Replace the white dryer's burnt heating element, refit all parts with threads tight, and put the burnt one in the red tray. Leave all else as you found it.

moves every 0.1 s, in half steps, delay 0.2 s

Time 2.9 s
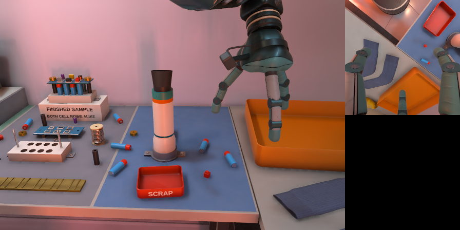C524 R541556378500600500492500600148t500416653i573542653m427542653e496488348

hold
R500500500500496502500t500506500i495497500m505497500
R502500502500490502500t500512500i490494500m510494500
R505500503501480504500t500511500i490494500m510494500
R505500505501470506500t500509500i491495500m509495500
R505500505501464506500t500506500i491495500m509495500
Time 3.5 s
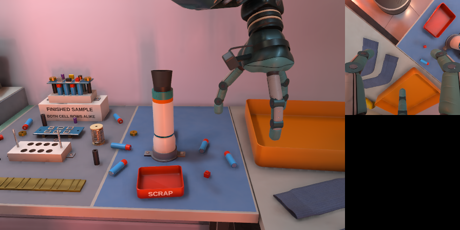C524 R541556379499600500487500599134t500425653i565538653m435538653e496488348

R505500505501464506500t500505500i491495500m509495500
R504498507501464504500t500505500i491495500m509495500
R502496508500462502500t500507500i491495500m509495500
R498496509498462502500t500508500i491495500m509495500
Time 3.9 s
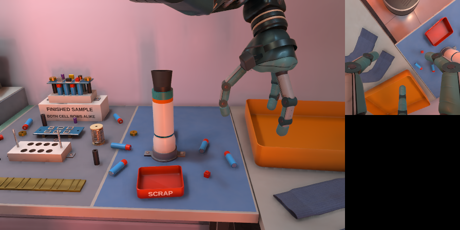C524 R543556380494600500459497591110t500434653i553531653m447531653e495492347

R496496509498464502500t500508500i490494500m510494500
R492494510498464500500t500508500i496498500m504498500
R488492511498464498500t500508500i496498500m504498500
R485488514500464498500t500508500i497498500m503498500
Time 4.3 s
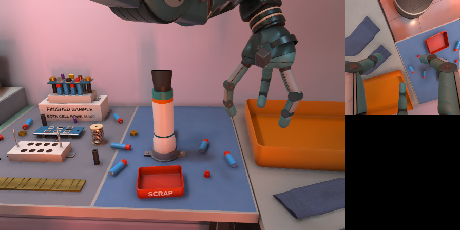C524 R542555381492600498438497578089t500442653i544525653m456525653e493497347

R478486513500464498500t500503500i499499500m501499500
R474482512499464496500t500507499i486492498m514492498
R468480513499462496500t500503500i499499500m501499500
R462476513502462498500t500508499i492495498m508495498
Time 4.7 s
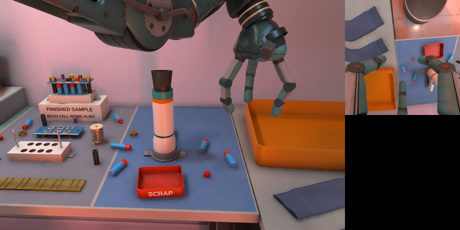C524 R538552384495600495419499559080t500450653i541524653m459524653e488505346

R456472512502464498500t500501500i505503500m495503500
R453470509502464498500t500499500
R450468505504464499500
R451466503504464501500
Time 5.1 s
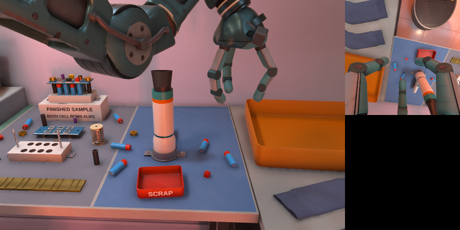C524 R530547387499600495406501534069t500456652i536521652m464521652e481514345

R451464501504464501500
R455464500504464501500
R459466499502464502500
R465464498502464502500
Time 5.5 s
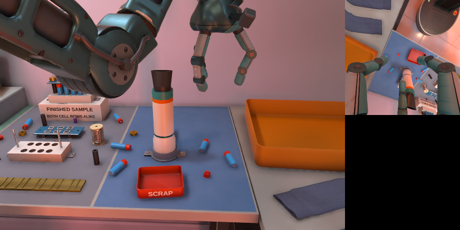C524 R519539387501600498400501508075t500454652i540523652m460523652e475520344

R469464497502462502500
R479472497500472502500
R491486498500486500500
hold
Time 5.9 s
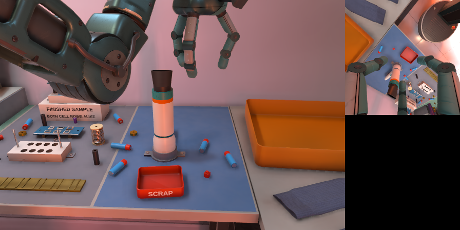C524 R512532387500600500402500481075t500454652i540523652m460523652e472522344

hold
B501500500
R500500500 B509500501
B523500503
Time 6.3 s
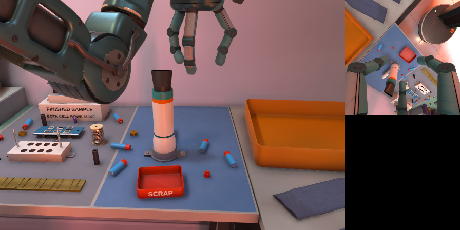C524 R512531387501600500403501477075t500454652i540523652m460523652e472522344

B538500505
B550500506
R499506513498500500500 B557500507
B559501508
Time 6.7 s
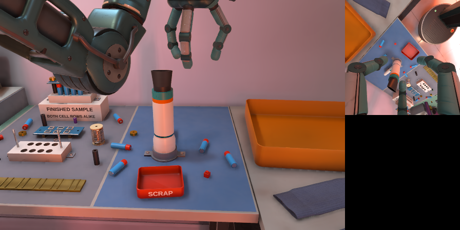C524 R509530401500600501403501476075t500454652i540523652m460523652e470522358

B556501508
B549500505
B538500503
B525500503
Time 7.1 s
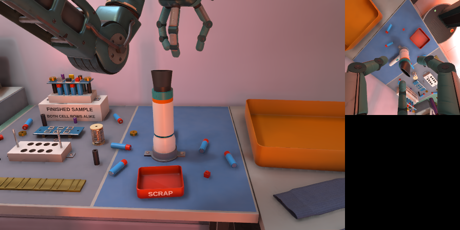C524 R504531425500600500403500474075t500454652i540523652m460523652e467521378

hold
hold
hold
hold
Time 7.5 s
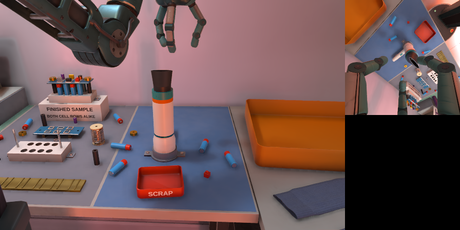C524 R503531435500600499403500474075t500454652i540523652m460523652e465521390

hold
hold
R499502504
hold
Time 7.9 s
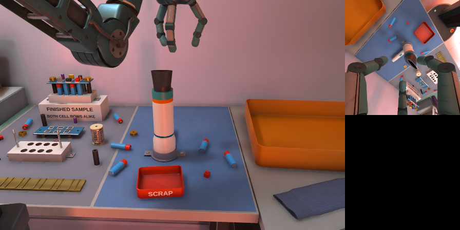C524 R503531433500600500403500474075t500454652i540523652m460523652e465522389

hold
hold
hold
R500492502e500492500
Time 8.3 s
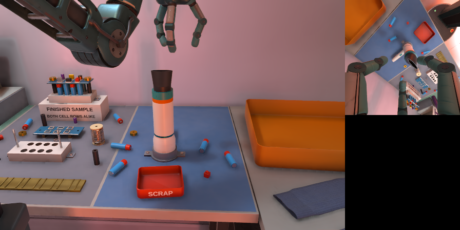C524 R503531433500600500403500474075t500454652i540523652m460523652e465522389

R500478500e500478500
R500464498e500464500
R500452498e500456502
R500446500e503452504
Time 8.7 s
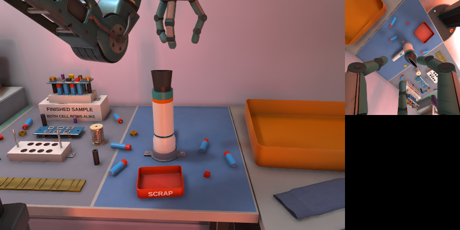C524 R503528434500600500403500474075t500454652i540523652m460523652e465519389

R500452500e500454502
R498458500e500456500
R500460500e500458500
R500460500e500460500
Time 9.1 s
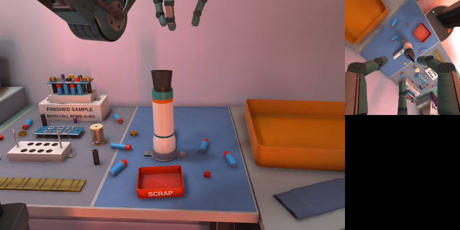C524 R503517434500600500403500474075t500454652i540523652m460523652e465509390

R500458500e500458500
R500458500e500458500
R500460500e500460500
R500462500e500462500
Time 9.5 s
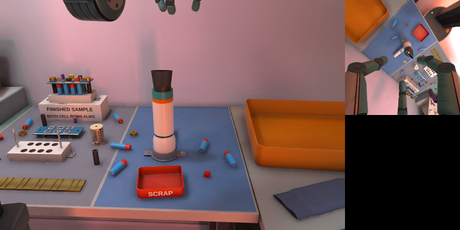C524 R503508434500600500403500474075t500454652i540523652m460523652e465500390

R500464500e500462498
R500472500e497466494
R498486500
hold
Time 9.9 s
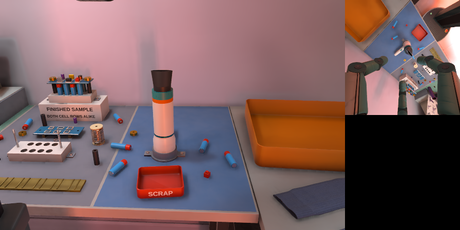C524 R503500434500600500403500474075t500454652i540523652m460523652e465492390

R500500500
hold
hold
R493516497500516500500i501501500m499501500
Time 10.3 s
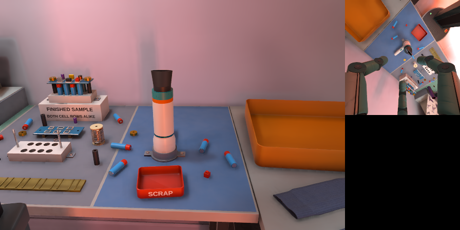C524 R503499434500600500403500474075t500454652i540523652m460523652e465490389

R487538494500532500500
R478566494500538500500
R475586495500540500500
R475600495500540500500
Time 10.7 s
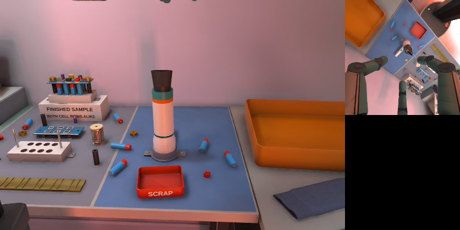C524 R501505433500600500401500489077t500454652i540523652m460523652e463491388

R476604492500538500500
R476604492500538500500
R478604492500538500500
R480604494500538500500
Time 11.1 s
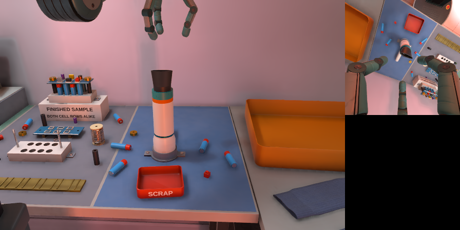C524 R496526432500600500402500518077t500454652i541523652m459523652e457500382

R483604495500540500500
R487602498500540500500
R494596499500538500500
R500576500502538500500
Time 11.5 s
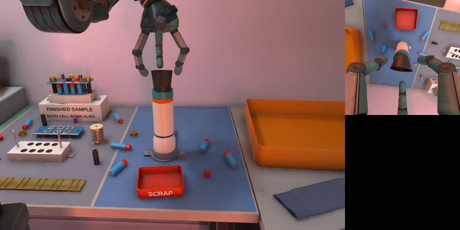C524 R492549430500600500411500545077t500454652i541523652m459523652e453504378

R502552500502542500500
R500524502502556500500
R500508502500564500500
R500502502500544500500
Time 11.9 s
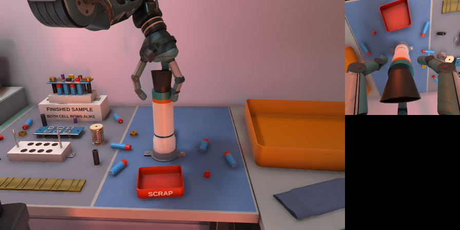C524 R491564430500600500429500570077t500454652i541523652m459523652e454502380

R500502500500518500500
R500502500
hold
hold
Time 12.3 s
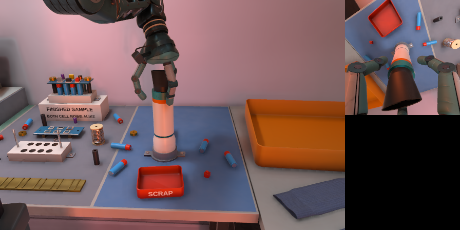C524 R491564430500600500450500587077t500454652i541523652m459523652e457497385

hold
R502506502500506500500t500503500i498499500m502499500
R504512501500514500500t500508500i493496500m507496500
R504512501500516500500t500512500i490494500m510494500
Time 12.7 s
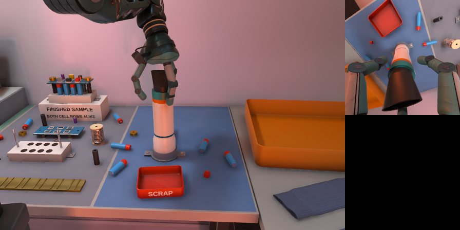C524 R491564430500600500450500587077t500454652i541523652m459523652e457497385

R502508502500516500500t500512500i490494500m510494500
R502506500500516500500t500501500i499499500m501499500
R500504500500518500500t500505498i492496498m508495498
R500502498500518500500t500515494i481489492m520489492
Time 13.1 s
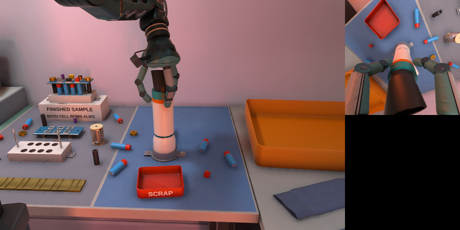C524 R492567431500600500462500593055t500465653i531518652m468519652e460493388

R500500500500516500500t500527489i469482484m532481484
Ri470483485m532481484
hold
hold
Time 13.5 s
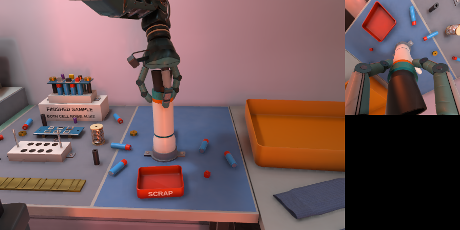C524 R492567431500600500472500596050t500468651i528516651m470517651e461491389

R500498498500502500500
R500500500500494500500t500527488i467481482m535480481
R500500500500460500500t500529487i465480480m537479479
R500500502500422500500i464480479m538478478
R500500502500402500500
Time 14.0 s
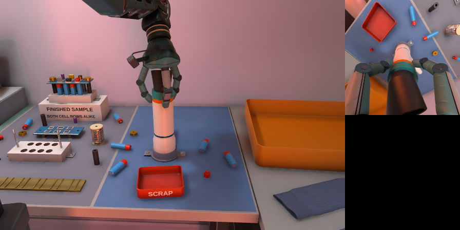C524 R492568431500600500470500596050t500468651i528516651m470517651e461491390

R500500502500398500500t500529486
R500500502500400500500
R500500500500400500500
R498500500502400500500
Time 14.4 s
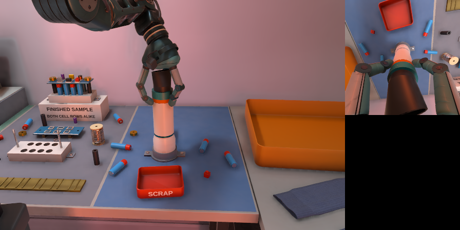C524 R492567431500600500419500559049t500468651i528516651m470517651e454502381

R498500500502400502500
R498500498500400502500
R498500498500400500500t500523491i472484486m530483485
R498500498500400500500t500508498i490494497m511494497
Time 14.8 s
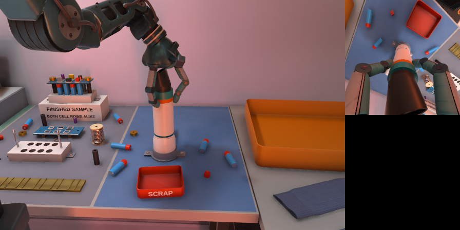C524 R493567431500600500401500489049t500468651i528516651m470517651e450510368

R498500498500406500500t500499500i500500501m500500501
R498500498500440502500t500499500i501500500m499500500
Rt500499500i501501500m499501500
Rt500499499i501501499m499501499
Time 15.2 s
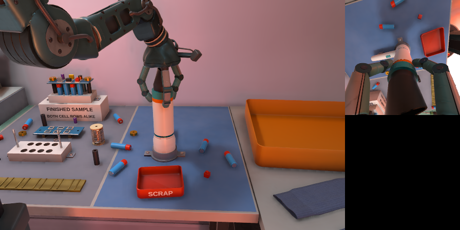C524 R493567431501600500433500426052t500467652i529517652m469518652e450514360

R498502500500500500500t500497499i503502499m497502499
Rt500496499
R500500498t500497500i502501500m498501500
R500500498500524500500t500498501m500500501
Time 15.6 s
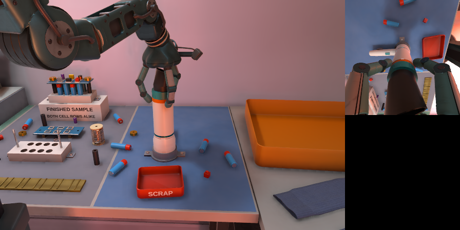C524 R492567431500600500440500420057t500464651i531518651m467519652e450514359

R500502498498566500500i501501501m500500501
R500502500498598500500t500499501
R501500504500608500500t500499501i501501501
R501498504502610498500
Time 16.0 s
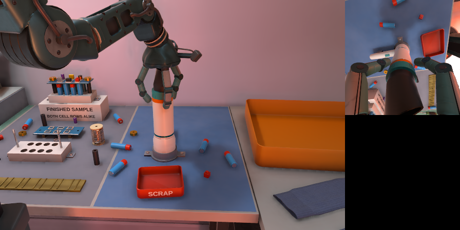C524 R492568430500600500424499435062t500461651i534519651m465520652e450514360

R500498502500610498500
R500500502500608500500
R500500502500608500500
R500498502500608500500
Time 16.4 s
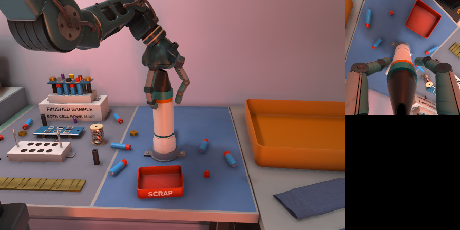C524 R492568431500600500400500509064t500460652i535520652m465520652e451509371

R500498502500608500500
R500500500500608500500t500505500i496498500m504498500
R502500500500608500500
R502498498498588500500t500505500i496498500m504498500
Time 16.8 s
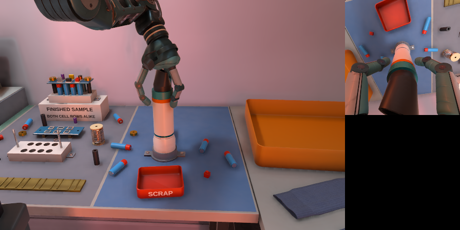C524 R492568431500600501437500578064t500460652i535520652m465520652e457498384

R502498498498552500500t500501500i499500500m501500500
R500500500500498500500t500505499i494497499m505497499
R498500500500438502500t500510497i488493496m512493496
R498500500500402500500t500515495i482489493m518490493
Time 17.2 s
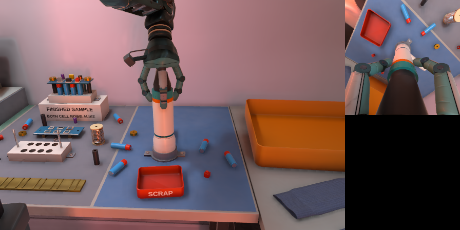C524 R492568431501600500494500600055t500465653i532518652m469518652e465485394

R498500500500390500500
R500498498500388500500t500513496i485491495m515491495
R500498498500386500500
R498500498502386498500
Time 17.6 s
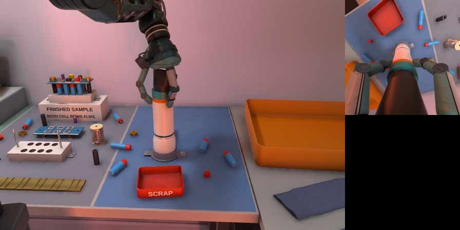C524 R492568431500600500439500579051t500466652i529517652m471517652e457497385

R498500498502388498500t500512496i486492495m514491495
R500498498500388500500m514492495
R500500498500388500500t500511496i487492495m513492495
R500500498502388500500t500506498i493496498m507496498
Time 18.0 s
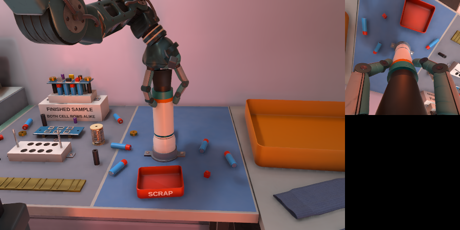C524 R492567431500600500400500509051t500466652i529517652m471517652e451509371

R500498498502390500500t500500501i499500500m501500500
R500498498502432500500t500499500i501500500m499500500
R500500498502516500500t500499500i501501500m499501500
R500502498500582500500t500499500i502501500m499501500
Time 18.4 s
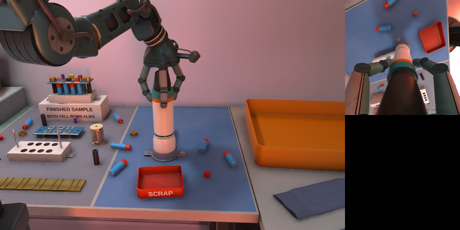C524 R492567431500600499425499434053t500465652i530517652m470517652e450514361

R500500500500606500500t500498500i503502500m498501500
R500500502500608500500t500497500i503502500m497502500
R501500504500608500500
R500500502500610500500
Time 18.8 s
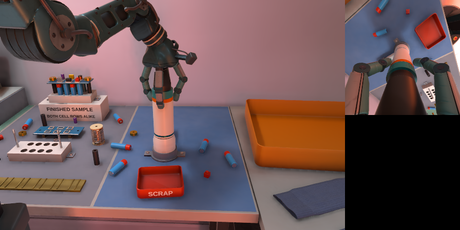C524 R492567430500600499406499467058t500463653i532518652m468518652e450512365

R500498502500610498500i501501500
R500498502500608498500
R500498502500608500500
R500500500500608500500t500505500i496498500m504498500
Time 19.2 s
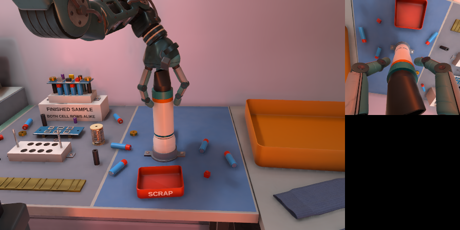C524 R492567431500600500411500546063t500460653i534520652m466520652e453504377

R502500500500608500500
R502498498500592500500t500505500m504498500
R502498498498556500500t500502500m501499500
R500500500498504502500t500507498i492496498m507496498
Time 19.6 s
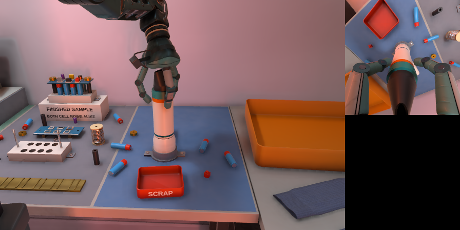C524 R492567431501600500471500596057t500464653i532518652m468518652e461491390

R500500500500444502500t500512496i485492495m514492495
R498500500502404500500t500515495i482489493m518490493
R498498500502390500500t500513496m516491495
R498500500500388500500i484491494m515491495
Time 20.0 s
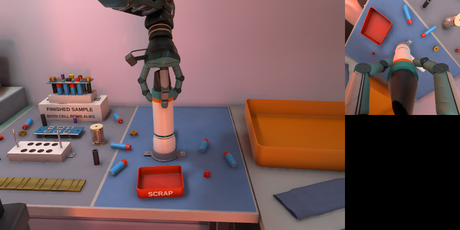C524 R492567431499600500468500595051t500466652i530517652m471517652e460493388

R498500500500386498500m514492495
R498500498500386498500t500512496i486492495m513492495
R500500498502386500500t500511496
R500500498502388500500t500511497i487492496m512493496
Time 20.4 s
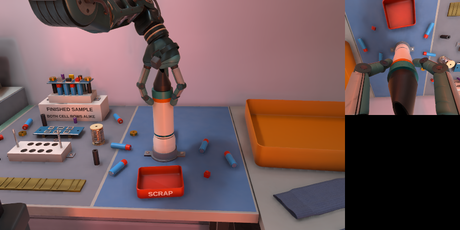C524 R492567431500600500409500541051t500466652i529517652m471517652e452506375

R500500498502388500500
R500500498500388500500i486492495m513492495
R500500498502390500500
R500498500502410500500i487492495m512493496
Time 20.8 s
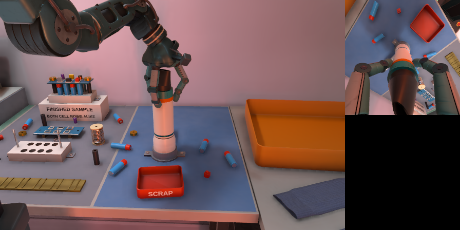C524 R492567431499600499405499470051t500466652i530517652m471517652e450512365

R500494500502450500500
R500492502t500510497
Ri488492495m511493496
R500496500i488492496
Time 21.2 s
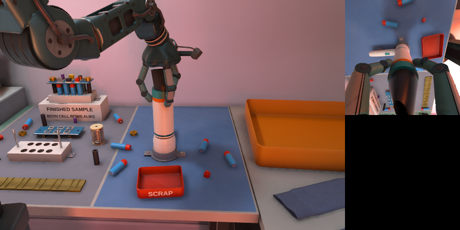C524 R492566431500600499440500420051t500466652i530517652m471517652e450514359

hold
hold
R500482500500508500500
R500464500500518500500
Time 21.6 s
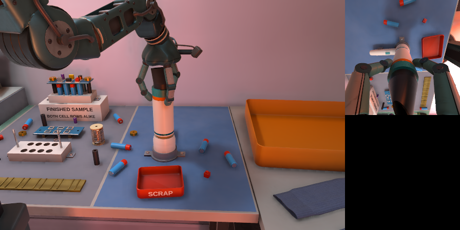C524 R492566431500600500440500420051t500466652i530517652m471517652e450514359

R500448500500522500500
R498440500500522500500
R498434500500522500500i488492495m511493496
R500436500500522500500i488492495m511493496
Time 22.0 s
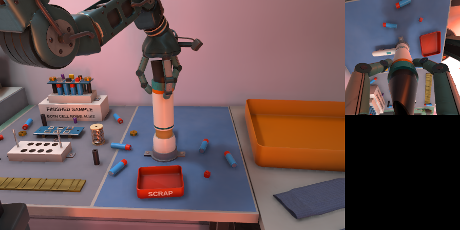C524 R492559431500600500432500427051t500466652i530517652m471517652e450514360

R500438500498522500500i488491495m511493496
R502438500498522500500i488491496m512493496
R509446492500522500500t500511497i487491496m512492496
R521458480500522500500i487491496m512492496
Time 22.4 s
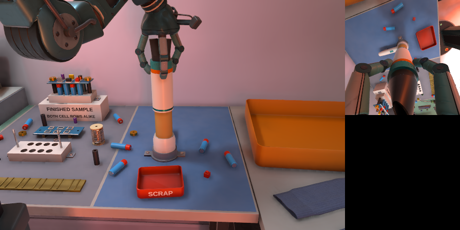C524 R492546431500600500421500439051t500466652i530517652m471517652e451512365

R539482460498522500500i487491495m512492496
R555506445500522500500i487491495m512492496
R563526435500522500500t500510497i488491495m511493496
R563538435500522500500i489492496m511493496
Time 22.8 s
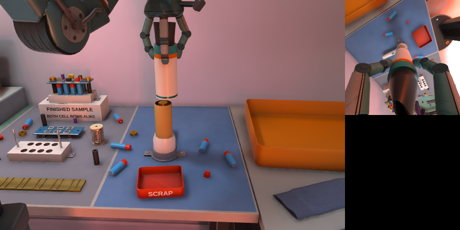C524 R497537427500600500412500453051t500466652i530517652m471517652e454510367

R561548437498522500500t500509497i489492496m510493496
R558554440500522498500i489492496m510493496
R556556443500522498500i489492496m510493496
R554558443500522500500t500510497i488491495m511493496
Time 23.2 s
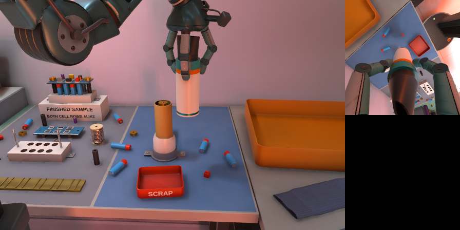C524 R510545413499600500405499468051t500466652i530517652m471517652e457513359

R553562445500522500500t500511497i487491495m512492496
R551566448500522498500i487490495m512492496
R548570452500520498500i487490495m512492496
R541576458500520498500i487490495m512492496
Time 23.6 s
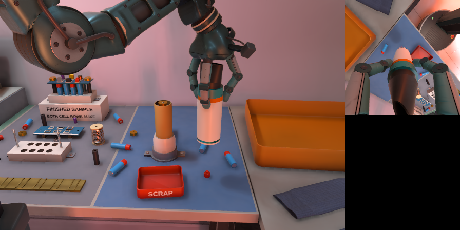C524 R522558401499600500401499484051t500466652i530517652m471517652e459514353

R531578468500522498500i488491495m512492496
R521578480500522498500i488491495m512492496
R510562490500518498500t500510497i488491495m511492496
R502544498500514500500i488491495m511492496
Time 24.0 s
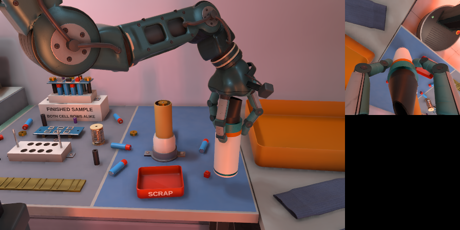C524 R531574392500600500400500500051t500466652i530517652m471517652e461514351

R498524502i488491495m511492496
R498510502500504498500t500508498i491493497m509494497
R500502500500504498500t500503499i497498499m503498499
R500500498500506500500t500499500i501500500m499500500
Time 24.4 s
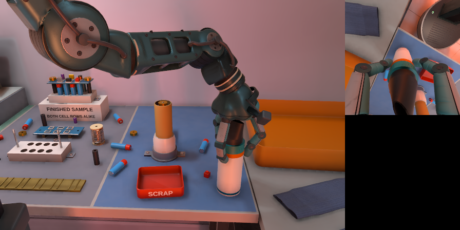C524 R532585390500600500401500510051t500466652i530517652m471517652e464512353

Rt500499500m499501500
R500500500500502500500t500498500i501501500m498501500
Rt500498500i502501500m498501500
Rt500494500i505503500m495503500
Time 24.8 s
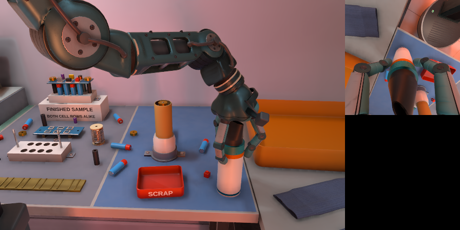C524 R532585390500600500401500513054t500464652i531518652m469518652e464512353

Rt500493500i507504500m494504500
Rt500494500
R500490498500498500500
R500472498500492500500
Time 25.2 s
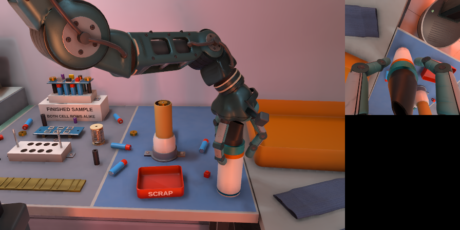C524 R532585391500600500401500514065t500459652i535520652m465520652e464512353

R500446500500490500500
R500420500500488500500
R496406503500488500500
R493402507500488502500
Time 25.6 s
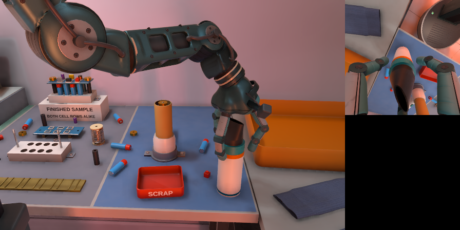C524 R532579390500600500400500509071t500456652i538522652m463522652e463513352

R485404517500488502500t500505500i496498500m504498500
R473408530498488500500
R457426543498488500500t500505500
R444446557500488500500t500503500i496498500m503498500
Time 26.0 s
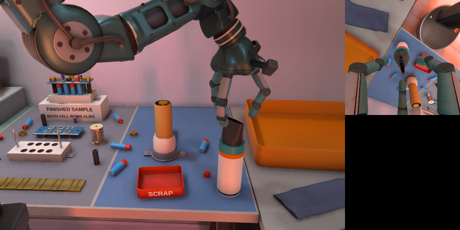C524 R531558392500600501400500500070t500457652i538522652m463521652e462513352

R433470568500490502500t500503500m503498500
R430490572500490502500t500506499i492496499m508496499
R430508572500488500500t500501500i499500500m500500501
R430522570500488500500m499501501
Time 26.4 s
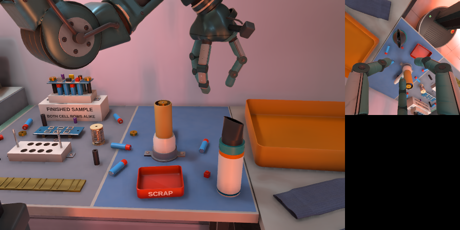C524 R519546403501600500400501492059t500462652i533519652m467519652e460513357

R431534568500488502500t500497501i502501501
R435542565500488502500
R440550560500490500500t500499500
R445558555500490500500
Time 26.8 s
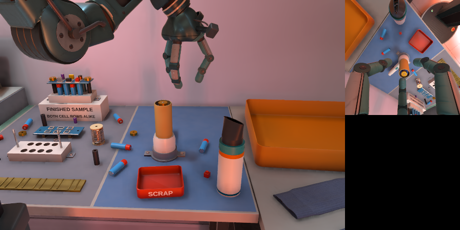C524 R504550419500600500401500483057t500464652i532518652m468518653e454512362

R461564540502488502500
R479566520502488502500
R493562505502486500500
R498550500502484500500
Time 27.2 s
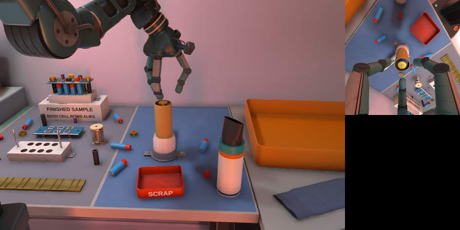C524 R493562430500600499403500475058t500463652i532518653m468518653e450512366

R500534500500486500500t500505500i496497500m505497500
R502518500500492500500
R502506500500500500500t500505500i496497500m505497500
R500502498500506500500t500505500i496497500m504497500
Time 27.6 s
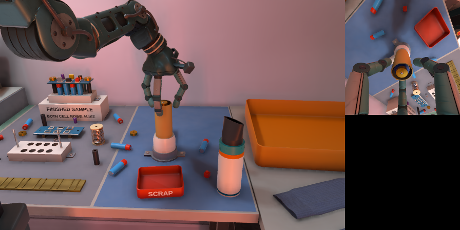C524 R492573431500600500406500465056t500464652i531518653m469518653e449512364

R500500500t500502499i497498499m504498499
Rt500506498i492495497m509495497
R500500500500502500500t500510497i487493495m513492495
Rt500511497i487492495m514492494
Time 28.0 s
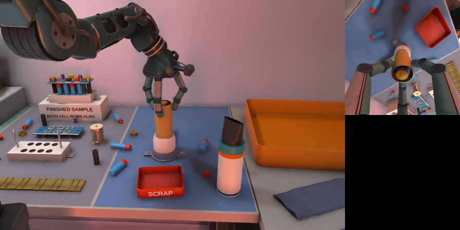C524 R492574431500600500406500466046t500469653i527516653m473515653e450512365

hold
R500488500500496500500
R500470500500492500500
R500452498500490500500
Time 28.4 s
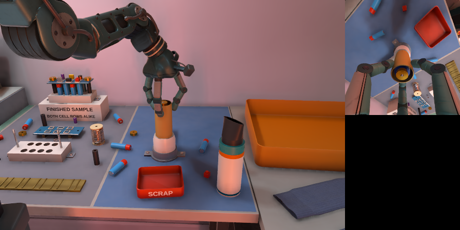C524 R492574431500600500406500467043t500470652i526515652m475515652e450512365

R500438500500490500500
R500430500500488500500
R500428500500488500500
R500430500500488500500
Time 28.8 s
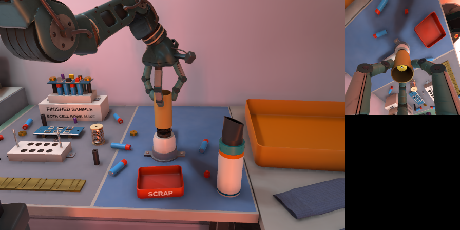C524 R492565431500600500408500461043t500470652i526515652m475515652e449512364

R500428502500488500500
R494440509500488500500
R484462521498488502500
R467488541498490502500
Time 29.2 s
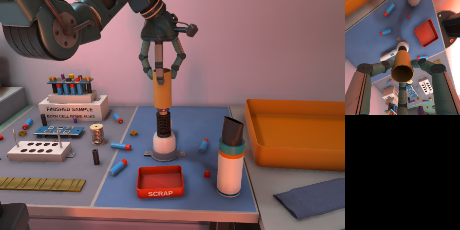C524 R492549431501600500412501453043t500470652i526515652m475515652e450512365

R453510562500490500500
R448532569500488500500
R451556564500488500500
R459576553502488500500
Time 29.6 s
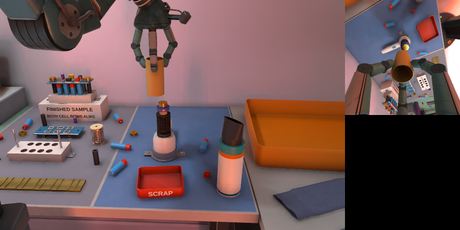C524 R486545439500600500416500446043t500470652i526515652m475515652e450509371

R469588540502488500500
R481596526502490500500
R487602517502490500500
R492602510502488500500
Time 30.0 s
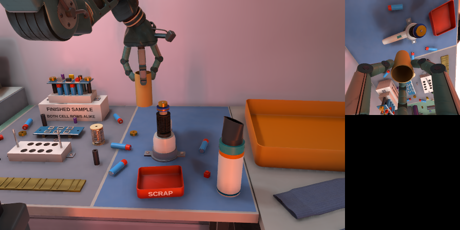C524 R477560451500600499421500438043t500470652i526515652m475515652e447506377

R497598505502488500500
R500582502502492502500
R502562500502494500500
R502538498
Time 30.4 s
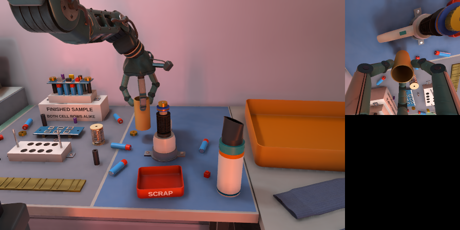C524 R475582454500600499427500432043t500470652i526515652m475515652e447503381

R500520498
R500508500500498500500t500505498i494496498m506496498
R500502500500494500500t500499500i499500500m501500500
R502500500500494500500i501500500m499500500
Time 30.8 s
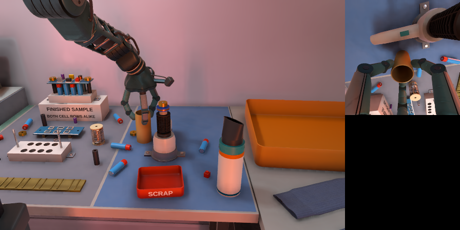C524 R475591453500600500429500430043t500470652i526515652m475515652e449498387

Rt500499500i501501500m499501500
Rt500498500i502501500m498501500
Rt500497500i502501500m498501500
Rt500495500i505503500m495503500
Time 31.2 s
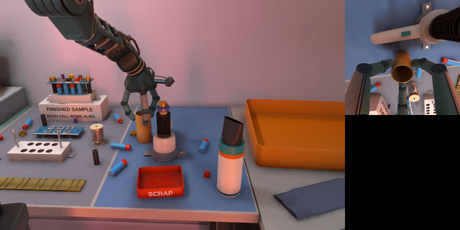C524 R475591453500600500431500427047t500468652i527516652m473516653e449498387

Ri504502500
R498496500500504500500
R498480500500518500500
R502464498500532500500
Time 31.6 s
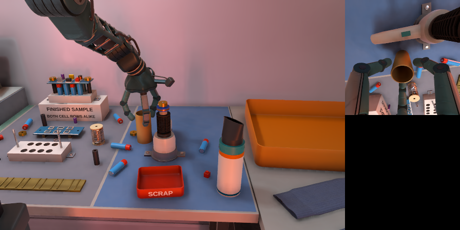C524 R475591453500600500431500428057t500463652i532518652m468518653e449498387

R510444488500536500500
R518430476500536500500t500503500i498499500m503498500
R529424458500538500500t500508500i493496500m508496500
R540424444500540500500t500512500i490494500m511494500
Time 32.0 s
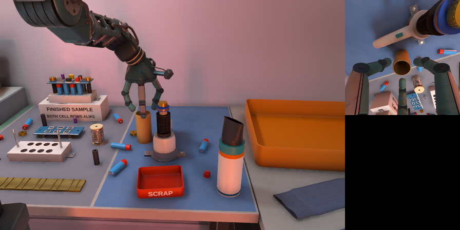C524 R477582452500600500417500445058t500463652i532519652m468519653e447502383

R551432433498540500500t500502499i497498499m503498499
R552446431498538500500t500510497i488493495m513493495
R547470438498538500500t500504500i497498500m503498500
R540494452498538500500t500504499i495497498m506497498
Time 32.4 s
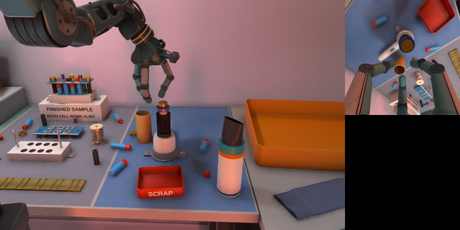C524 R485567440500600501404500471041t500471652i525514652m476514652e448508372

R525516471498538500500t500511496i486492494m514492494
R510528488498542500500t500498501i502501501m498501501
R502522498498562500500t500504499i495497499m505497498
R500508500500580500500t500494504i508505505m491505505
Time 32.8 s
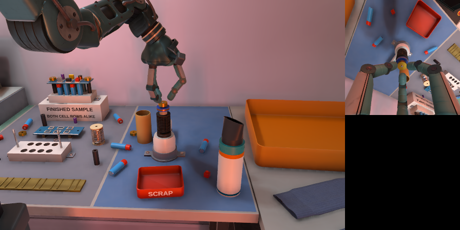C524 R492567431500600500400500499016t500481649i514508648m487507648e450510369

R502506500498590500500t500497502m489506506
R502506502498592500500m487508507
R504506501498592500500m485509507
R504508501498592500500m484509507
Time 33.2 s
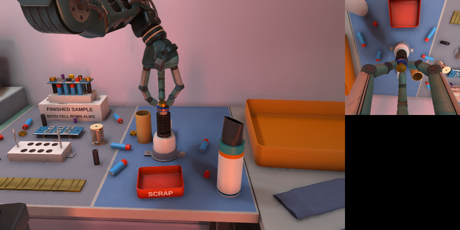C524 R492568431500600501416499555024t500476652i520511652m487507648e453504378

R504508499498590500500m483510508
R502502502498580500500t500503500i497499500m500500501
R500500500498550500500t500505500i496497500m509495498
R498502498500518500500t500505500i495497500m511493497
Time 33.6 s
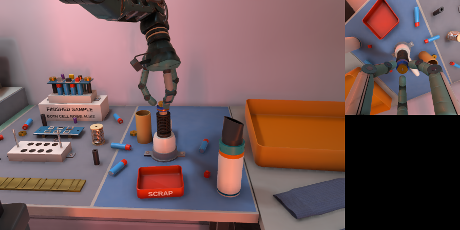C524 R492569431500600500468500595037t500476653i521512653m472516655e460493389

R498502498500506502500t500505500i495497500m509495498
R500500498500506502500t500502500i498499500m504498499
Rt500506497i492496496m509495496
R500500500500502500500t500511494i486492491m515491491
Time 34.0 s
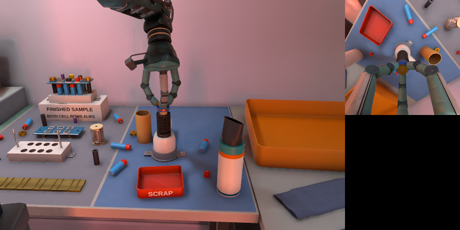C524 R492569431500600500484500599022t500482653i516509653m482510653e464485393

R500500500t500511494i485491491m516491491
Rt500511495m516491491
Rt500513494i483490490m519489489
R500500500500494500500t500514493i481489489m520489488
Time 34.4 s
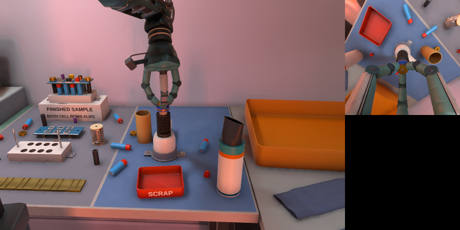C524 R492569431500600500486500599019t500483651i515509652m483510652e464485393

R500500502500458500500
R500500502500420500500m518489489
R498500500500400500500t500515493i480489488m519489489
R498500500502394500500t500517491i478487485m522488486
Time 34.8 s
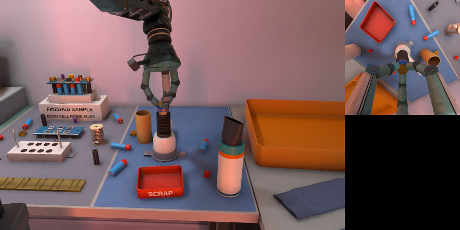C524 R492570431500600500466500594018t500484651i515509652m484509652e462488392

R498502500502394500500t500519490i476486484m524486484
R498500500500394498500t500520489i475485483m525485483
R498500500500392498500
R498500500502392500500
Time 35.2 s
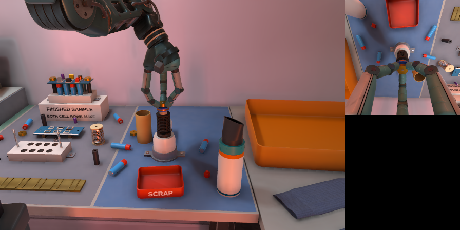C524 R492570431499600500410499544018t500484652i515508651m484509652e454503379

R498500498502394502500
R498502498502394500500t500516492i480488488m520488488
R498502498500392500500t500506497i492495496m508495496
R498500498500398500500t500499500i501500500m499500500
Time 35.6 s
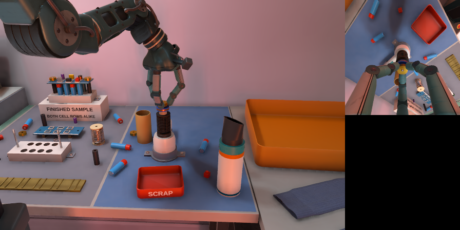C524 R492570431500600499405499467018t500484652i514508651m484509652e450511366

R498500498502432502500t500499500
Rt500499500i501501500m499501500
Rt500498500i502501500m499501500
R498502500500500500500t500496500i504502500m496502500
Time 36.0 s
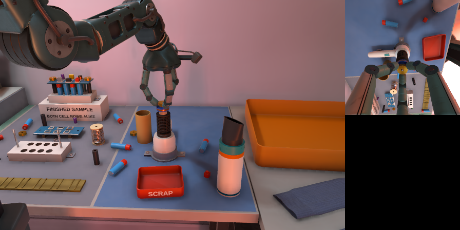C524 R492569431500600500440500420022t500481652i516509652m483510652e450514359

Rt500495500i504503500
hold
R500500500500504500500
R500500498500538502500
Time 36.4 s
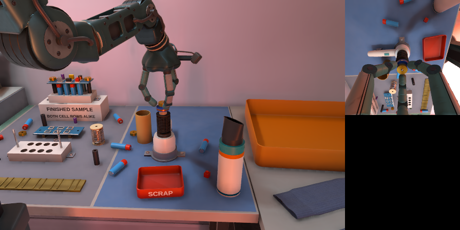C524 R492570431500600500440500420030t500477652i520511652m479512652e450514359

R500500498500578502500
R498498502500600500500
R499498504500606498500
R500500502500606498500
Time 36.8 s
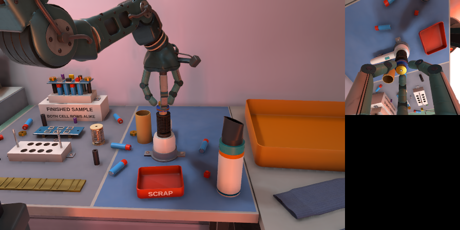C524 R492570430499600500415499447032t500475652i521512652m479512652e450514361

R500500502500604500500
R500498502500604500500
R500498502500604500500
R500500502498604500500
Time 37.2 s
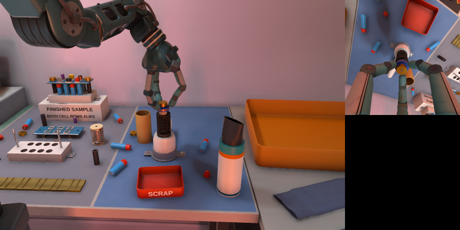C524 R492570431500600500402499522032t500475652i521512652m479512652e451509371

R500500502498604500500t500502500i499499500m501499500
R502498500500604500500t500504500i496498500m504498500
R502498498500600500500t500504500
R502498498500572500500t500504500i496498500m504498500
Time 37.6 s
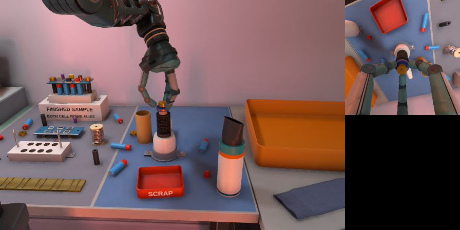C524 R492570431500600500445500584031t500476652i520512652m479512652e457497385

R500500500500534500500t500501500i499499500m501499500
R500502500500482500500t500504498i494497497m506497497
R500500500500438500500t500508496i489494494m511494494
R498500498500414500500t500507497i490494495m509495495
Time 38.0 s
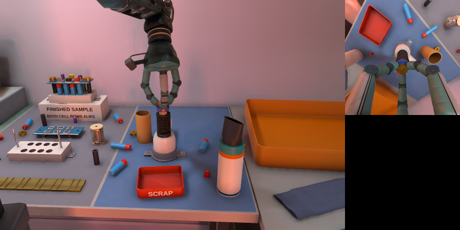C524 R492569431500600500484500599023t500480652i517510652m483510652e464486393

R498500498500402500500
R500500498500396500500t500507497m509495496
R500500498500392500500t500508497i490494495m510494495
R500500498500392498500t500509496i488493494m512493494
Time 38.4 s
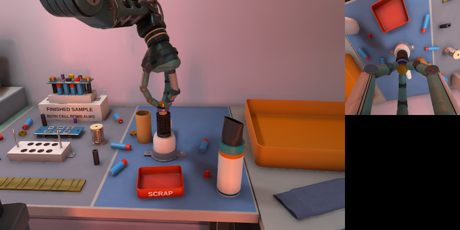C524 R492570431499600500428499569020t500482651i515509651m484509651e457498384

R498500498502392498500t500509496
R498500498502392500500
R500500498500392500500
R500500498500392500500t500505498i493496497m507496497
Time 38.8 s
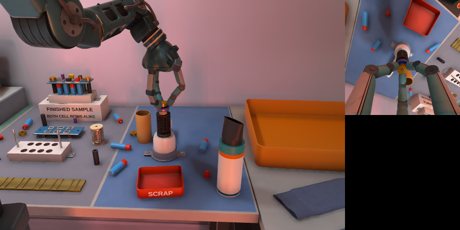C524 R492570431500600500400500497019t500482651i515509651m485509651e451509371

R500500498502392502500t500501500i499500500m501500500
R500500498502432500500t500499500i501500500m499500500
R500500498502514500500t500499500i501501500m499501500
R498502498502578502500t500498499i502501499m499501499
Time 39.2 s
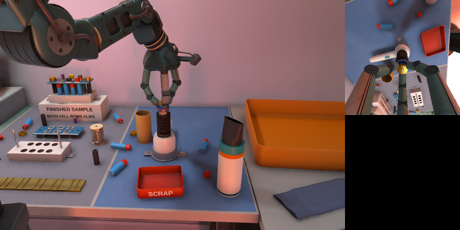C524 R492569431500600499430499429021t500481652i516509652m484509652e450514361

R498502500500602502500
R500500502500604500500t500499499i502501500m499501499
R501498504500604498500
R500498502500604498500
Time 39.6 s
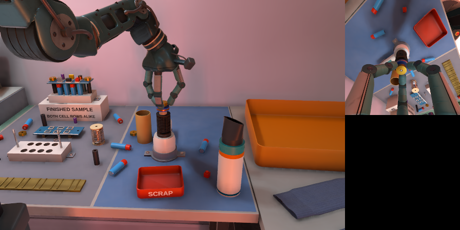C524 R492570431499600500403499474025t500478651i517510651m482510651e449512364

R500498502500604500500
R500500502500606500500t500499501i502501501m499501501
R500500502500606500500
R502500500500604500500t500502501i498499501m501500502
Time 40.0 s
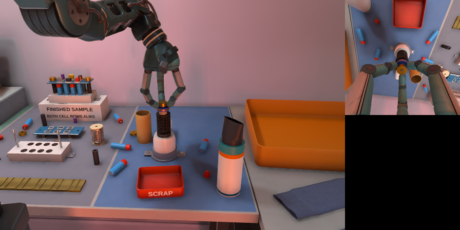C524 R492570431500600500413500549027t500478651i518510651m481511651e452505376

R502498500498602500500t500503501
R500498500498588500500t500504501i496498501m503498501
R500498498500554500500t500501500i498499500m502499500
R500500498500508502500t500505498i493496497m507496497
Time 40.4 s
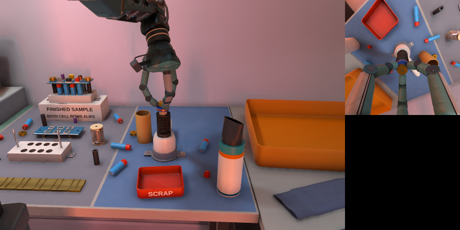C524 R492569431500600500470500595025t500479652i517510652m481511653e460491390

R500500498500458502500t500508496i489494494m511494495
R500500500500426500500t500506498i491495496m508495496
R498500498500408498500t500507497i490494495m508495496
R500500498500398500500
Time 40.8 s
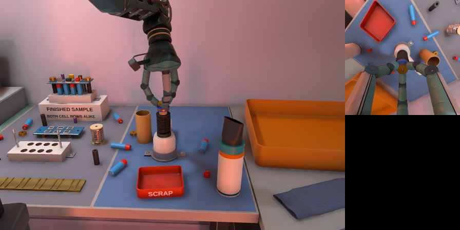C524 R492569431499600500465500594020t500482652i516509652m484509652e462489391

R500500498500394500500m509495496
R500500498500392500500t500508497i489494495m510494495
R500500498502392500500t500509496i488493494m512493494
R500500498502392500500
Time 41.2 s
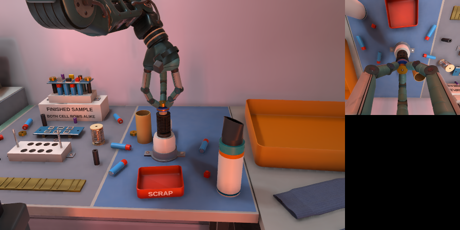C524 R492569431499600500411500545019t500482652i515509652m484509652e454502380

R500500498502392500500
R500500498500394500500t500507497i491495495m509495495
R498500498500394500500t500503499i497498498m503498498
R500500498502398500500t500499500i501500500m499500500
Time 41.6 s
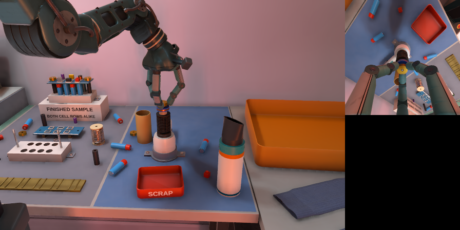C524 R492569431500600500406500467019t500482652i515509652m484509652e450511366

R500500500502432500500t500499500m499501500
Rt500498500i501501500m499501500
R498500500500494502500t500498500i502501500m499501500
Rt500497500i503502500m497502500
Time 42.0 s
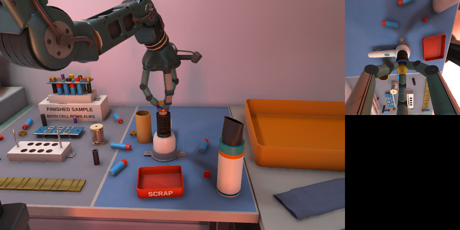C524 R492569431501600500440500420023t500480652i516509652m483510652e450514359

Rm498501500
R500502498500506502500t500498500i503502500m498501500
R500502498500540502500
R500502498498580500500t500499500m499501500
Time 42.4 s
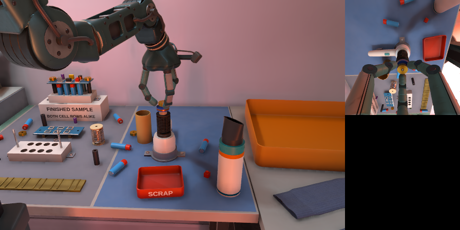C524 R492569431500600500440500420028t500477652i519511652m480511652e450514359

R498500502500600500500t500499500
R498500502500604498500
R500500502500604498500
R500498502500604500500
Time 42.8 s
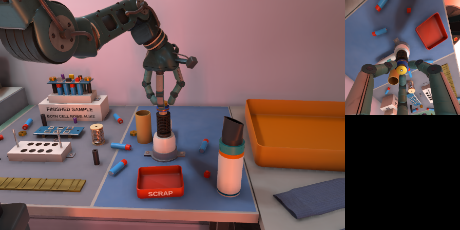C524 R492570431499600500406499465031t500476652i521512652m479512652e450513363

R500498502500604500500
R500500502500604500500
R500500502500604500500
R500498502498604500500t500502500i498499500m501499500
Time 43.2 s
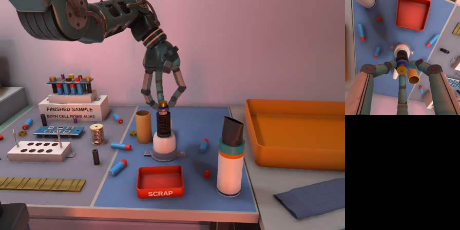C524 R492570431500600500408500540032t500476652i521512652m479512652e452506375

R502498500498604500500t500505500i496498500m504498500
R502498500500600500500
R502500498500572500500t500504500i496498500m504498500
R500500498500534500500t500502499i497498499m503499499
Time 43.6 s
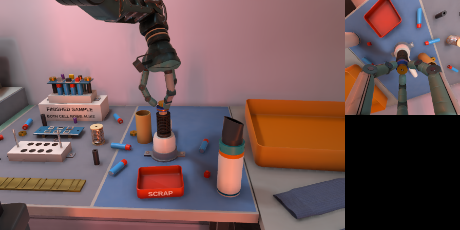C524 R492570431500600500462500593027t500479652i519511652m481511652e459493388

R498500500500482500500t500506498i492496497m507496497
R500500500500440500500t500508497i489494495m510494495
R498500498500414500500
R498500498500402500500t500507497i490494495
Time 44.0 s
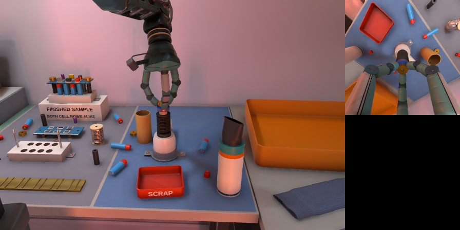C524 R492570431500600500472500596021t500482652i516509652m484509652e463487392

R500500500500396500500t500508496m510494495
R500500498500392500500i490494494
R498500498500392500500t500509496i488493494m511493494
R498500498502392498500t500509496
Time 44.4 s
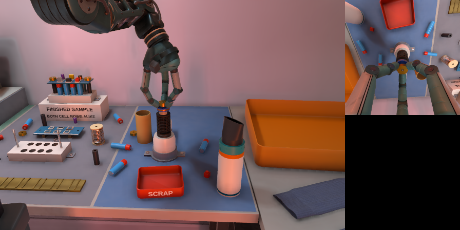C524 R492570431499600500415499553019t500482652i516509652m484509652e455501381

R500500498502392500500t500510495i488493493m512493493
R500500498500394500500
R498500498500394500500t500506498i493496497m507496497
R498498498502392500500t500501500i499500500m501500500
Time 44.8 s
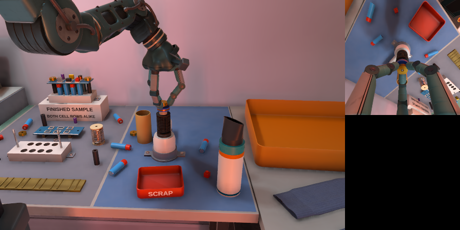C524 R492569431499600499403499477019t500482652i515509652m484509651e450511368

R500498498502432502500t500499500i501501500m499500500
R500500498502514502500t500499500i501501500m499501500
R498502498500578502500t500498499i502501499m498501499
R498502500500602500500t500498500i503502500
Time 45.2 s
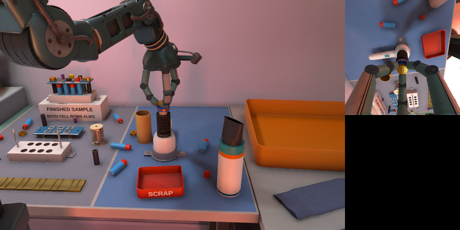C524 R492569431500600500430500428022t500480652i516509652m483510652e450514360

R500500502500604500500t500498499m497501500
R500498502500604500500m499501500
R500498502500604500500t500499500i502501500
R500500502500604500500t500499500m499501500
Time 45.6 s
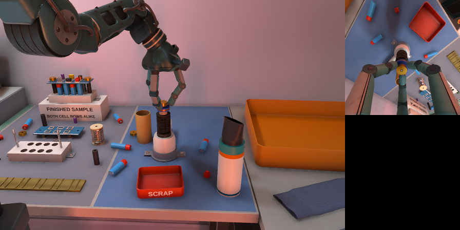C524 R492569431499600500400499493028t500478652i519511652m481511651e450511367

R500500502498604500500t500499501m499501501
R500500502498606500500
R500498502500606500500t500504501i497498501m503499501
R502498500500604500500t500505500
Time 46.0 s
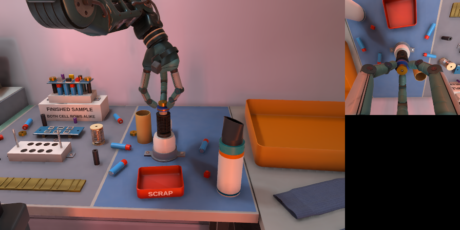C524 R492570431500600500424499565031t500476652i520512652m480512652e454502380

R502498498498588500500t500505500i496498500m504498500
R502498498498554500500t500503499i497498499m503498499
R500500500500506500500t500506497i493496496m508496496
R500500500500456500500t500510496i488493494m512493494
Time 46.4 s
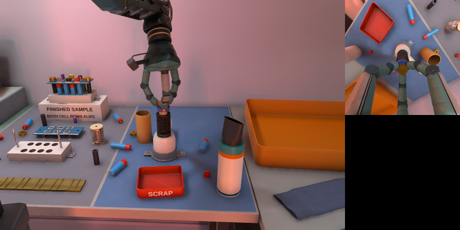C524 R492569431500600500482500598023t500481653i517510653m482510653e463488392

R498500498500422500500t500510495i487493493m512493494
R498500498500404500500t500509496i488493494m510494495
R498500498500396500500t500508497i490494496m509495496
R498498498500394500500t500509496i489494494m511494494
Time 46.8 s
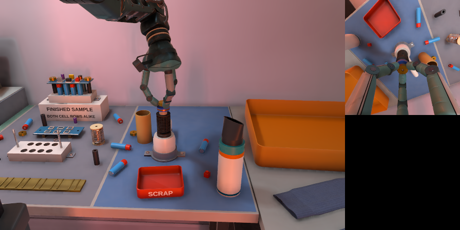C524 R492569431500600500448500586019t500483652i516509652m484509652e460493389

R498498498502392500500t500510496i488493494m512493494
R498500498502392500500t500510495
R498500498502392500500i489493494
R498500498502392500500t500509496m511494495
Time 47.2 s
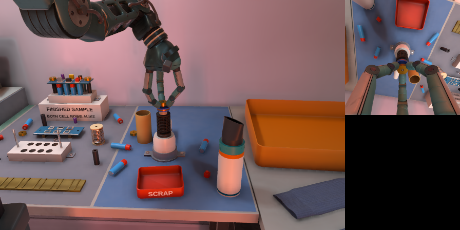C524 R492569431499600500403499524019t500482652i515509652m484509652e452506376

R498500498502392500500t500507497i492495496m508495496
R497500496502392500500t500502499i497498499m503498499
R500500498502400500500t500499500i501500500m499500500
R500500498502436500500t500499500i501501500m499501500
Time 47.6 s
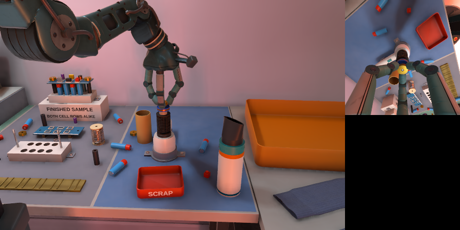C524 R492569431499600499415499448019t500482652i516509652m484509652e450513364

R500500498502476500500t500499500i502501500m498501500
Rt500498500i502501500
R500500500t500497500i503502500m497502500
Rm498501500
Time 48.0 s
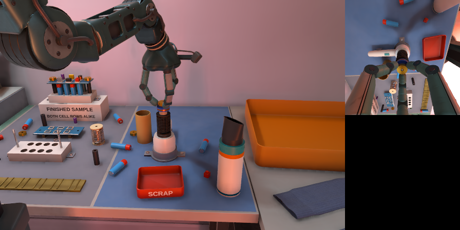C524 R492569431501600500440500420024t500480653i517510652m482510652e450514359

R500500500500526500500t500498500m498501500
R498502500498568500500i501501500
R498500500500596502500t500499500i501501500m499501500
R500498502500604500500t500499500
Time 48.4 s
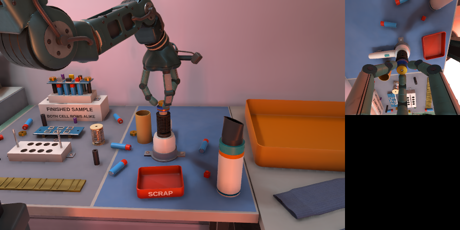C524 R492569431500600500430500429029t500477652i520511652m480511652e450514359

R500500502500604500500
R499500504500604498500
R500500502500604498500
R500498502500604500500
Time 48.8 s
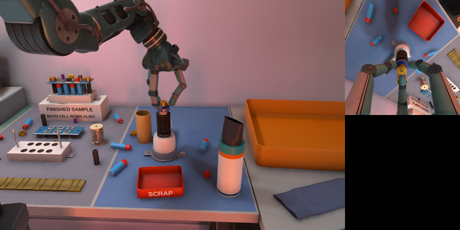C524 R492569431499600500400499497031t500476652i521512652m479512652e450511367

R500498502500604500500
R500498502498604500500t500501500
R500500500498606500500t500505500i496498500m504498500
R502500500500604500500
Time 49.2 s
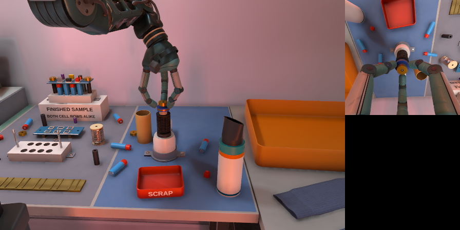C524 R492569431500600500426500567032t500476652i521512652m479512652e454502380

R502498498500582500500t500505500
R502498498500546500500t500502500
R500500498500496500500t500505497i494497497m506497497
R498500500500448500500t500509496i489494495m511494495
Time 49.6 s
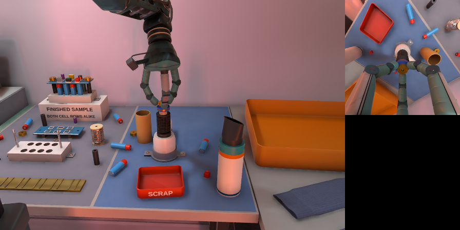C524 R492569431500600500483500599023t500481653i518510652m482510652e463487392

R498500500500418500500t500506497i491495496m507496496
R498500500500402500500t500506498i491495496m508495496
R498500500500394500500t500508497i490494495m510495495
R498498498500392500500t500509496i489494494m511494494
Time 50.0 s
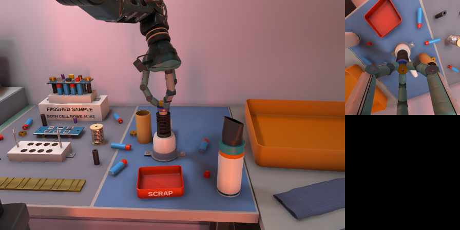C524 R492569431500600500446500584020t500482652i516509652m484509651e459493388

R498498498500392500500t500510495i487493493m512493493
R498500498502392500500m513493493
R498500498502390500500
R498498498502390500500m512493494
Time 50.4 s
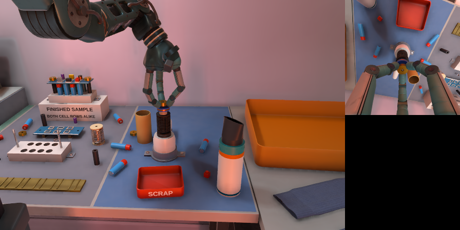C524 R492569431499600499402499521019t500482652i516509651m484509651e452506375

R498498498502392500500t500507497i492495496m508495496
R500498498502392500500t500502499i498499499m502499499
R500498498502418498500t500499500i501500500m499500500
R500500498502496500500t500499500i501501500m499501500
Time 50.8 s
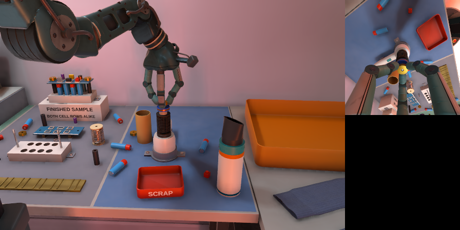C524 R492569431499600499416499445020t500482652i516509651m484509651e450513363

R498500498502568500500t500498500i502501500m499501500
R498500500500598500500t500498500i502501500m498501500
R500500500500604500500i502501500
R500500502500606500500t500499499m499500500
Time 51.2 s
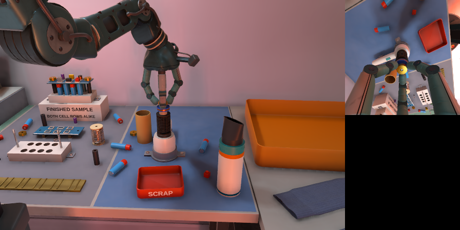C524 R492569431500600500412500453024t500479652i517510652m482510651e449513362

R500500502500604500500
R500498502500604500500t500499500
R500498502500604500500t500499501i502501501m499501501
R500498502500604500500t500498501
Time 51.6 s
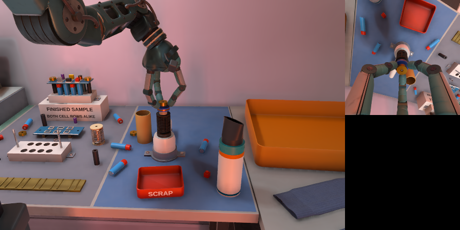C524 R492569431499600500404499528027t500478651i519511652m481511652e451508373

R500500500498604500500t500502501i498499501m502499501
R502500500498604500500t500505500i496498500m504498500
R502498500498594500500
R502498498500562500500t500503499i496498499m504498499
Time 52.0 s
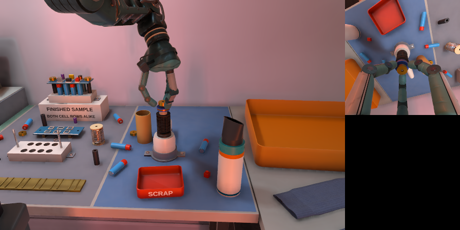C524 R492569431500600500450500587028t500478653i519511653m481511653e458496386

R500498498500516500500t500506497i492495496m509495496
R498500498500460500500t500509495i487493493m513493493
R498500500500416500500t500508496
R498500498500398500500t500506497i491495495m509495495
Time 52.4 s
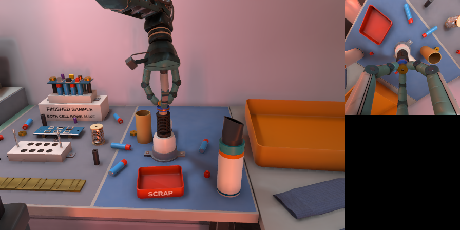C524 R492569431500600500480500598021t500482652i516510652m484509652e464487393

R498498498500394500500t500507497i490494495m510494495
R498498498500392500500t500509497i488493494m512493494
R500498498500390498500t500510496i487492493m514492493
R500498498502390498500
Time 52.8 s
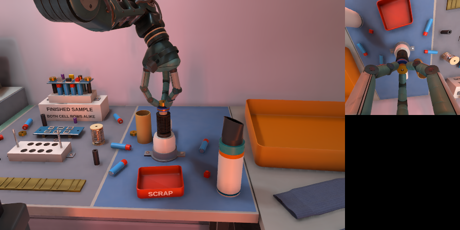C524 R492569431499600500419499559019t500482651i515509651m485509652e456500382

R498498498502392500500
R500498498502392500500m513492493
R500500498502392500500t500507497i491495495m509495495
R500500498502390500500t500502499i497498499m503498499
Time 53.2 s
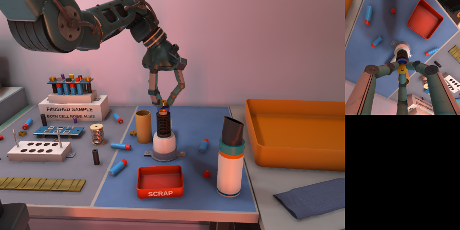C524 R492569431499600499401499484019t500482652i515509651m485509652e450510369

R500498498502400500500t500499500i501500500m499500500
R500498498502440498500t500499500i501501500m499501500
R500500500502478500500t500499500i502501500m498501500
R500500500t500498500i502501500m498501500
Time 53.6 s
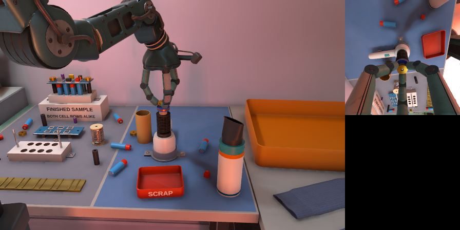C524 R492569431500600499437499422022t500480652i516509652m484509652e450514360

Rt500497500i503502500m498501500
Ri502501500m497502500
R500502498500528500500t500498500i502501500
R500502498500568500500
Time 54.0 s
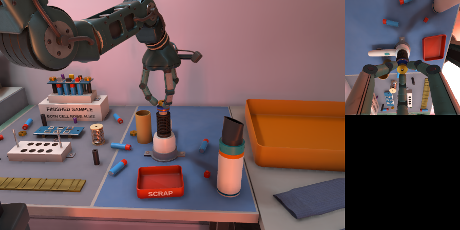C524 R492569431500600500440500420027t500478652i519511652m482511652e450514359

R498500502500594500500t500499500i501501500
R499498504500604500500
R501498504500606500500
R500500502500604498500
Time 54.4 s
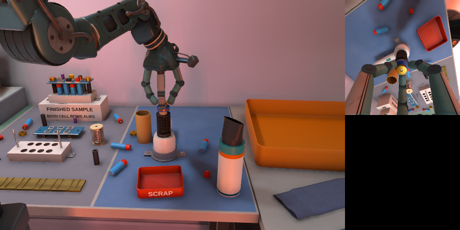C524 R492569431499600500409499459031t500476652i520512652m480512652e449513362

R500500502498604498500
R500498502500604500500
R500498502500604500500
R500500500500604500500
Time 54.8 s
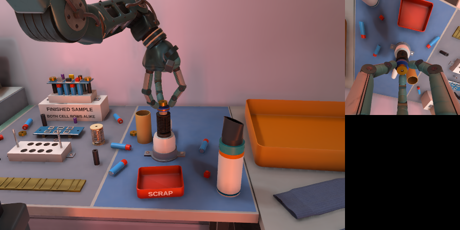C524 R492569431500600500406500535031t500476652i521512652m479512652e452507374

R500498500500604500500t500504500i497498500m504498500
R502498500500604500500
R502498500498582500500t500504500m504498500
R502500498498546502500t500501500m501500500
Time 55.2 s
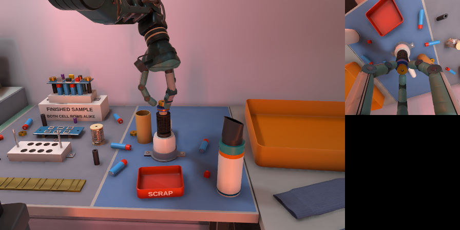C524 R492569431500600501457500590028t500478652i519511652m481511652e458495387

R500500498500494502500t500503499i496498499m505497498
R500500500500440500500t500507497i492495496m509495495
R498500498500406500500t500505498i494496497m507496497
R498500498500394500500t500505498i493496497m506496497
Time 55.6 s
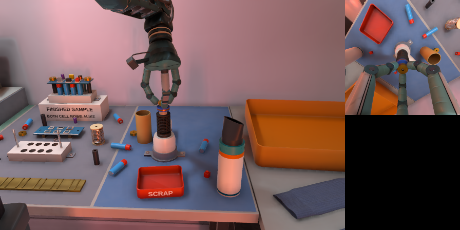C524 R493569431500600500474500597022t500481652i517510652m484509652e463487392

R498500498500392500500t500506498i493496497m508496497
R498500498502392498500t500507497i491495496m510494495
R498500498502392500500t500508496i490494495m511494494
R497500496500392500500t500509496i488493494m512493494
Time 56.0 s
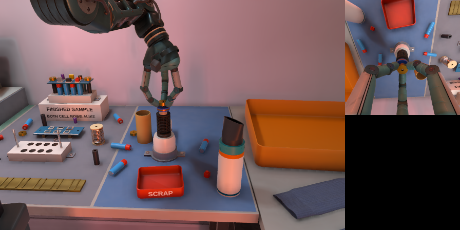C524 R492569431499600500414499552020t500482652i516509651m485509652e455501381

R499500496500392500500t500510496i487493494m513492493
R500500498502392500500
R500500498502392500500t500505498i494496497m507496497
R499500496502392500500t500500499i500500499m499500500
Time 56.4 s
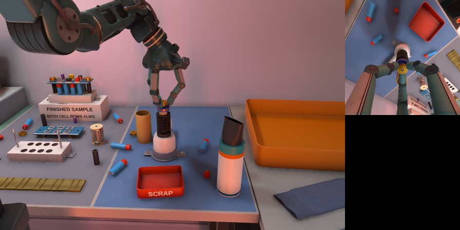C524 R492569431499600499403499475019t500482652i515509651m485509651e450510368

R500500498502438500500t500499500i501500500
R500500498502522500500t500499500i502501500m499501500
R500500498500582502500t500498500i502501500m499501500
R500500500500602500500t500498500i503501500m498501500
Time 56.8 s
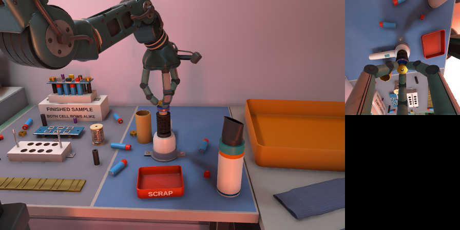C524 R492569431500600499429500429022t500480652i517510651m483510652e450514360

R500500502500606498500t500498499m498501499
R501500504500604498500t500499499
R500500502500604500500t500499500m498501500
R500498502500604500500
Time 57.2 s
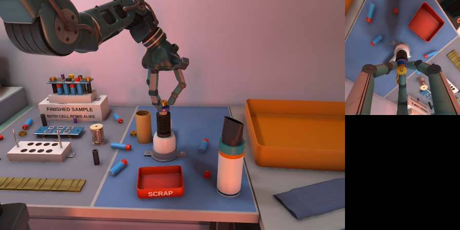C524 R492569431500600500400500505028t500477651i519511651m481511651e451509370

R500498502500604500500t500499501i501501501
R500498502500604500500m499501501
R500500500500604500500t500504501i497498501m503498501
R500500500500604500500
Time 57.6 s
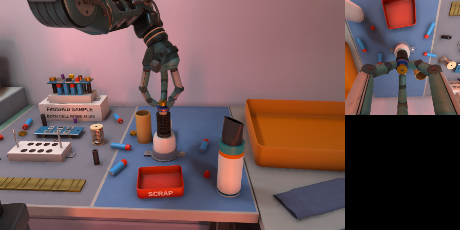C524 R492569431500600500425500566030t500476652i520511652m480512652e454502380

R502498498498586500500t500505500i496498500m504497500
R502498498498552500500t500503498i496498498m504498498
R500500500500498500500t500508497i491495496m510494496
R500500500500440500500t500509496i488493494m512493494
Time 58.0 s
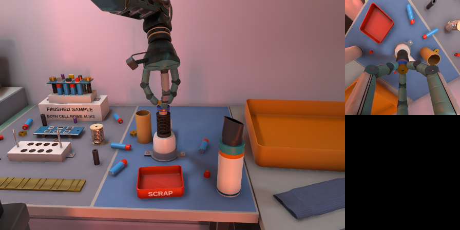C524 R492569431500600500483500598023t500481653i517510653m483510653e463488392

R498498500500404500500t500510496i487492494m512493494
R498498498500394500500
R500500498500392500500i488493494
R500500500500392500500t500508496i490494494m511494494
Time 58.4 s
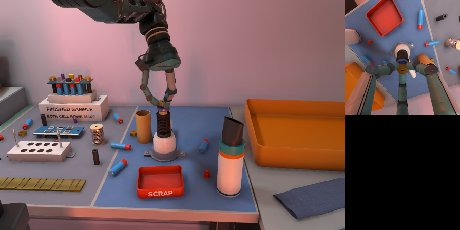C524 R492569431500600500441500581019t500482652i515509652m484509652e459494387

R500498498502392500500t500507497i491494495m509494495
R498498498502392500500i491495495
R500500498502392500500m508495496
R500500498502394500500
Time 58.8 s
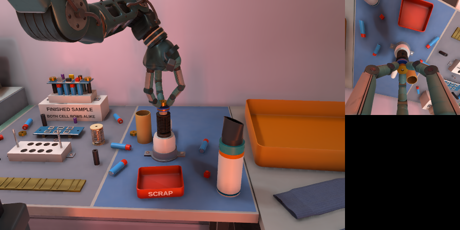C524 R492569431499600500401499514019t500482652i515509652m484509652e452507374

R500500498502394500500m509495496
R500502498500392500500
R500498500502416500500
R500494500502458500500
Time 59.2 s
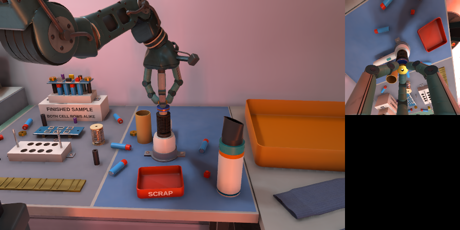C524 R492569431500600499427499432019t500482652i515509652m484509652e450514360

R498494498
hold
R500500500
hold
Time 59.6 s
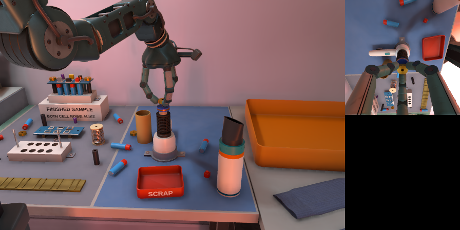C524 R492567431501600500440500420019t500482652i515509652m484509652e450514359

hold
R500488498500502500500
R497478496500504500500
R487474486
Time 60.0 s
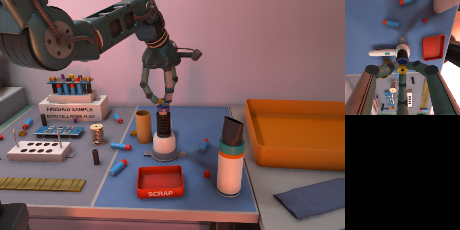C524 R492567431500600500440500420019t500482652i515509652m484509652e450514359

R476476472500502500500
R458494451500502500500
R445516433500504502500
R439534426
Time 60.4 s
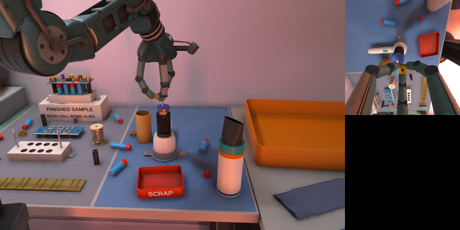C524 R489562427501600500438501421019t500482652i515509652m484509652e448516356

R440544428500502500500
R440552430498502500500
R445558433
R447566437500502500500
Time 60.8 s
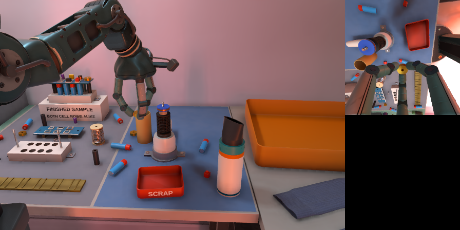C524 R476570411500600500437500422019t500482652i515509652m484509652e439520340

R452572440500504500500
R457578445
R463584454500502500500
R471590467500502500500i491494496m509494495
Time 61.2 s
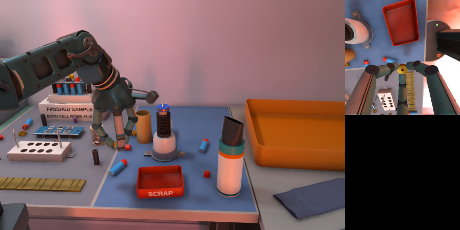C524 R465585398500600500435500424019t500482652i515509652m484509652e432520324

R482590479500504502500
R492572491500506502500
R498548498500508500500
R500526502
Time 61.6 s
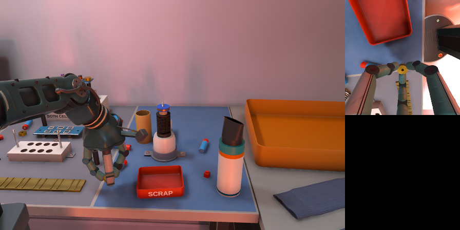C524 R460604391499600500433499425019t500482652i516509652m484509652e432520319

R500512500t500505498i493495497m506495497
R502504500t500502499i498498499m502498499
R500500500500496500500t500499500i501500500m499500500
R500500500500494500500t500499500i501501500
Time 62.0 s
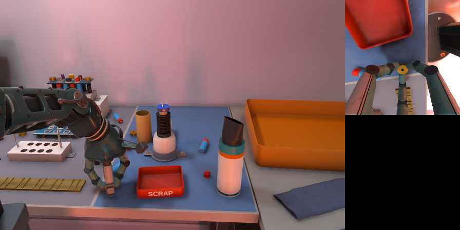C524 R460609391500600500431500427020t500482652i516509652m484509652e433520322

Rt500498500i502501500m499501500
Rt500498500i502501500m498501500
Rt500494500i506503500m495503500
Rt500494500i507504500m495503500
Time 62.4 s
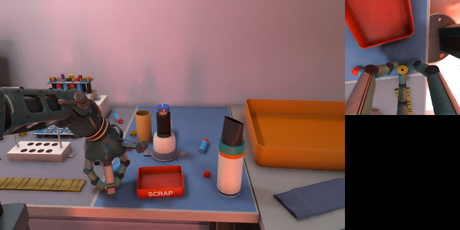C524 R460609391500600500433500426023t500480652i517510652m483510652e433520322

Ri505503500
R500494500i502501500
R500484500
R503464504
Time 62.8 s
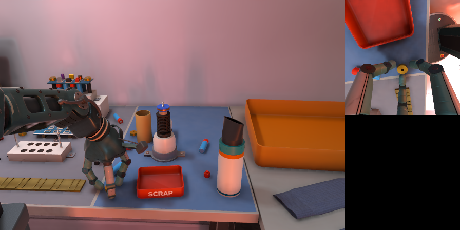C524 R460609391500600500433500426036t500474652i523513652m478513652e432520322

R510440512500498500500
R521422523t500496500i503502500m497502500
R532414539
R540414551
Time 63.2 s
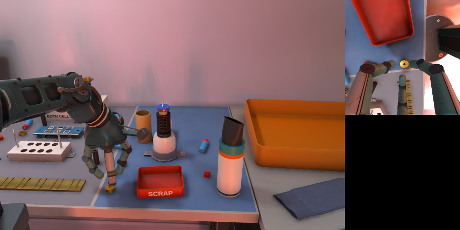C524 R461599393500600500434500425036t500474652i523513652m477513652e432520320

R548418558500498500500
R550422562
R553424565
R555430567
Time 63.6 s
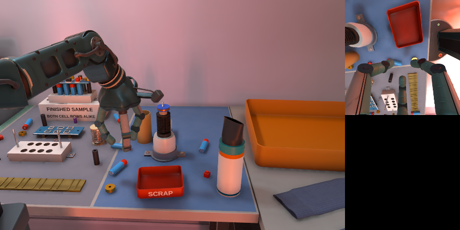C524 R470581404500600500434500425043t500470652i526515652m474515652e434520327

R558434568
R560444570500498498500
R561458574
R553482565500498500500
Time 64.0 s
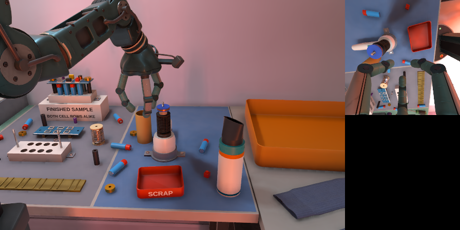C524 R482566418500600500435500424043t500470652i526515652m474515652e441519344

R537514544
R521538525
R508546509502504498500
R500540500502506498500t500504500i496498500m504498500
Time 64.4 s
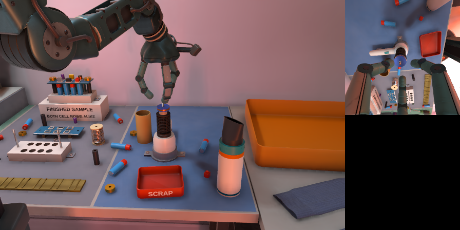C524 R492565430499600500436499424043t500470652i526515652m474515652e450515358

R496524499500504500500
R498510500500500500500t500504500i496498500m504498500
R500502502500494500500t500504500i496498500m504498500
R500500500500494500500t500501500i499499500m502499500
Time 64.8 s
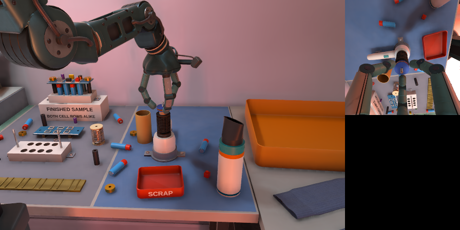C524 R492572431500600500433500425037t500473652i523513652m477513652e450514359

Rt500505498i493496497m507496497
Rt500509496i488493494m513493494
Rt500512495i484491492m516491492
hold
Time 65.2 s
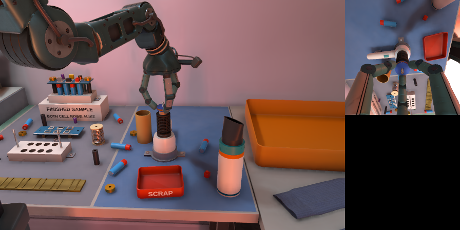C524 R492572431500600500436500423031t500476652i520512652m480512652e450514359

R500496500500498500500t500507497i491495496m510494495
R500488500500496500500m510494496
R500476500500496500500
R500464498500494500500
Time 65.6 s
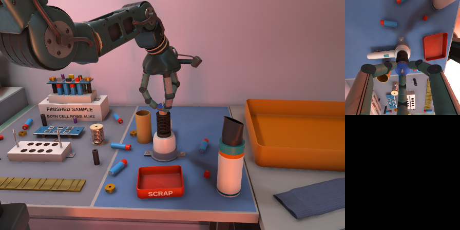C524 R492571431500600500436500423029t500476651i520511651m480511652e450514359

R493460497500494500500
R477468494500494500500
R453484490500492500500
R428504483500490500500
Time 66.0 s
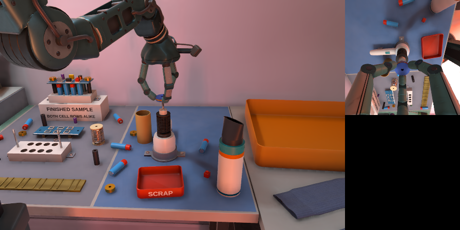C524 R491564431500600500439500420030t500476651i520511651m480511652e450514359

R412522478500488500500
R406534477500488500500
R406540479500488502500
R406544479500488502500
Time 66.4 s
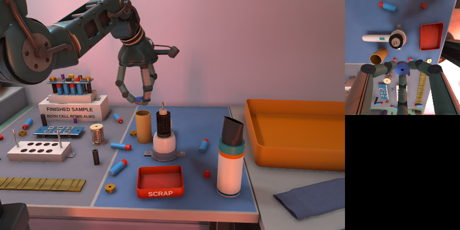C524 R475566427501600500446501416030t500476651i520511651m480511652e444517352

R411548480500488500500
R413552480498488500500
R413554480498488502500
R415558479500488502500
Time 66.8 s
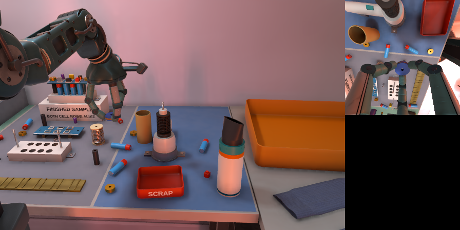C524 R456576422501600500454500411030t500476651i520511651m480511652e437520342

R419562481500488502500
R425568482500488500500t500508497i490494496m511493494
R436574484500488500500t500509497i489493495m512492494
R451580489500488502500t500510496i487492494m514491492
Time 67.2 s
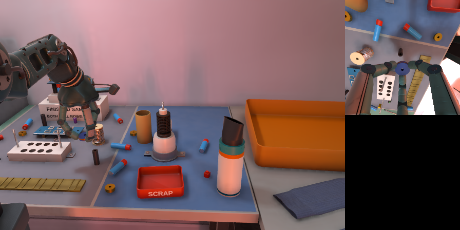C524 R438589418500600500462500408030t500476651i520511651m480511652e435520337

R468574494500490502500t500511496i486491494m514491493
R485558497502494502500m514491493
R498540498502496502500m514491493
R500520500t500509496i489493494m512492494
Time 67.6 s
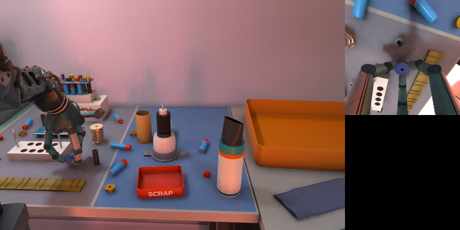C524 R429605416500600499469500405029t500477651i520511652m481511651e433520339

R500508502500498500500t500505498i494496497m507496497
R500502502500496500500t500501500i499500500m501500500
R502500500500494500500t500499500i501500500m499500500
Rt500499500i501501500m499501500
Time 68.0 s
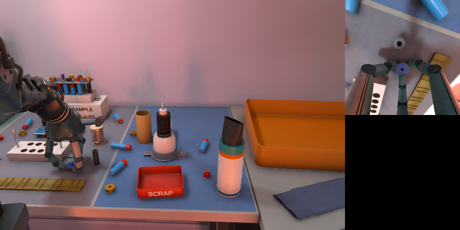C524 R428609416500600500471500404030t500476652i520512652m480511652e433520342

Rt500498500i502501500m499501500
R500500500t500498500i502501500m498501500
Rt500494500i506503500m494503500
Rt500495500i506504500m493504500
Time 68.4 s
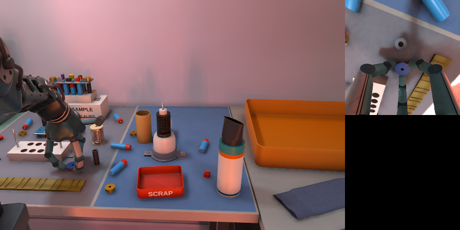C524 R429609416500600500474500404034t500474652i522513652m479512652e433520341

Ri504503500m495503500
R500490500500504500500
R502478500500510500500t500501501i499500501m501499501
R515458503500512500500t500507501i494497501m507496501
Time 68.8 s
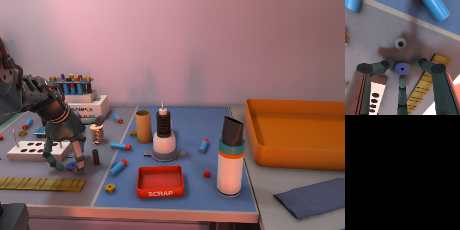C524 R428609416500600500473500404046t500469652i527516652m473516652e433520341

R532440508500512500500t500501500i499499500m501499500
R551430513500512500500t500506498i493496498m507496498
R568428516500512500500t500505500i497498500m504498500
R579430520498512498500t500504500i497498500
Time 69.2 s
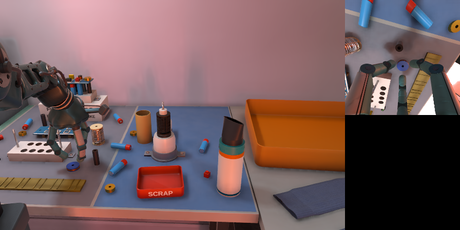C524 R435596417500600501464500407038t500473652i524514652m476514652e434520338

R583432519498512498500t500503501i497498501m502499501
R585436521500512500500t500503499i495497498m505497498
R587440520500512500500t500501500i499500500m501499500
R588440522500512498500i500500501
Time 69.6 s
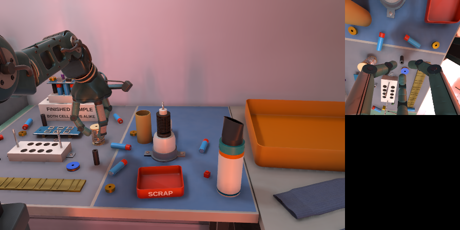C524 R450583421500600500457500410029t500478652i520512652m480511653e436520339

R590444522500512498500i501501501
R592448523500514498500
R594454523500514500500
R594464523500512500500
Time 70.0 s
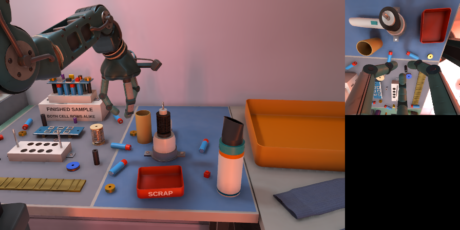C524 R472570426500600500447500415027t500478652i519511653m481511653e441518349

R592478521500512498500
R568506516500510498500
R540532509500508500500
R517546503500508500500
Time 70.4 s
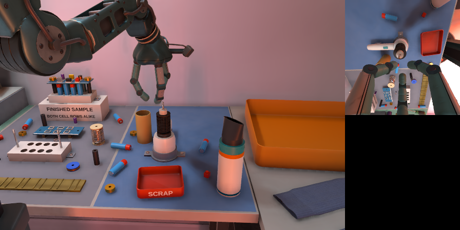C524 R489565430500600500441500420027t500478652i519511652m481511653e448515357

R504546501500508498500
R498534500
R500518500
hold
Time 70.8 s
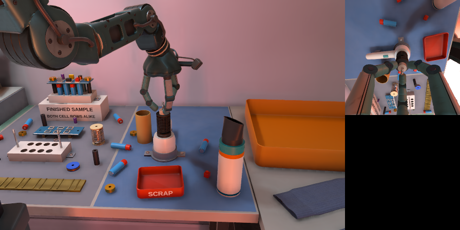C524 R492574431500600499436499423027t500478652i519511652m481511653e450514359

R500502500
hold
hold
R500498500500504500500
R500494500500508500500t500502500i498499500m502499500
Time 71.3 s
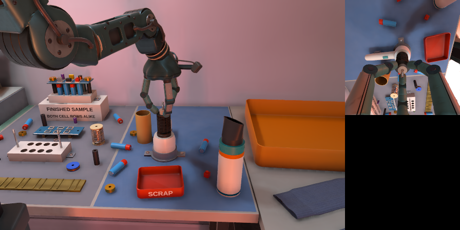C524 R492575431500600500436500423027t500478652i519511652m481511652e450514359

R500494500500510500500t500505500i496498500m504497500
R500496500500510500500m505497500
Rt500504500i496498500
R500500500t500504498i495497497m505497497
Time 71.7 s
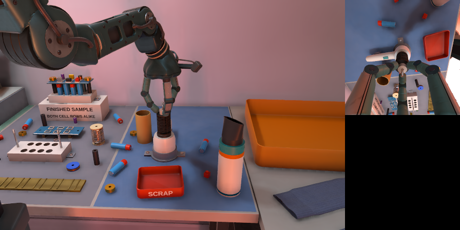C524 R492574431500600500432500427022t500481652i517510653m484509653e450514360

Rt500507496i491495495m509495494
Rm510494494
R500498500
R500486500500502500500m509495496
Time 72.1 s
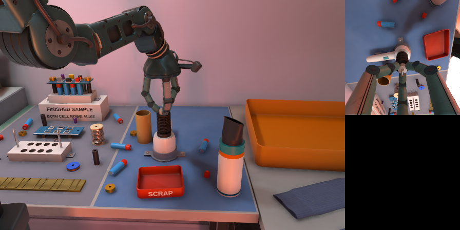C524 R492574431500600500431500428016t500484652i514508651m486508652e450514360

R500470500500504500500
R498450500500506500500
R496442501500506500500
R484460501500506500500
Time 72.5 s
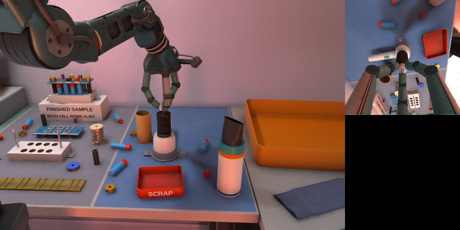C524 R492570431500600500429500429016t500484651i514508651m486508652e450514360

R466488502500506500500
R440512503500506500500
R421526503500506500500
R411532505500506500500
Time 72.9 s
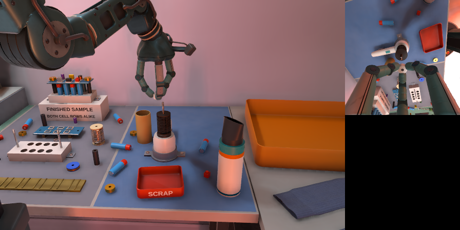C524 R487564431500600500426500432016t500484651i514508651m486508652e448514360

R407536505500506500500
R409540505500506500500
R409544505
R412544507500504502500
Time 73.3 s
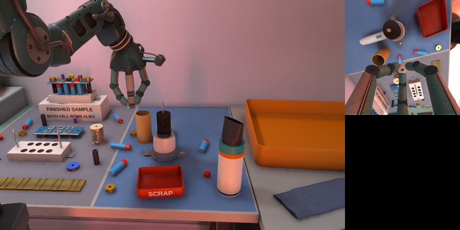C524 R468571432500600500423500436016t500484651i514508651m486508652e441516357

R414548506500506502500
R418552505500506500500
R420556505500506500500
R427566504500506500500
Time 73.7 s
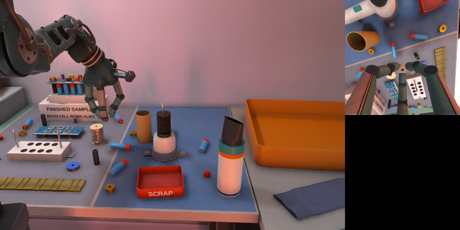C524 R449581433500600500421500439016t500484651i514508651m486508652e436517357

R440574503500506502500m509494495
R462578503500506502500t500507497i491495496m511493494
R482576503500506500500t500508497i490494495m512492494
R496562501t500509496i489494494m513492493
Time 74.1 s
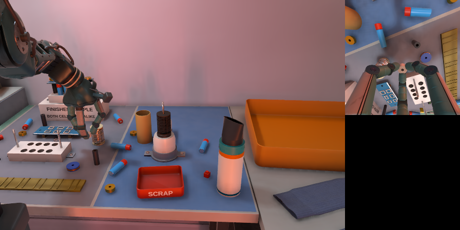C524 R435596434500600500418500442016t500484651i514508651m486508652e430514362

R500544498500500502500
R501526496
R502512498t500506497i492495496m510494495
R500502500500502500500t500502499i497498499m503498498
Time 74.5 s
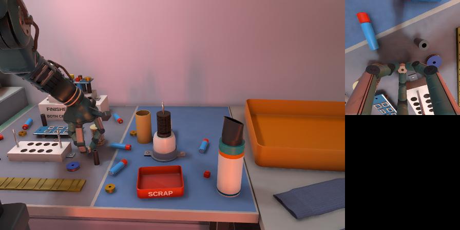C524 R434608434500600500418500443016t500484651i514508651m486508652e428509373

R500500500500506500500t500499500i501500500m499500500
Rt500499500i501501500m499501500
Rt500498500i502501500m499501500
R500500500t500498500i502501500m498501500
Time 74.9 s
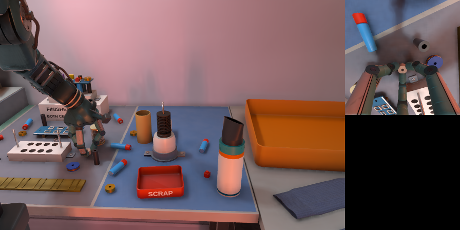C524 R434608434500600500416500446019t500483652i515509652m484509652e427508375

Rt500495500i504502500m496503500
Ri504502500
Rt500496500i504502500
R500494502500502498500t500498501i503502501m498501500
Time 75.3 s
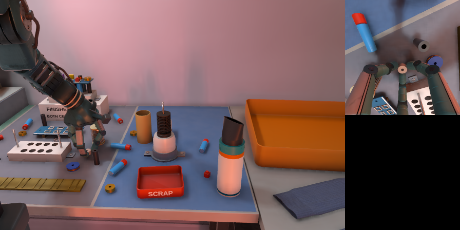C524 R434608434500600500416500446025t500479652i518510652m482511652e427508375

R500482502500506498500
R508464499500506500500t500494500i506503500m494503500
R522444496500506500500t500491500i508504500m492505500
R540428495500508500500
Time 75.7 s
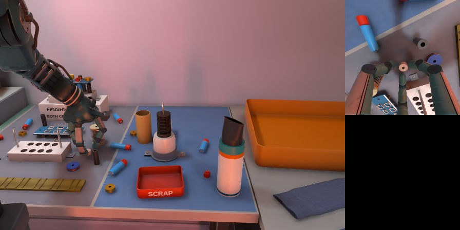C524 R434606435501600500415500448032t500476653i521512652m479512652e427508374

R556420495500508500500
R568418495500506500500
R577420496498506500500
R581424497498508500500
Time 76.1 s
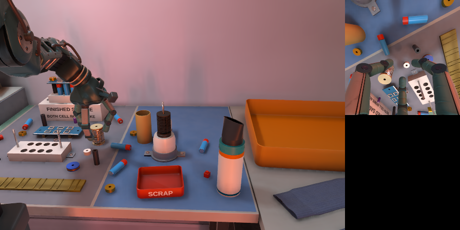C524 R443590434500600501412501452049t500467652i528516652m472516652e432514363

R583428497500508500500
R584432494500506500500
R586436494500506498500
R591442495500508498500
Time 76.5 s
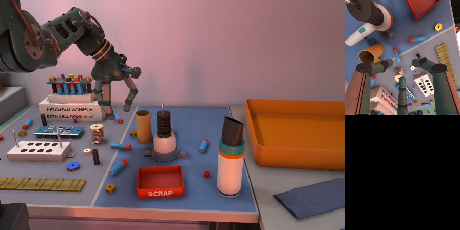C524 R461574433500600500410500457050t500467652i528516652m471517652e437516359

R597452496500508500500
R595474496500506500500
R585502496500506498500
R562536496500508498500
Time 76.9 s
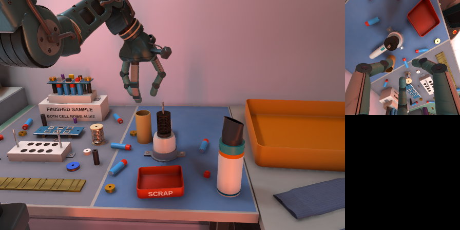C524 R481563432500600500408500462050t500467652i528516652m471517652e444514362

R536570497500508500500
R514578499
R504564499
R500542500t500505500i496498500m504498500
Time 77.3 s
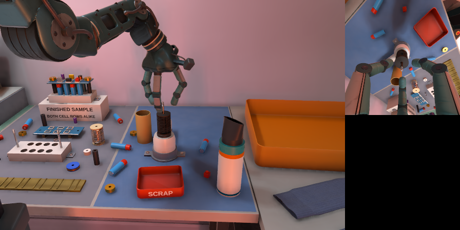C524 R492573431499600500406499466050t500467652i528516652m471517652e449512364

R498520500
R500506500t500505500i496498500m504498500
R500502500500504498500t500505500i496498500m504498500
R500502498500506500500i496498500m504498500
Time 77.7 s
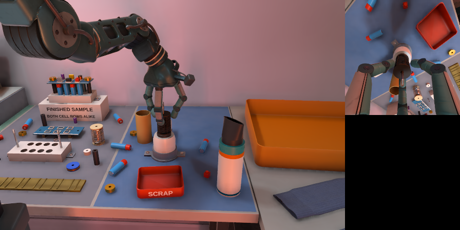C524 R492580431500600500406500466042t500471652i526515652m474515652e450512365

R498500500500504500500t500502499i497498499m503498499
Rt500507497i491495496m509495496
Rt500512495i486492493m515491493
Rt500513495i485491493m516491493
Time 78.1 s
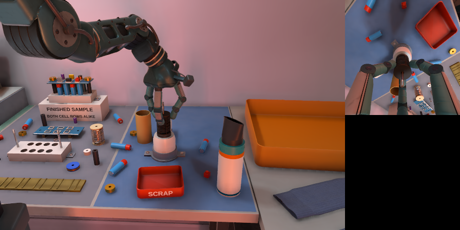C524 R492580431500600500405500469036t500474652i523513652m477514652e450512366

R500488500500502500500
R500470500500504500500m515491493
R500446500500506500500
R500420500500508500500
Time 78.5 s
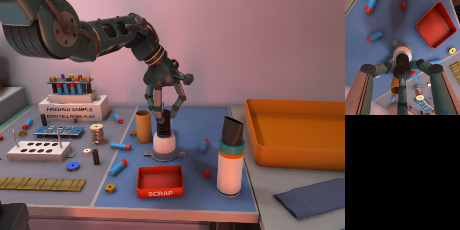C524 R492579431500600500405500470034t500475652i522512651m478513652e450512366

R500406500500508500500
R500402500498506500500t500514494i484490492m517490492
R499422492498506500500
R498456478500506500500
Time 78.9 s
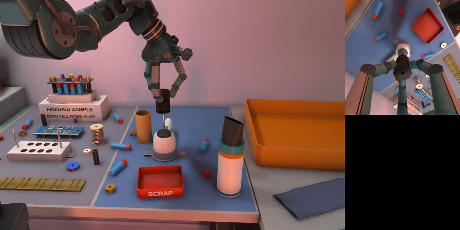C524 R492562431501600500403501475034t500476652i522512651m478513652e450512366

R498494456500508502500
R498516433498508502500
R497532419498506500500
R496542415500506500500
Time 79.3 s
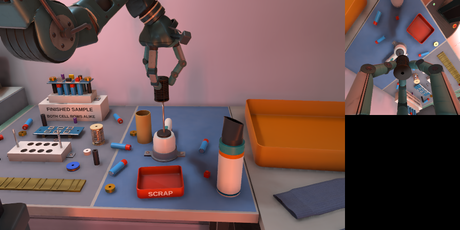C524 R492554424500600500402500480033t500476652i522512651m478513652e449513364

R496552415500508500500
R495558420500508500500
R496564425498506498500
R497570431498506498500
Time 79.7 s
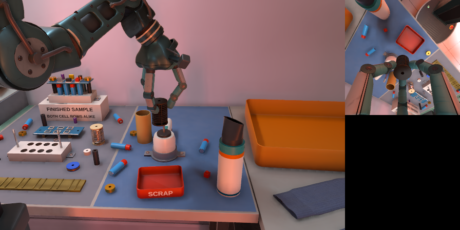C524 R491565404500600500401500486033t500476652i522512651m478513652e443519345

R498574445500508500500
R499578462500508500500
R500570478500506500500
R500554492500506500500
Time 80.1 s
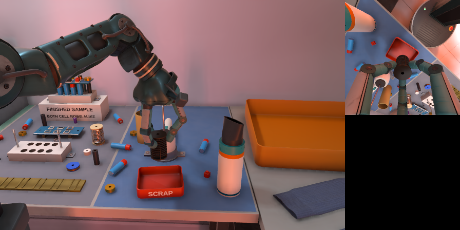C524 R491579393500600500400500491033t500476652i522512651m478513652e438520336

R500532500500506498500
hold
R498502500500500500500
hold
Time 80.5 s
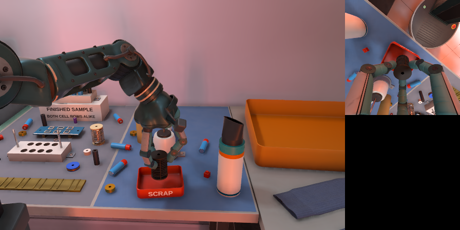C524 R491589391500600500400500495033t500476652i522512651m478513652e438520335

hold
R502516500
R502534500
R500542500500496500500
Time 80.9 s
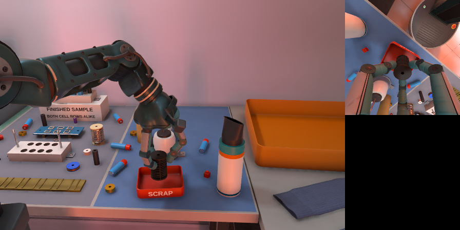C524 R490589391500600500400500495033t500476652i522512651m478513652e438520336

R498536500502494500500
R500524500i484490492m517489491
R500512500t500510496i488492495m513492494
R500504500500502500500t500504499i496497499m505497499
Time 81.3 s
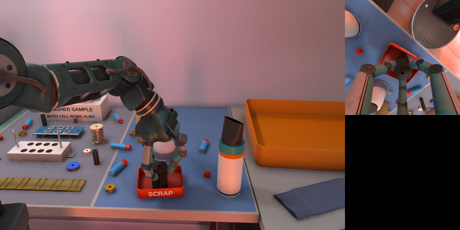C524 R490598391500600500400500492033t500476652i522512651m478513652e439520337

R500500500500506500500t500499500i501500500m499500500
Rt500499500m499501500
Rt500498499i501501499m499501499
Rt500498500i502501500m498501500
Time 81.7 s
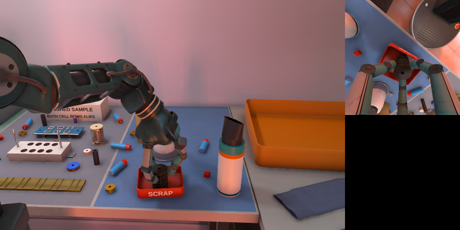C524 R491598391500600500400500495036t500474652i523513652m477514652e439520337

Rt500494500i505503500m496503500
hold
hold
R500488500500490500500t500498500m498501500
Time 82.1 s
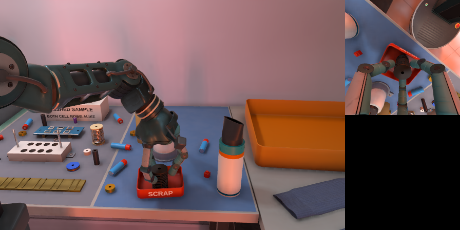C524 R491598391500600500400500495044t500470652i526515652m474515652e439520337

R498472502500478500500
R487456515500474500500i501501501
R471448530498474500500
R453454552498472500500t500503499i496498499m505497499
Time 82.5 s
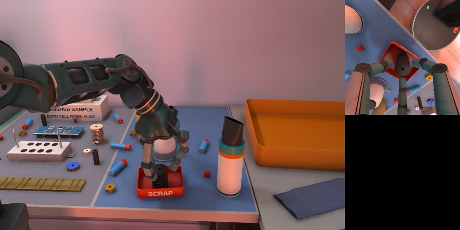C524 R490594392500600500401500485049t500467652i528516652m471517652e438520336

R438466571500472500500t500499500i499500500m499500500
R432478580500474500500t500500501m500500501
R428488581500474502500t500499501m498501501
R428494581500474502500
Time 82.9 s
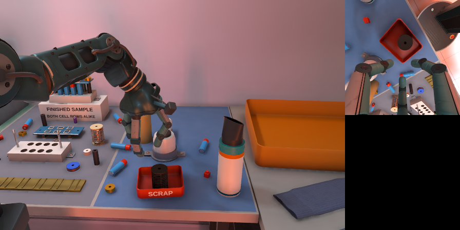C524 R479585404501600500406501465047t500468652i527516652m473516652e437520336

R428496581500474502500
R430500580500474502500
R428504583502474502500
R428506583502474502500
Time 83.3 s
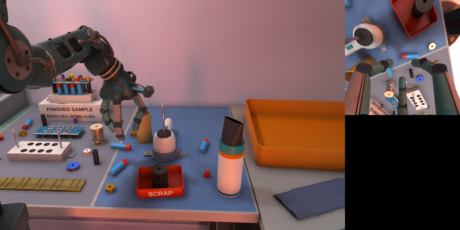C524 R464584421501600499415500447049t500467653i528516652m471516653e438519346

R430506580500474502500
R431510578500474500500
R435512573502474500500
R446514559502474502500
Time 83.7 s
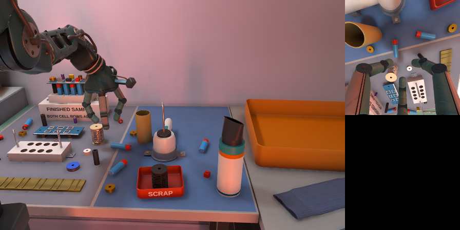C524 R449586439500600499427500432049t500467653i528516652m471516653e436515361

R463514542500476502500
R482514522500484502500
R495510507
hold
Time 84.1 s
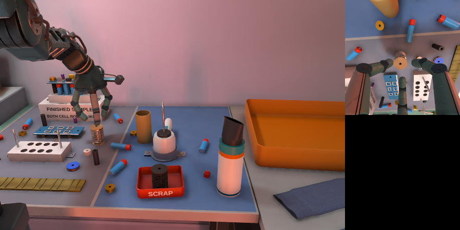C524 R438589451500600499441500419049t500467653i528516652m471516653e432508375

R502502500
hold
R500500500
R500502500
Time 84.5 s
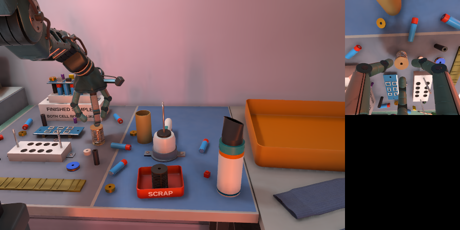C524 R438590450500600500441500419049t500467653i528516652m471516653e432508375

R502518502
R503534504
R502540502500496498500
R500538500500492498500t500503500i498499500m503498500
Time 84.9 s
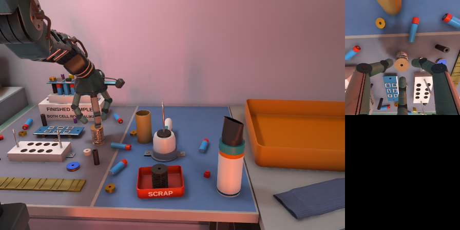C524 R438593451500600500441500419049t500467653i528516652m471516653e432507376

R500526500t500505500i496498500m505497500
R500512500t500505500
R500502500502504502500t500505500i496498500m505497500
R500500498500506500500t500504500i496498500
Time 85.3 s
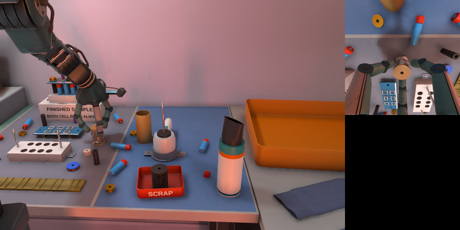C524 R439599451500600499444500417043t500471653i526515652m475515653e432502383

R500500498500504500500t500505498i494497498m506496497
Rt500508497i490494496m511493495
Rt500510496i489493495m513493494
hold
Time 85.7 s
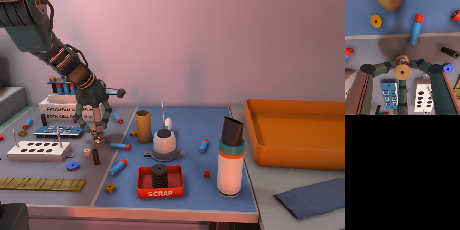C524 R438600451500600500442500419035t500474652i522513652m478513652e431502384

R500496500i489494495
R500478502500502500500
R502458500
R513436493500502500500
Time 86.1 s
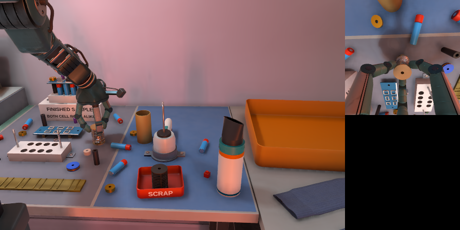C524 R438599451500600500442500419034t500475652i522513652m478513652e432502383

R528424487500502500500t500510496i488493495m513492494
R544420484500502500500t500512495i487492494m515491493
R557422481500502500500t500513495i485491493m517490492
R567428477500504500500t500514494i484490492m518489491
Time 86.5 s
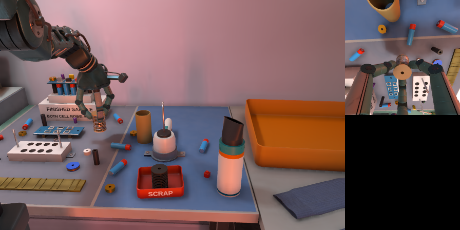C524 R442585449500600500440500420034t500475652i522512652m478513652e433510372

R572434474m517490491
R576440473
R578444473498502500500
R580446473
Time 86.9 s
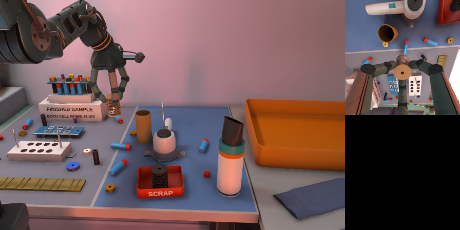C524 R457570444500600501439500421033t500475652i521512652m479512652e438513365

R582448470500504500500
R584454470
R584460470500502498500
R580472471500502498500
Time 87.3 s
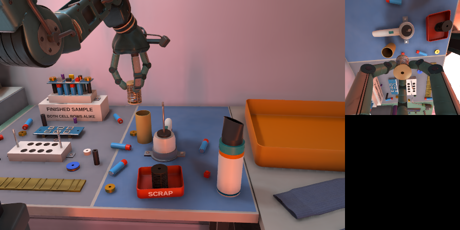C524 R474559437499600500437500422033t500475652i521512652m479512652e444514362

R570484472
R548502483500504500500
R525516491
R507514497t500511495i486492493m514491493
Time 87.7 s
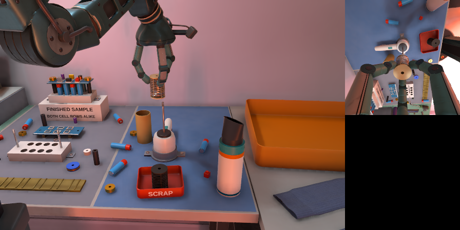C524 R491554431500600500436500423033t500475652i521512652m479512652e450514361

Rt500509496i489493495m511493495
Rm511493495
Rm511493495
R500502500m512492495
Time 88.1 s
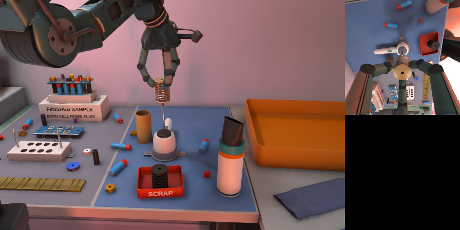C524 R492556431500600500435500424033t500475652i522512652m478512652e451514361

R500508500
R500516502
R498526500
R498534500
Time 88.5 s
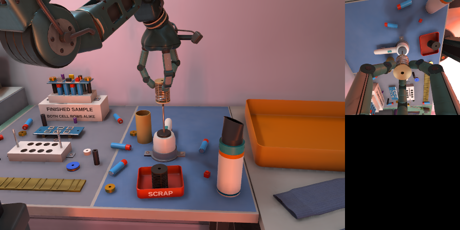C524 R492558431500600500435500424034t500475652i522512652m478513652e451514360

R500548500
R500558500
R500564500t500510496i488493495m513492494
R500562500t500511496i486492494m515490493
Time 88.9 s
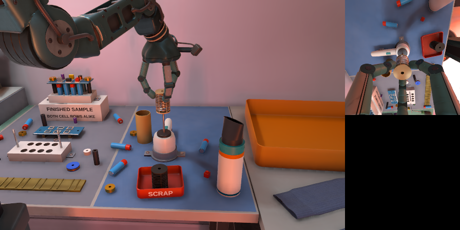C524 R492566431500600500435500424034t500475652i522512652m478513652e450514360

R500552500500504500500t500513495i485491493m516489492
R500538498500508498500t500514495i484490492m517489491
R500522500m517489491
R500512500t500508497i490494495m511493495
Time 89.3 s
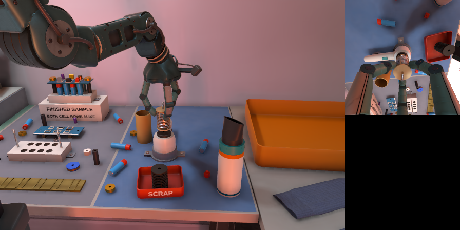C524 R492578431500600500434500425033t500475652i521512652m479512652e450514360

R500504500500496500500t500503499i496498499m504497499
R500500500500494502500t500499500i501500500m499500500
Rt500499500m499501500
R500500500500498500500t500498500i501501500m499501500
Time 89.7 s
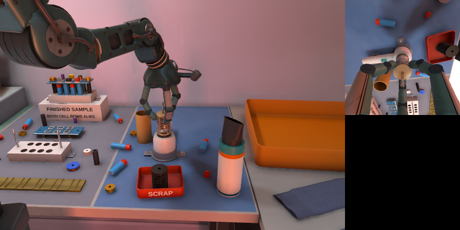C524 R492580431500600500434500425035t500474652i522513652m478513652e450514360

Rt500498500i502501500m498501500
Rt500494500i505503500m495503500
Rt500495500i505503500m495503500
hold
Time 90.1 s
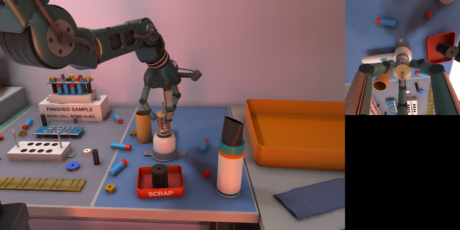C524 R492580431500600500435500424039t500472652i524514652m476514652e450514360

R500494500500502500500
R500480500500504500500t500499500
R496466499500508500500
R486454501500508500500
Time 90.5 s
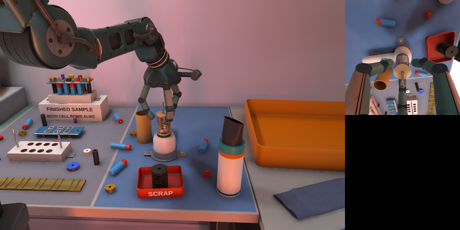C524 R492579431500600500434500425049t500467652i529516652m471517652e450514360

R470456502500508500500t500504500i497498500m504498500
R445470502500508500500
R423494504500510500500t500504500i497498500m504498500
R411516505500510500500t500504500i497498500m504498500
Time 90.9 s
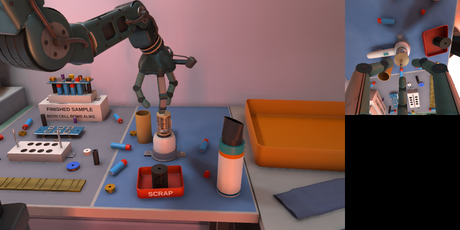C524 R486570431500600500429500429045t500470652i527515652m474515652e447515358

R409534505498508500500t500504500i497498500m504498500
R412542507498508500500t500504500i497498500
R414548506500508500500t500501500i500500501m501500500
R415550504500508502500t500504499i495497499m506497498
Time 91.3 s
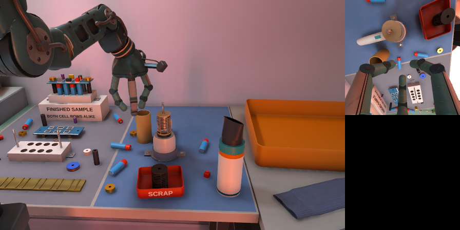C524 R469575432501600500425500433037t500474652i524514652m477513652e442516356

R417552503500508502500t500501500i499500500m501499500
R420554505500510500500t500502500i496498499m504498499
R422556505500510500500t500507497i491495496m509495496
R426558506500508502500t500500501i500500501m499501501
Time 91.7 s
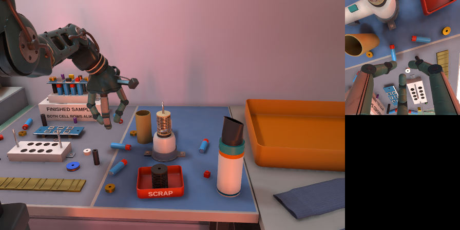C524 R451586433500600500421500438030t500476652i521512652m481511652e436516357

R436552506502508502500t500498501
R454542503502508500500
R471530499500508500500
R488520500
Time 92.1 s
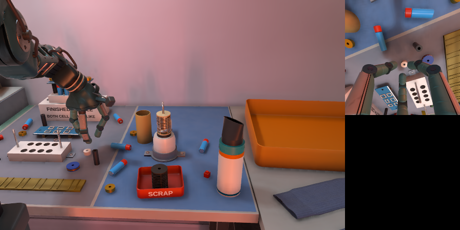C524 R436598434501600500417501444029t500477652i520511652m481511652e431514363

R496512501
hold
hold
hold
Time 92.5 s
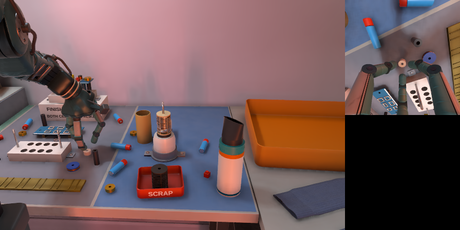C524 R434602434500600500416500446031t500476652i521512653m480512653e428512368

hold
R500512500
R500526500
R500530502500496500500
R500526502500492500500t500503500i497498500m503498500
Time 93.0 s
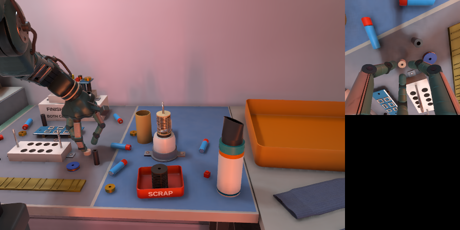C524 R434603434500600500416500446031t500476652i521512653m480512653e428511369

R500518500t500505500i495497500m505497500
R500510498t500505500
R500504500500504502500t500505500i495497500m505497500
R500500500500506500500t500502500i497498499m503498499
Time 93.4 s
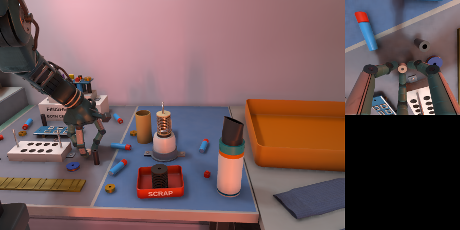C524 R434608434500600500418500443024t500480652i518510653m483510653e428508374

R502500500500506500500t500505498i492496496m508496496
Rt500508496i489493494m512493494
Rt500509496i489494494m512493494
Rt500507497i492495496m509495495
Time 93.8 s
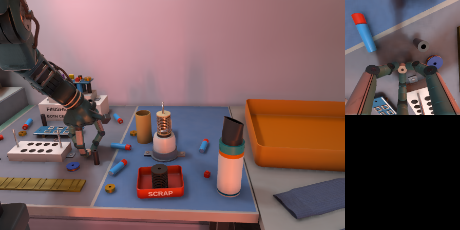C524 R434609434500600500416500446017t500483652i514508652m486508652e427507375

R500496500t500506497
R500478500
R502458500
R514438497
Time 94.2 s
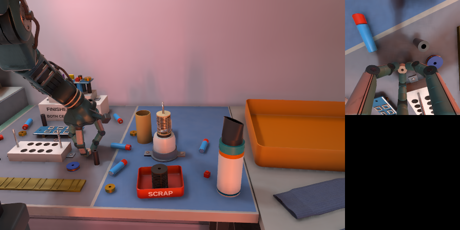C524 R434608434500600500416500446016t500483652i514508652m486508652e427508375

R530424496t500507497i491495495m510494495
R550424497t500508496i489494494m511493494
R564430496t500509496i488493494m513492493
R575436496m513492493
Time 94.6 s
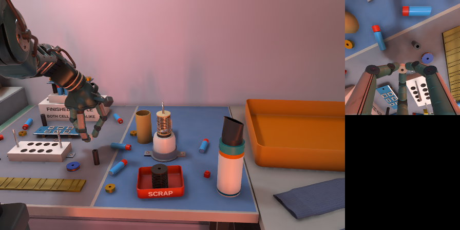C524 R438594434500600500416500446016t500483652i514508652m486508652e430514364

R579440497
R583444497t500507497i491494495m511493494
R585448496t500506497i493496496m509494495
R587452496m509494495
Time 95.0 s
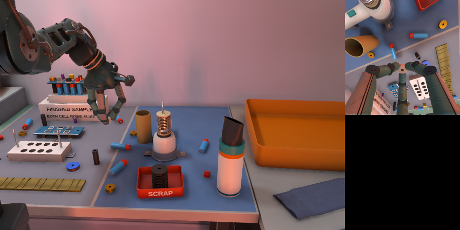C524 R454580433500600500416500446016t500484652i513508652m486508652e436516358

R589454495m509494495
R591456495m508494495
R589460495
R583470497
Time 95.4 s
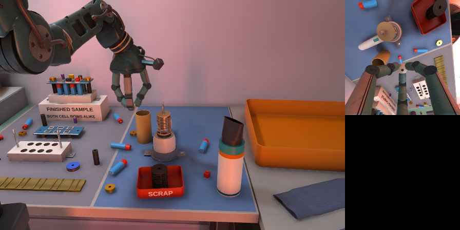C524 R473570432499600500416500446016t500483651i514508652m486508652e441516358

R575480496
R552494496
R528504499
R510506500
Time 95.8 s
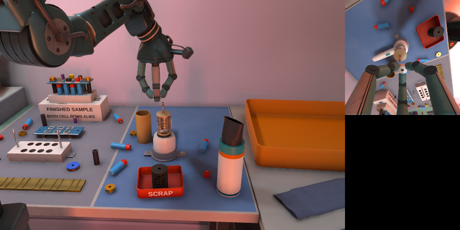C524 R490564431499600500416499446016t500483651i514508652m486508652e448514361

hold
hold
R498508498
R498516498
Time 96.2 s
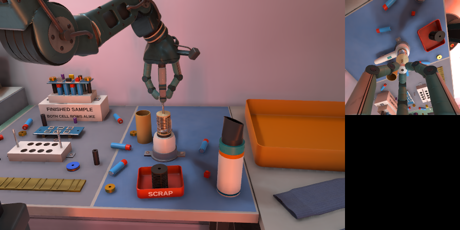C524 R492565431500600500416500446016t500483651i514508652m486508652e450513362

R498524498
R500530500m508494496
R500534500500502500500
R500532500500506500500
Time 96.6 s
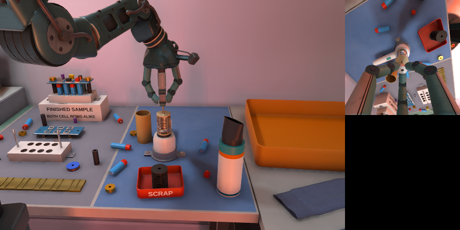C524 R492569431500600500416500446016t500483651i514508652m486508652e449513362

R500522500m508494496
R500510500t500505498i494497497m506495497
R500502500502498500500t500501499i498499499m502498499
R500500500502494500500t500499500i501500500m499500500
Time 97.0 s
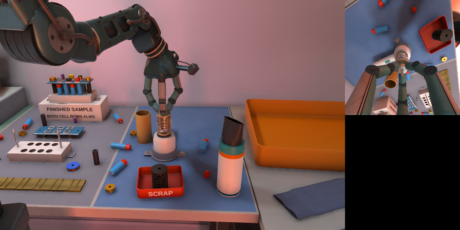C524 R492575431500600500415500448016t500483651i514508652m486508652e450513362

Rt500499500i501501500m499501500
Rt500498500i502501500m498501500
Rt500498500i502501500m498501500
Rt500495500i505503500m496502500
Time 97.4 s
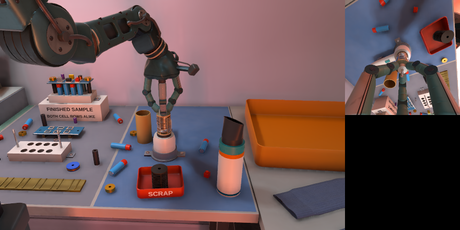C524 R492575431500600501416500446020t500482652i515509652m484509652e449513361

Rm496502500
hold
R500498498498496500500m498501500
R500490500498488500500t500499500i501501500
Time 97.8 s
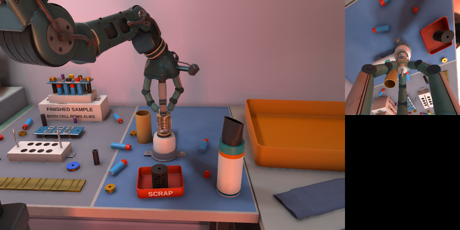C524 R492575431500600501416500446029t500477652i520511652m480511652e449513361

R498476500500482500500t500499500
R491456498500480500500t500499501
R478448494500480500500t500494501i505503501m495503501
R457454490500480500500m495503500
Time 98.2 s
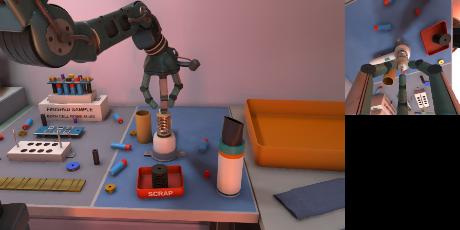C524 R492571431500600500421500438032t500476652i521512652m479512652e449514361

R436474486500480500500
R419500481500482500500i502501500
R408524479500482500500
R408538479500480500500
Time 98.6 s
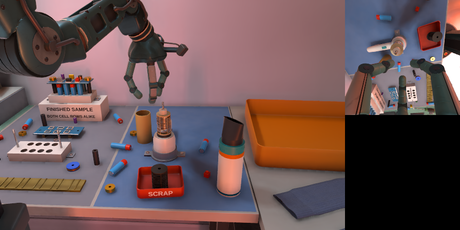C524 R482563428500600500431501427042t500470653i525515653m475515652e446516356

R413546480500480502500
R417552481498480502500
R419558481498480500500
R421560480500480500500
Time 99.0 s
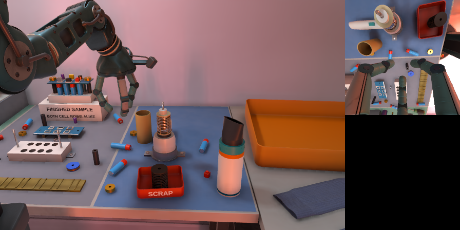C524 R462572424500600500443500418043t500470653i526515653m474515652e439519346

R423562480500482502500
R423562482500482502500
R426564484500480502500
R428564483502480502500
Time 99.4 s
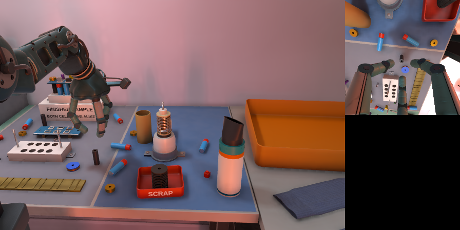C524 R445585420501600499455500411043t500470653i526515653m474515652e435520339

R438558485502480502500
R455548488500480500500
R472534493500484500500
R487520498
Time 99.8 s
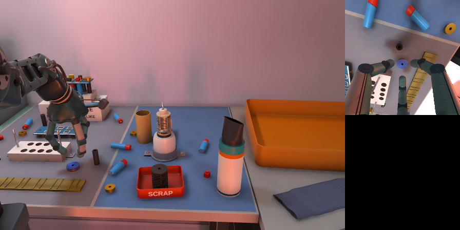C524 R431598416501600500469500405043t500470653i526515653m474515652e434520337

R498510500
hold
hold
hold
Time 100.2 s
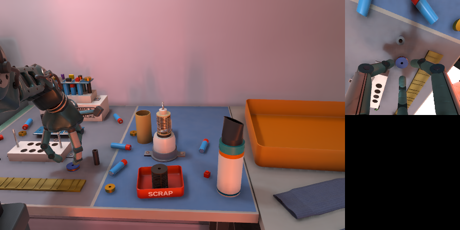C524 R429602416501600500474500403043t500470653i526515653m474515652e434520338

R502514502
R504526501
R504530499500504500500
R502526500500506502500t500503500i497498500m502499500
R500518500500504500500t500506500i495497500m504498500
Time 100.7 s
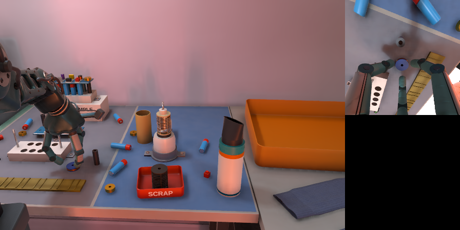C524 R429605416501600500474500403043t500470653i526515653m474515652e434520339

R500510500500502500500
R500504500500498500500t500505500i496498500m504498500
R500502500500494500500t500502499i498499499m501499499
Rt500506497i492495496m507496497
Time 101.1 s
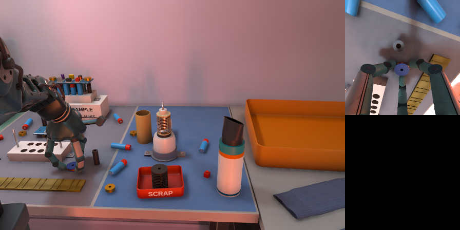C524 R429609416500600500471500404035t500475653i523513653m477513652e433520341

Rt500510495i487493494m513493494
Rt500509497i490494496m511494496
Rt500508497
R500496500m511494495
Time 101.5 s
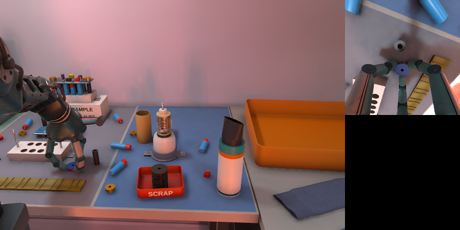C524 R429609416500600500474500404030t500477652i519511651m478513652e433520341

R500480498500504500500i490495496
R502458500500510500500m511493495
R517434505500512500500t500509497i490494495
R534420510500514500500i489494495m512493495
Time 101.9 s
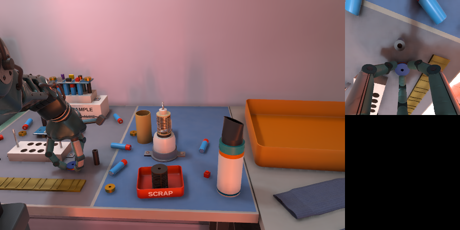C524 R429607416500600500472500404030t500477652i519511651m479512652e433520340

R553420512500514500500t500510496i488494494m513492494
R570426515498512500500t500511495i487493493m514491493
R581432519498512500500i486492493m515491493
R584436523500512500500
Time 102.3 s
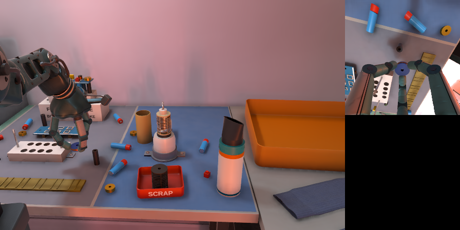C524 R436592417500600501463501407029t500477652i519511651m479512652e434520336

R586442522500512498500t500511495
R590444522500512498500
R592448521500514498500
R592452523500514500500
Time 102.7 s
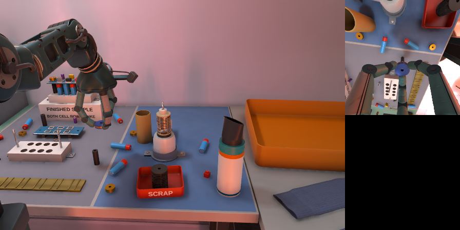C524 R456576422500600500454500411029t500478652i519511651m479512651e437520343

R594456523500512500500
R596460523500512498500
R594472523500512498500
R583484521500512500500
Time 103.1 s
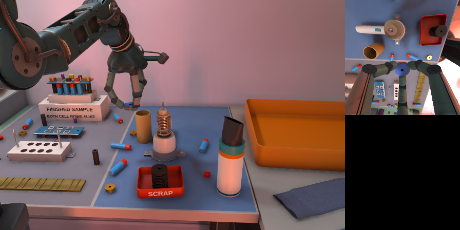C524 R474567427499600500447500415029t500478652i519511651m479512651e442518350

R558502514500514500500
R530516507500512498500
R511514502500508498500
hold
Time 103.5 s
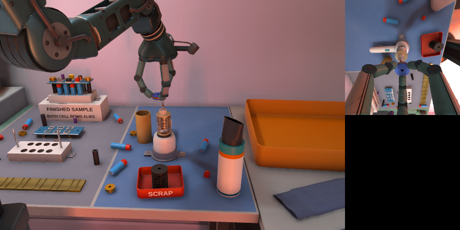C524 R491564431499600500439499421029t500478652i519511651m479512651e450514359

hold
hold
R500506500
R502512500
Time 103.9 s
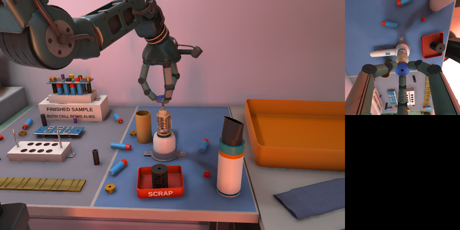C524 R492565431500600500436500423029t500478652i519511651m479512651e450514359

R500516500
R500518500
R500520498500504500500
R500522498500506500500
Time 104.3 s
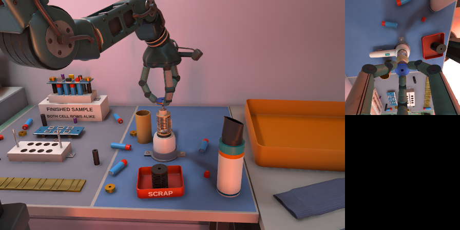C524 R493568431500600500436500423029t500478652i519511651m479512651e450514359

R498516500i486493494m515490493
R500510500t500508497i490495496m511492495
R500504500500498500500t500503499i496498499m504497499
R500500500500494500500t500499500i500500499m499500500
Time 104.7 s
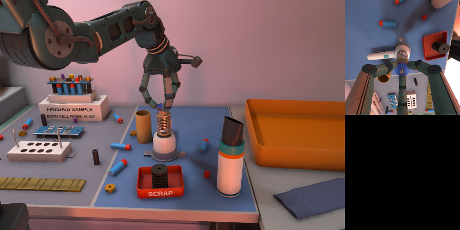C524 R492572431500600500434500425029t500478652i519511651m479512651e450514359

Rt500499500i501500500m499501500
Rt500498500i501501500m498501500
Rt500498500i502501500m498501500
Rt500494500i505503500m496503500
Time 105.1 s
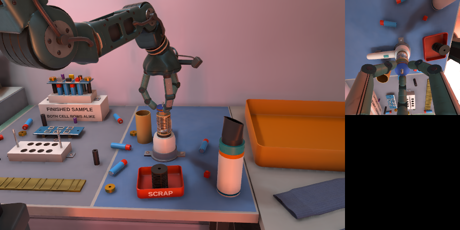C524 R493572431500600500436500423032t500476652i520512651m477513652e450514359

Ri506503500
Rt500496500
R500496500t500498500
R500490500i502501501
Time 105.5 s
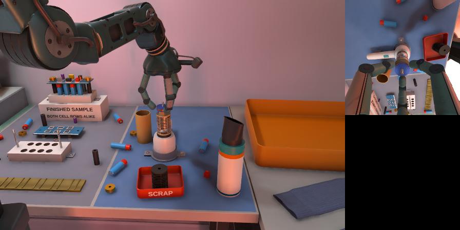C524 R493572431500600500436500423041t500471652i524514652m474515652e450514359

R497474496
R492456491500502500500
R479456475t500504500i496498500m503498500
R464468458
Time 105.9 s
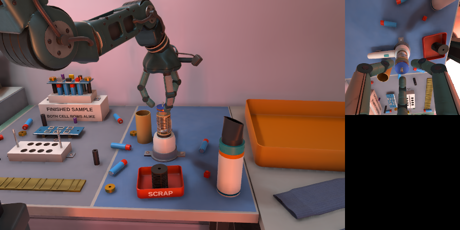C524 R492570431500600500436500423046t500469652i527516652m473516652e450514359

R450494442t500504500i496497500
R444518431500502500500t500504500i496498500m503498500
R442538428m503498500
R442548432i497498499
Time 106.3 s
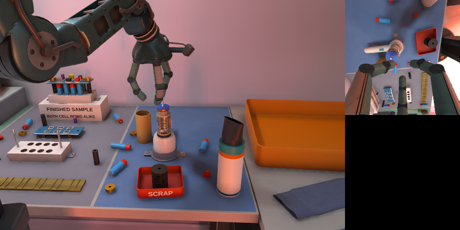C524 R484564421500600500435500424038t500473652i523513652m476514652e443519347

R447556435t500506498i492495496m508496497
R450562438t500501500i498499500m501500500
R450566442500502500500t500504498i495497498m505497498
R453572446t500497501i504502502m497501502
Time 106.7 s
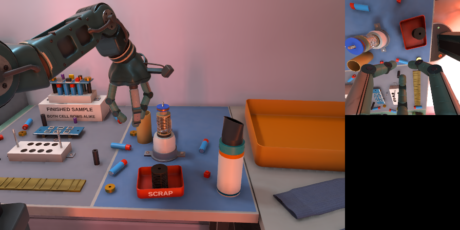C524 R473573408500600500435500424030t500477652i519511651m479512651e436520334

R460576451
R465578456
R474572468500502502500
R484558483
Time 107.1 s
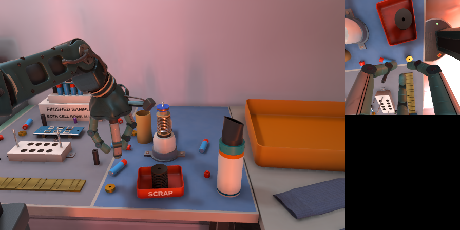C524 R463588396501600500434500425029t500477652i519511652m480511652e432520321

R493540493
R498522498
R500510500
hold
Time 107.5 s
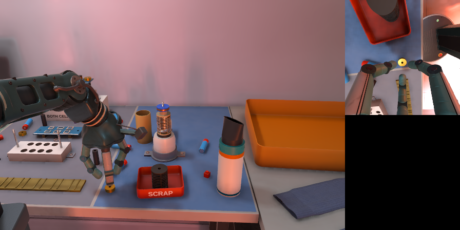C524 R459601391500600500433500425031t500476652i520512652m479512652e431520318

hold
R500502500
R502512500
R504524499
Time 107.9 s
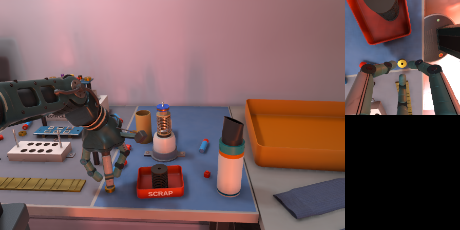C524 R459602391500600500433500425031t500476652i520512652m479512652e432520319

R504528499500504500500
R502526500500508498500t500502500i498499500m502499500
R500518500t500504500i496498500m504498500
R498510500m504497500
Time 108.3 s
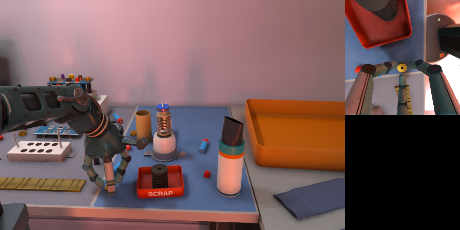C524 R460607391500600500431500427031t500476652i520512652m479512652e432520321

R500504500500496500500t500504500i496498500m504497500
R500502500500494500500t500504500i497498500m504498500
R502502500500496500500t500504499i495497498m506497498
R502502498t500508496i489494494m512493494
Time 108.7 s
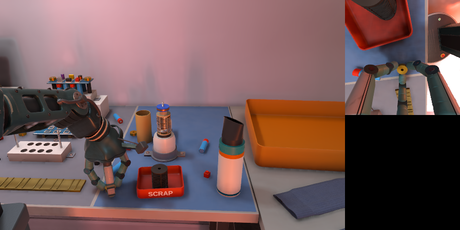C524 R460609391500600500432500427023t500480652i516510652m482510653e433520322

Rt500511494i484491491m517490490
Rm516491491
Ri486492492
R500500500
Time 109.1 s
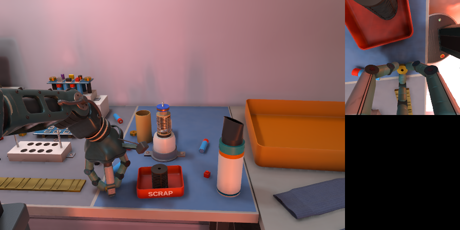C524 R460609391500600500433500426019t500482651i515508651m484509652e432520322

R500488500500498500500
R500468500
R503442504500498500500
R506420509
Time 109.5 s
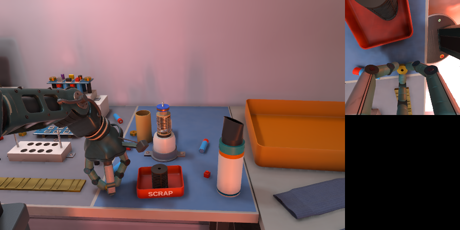C524 R460607391500600500434500425019t500482651i515508651m484509652e432520321

R516406519500496500500
R526404532
R535410546
R545418557498498500500
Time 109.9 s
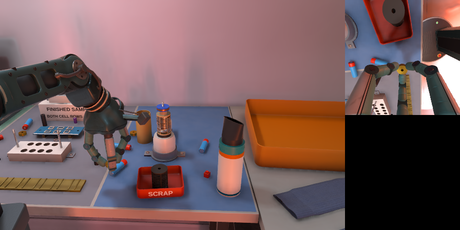C524 R462590394500600501435501424019t500482651i514508651m484509652e431520318

R553428565498496500500
R557438573
R561448576500498500500
R564456578500498500500
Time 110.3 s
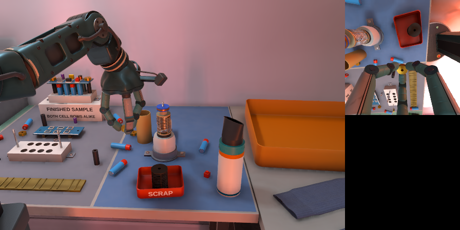C524 R472573406500600500437500423019t500482651i514508651m484509652e435521330

R564466580500496500500
R562478578
R553492563
R534508540502498500500
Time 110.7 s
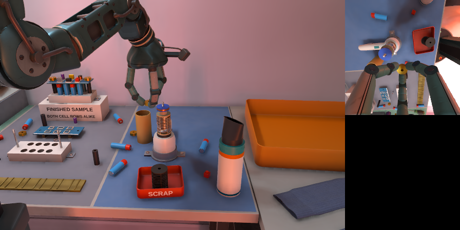C524 R486564423500600500438500421019t500482651i514508651m484509652e444518349

R516512521
hold
hold
hold
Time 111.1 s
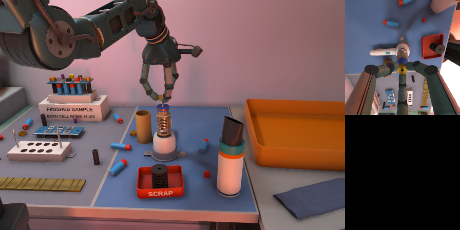C524 R492565431500600500439500421019t500482651i514508651m484509652e450514359

R500502500
hold
hold
R500504500
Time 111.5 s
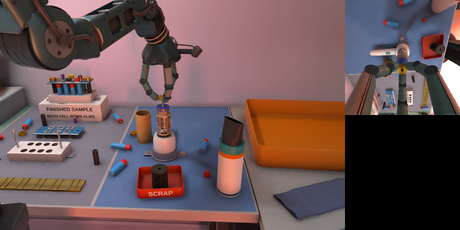C524 R492565431500600500439500421019t500482651i514508651m484509652e450514359

R500510498
R500514498
R500514500
R500512500
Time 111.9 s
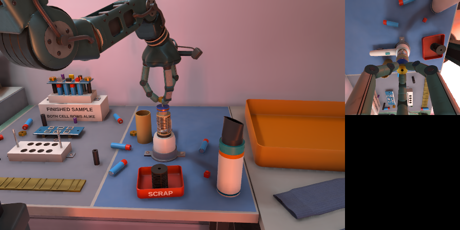C524 R492567431500600500439500421019t500482651i514508651m484509652e450514359

R500508500
R500506500
hold
R500502500
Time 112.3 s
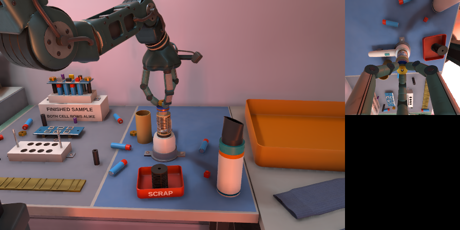C524 R492569431500600500439500421019t500482651i514508651m484509652e450514359

hold
R500502500498506500500
R500502500498542500500i487492493m514491492
R498502500500582500500
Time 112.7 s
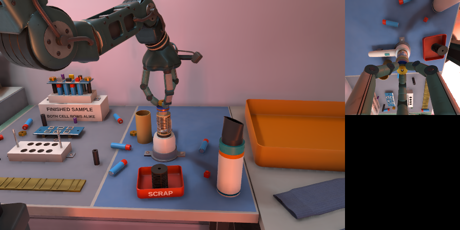C524 R492569431500600500439500421019t500482651i514508651m484509652e450514359

R498502500500600500500
R498502500500604500500i488492494m513492493
R500502500498606498500
R500502502498606498500
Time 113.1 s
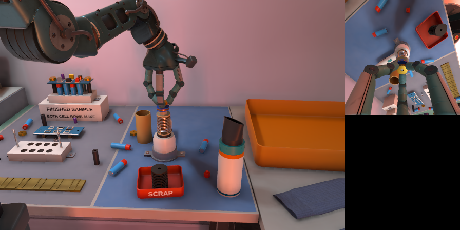C524 R492569431499600500405500468019t500482651i514508651m484509652e450513363

R500502502500606500500
R500502500500604500500
R500500502500604500500
R500502502498604500500t500507497i491494495m510494495
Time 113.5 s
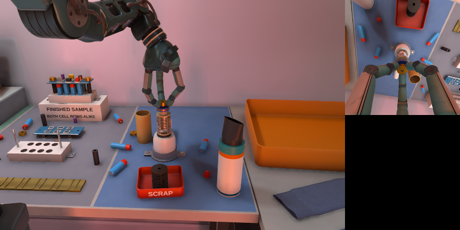C524 R492569431500600501415500552019t500482651i515508652m484509652e453503379

R502500500500600502500t500502499i497498498m503498498
R502500500500592500500t500499500i501500500m499500500
R502500500500534500500t500499500
R500500500500460500500t500498500i501501500m499501500
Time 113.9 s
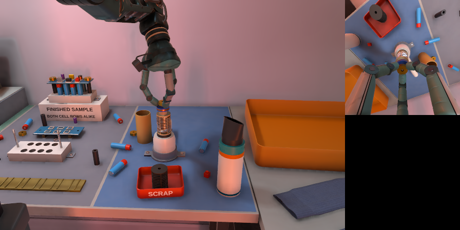C524 R492569431500600500463500593020t500482651i515509652m484510652e459493388

R500502500500416502500t500498500i501501500m498501500
R500500500500400502500t500498500
R500500500500396500500i501501500
R498500500502396498500i502501500m499501500
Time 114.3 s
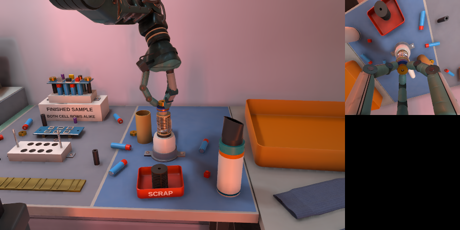C524 R492569431499600500438500579025t500479651i518510652m482510652e458495387

R500500500502398500500t500499500i503501500m498501500
R500500500500398500500t500498501
R500500498500398500500t500498501m498501501
R500500498500398500500
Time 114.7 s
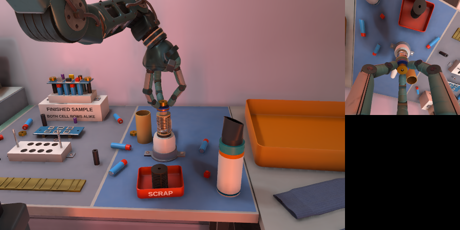C524 R492569431499600500401499514028t500478651i520511652m480511652e452507374

R500500498502398500500t500504500i497498500m503498500
R502500500502398500500
R502500500502420500500t500504500m504497500
R502500500502454498500t500501500i499500500m501500500
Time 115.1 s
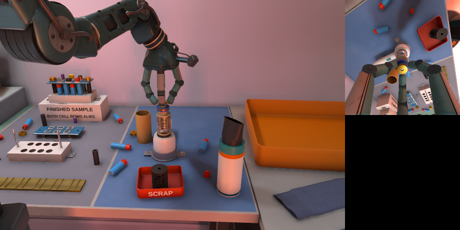C524 R492569431500600500419499442028t500479652i519511652m480511652e450513363

R500502500500508500500t500504499i495497498m505497498
R498502498498562500500t500508496i489494495m511494494
R498500498498594500500t500506497i493496496m508495496
R500500500500604500500t500507497i493496497m508495497
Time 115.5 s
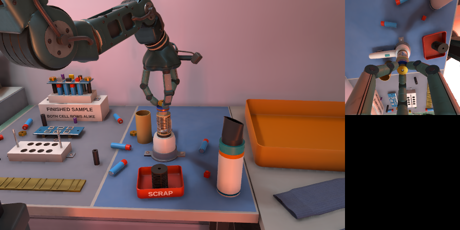C524 R492569431500600500429500429021t500481652i516509651m483510652e450514359

R500500500500608500500t500508497i492495496m509495496
R500498500500606498500t500509496i490494495m510494495
R500500500500606498500t500510495i489493494m512493493
R500500500500606500500t500511495i488493494m513492493
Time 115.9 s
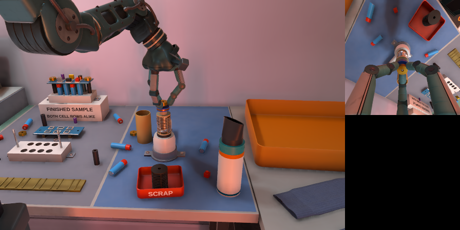C524 R492569431500600500400500498019t500482652i515509651m484509652e450511368

R500498500500606500500
R500498500498604500500t500510496i489493494m512493494
R500498500498600500500t500505498i495497497m506496497
R500498500500596500500t500499500i501500500m501500500
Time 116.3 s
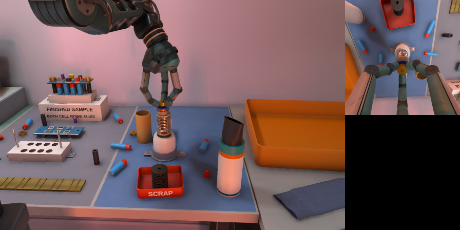C524 R492569431500600500427500569019t500482651i515509651m484509651e454502381

R500498500500566500500m499500500
R500498500500494500500t500499500i501501500m499501500
R500500500500432500500t500498500i501501500m498501500
R500500498500404500500i501501500m498501500
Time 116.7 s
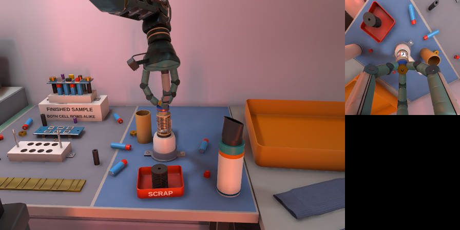C524 R492569431500600500473500596022t500480652i517510651m483510652e462488392

R500500498500400500500
R500500498500398500500
R500500500500396500500t500499500i502501500m499501500
R500502498500398500500t500498500m498501500
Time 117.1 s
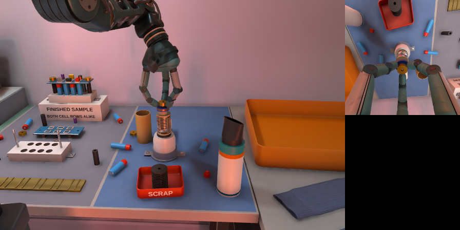C524 R492569431500600500418500558026t500479652i518510652m482511652e455500382

R500502498500398500500t500498500
R500500498500398500500i502501501
R500500498502398500500t500503501i499499501m502499501
R500500498502398500500i497498501m503498501
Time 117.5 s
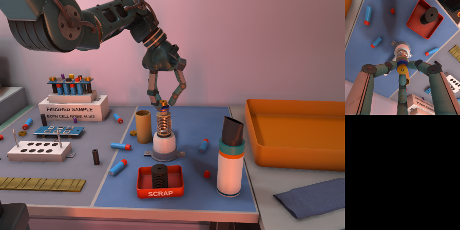C524 R492569431500600499401499485030t500477652i520511652m480512652e450510369

R502500500500406500500t500504500i496498500
R502500500500436498500t500502499i498499499m502499499
R502500500502468500500t500507497i493496496m508496496
Rt500511496i488493494m513493494
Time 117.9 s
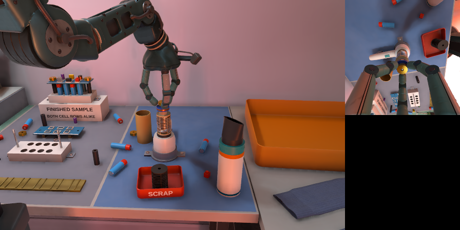C524 R492569431500600500434500425024t500480653i517510653m482510653e450514360

R500500500500498500500t500511496i488493494m513493494
Rt500509496
Rt500509496m512493494
R500500498500510500500
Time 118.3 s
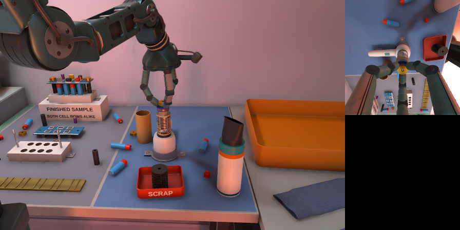C524 R492569431500600500440500420019t500483652i516509651m484509652e450514359

R500500498498548500500
R498500498498584500500
R498500498500602500500
R498500498500606500500
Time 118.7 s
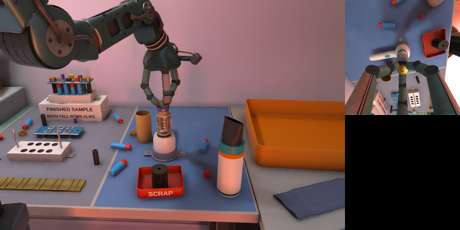C524 R492569431500600500424500436019t500483652i515509651m484509652e450514360

R500500500500606500500
R500500500500606500500
R498498500498606500500
R500500500498604500500
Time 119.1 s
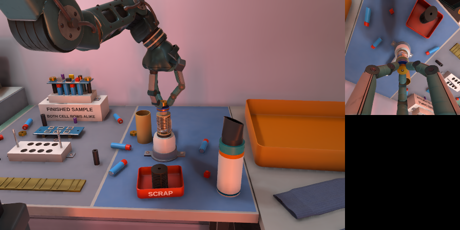C524 R492569431500600500400500507019t500483652i515509651m484509652e450510369

R500500500500604500500
R500498500500604500500t500506497i492496497m508495496
R500498500500600500500t500502499i498499499m502499499
R500498500498588500500t500499500i501500500m499500500
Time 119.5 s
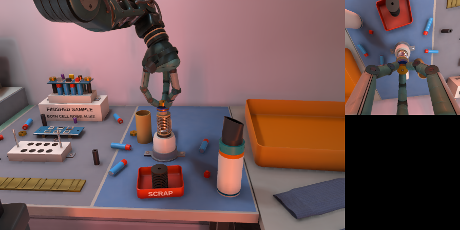C524 R492569431500600501434500575019t500483652i515509651m484509652e455500382

R500500500498524500500t500499500m499501500
R500500500500450500500t500498500i501501500m499501500
R498500500502410500500t500498500i501501500m498501500
R500498498500400500500t500497500i503502500m497502500
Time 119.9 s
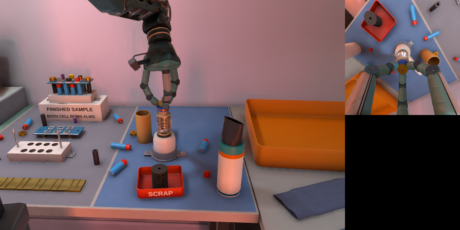C524 R492569431500600500465500594023t500481652i517510652m483510652e462489391

R500500498500396500500
R500502498500396500500t500498500i501501500
R502502498500398498500t500498500i501501500m499501500
R502500498500398498500
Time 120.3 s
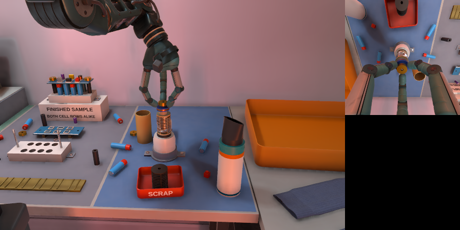C524 R492569431499600500411499546029t500477652i520511652m480511652e454502380

R500500498500398500500
R500500498500398500500t500502500m501500500
R500500498502398500500t500505500i497498500m504498500
R502500500502400500500
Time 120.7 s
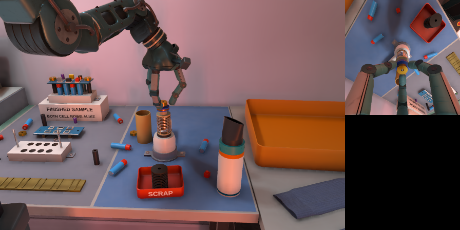C524 R492569431500600499404500472031t500476652i520512652m480512652e450511367

R502500500502426500500t500504500
R502500500500464500500t500501500m501500500
R500502498498520500500t500504498i496498498m505497498
R498502498498572500500t500507497i493496497m508495496
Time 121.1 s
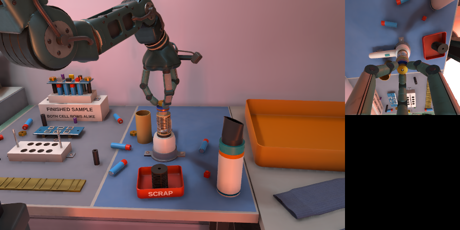C524 R492569431500600500437500422023t500481653i517510652m483510652e450514359

R498500500500598500500t500506498i494497498m507496497
R500500500500604500500t500507497i494497498m507496497
R500500500500606500500t500508497i493496497m508495496
R500500500500606498500t500509496i492495496m510494495
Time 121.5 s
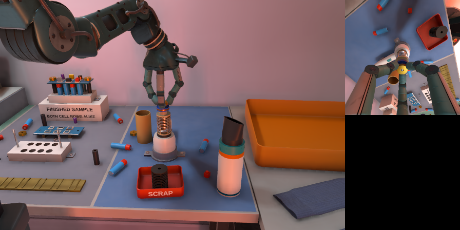C524 R492569431499600500407499463020t500481652i515509651m484509652e450513363

R500500500500606498500t500510496i490494495m512493494
R500500500500606500500t500511495i489493494m513492493
R500498500500606500500
R500498500498604500500t500509496i491494495m511493495
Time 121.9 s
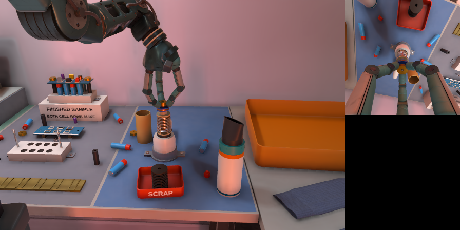C524 R492569431500600501412500548019t500482652i515509651m484509652e453504378

R500498500498602500500t500504498i496498498m505497498
R500498500500598500500t500499500i501500500m499500500
R502498500500546500500t500499500
R502500500500468500500t500499500i501501500m498501500
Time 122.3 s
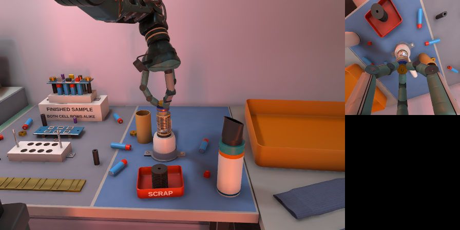C524 R492569431500600500461500592020t500482652i515509651m484509652e459494388

R500500500500418500500t500498500i501501500m498501500
R498500498500402500500t500497500i502501500m497501500
R500500498500398500500
R500502498500396500500t500498500
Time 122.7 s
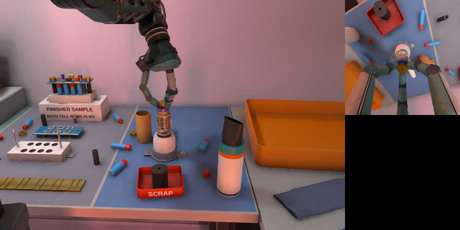C524 R492569431500600500439500579025t500479652i518510652m482510652e458495387

R500500498500396500500t500498500i501501500m499501500
R500500498500398500500i502501500
R500500498500398500500i502501501m499501501
R500502498500398500500
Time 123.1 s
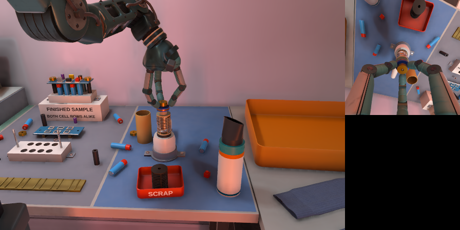C524 R492569431500600500401500515029t500476652i519511652m480511652e452507374

R500502498502398500500t500505500i497498500m503498500
R502500498502398500500i496498500m504497500
R502498500502418500500t500505500i496498500m505497500
R502500502500452500500t500501500i499500500m501499500
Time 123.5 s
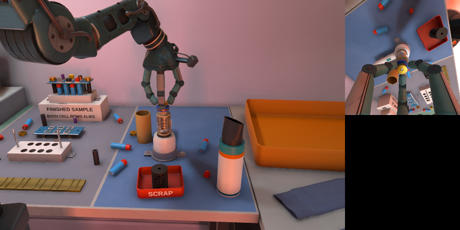C524 R492569431500600500418500443028t500478652i519511652m481511652e450513363

R500500500500478500500t500504498i495497497m505497497
Rt500507496i491495495m509495494
Rt500503498i496497498m505497497
Rt500504498i495497498m506497497
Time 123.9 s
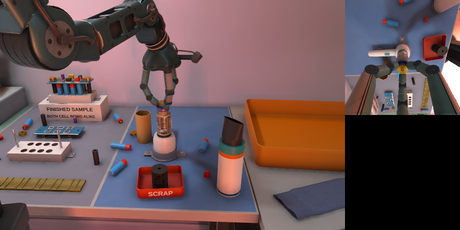C524 R492569431500600500440500420021t500481652i516509651m484509652e450514359

Rt500505498i493496497m507496497
Rt500506497m508495496
Ri493496496
hold
R500498498
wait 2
R500498498500542500500
R499500496498586500500
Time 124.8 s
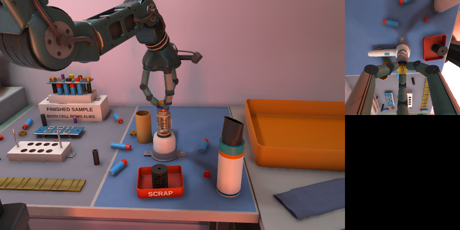C524 R492569431500600500440500420020t500482651i515509651m484509651e450514359

R498500498500604498500m508495496
R498498498500606498500t500508497i492495496m510494495
R500498498500606500500t500509496i491494495m511493494
R500498498500606500500i490494495m512492493
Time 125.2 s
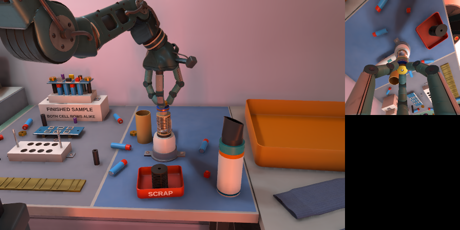C524 R492569431500600500406500467020t500482651i515509650m484509651e449513363

R500498498498606500500m512492493
R500498498498604500500m512492493
R500498498498604500500
R500498498500606500500t500506497i492495496m509494495
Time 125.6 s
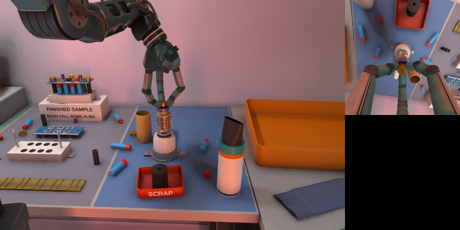C524 R492569431500600500410500543019t500482651i515509650m484509651e452506375

R500498498500606500500t500502499i497498499m503498499
R500498498500590500500t500499500i501500500m499500500
R500498498498520500500t500499500m499501500
R500498498498444500500t500498500i501501500m499501500
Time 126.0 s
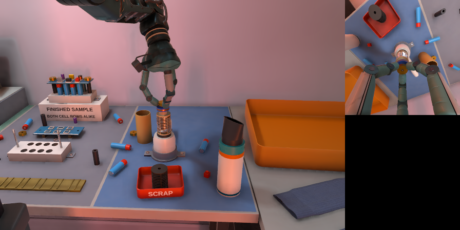C524 R492569431500600500465500594020t500482651i516509651m484509652e459493388

R500500498500404500500t500498500m499501500
R500500498500396500500
R498500498500396500500i500500499
R500500500500398500500
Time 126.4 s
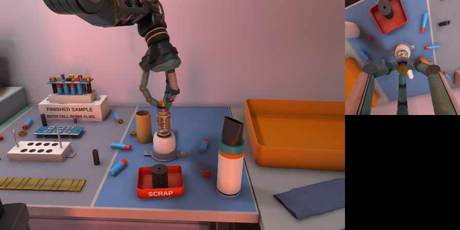C524 R492569431500600500432500573025t500479651i517510651m482511652e457497385

R500500500500398500500
R500500500502398500500i501501500m499500499
R500500498502398500500t500498501i502501501m498501500
R500500498500398500500t500500501i501501502m501499501
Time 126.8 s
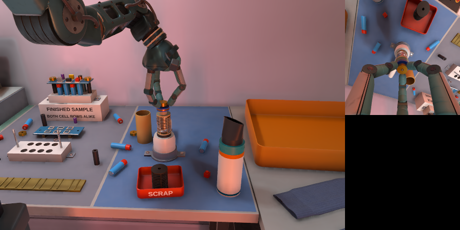C524 R492569431500600500400500506025t500479651i517510650m482511652e451508373

R500500498500398500500t500502501i499500502
R502500498500404500500t500504501i498499501m503498501
R502500500502434500500t500501500i499500500m501500500
Rt500504498i495497497m505497497
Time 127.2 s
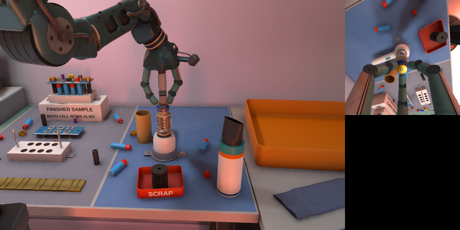C524 R492569431500600500423499436026t500479652i518511652m482510652e450513362

R498502498500530500500t500507496i490494495m511494494
R498502498498578500500t500505497i494497497m507496496
R500500500500600500500t500506497i495497497m507496496
R500500500500606498500t500507497i494496497m508495496
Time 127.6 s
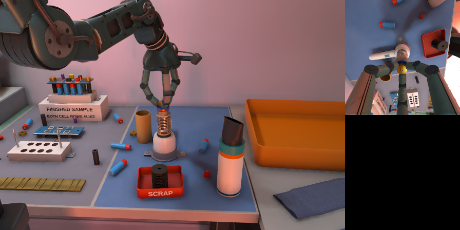C524 R492569431500600500425500434020t500481652i515508651m484509651e450514359

R500498500500606498500t500508496i492495496m510494495
R500498500500606500500t500509496m511493494
R500498500500606500500i491494495m512492494
R500498500498606500500
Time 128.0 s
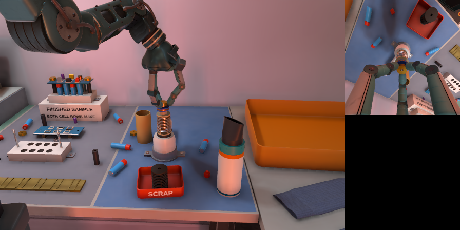C524 R492569431500600500400500505019t500481651i514508650m484509651e450510369

R502498500498606500500
R502498500500604500500t500507497i493496496m509494495
R502498498500604500500t500502499i497498499m503498499
R502498498500590500500t500499500i501500500m499500500
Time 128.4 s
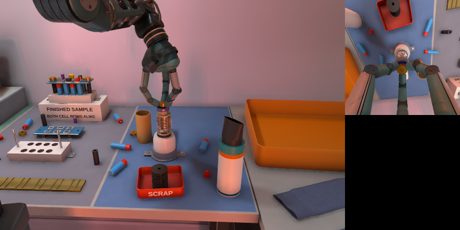C524 R492569431500600500433500574019t500482651i515508650m484509651e455500382

R502498498500520500500t500498500m499501500
R500500498500444502500t500498500i501501500m499501500
R498500498500406502500i500500499
R498500498500398500500
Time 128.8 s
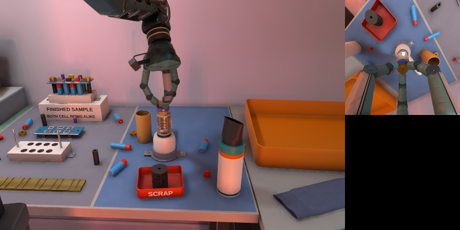C524 R492569431500600500463500593023t500480651i517510651m483510651e461490390

R498500498500396500500
R500500500500396500500m500500499
R502502500502398500500
R500502500502398500500
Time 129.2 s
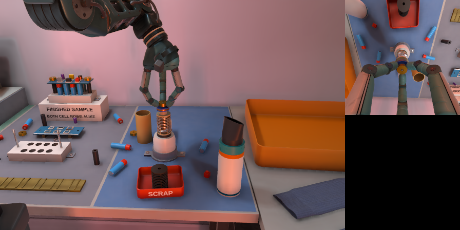C524 R492569431499600499409500542025t500479651i517510650m482511652e454503379

R500500498500398500500i501500500m499501500
R500498498500398500500t500500501i502501502m499500501
R500500498502398500500t500502501i500500502m501499501
R502500500502404500500m502499501
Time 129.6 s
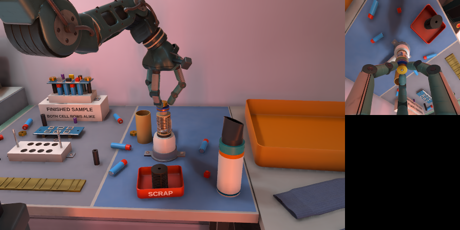C524 R492569431499600499405499469025t500479651i517510650m482511651e450511367

R502500500502432498500t500498501i497498501m503498501
R500500500502466500500t500502499i498499499m501499499
R498502498500488500500t500506497i493496496m506496496
Rt500510496i489494494m511494494
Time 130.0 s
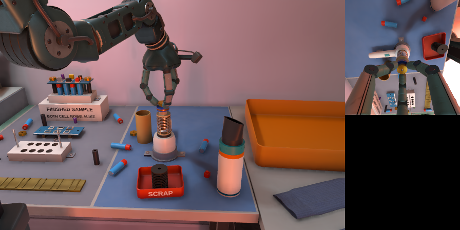C524 R492569431501600500438501421024t500479653i517510653m483510653e450514359

Rt500509496i490494494
Rt500506497i493496496m507496496
R500498498500506500500t500506497i493496496
R500500498498542500500t500507497i492496496m508496496
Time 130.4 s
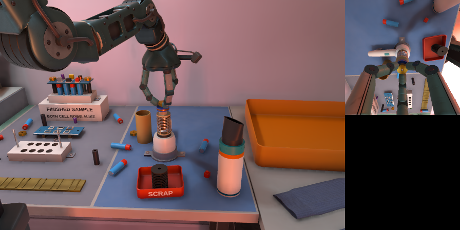C524 R492569431500600500440500420019t500481651i515509651m484509651e450514359

R500500498498582500500
R500500498500602500500t500508497i491495496m510494496
R500500500500606500500t500510496i490494495m511494495
R500500500500606500500m512493494
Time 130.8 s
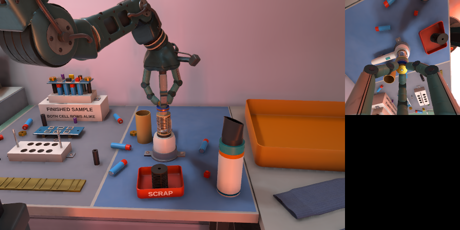C524 R492569431500600500414500449020t500481651i515508651m484509651e450514361

R500500500500606498500i489494494
R500500500500606498500
R500500500500606500500
R500498500500604502500
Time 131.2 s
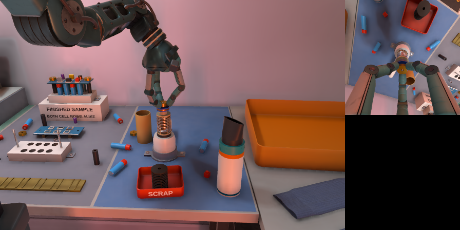C524 R492569431500600500403500525019t500482651i515508651m484509651e451508372

R500498500498604502500t500507497i492496496m509495496
R502500500498604500500t500502499i497498499m503498499
R502498498498592500500t500499500i501500500m499500500
R500498498500520500500t500499500m499501500
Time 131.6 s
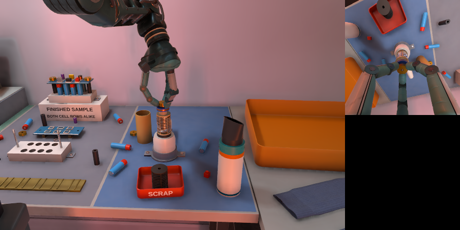C524 R492569431500600500448500585019t500482651i515509651m484509651e457497385

R500500498500442500500t500498500i501501500m498501500
R500500498500404500500t500498500
R500500498500398500500
R498500498500398500500i500500499
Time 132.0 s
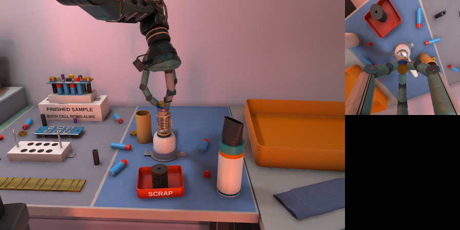C524 R492569431500600500446500584024t500480651i517510652m482510651e459493388

R500502498500398500500t500499500i502501500m499500500
R502502500502398500500
R500500500502398500500t500499500
R500500498500398500500t500498501i502501501m498501501
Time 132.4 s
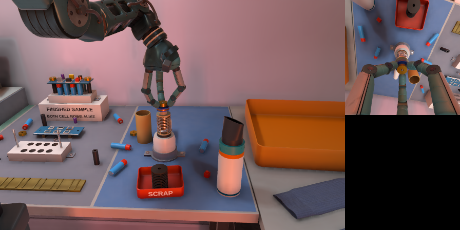C524 R492569431500600500403500525026t500478651i518510651m481511651e452506376

R500500498500398500500t500501501i500500501m501500501
R500500498500396500500t500503501i497498501m503498501
R502500500502404498500t500505500
R502500500502434498500t500501499i499499499m502499499
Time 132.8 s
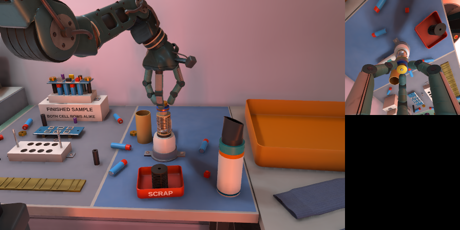C524 R492569431499600499413499451028t500478652i519511652m481511652e450512364

Rt500504498i495497497m505497497
R500502498500530502500t500507496i491495494m510494494
R500502498500578502500t500504498i495497497m506496497
R498500498500600500500t500505498i495497498m507496497
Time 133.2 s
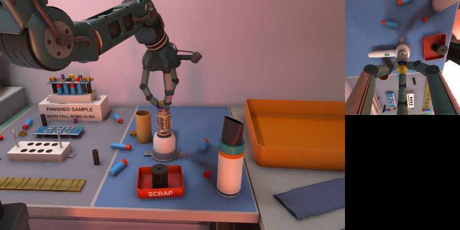C524 R492569431500600500436500423021t500481652i516509651m483510652e450514359

R500498500498606498500t500506497i494497497m508495495
R500500500498606500500t500508497i492496497m510494495
R500500500500606500500t500509496i491495496m511493494
R500498500500606500500i490494495m512493494
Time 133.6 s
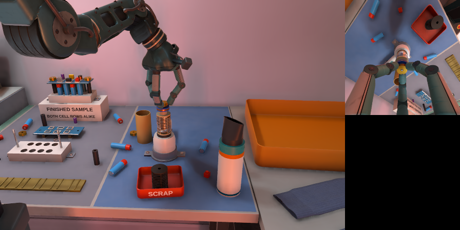C524 R492569431500600500401500486020t500481651i515508650m484509651e450512366

R500498500500606500500
R500498500500604500500
R500498500500604500500t500506497i493496496m509494495
R502498500498606500500t500502499i497499499m503498499
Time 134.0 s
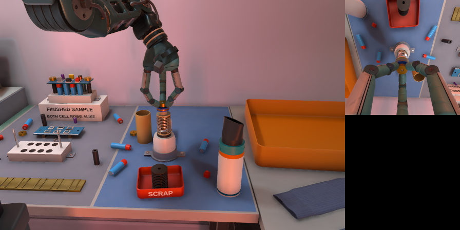C524 R492569431500600501420500559019t500482651i514508651m484509651e454503379

R502498498498592500500t500499500i501500500m499500500
R502498498500520500500t500499500m499501500
R500500498500442500500t500498500i501501500m498501500
R498500498500404500500t500498500
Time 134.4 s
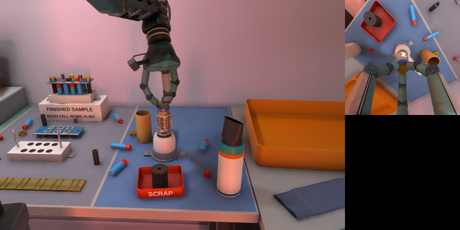C524 R492569431500600500474500596022t500481651i516509651m483510652e462489391

R500500498500398500500
R500500498500398500500i500500499
R500502498500398500500t500499500i502501500m499501500
R500502500500398500500
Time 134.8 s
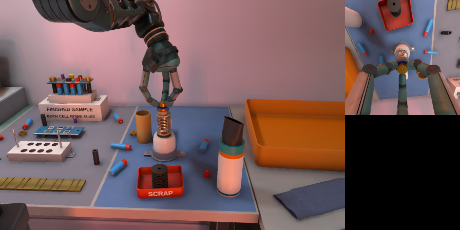C524 R492569431500600500419500559025t500479651i517510651m481511652e455500382

R500500500500398500500t500498501i503501501m499501500
R500500498502398500500
R500500498502396500500t500500501i500500501m501499501
R500500498500398500500t500504501i498499501m503498501
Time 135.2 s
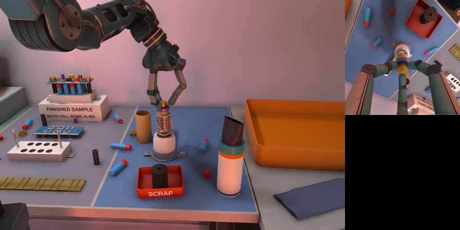C524 R492569431499600499401499487028t500477652i519511651m480511652e450510370

R502500498500404498500i497498501
R502500500502432498500t500502500i499499500m501499500
R502500500502466500500t500503498i497498498m504498498
R500500500500488502500t500506496i492495495m509495495
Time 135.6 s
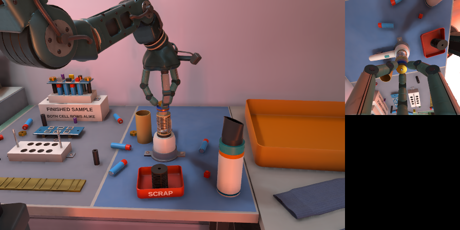C524 R492569431501600500436500423024t500480653i517510653m482510653e450514359

Rt500505497i494497497m507496496
R500500498500500500500t500503498i496498498
Rt500504499i495497498m507496497
R500500498500508500500t500506498i493496497m508495496
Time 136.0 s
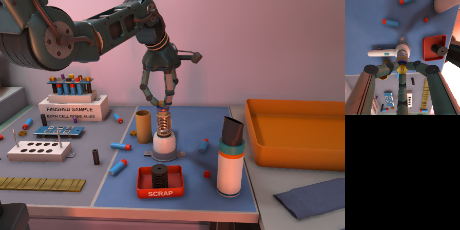C524 R492569431500600500441500420020t500481651i515509651m484509652e450514359

R500500498498542500500
R500500498498582500500
R498500500500602500500t500507497i494496497m509494495
R498500500500606498500t500508496i492495496m511493494
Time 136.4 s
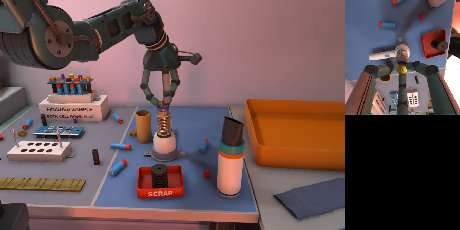C524 R492569431500600500425499434020t500481652i514508651m484509652e450514360

R500500500500606498500t500509496i491494495m512493494
R500500500500606500500m512492494
R500498500500604500500i490494495
R500498500500604500500t500507497i493495496m510494495
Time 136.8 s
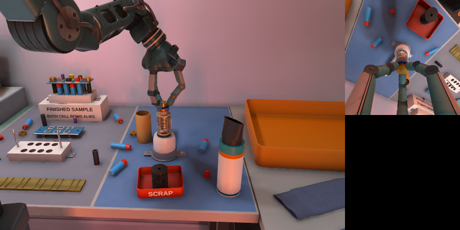C524 R492569431500600500400500505019t500482651i514508651m484509651e450510369

R500498500500606500500t500505498i495497497m508495496
R502498500500606500500t500504498i496497498m506496497
R502498500500606500500t500501499i498499499m502499499
R502498498498592500500t500499500i499500500m499500500
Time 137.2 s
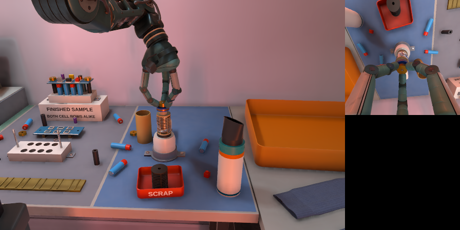C524 R492569431500600501433500574020t500482651i515509651m484509652e455501382

R502498498498524500500t500499500i501500500
R502498500500448502500t500498500i501501500m499500500
R500500500502410502500i501500499m499501499
R498500498502404500500
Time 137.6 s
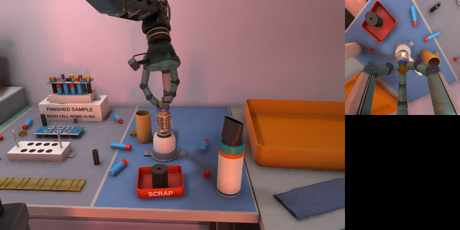C524 R492569431500600499464501593023t500481651i517510651m482510652e462489391

R498500498500406498500t500499500
R500502500500404498500
R500502500500404500500i501501501m499500501
R500500500500404500500t500498501i502501501m499501501
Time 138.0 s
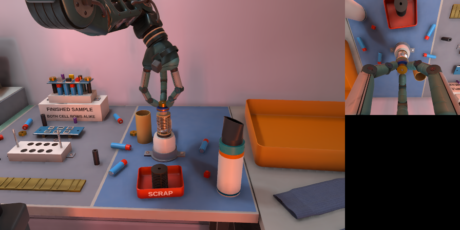C524 R492569431500600500412500548026t500479651i517510650m481511651e454502380

R500500498500406500500i503502502
R500500498500406500500t500498501m499501500
R500500498500404500500i502501501
R502500500502410500500t500499500
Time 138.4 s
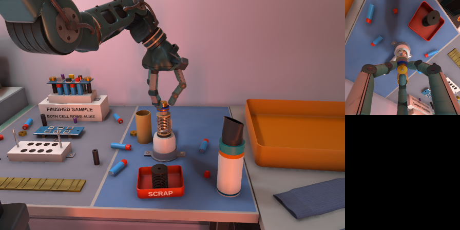C524 R492569431500600499402500480029t500477652i519511652m480512652e450510368

R502500500502444500500
hold
hold
R500500500500500500500
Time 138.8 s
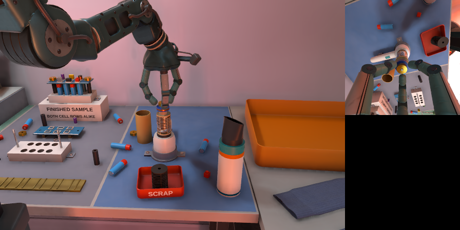C524 R492569431500600500425500434031t500476652i520512652m479512652e450514360

hold
hold
R500502498500504500500t500502500i498499500m501499500
R500502500498508500500t500504500i496498500m503498500
R500502500498510500500t500504500i496497500
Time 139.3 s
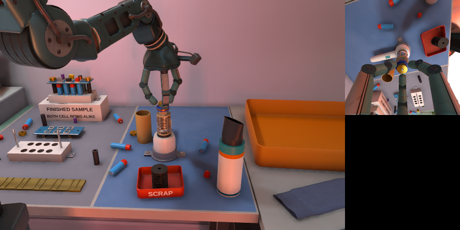C524 R492569431500600500425500434031t500476652i521512652m479512652e450514360

R500500502500516500500t500504500i496497500m503498500
R498502500500546500500t500504500i496498500m503498500
R498502500500580500500t500504500m504498500
R500500500500598500500t500505497i493496496m506497497
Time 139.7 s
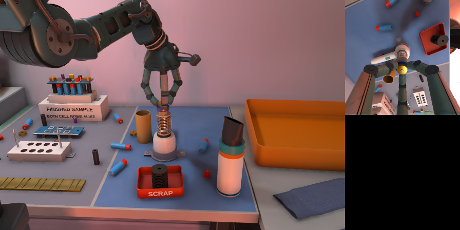C524 R492569431500600500420500440024t500480652i517510653m482511652e450514361

R500500500500604500500t500516492i480488487m519489489
R500500500500604500500t500524485i470483477m530483478
R500500500500604500500t500520489i474485481m526485482
R500500500498604500500t500522488i472484479m528484480
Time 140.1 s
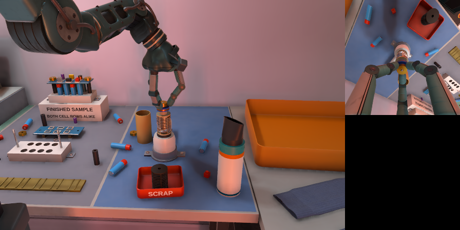C524 R492570431499600500400499502021t500482652i515509653m482510653e450509370

R500498500498604498500t500522488i471483478m529483479
R502500500498604498500t500525486i469482476m531482477
R502498500500598498500
R502498500500564498500t500521488i471483479m530483479
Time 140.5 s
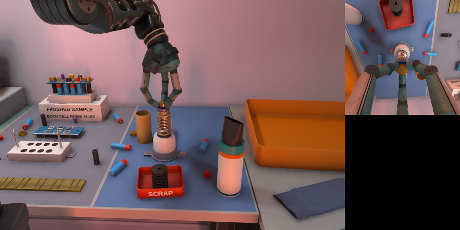C524 R492570431500600500435500576020t500483651i515509652m482510652e458496386

Rt500521488i472484479m529483480
Rt500520489i471483479m528484480
hold
Rt500519489i472484480m527484481
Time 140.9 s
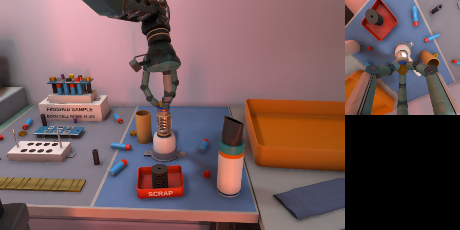C524 R492570431500600500466500594020t500484651i516509653m483510653e461490390

R500498500498500500500t500513493i479488486m521488487
R500498500500496500500t500500498i494496495m507496495
Rt500492501i505503499m497502499
R498498498500500498500t500490502i506504500m495503501
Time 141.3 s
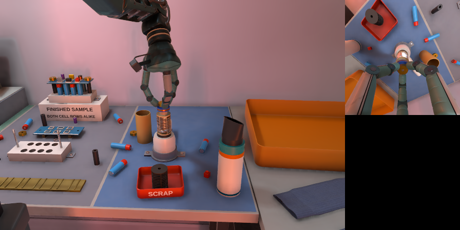C524 R492570431499600500465500594020t500484651i516509653m483510652e461490390

Rt500491502i507504501m494504501
Rt500496501i504502501m496502501
R500502500i501501500m499501500
Rt500501500
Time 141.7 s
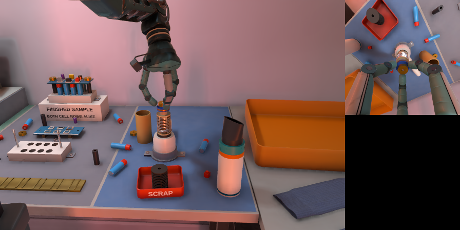C524 R492569431500600500464500593033t500475652i521512652m479512652e461491390

R500500502500476500500
R500500500500434500500
R498496498500418500500
R497488496500436500500
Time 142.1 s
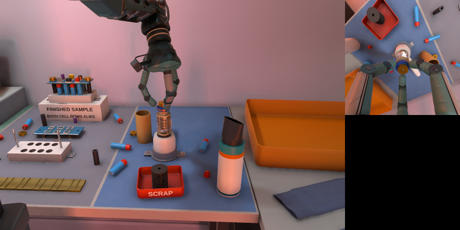C524 R492570431500600500458500591036t500474653i522513652m477513653e460492389

R493478507500454500500
R486468521500460500500
R473468540500462500500t500494500i505503500m495503500
R456476559500462500500t500489500i510506500m491505500
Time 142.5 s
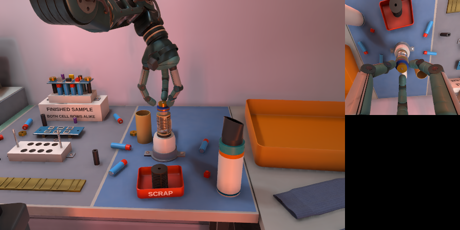C524 R492567431500600500421500561035t500474653i522513652m477513653e454501381

R446496569500462500500t500490500i509505500m491505500
R444518572500462500500
R452542560500462500500
R467558543502464500500
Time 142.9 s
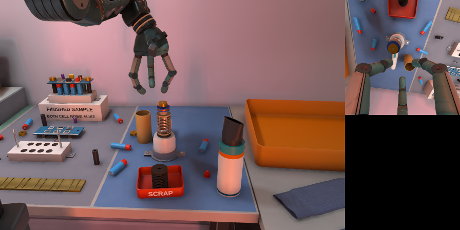C524 R484563442500600499406500535053t500465653i530517652m471517653e450499386

R481564526502464500500
R490556514502464500500
R497542505502458502500
R500522500502446502500
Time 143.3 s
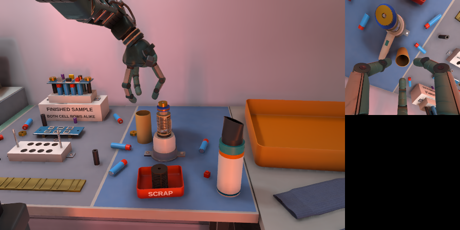C524 R476574452500600499400500508057t500463653i532518652m468518653e447491394

R502506500502438500500
R500500500500430500500
R500500498500416500500
R502502500502420500500
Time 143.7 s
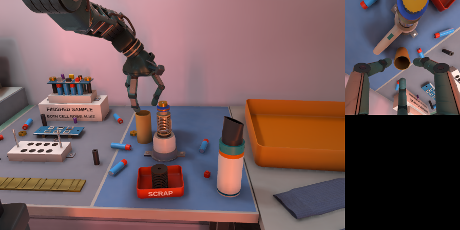C524 R475579453500600500405500470057t500463653i532518652m468519653e446498388

R502506500502454500500
R502508500
hold
R500502500500500500500
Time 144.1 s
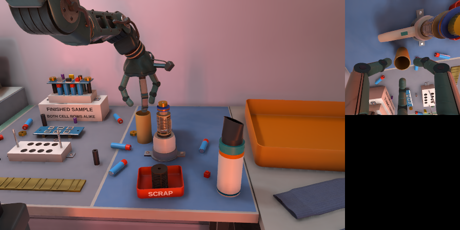C524 R475580453500600500430500428057t500463653i532518652m468519653e447505379

hold
hold
R500520500
R500542500
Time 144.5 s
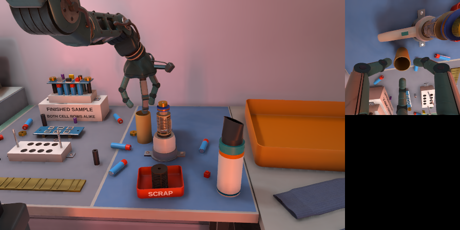C524 R475580453500600500431500428057t500463653i532518652m468519653e447505379

R500548500500504500500
R500544500500508500500t500503500i498499500m503499500
R500528500t500506500i496498500m504497500
R500512500
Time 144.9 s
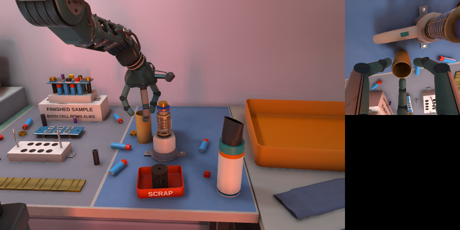C524 R475590453500600500429500430057t500464653i532518652m468518653e449500385

R500504500500496500500t500505500i496498500m504497500
R500500500500494500500t500503500i496498500m504498500
Rt500502499i498499499m502499499
R500500500500498500500t500506498i494496498m507496497
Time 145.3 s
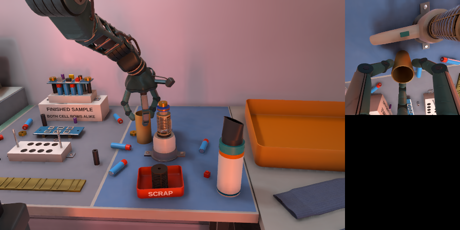C524 R475591453500600500430500429047t500469653i528516652m472516653e449498387

Rt500510496i489494495m512493495
Rt500511496i487493495m514492495
R500496500
R500478500
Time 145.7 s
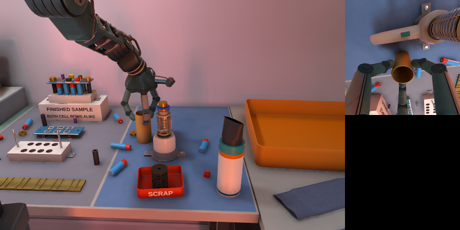C524 R475591453500600500431500428044t500471652i526515652m473515652e449498387

R500456500
R500430498
R501410496
R505396493
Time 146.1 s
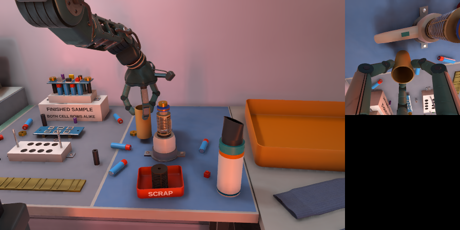C524 R475585453500600500431500428043t500471652i526515651m474515652e448502382

R510392488
R517392481
R523398471
R535408459
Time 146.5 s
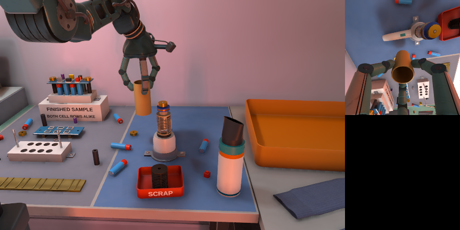C524 R477563451500600500431500428043t500471652i526515651m474515652e447507375

R545424445
R554458431
R556490428
R541514446
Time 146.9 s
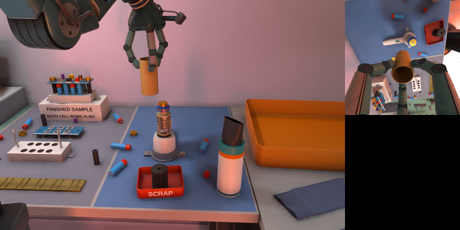C524 R486545439500600500431500428043t500471652i526515651m474515652e451510369

R523520471
R510516490
hold
hold
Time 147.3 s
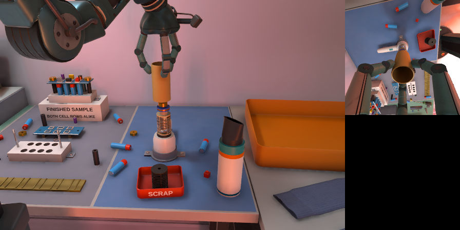C524 R492547431500600500431500428043t500471652i526515651m474515652e452512364

hold
hold
hold
hold
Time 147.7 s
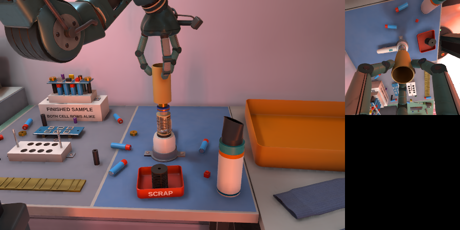C524 R492548431500600500431500428043t500471652i526515651m474515652e452512363

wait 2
R500508500
R500518500
R500530500
R500540500
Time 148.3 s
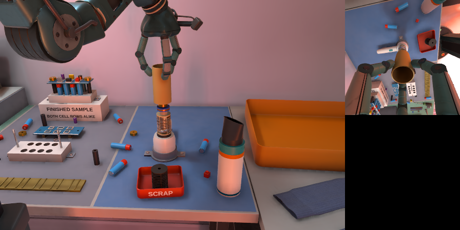C524 R492549431500600500431499428043t500471652i526515651m474515652e452512363

R500552500
R500562500
R500568498
R500566498
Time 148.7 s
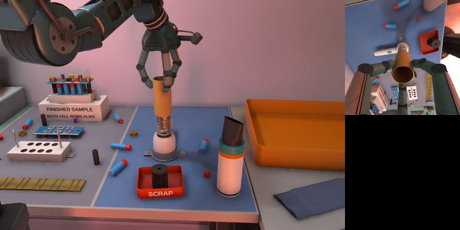C524 R492559431500600499431499428043t500471652i526515651m474515652e451513361

R500556500502504498500
R500542500502506498500
R500524500
R500512500500502500500t500508497i491495497m510493496
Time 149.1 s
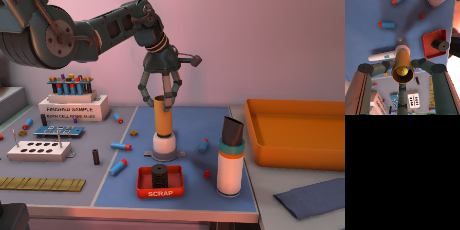C524 R492572431500600500430500429043t500471652i526515651m474515652e450514360

R500504500500498500500t500503499i497498499m503498499
R500500500500494500500t500499500i501500500m499500500
Rt500499500i501501500m499501500
R500500500500498500500t500498500i502501500m499501500
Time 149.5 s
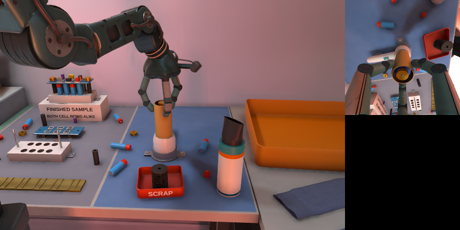C524 R492574431500600500430500429045t500470652i527515652m473516652e450514360

R500500500t500498500i502501500m498501500
Rt500494500i504502500m496502500
hold
hold
R500482500500508500500
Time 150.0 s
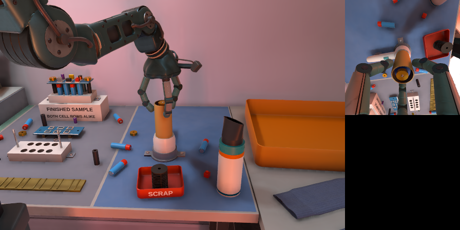C524 R492574431500600500431500428051t500467652i529517652m470517652e450514360

R502464498500518500500
R507444493500522500500
R515432483500522500500t500497500i503502500m497502500
R534432467500522500500t500493500i507504500m494504500
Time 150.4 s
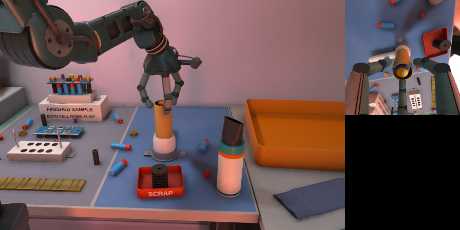C524 R493571431500600500427500432057t500463652i532518652m468518652e450514360

R552442450498522500500
R561458437498522500500
R567472432500522500500
R568484430500522500500
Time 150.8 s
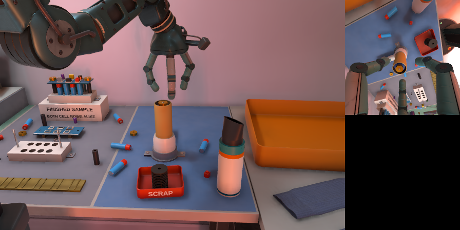C524 R501556422500600500415500447070t500457652i537522652m463521652e453514358

R568492430498520500500
R568500430498520500500
R569504432500522500500
R567508432500522498500
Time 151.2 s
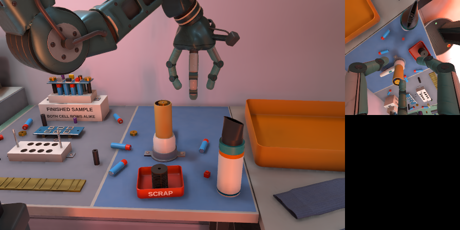C524 R514553409500600500409500459071t500456652i538522652m462522652e456514355

R563512437498522498500
R548514450498522500500
R533516467500520500500
R515514485500512498500
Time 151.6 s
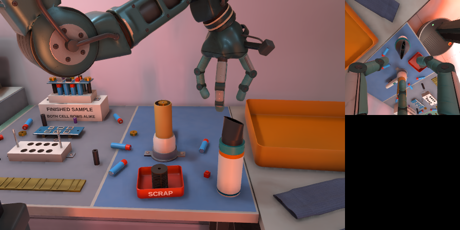C524 R528554395500600500403500475072t500456652i538522652m462522652e461514351

R503512495
hold
hold
hold
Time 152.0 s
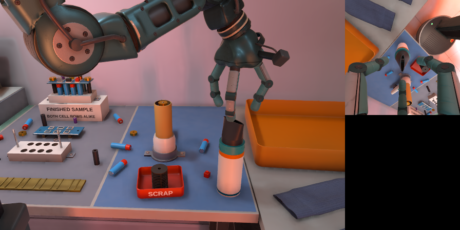C524 R532557390500600500401500484072t500456652i538522652m462522652e463514350

R500518500
R500540498
R498562498
R500574500
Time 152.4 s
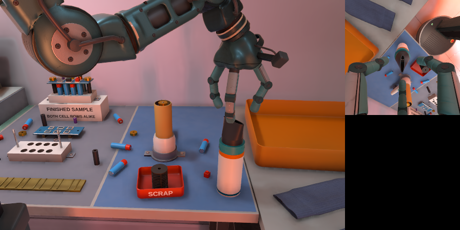C524 R532559390500600500401500484072t500456652i538522652m462522652e462514350

R500582500
R500580498t500502500i498499500m502499500
R500564498502504500500t500508500i493496500m507496500
R500544500502508500500t500511500i490494500m510494500
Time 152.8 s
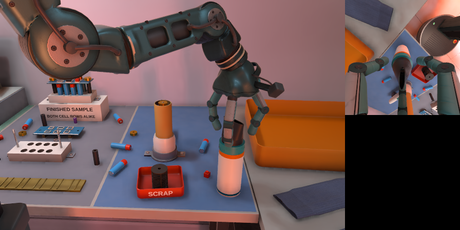C524 R532574390500600499401500484072t500456652i538522652m462522652e461514349

R500524500t500511500i490494500m509495500
R498510502t500503499i496497499m505497499
R498506500500496498500t500508497i490494497m512493496
R498504500498494500500t500515495i483490493m520488492
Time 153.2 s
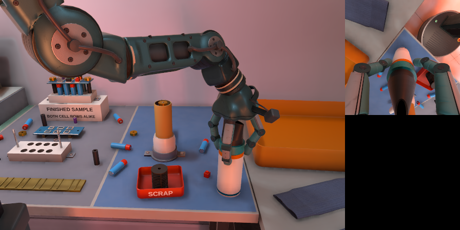C524 R532584390500600500401500487054t500465652i530517652m469518652e462514350

R500504498498494500500t500516495i482489493m521488492
Rm520488492
hold
hold
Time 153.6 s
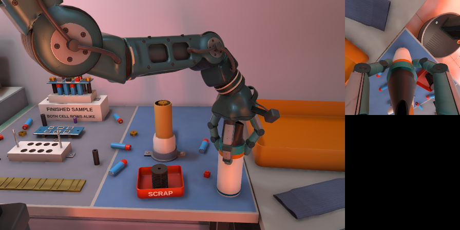C524 R532585390500600500401500484051t500466652i528516651m470517652e462514350

R498482498500492500500
R498458500500482500500
R492432512500478500500
R480418522500478502500
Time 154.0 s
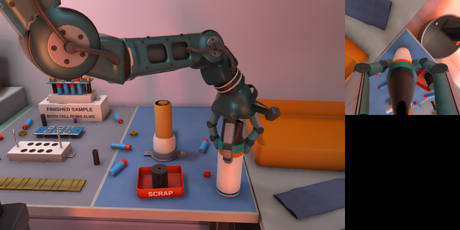C524 R532582390500600500402500480051t500466652i528516651m470517652e461514349

R466414535500478500500
R455418543498478500500
R448424550498480502500
R447428555500480502500
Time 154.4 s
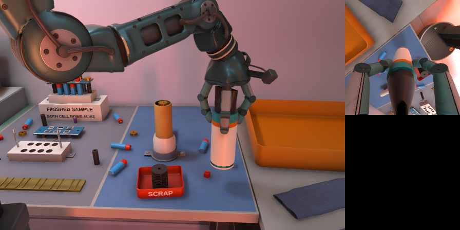C524 R527565396501600500407501464051t500466652i528516651m470517652e459515349

R446432559500478500500
R442436560500478500500
R441440562500478502500
R439444564500480502500m519487492
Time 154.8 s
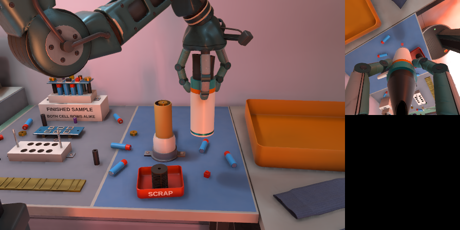C524 R515550407501600500414501450051t500466652i528516651m470517652e457515353

R435450567500480502500m519487492
R435460567500478502500m519487492
R441478562500478500500m519487492
R449498552500478500500m519487492
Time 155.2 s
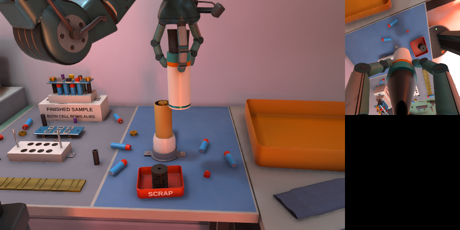C524 R502539421500600500422500437051t500466652i528516651m470517652e456512361

R466516533500480502500m519487492
R485526515500480502500m519487492
R496520503m519487492
R500506500502496500500m519487492
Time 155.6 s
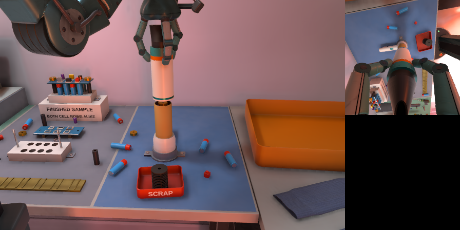C524 R492540431500600499433500425051t500466652i528516651m470517652e453511366

Rm519487492
Rm519487492
R500500500m519487492
R500508498m519487492
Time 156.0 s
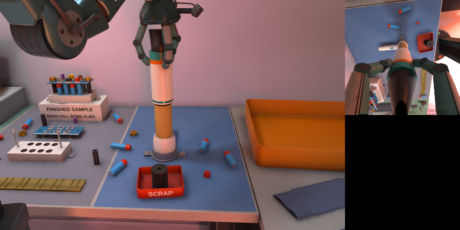C524 R492541431500600500436500423051t500466652i528516651m470517652e453511365

R502516498m519487492
R502528498m519486492
R500538500m519486492
R500550500m518486492
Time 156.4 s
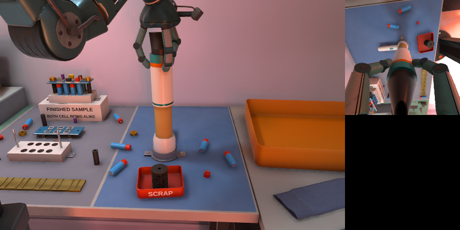C524 R493545431500600500436500423051t500466652i528516651m470517652e452512363

R500558500m518486492
R500562500m518486492
R500562500m518486492
R500556498m518486492
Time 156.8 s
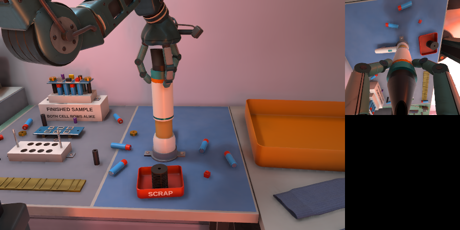C524 R492555431500600500436500423051t500466652i528516651m470517652e451513361

R500544498m518486492
R500528500m518486492
R500514500m518486492
Rm518486492
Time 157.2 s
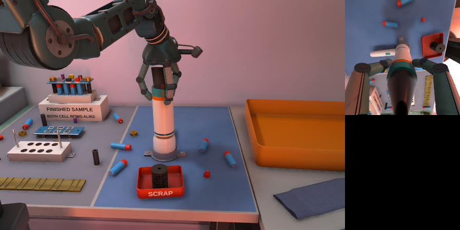C524 R492566431500600500436500423051t500466652i528516651m470517652e450514359

Rm518486492
Rm518486492
Rm518486492
R500500500m518486492
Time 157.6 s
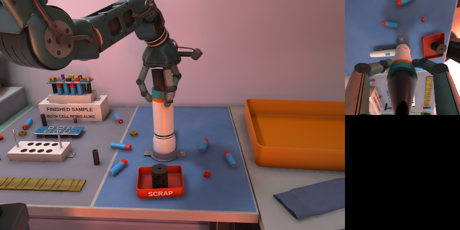C524 R492567431500600500436500423051t500466652i528516651m470517651e450514359

Rm518485492
Rm518485492
Rm518485492
R500500500m518485492
Rm518485492
Rm518485492
Rm518485492
Rm518485492
R500502500500528500500t500514495i484490494m516486493
R498504500498570500500i485491494m515486493
R498504500498598500500t500513496i486491495m515486494
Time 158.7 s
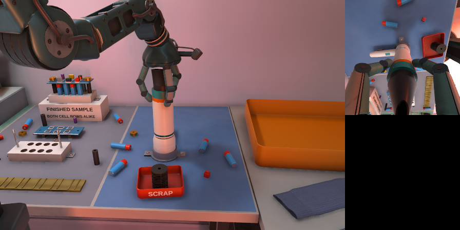C524 R492567431500600500436500423051t500466652i528516651m470517651e450514359

R498504500500608500500i486491495m514487494
R498504500500608500500i487492495m514487494
R498504502498608500500t500512496i487492495m514487494
R498502502498610500500i487492495m514487494
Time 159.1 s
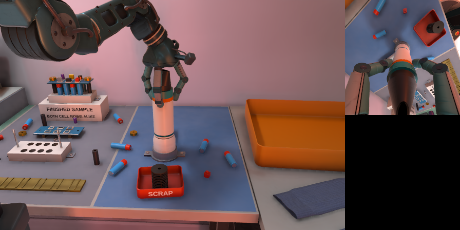C524 R492567431499600500403500475051t500466652i528516651m470517651e450512366

R500502502498610500500i487492495m514487494
R500502502498608500500i487492495m514487494
R500502502498608500500i488492495m513489495
R500502500498608500500t500505498i494496498m506494498
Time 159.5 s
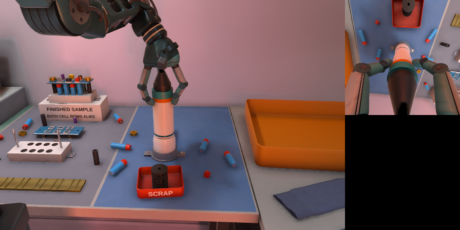C524 R492567431500600501415500552051t500466652i529517651m470517651e454503379

R500502500500608502500t500499500i499500500m500500501
R500502500500554502500i501500500m499501500
R500502500498470502500t500499500i501501500m499501500
R500502500498412502500t500498500i501501500m498501500
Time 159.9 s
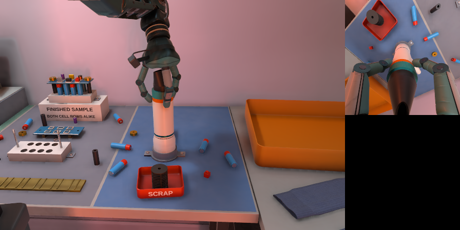C524 R492567431501600501483500599054t500465652i530517651m470518652e463488391

R498500500500394502500t500497500i502501500m497501500
R498500498500390500500m498501500
R500500498500390500500i502501500
R500500498500392500500m499501500
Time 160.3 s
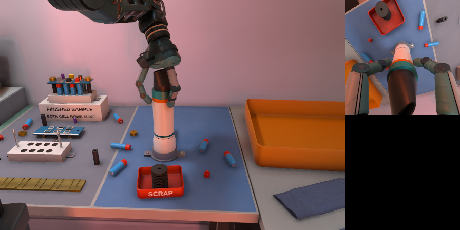C524 R492568431499600500437500578058t500462652i532518652m468518652e457497385

R500500498502394500500t500499501i502501501
R500500498502394500500m498501501
R500500498500394500500m499500501
R500500498500392500500t500505500i496498500m503498500
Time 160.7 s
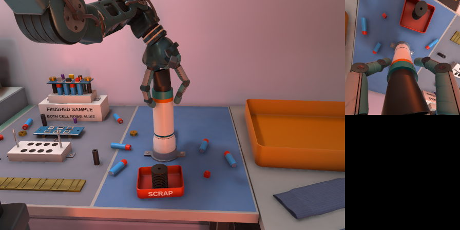C524 R492567431499600500400499509061t500461652i534519652m466519652e451509371

R502502500502394500500
R502500500502416498500t500505500i496498500m504497500
R502500500502452498500t500501500i499499500m501499500
R500500500500508500500t500505498i494497498m506496498
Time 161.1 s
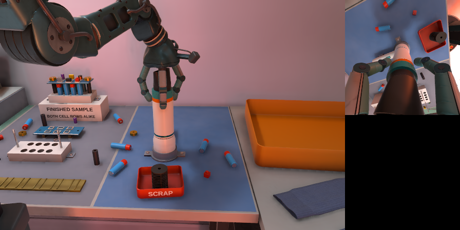C524 R492567431499600500424499435057t500464653i532519652m468519652e450514361

R498502498498566502500t500510497i487493496m513492496
R498502500498600500500t500514495i483490493m518490493
R500500500500610500500i485491494m516491494
R500500500500612500500
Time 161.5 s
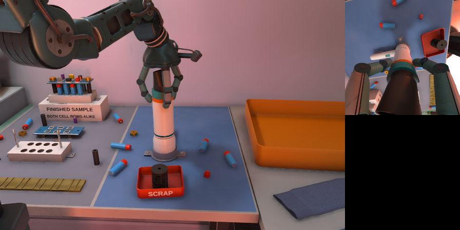C524 R492568431500600500423499436053t500465652i529517652m470517652e450514361

R500500500500612498500
R498500502498610498500
R500500502498610500500
R500500502500610500500
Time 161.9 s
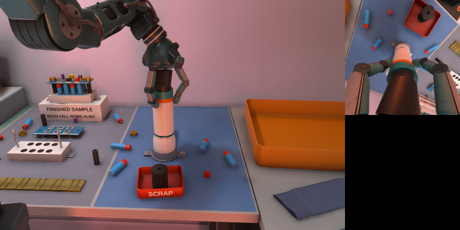C524 R492568431500600501401499512051t500466652i529517651m470517652e451508371

R500500502500610500500i486492495m515491495
R500500500500610500500t500506498i493496498m507496498
R502500502500608502500t500499500i500500501m500500501
R502498500498560502500i501500500m499500500
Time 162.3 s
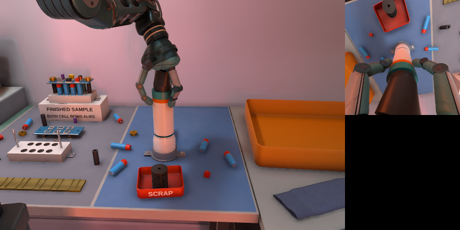C524 R492568431500600500449500586051t500466652i529517651m470517652e459493388

R502498500498480500500t500499500i501501500m499501500
R500500500500424500500t500498500i501501499m498501499
R498500498502404500500t500497500i501501500m497502500
R497500496500402500500i501501500m498501500
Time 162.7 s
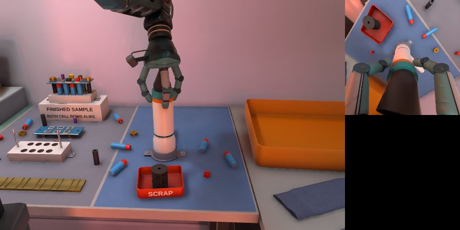C524 R493568431500600500474500597055t500464652i531518652m469518652e462489391

R500500498500402500500i502501500m498501500
R500502500500402500500t500499500i502501500
R500502500500402500500i502501500
R500500500500402500500t500499501m499501501
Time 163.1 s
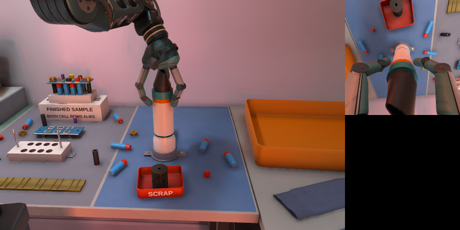C524 R492568431500600500417500556060t500461652i533519652m467519652e454502380

R500500498502404500500i501501501
R500500498502404500500t500504501i497498501m504498501
R500500498500402500500t500505500
R502500500500420500500t500506500i496497500m505497500
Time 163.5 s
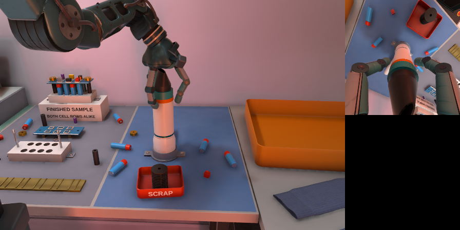C524 R492568431500600500401499487063t500460653i534520652m465520653e450510368

R502500500502454500500t500503499i497498499m503498499
R500500500500480500500t500507498i492495497m508495497
Rt500511496i486492495m515492494
R500500500500498500500t500512496i486492495m516491494
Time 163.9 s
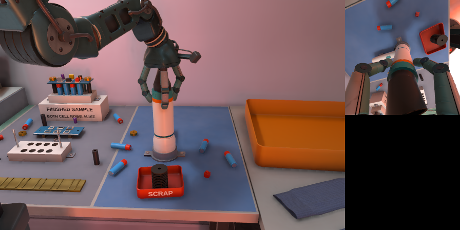C524 R492568431500600500423500437055t500465653i531518653m469518653e450514361

hold
hold
R498500498500542500500t500519493i477487490m524486489
R498500498500582500500t500528488i467481482m535480481
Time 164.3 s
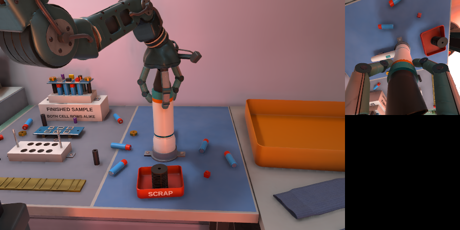C524 R492568431500600500425500434051t500467652i529517652m470517652e450514361

R498500498500598500500i467481481m535480480
R498498500500596500500i468482482m534480481
R500498500498580498500t500527488m533481481
R500498500498562498500i469482483m533481482
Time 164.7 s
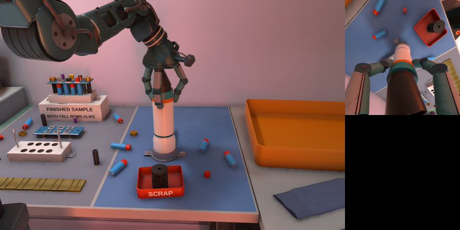C524 R492568431500600500403500475050t500467652i528516651m471517652e450512366

R500498500500552500500
R500498500500550500500
R500498500500550500500
R500498500500550500500
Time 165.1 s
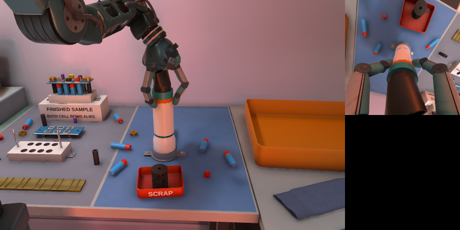C524 R492568431500600500403500525050t500467652i528516651m471517652e451507374

R500498500500550500500
R500498500500550500500
R500498500500552500500
R500496500500552500500
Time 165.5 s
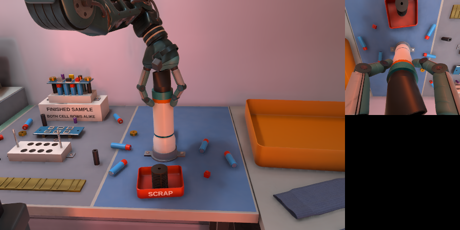C524 R492568431500600500419500559050t500467652i528516651m471517652e454502380

R500496500498552500500
R500496500500552500500
R500496500500552500500
R500498500500490500500t500525489i469483483
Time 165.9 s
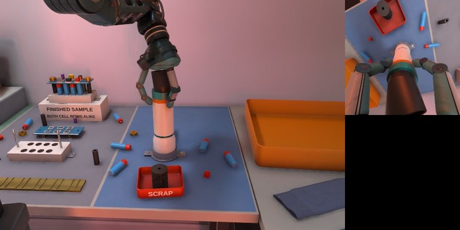C524 R492568431500600500446500584050t500467652i528516651m471517652e458496386

hold
hold
hold
Rt500524490i468483483m533480482
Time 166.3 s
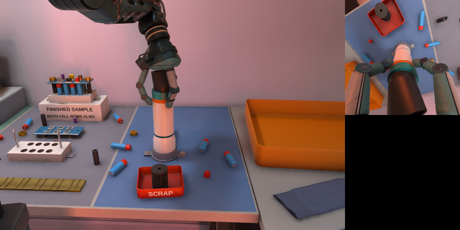C524 R492568431500600500447500585050t500469651i528516651m470517652e458495387

R500498502500506500500i468483483
R500498502500522500500i469484483m533481482
R500496502500530500500i469484484
R500496502500522498500i469484484
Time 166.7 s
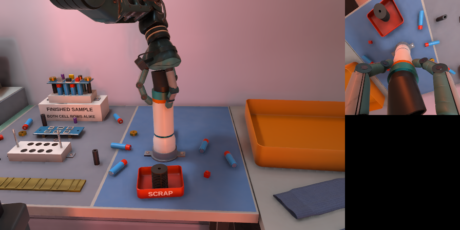C524 R492568431500600500450500586049t500469651i528516651m470517652e459495387

Ri469484484
Rt500523491i469484484
R501496504500512500500i469484484
Ri469485484m532481483
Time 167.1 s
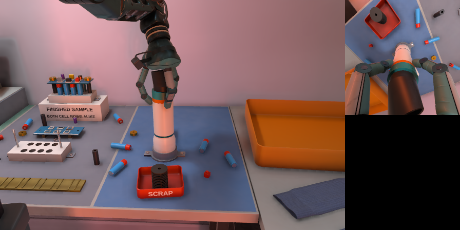C524 R492568431500600499458501591050t500468651i528516651m470517652e460493389

Ri469485484
Rt500516495i479490492m522487491
R500496502502508500500t500504499i495497499m506497499
R501498504502506500500t500499500i501500500m499500500
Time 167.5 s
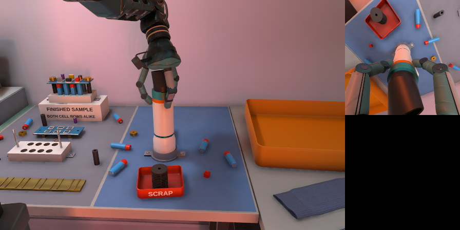C524 R492568431500600499458501591050t500468651i528516651m470517652e460492389

R501498504502506500500t500499500
Rt500498500i501501500m499501500
Ri501500500m498501500
Rt500494500i505503500m494503500
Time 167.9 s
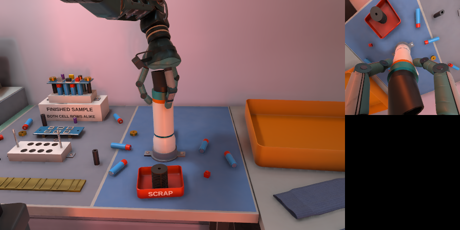C524 R492568431500600500458500591055t500465652i531518652m469518652e460493389

Rt500490500i508504500m493504500
hold
Rt500496500i503502500
R500500498500498500500
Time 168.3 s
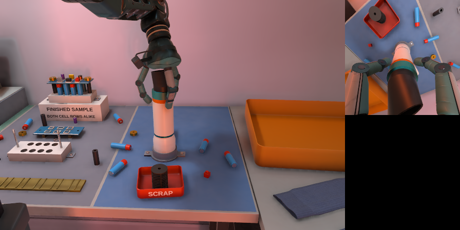C524 R492568431500600500459500591065t500460652i535520652m464521652e460492389

R500500500500478500500
R500500500500452500500
R498490498500446500500
R498474498500452498500
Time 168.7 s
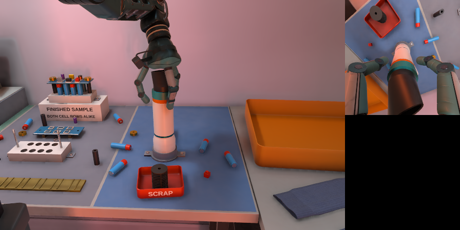C524 R492568431500600500454500589072t500455652i538522652m462522652e459494388

R500454500500458498500
R500438500500462500500
R500432500500462500500
R500430500500462500500
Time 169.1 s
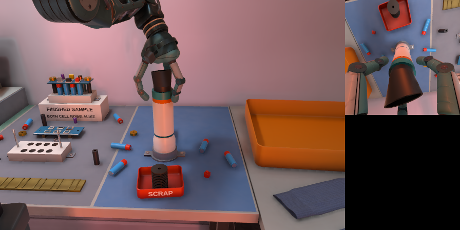C524 R492562431500600500425500566072t500455652i538522652m462522652e455501382

R494420491498462500500
R488408480498462500500
R473418456500460500500
R461440436500460500500
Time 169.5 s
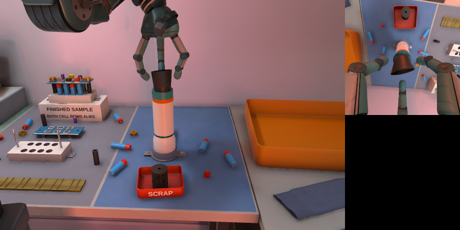C524 R492544430500600500408500540072t500455652i538522652m462522652e452504377

R463472436498462500500
R472498450498464500500
R485508472498476502500
R495504493
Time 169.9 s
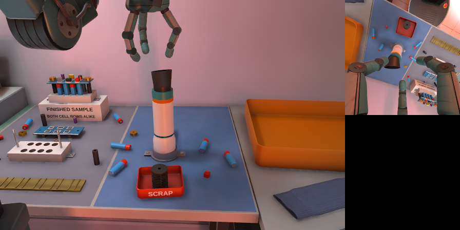C524 R486533420501600500401501515072t500455652i538522652m462522652e449510369

hold
hold
hold
hold
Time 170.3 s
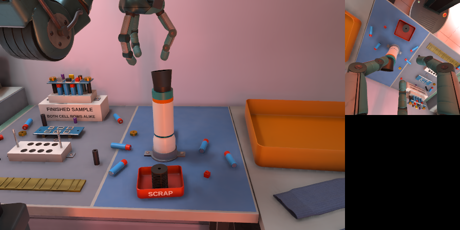C524 R483534416500600500400500505072t500455652i538522652m462522652e447512365

hold
hold
hold
hold
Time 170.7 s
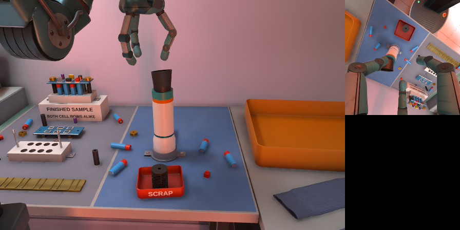C524 R483534416500600500400500505072t500455652i538522652m462522652e447512365

hold
hold
hold
hold
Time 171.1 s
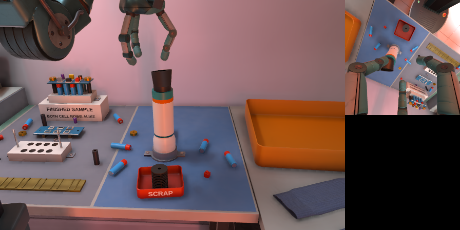C524 R484534416500600499400500505072t500455652i538522652m462522652e447512365

hold
hold
hold
hold
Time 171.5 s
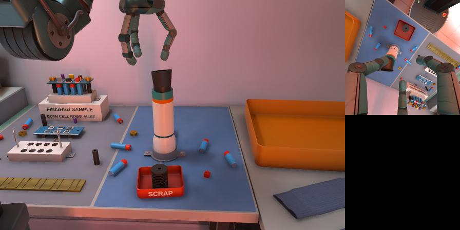C524 R483534416500600500400500505072t500455652i538522652m462522652e447512365

hold
hold
hold
hold
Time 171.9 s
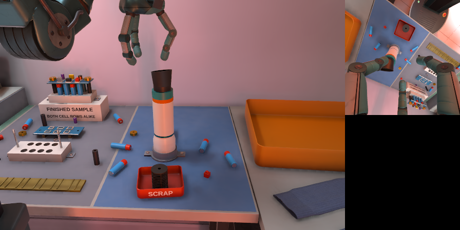C524 R483534416500600499400500505072t500455652i538522652m462522652e447512365

done
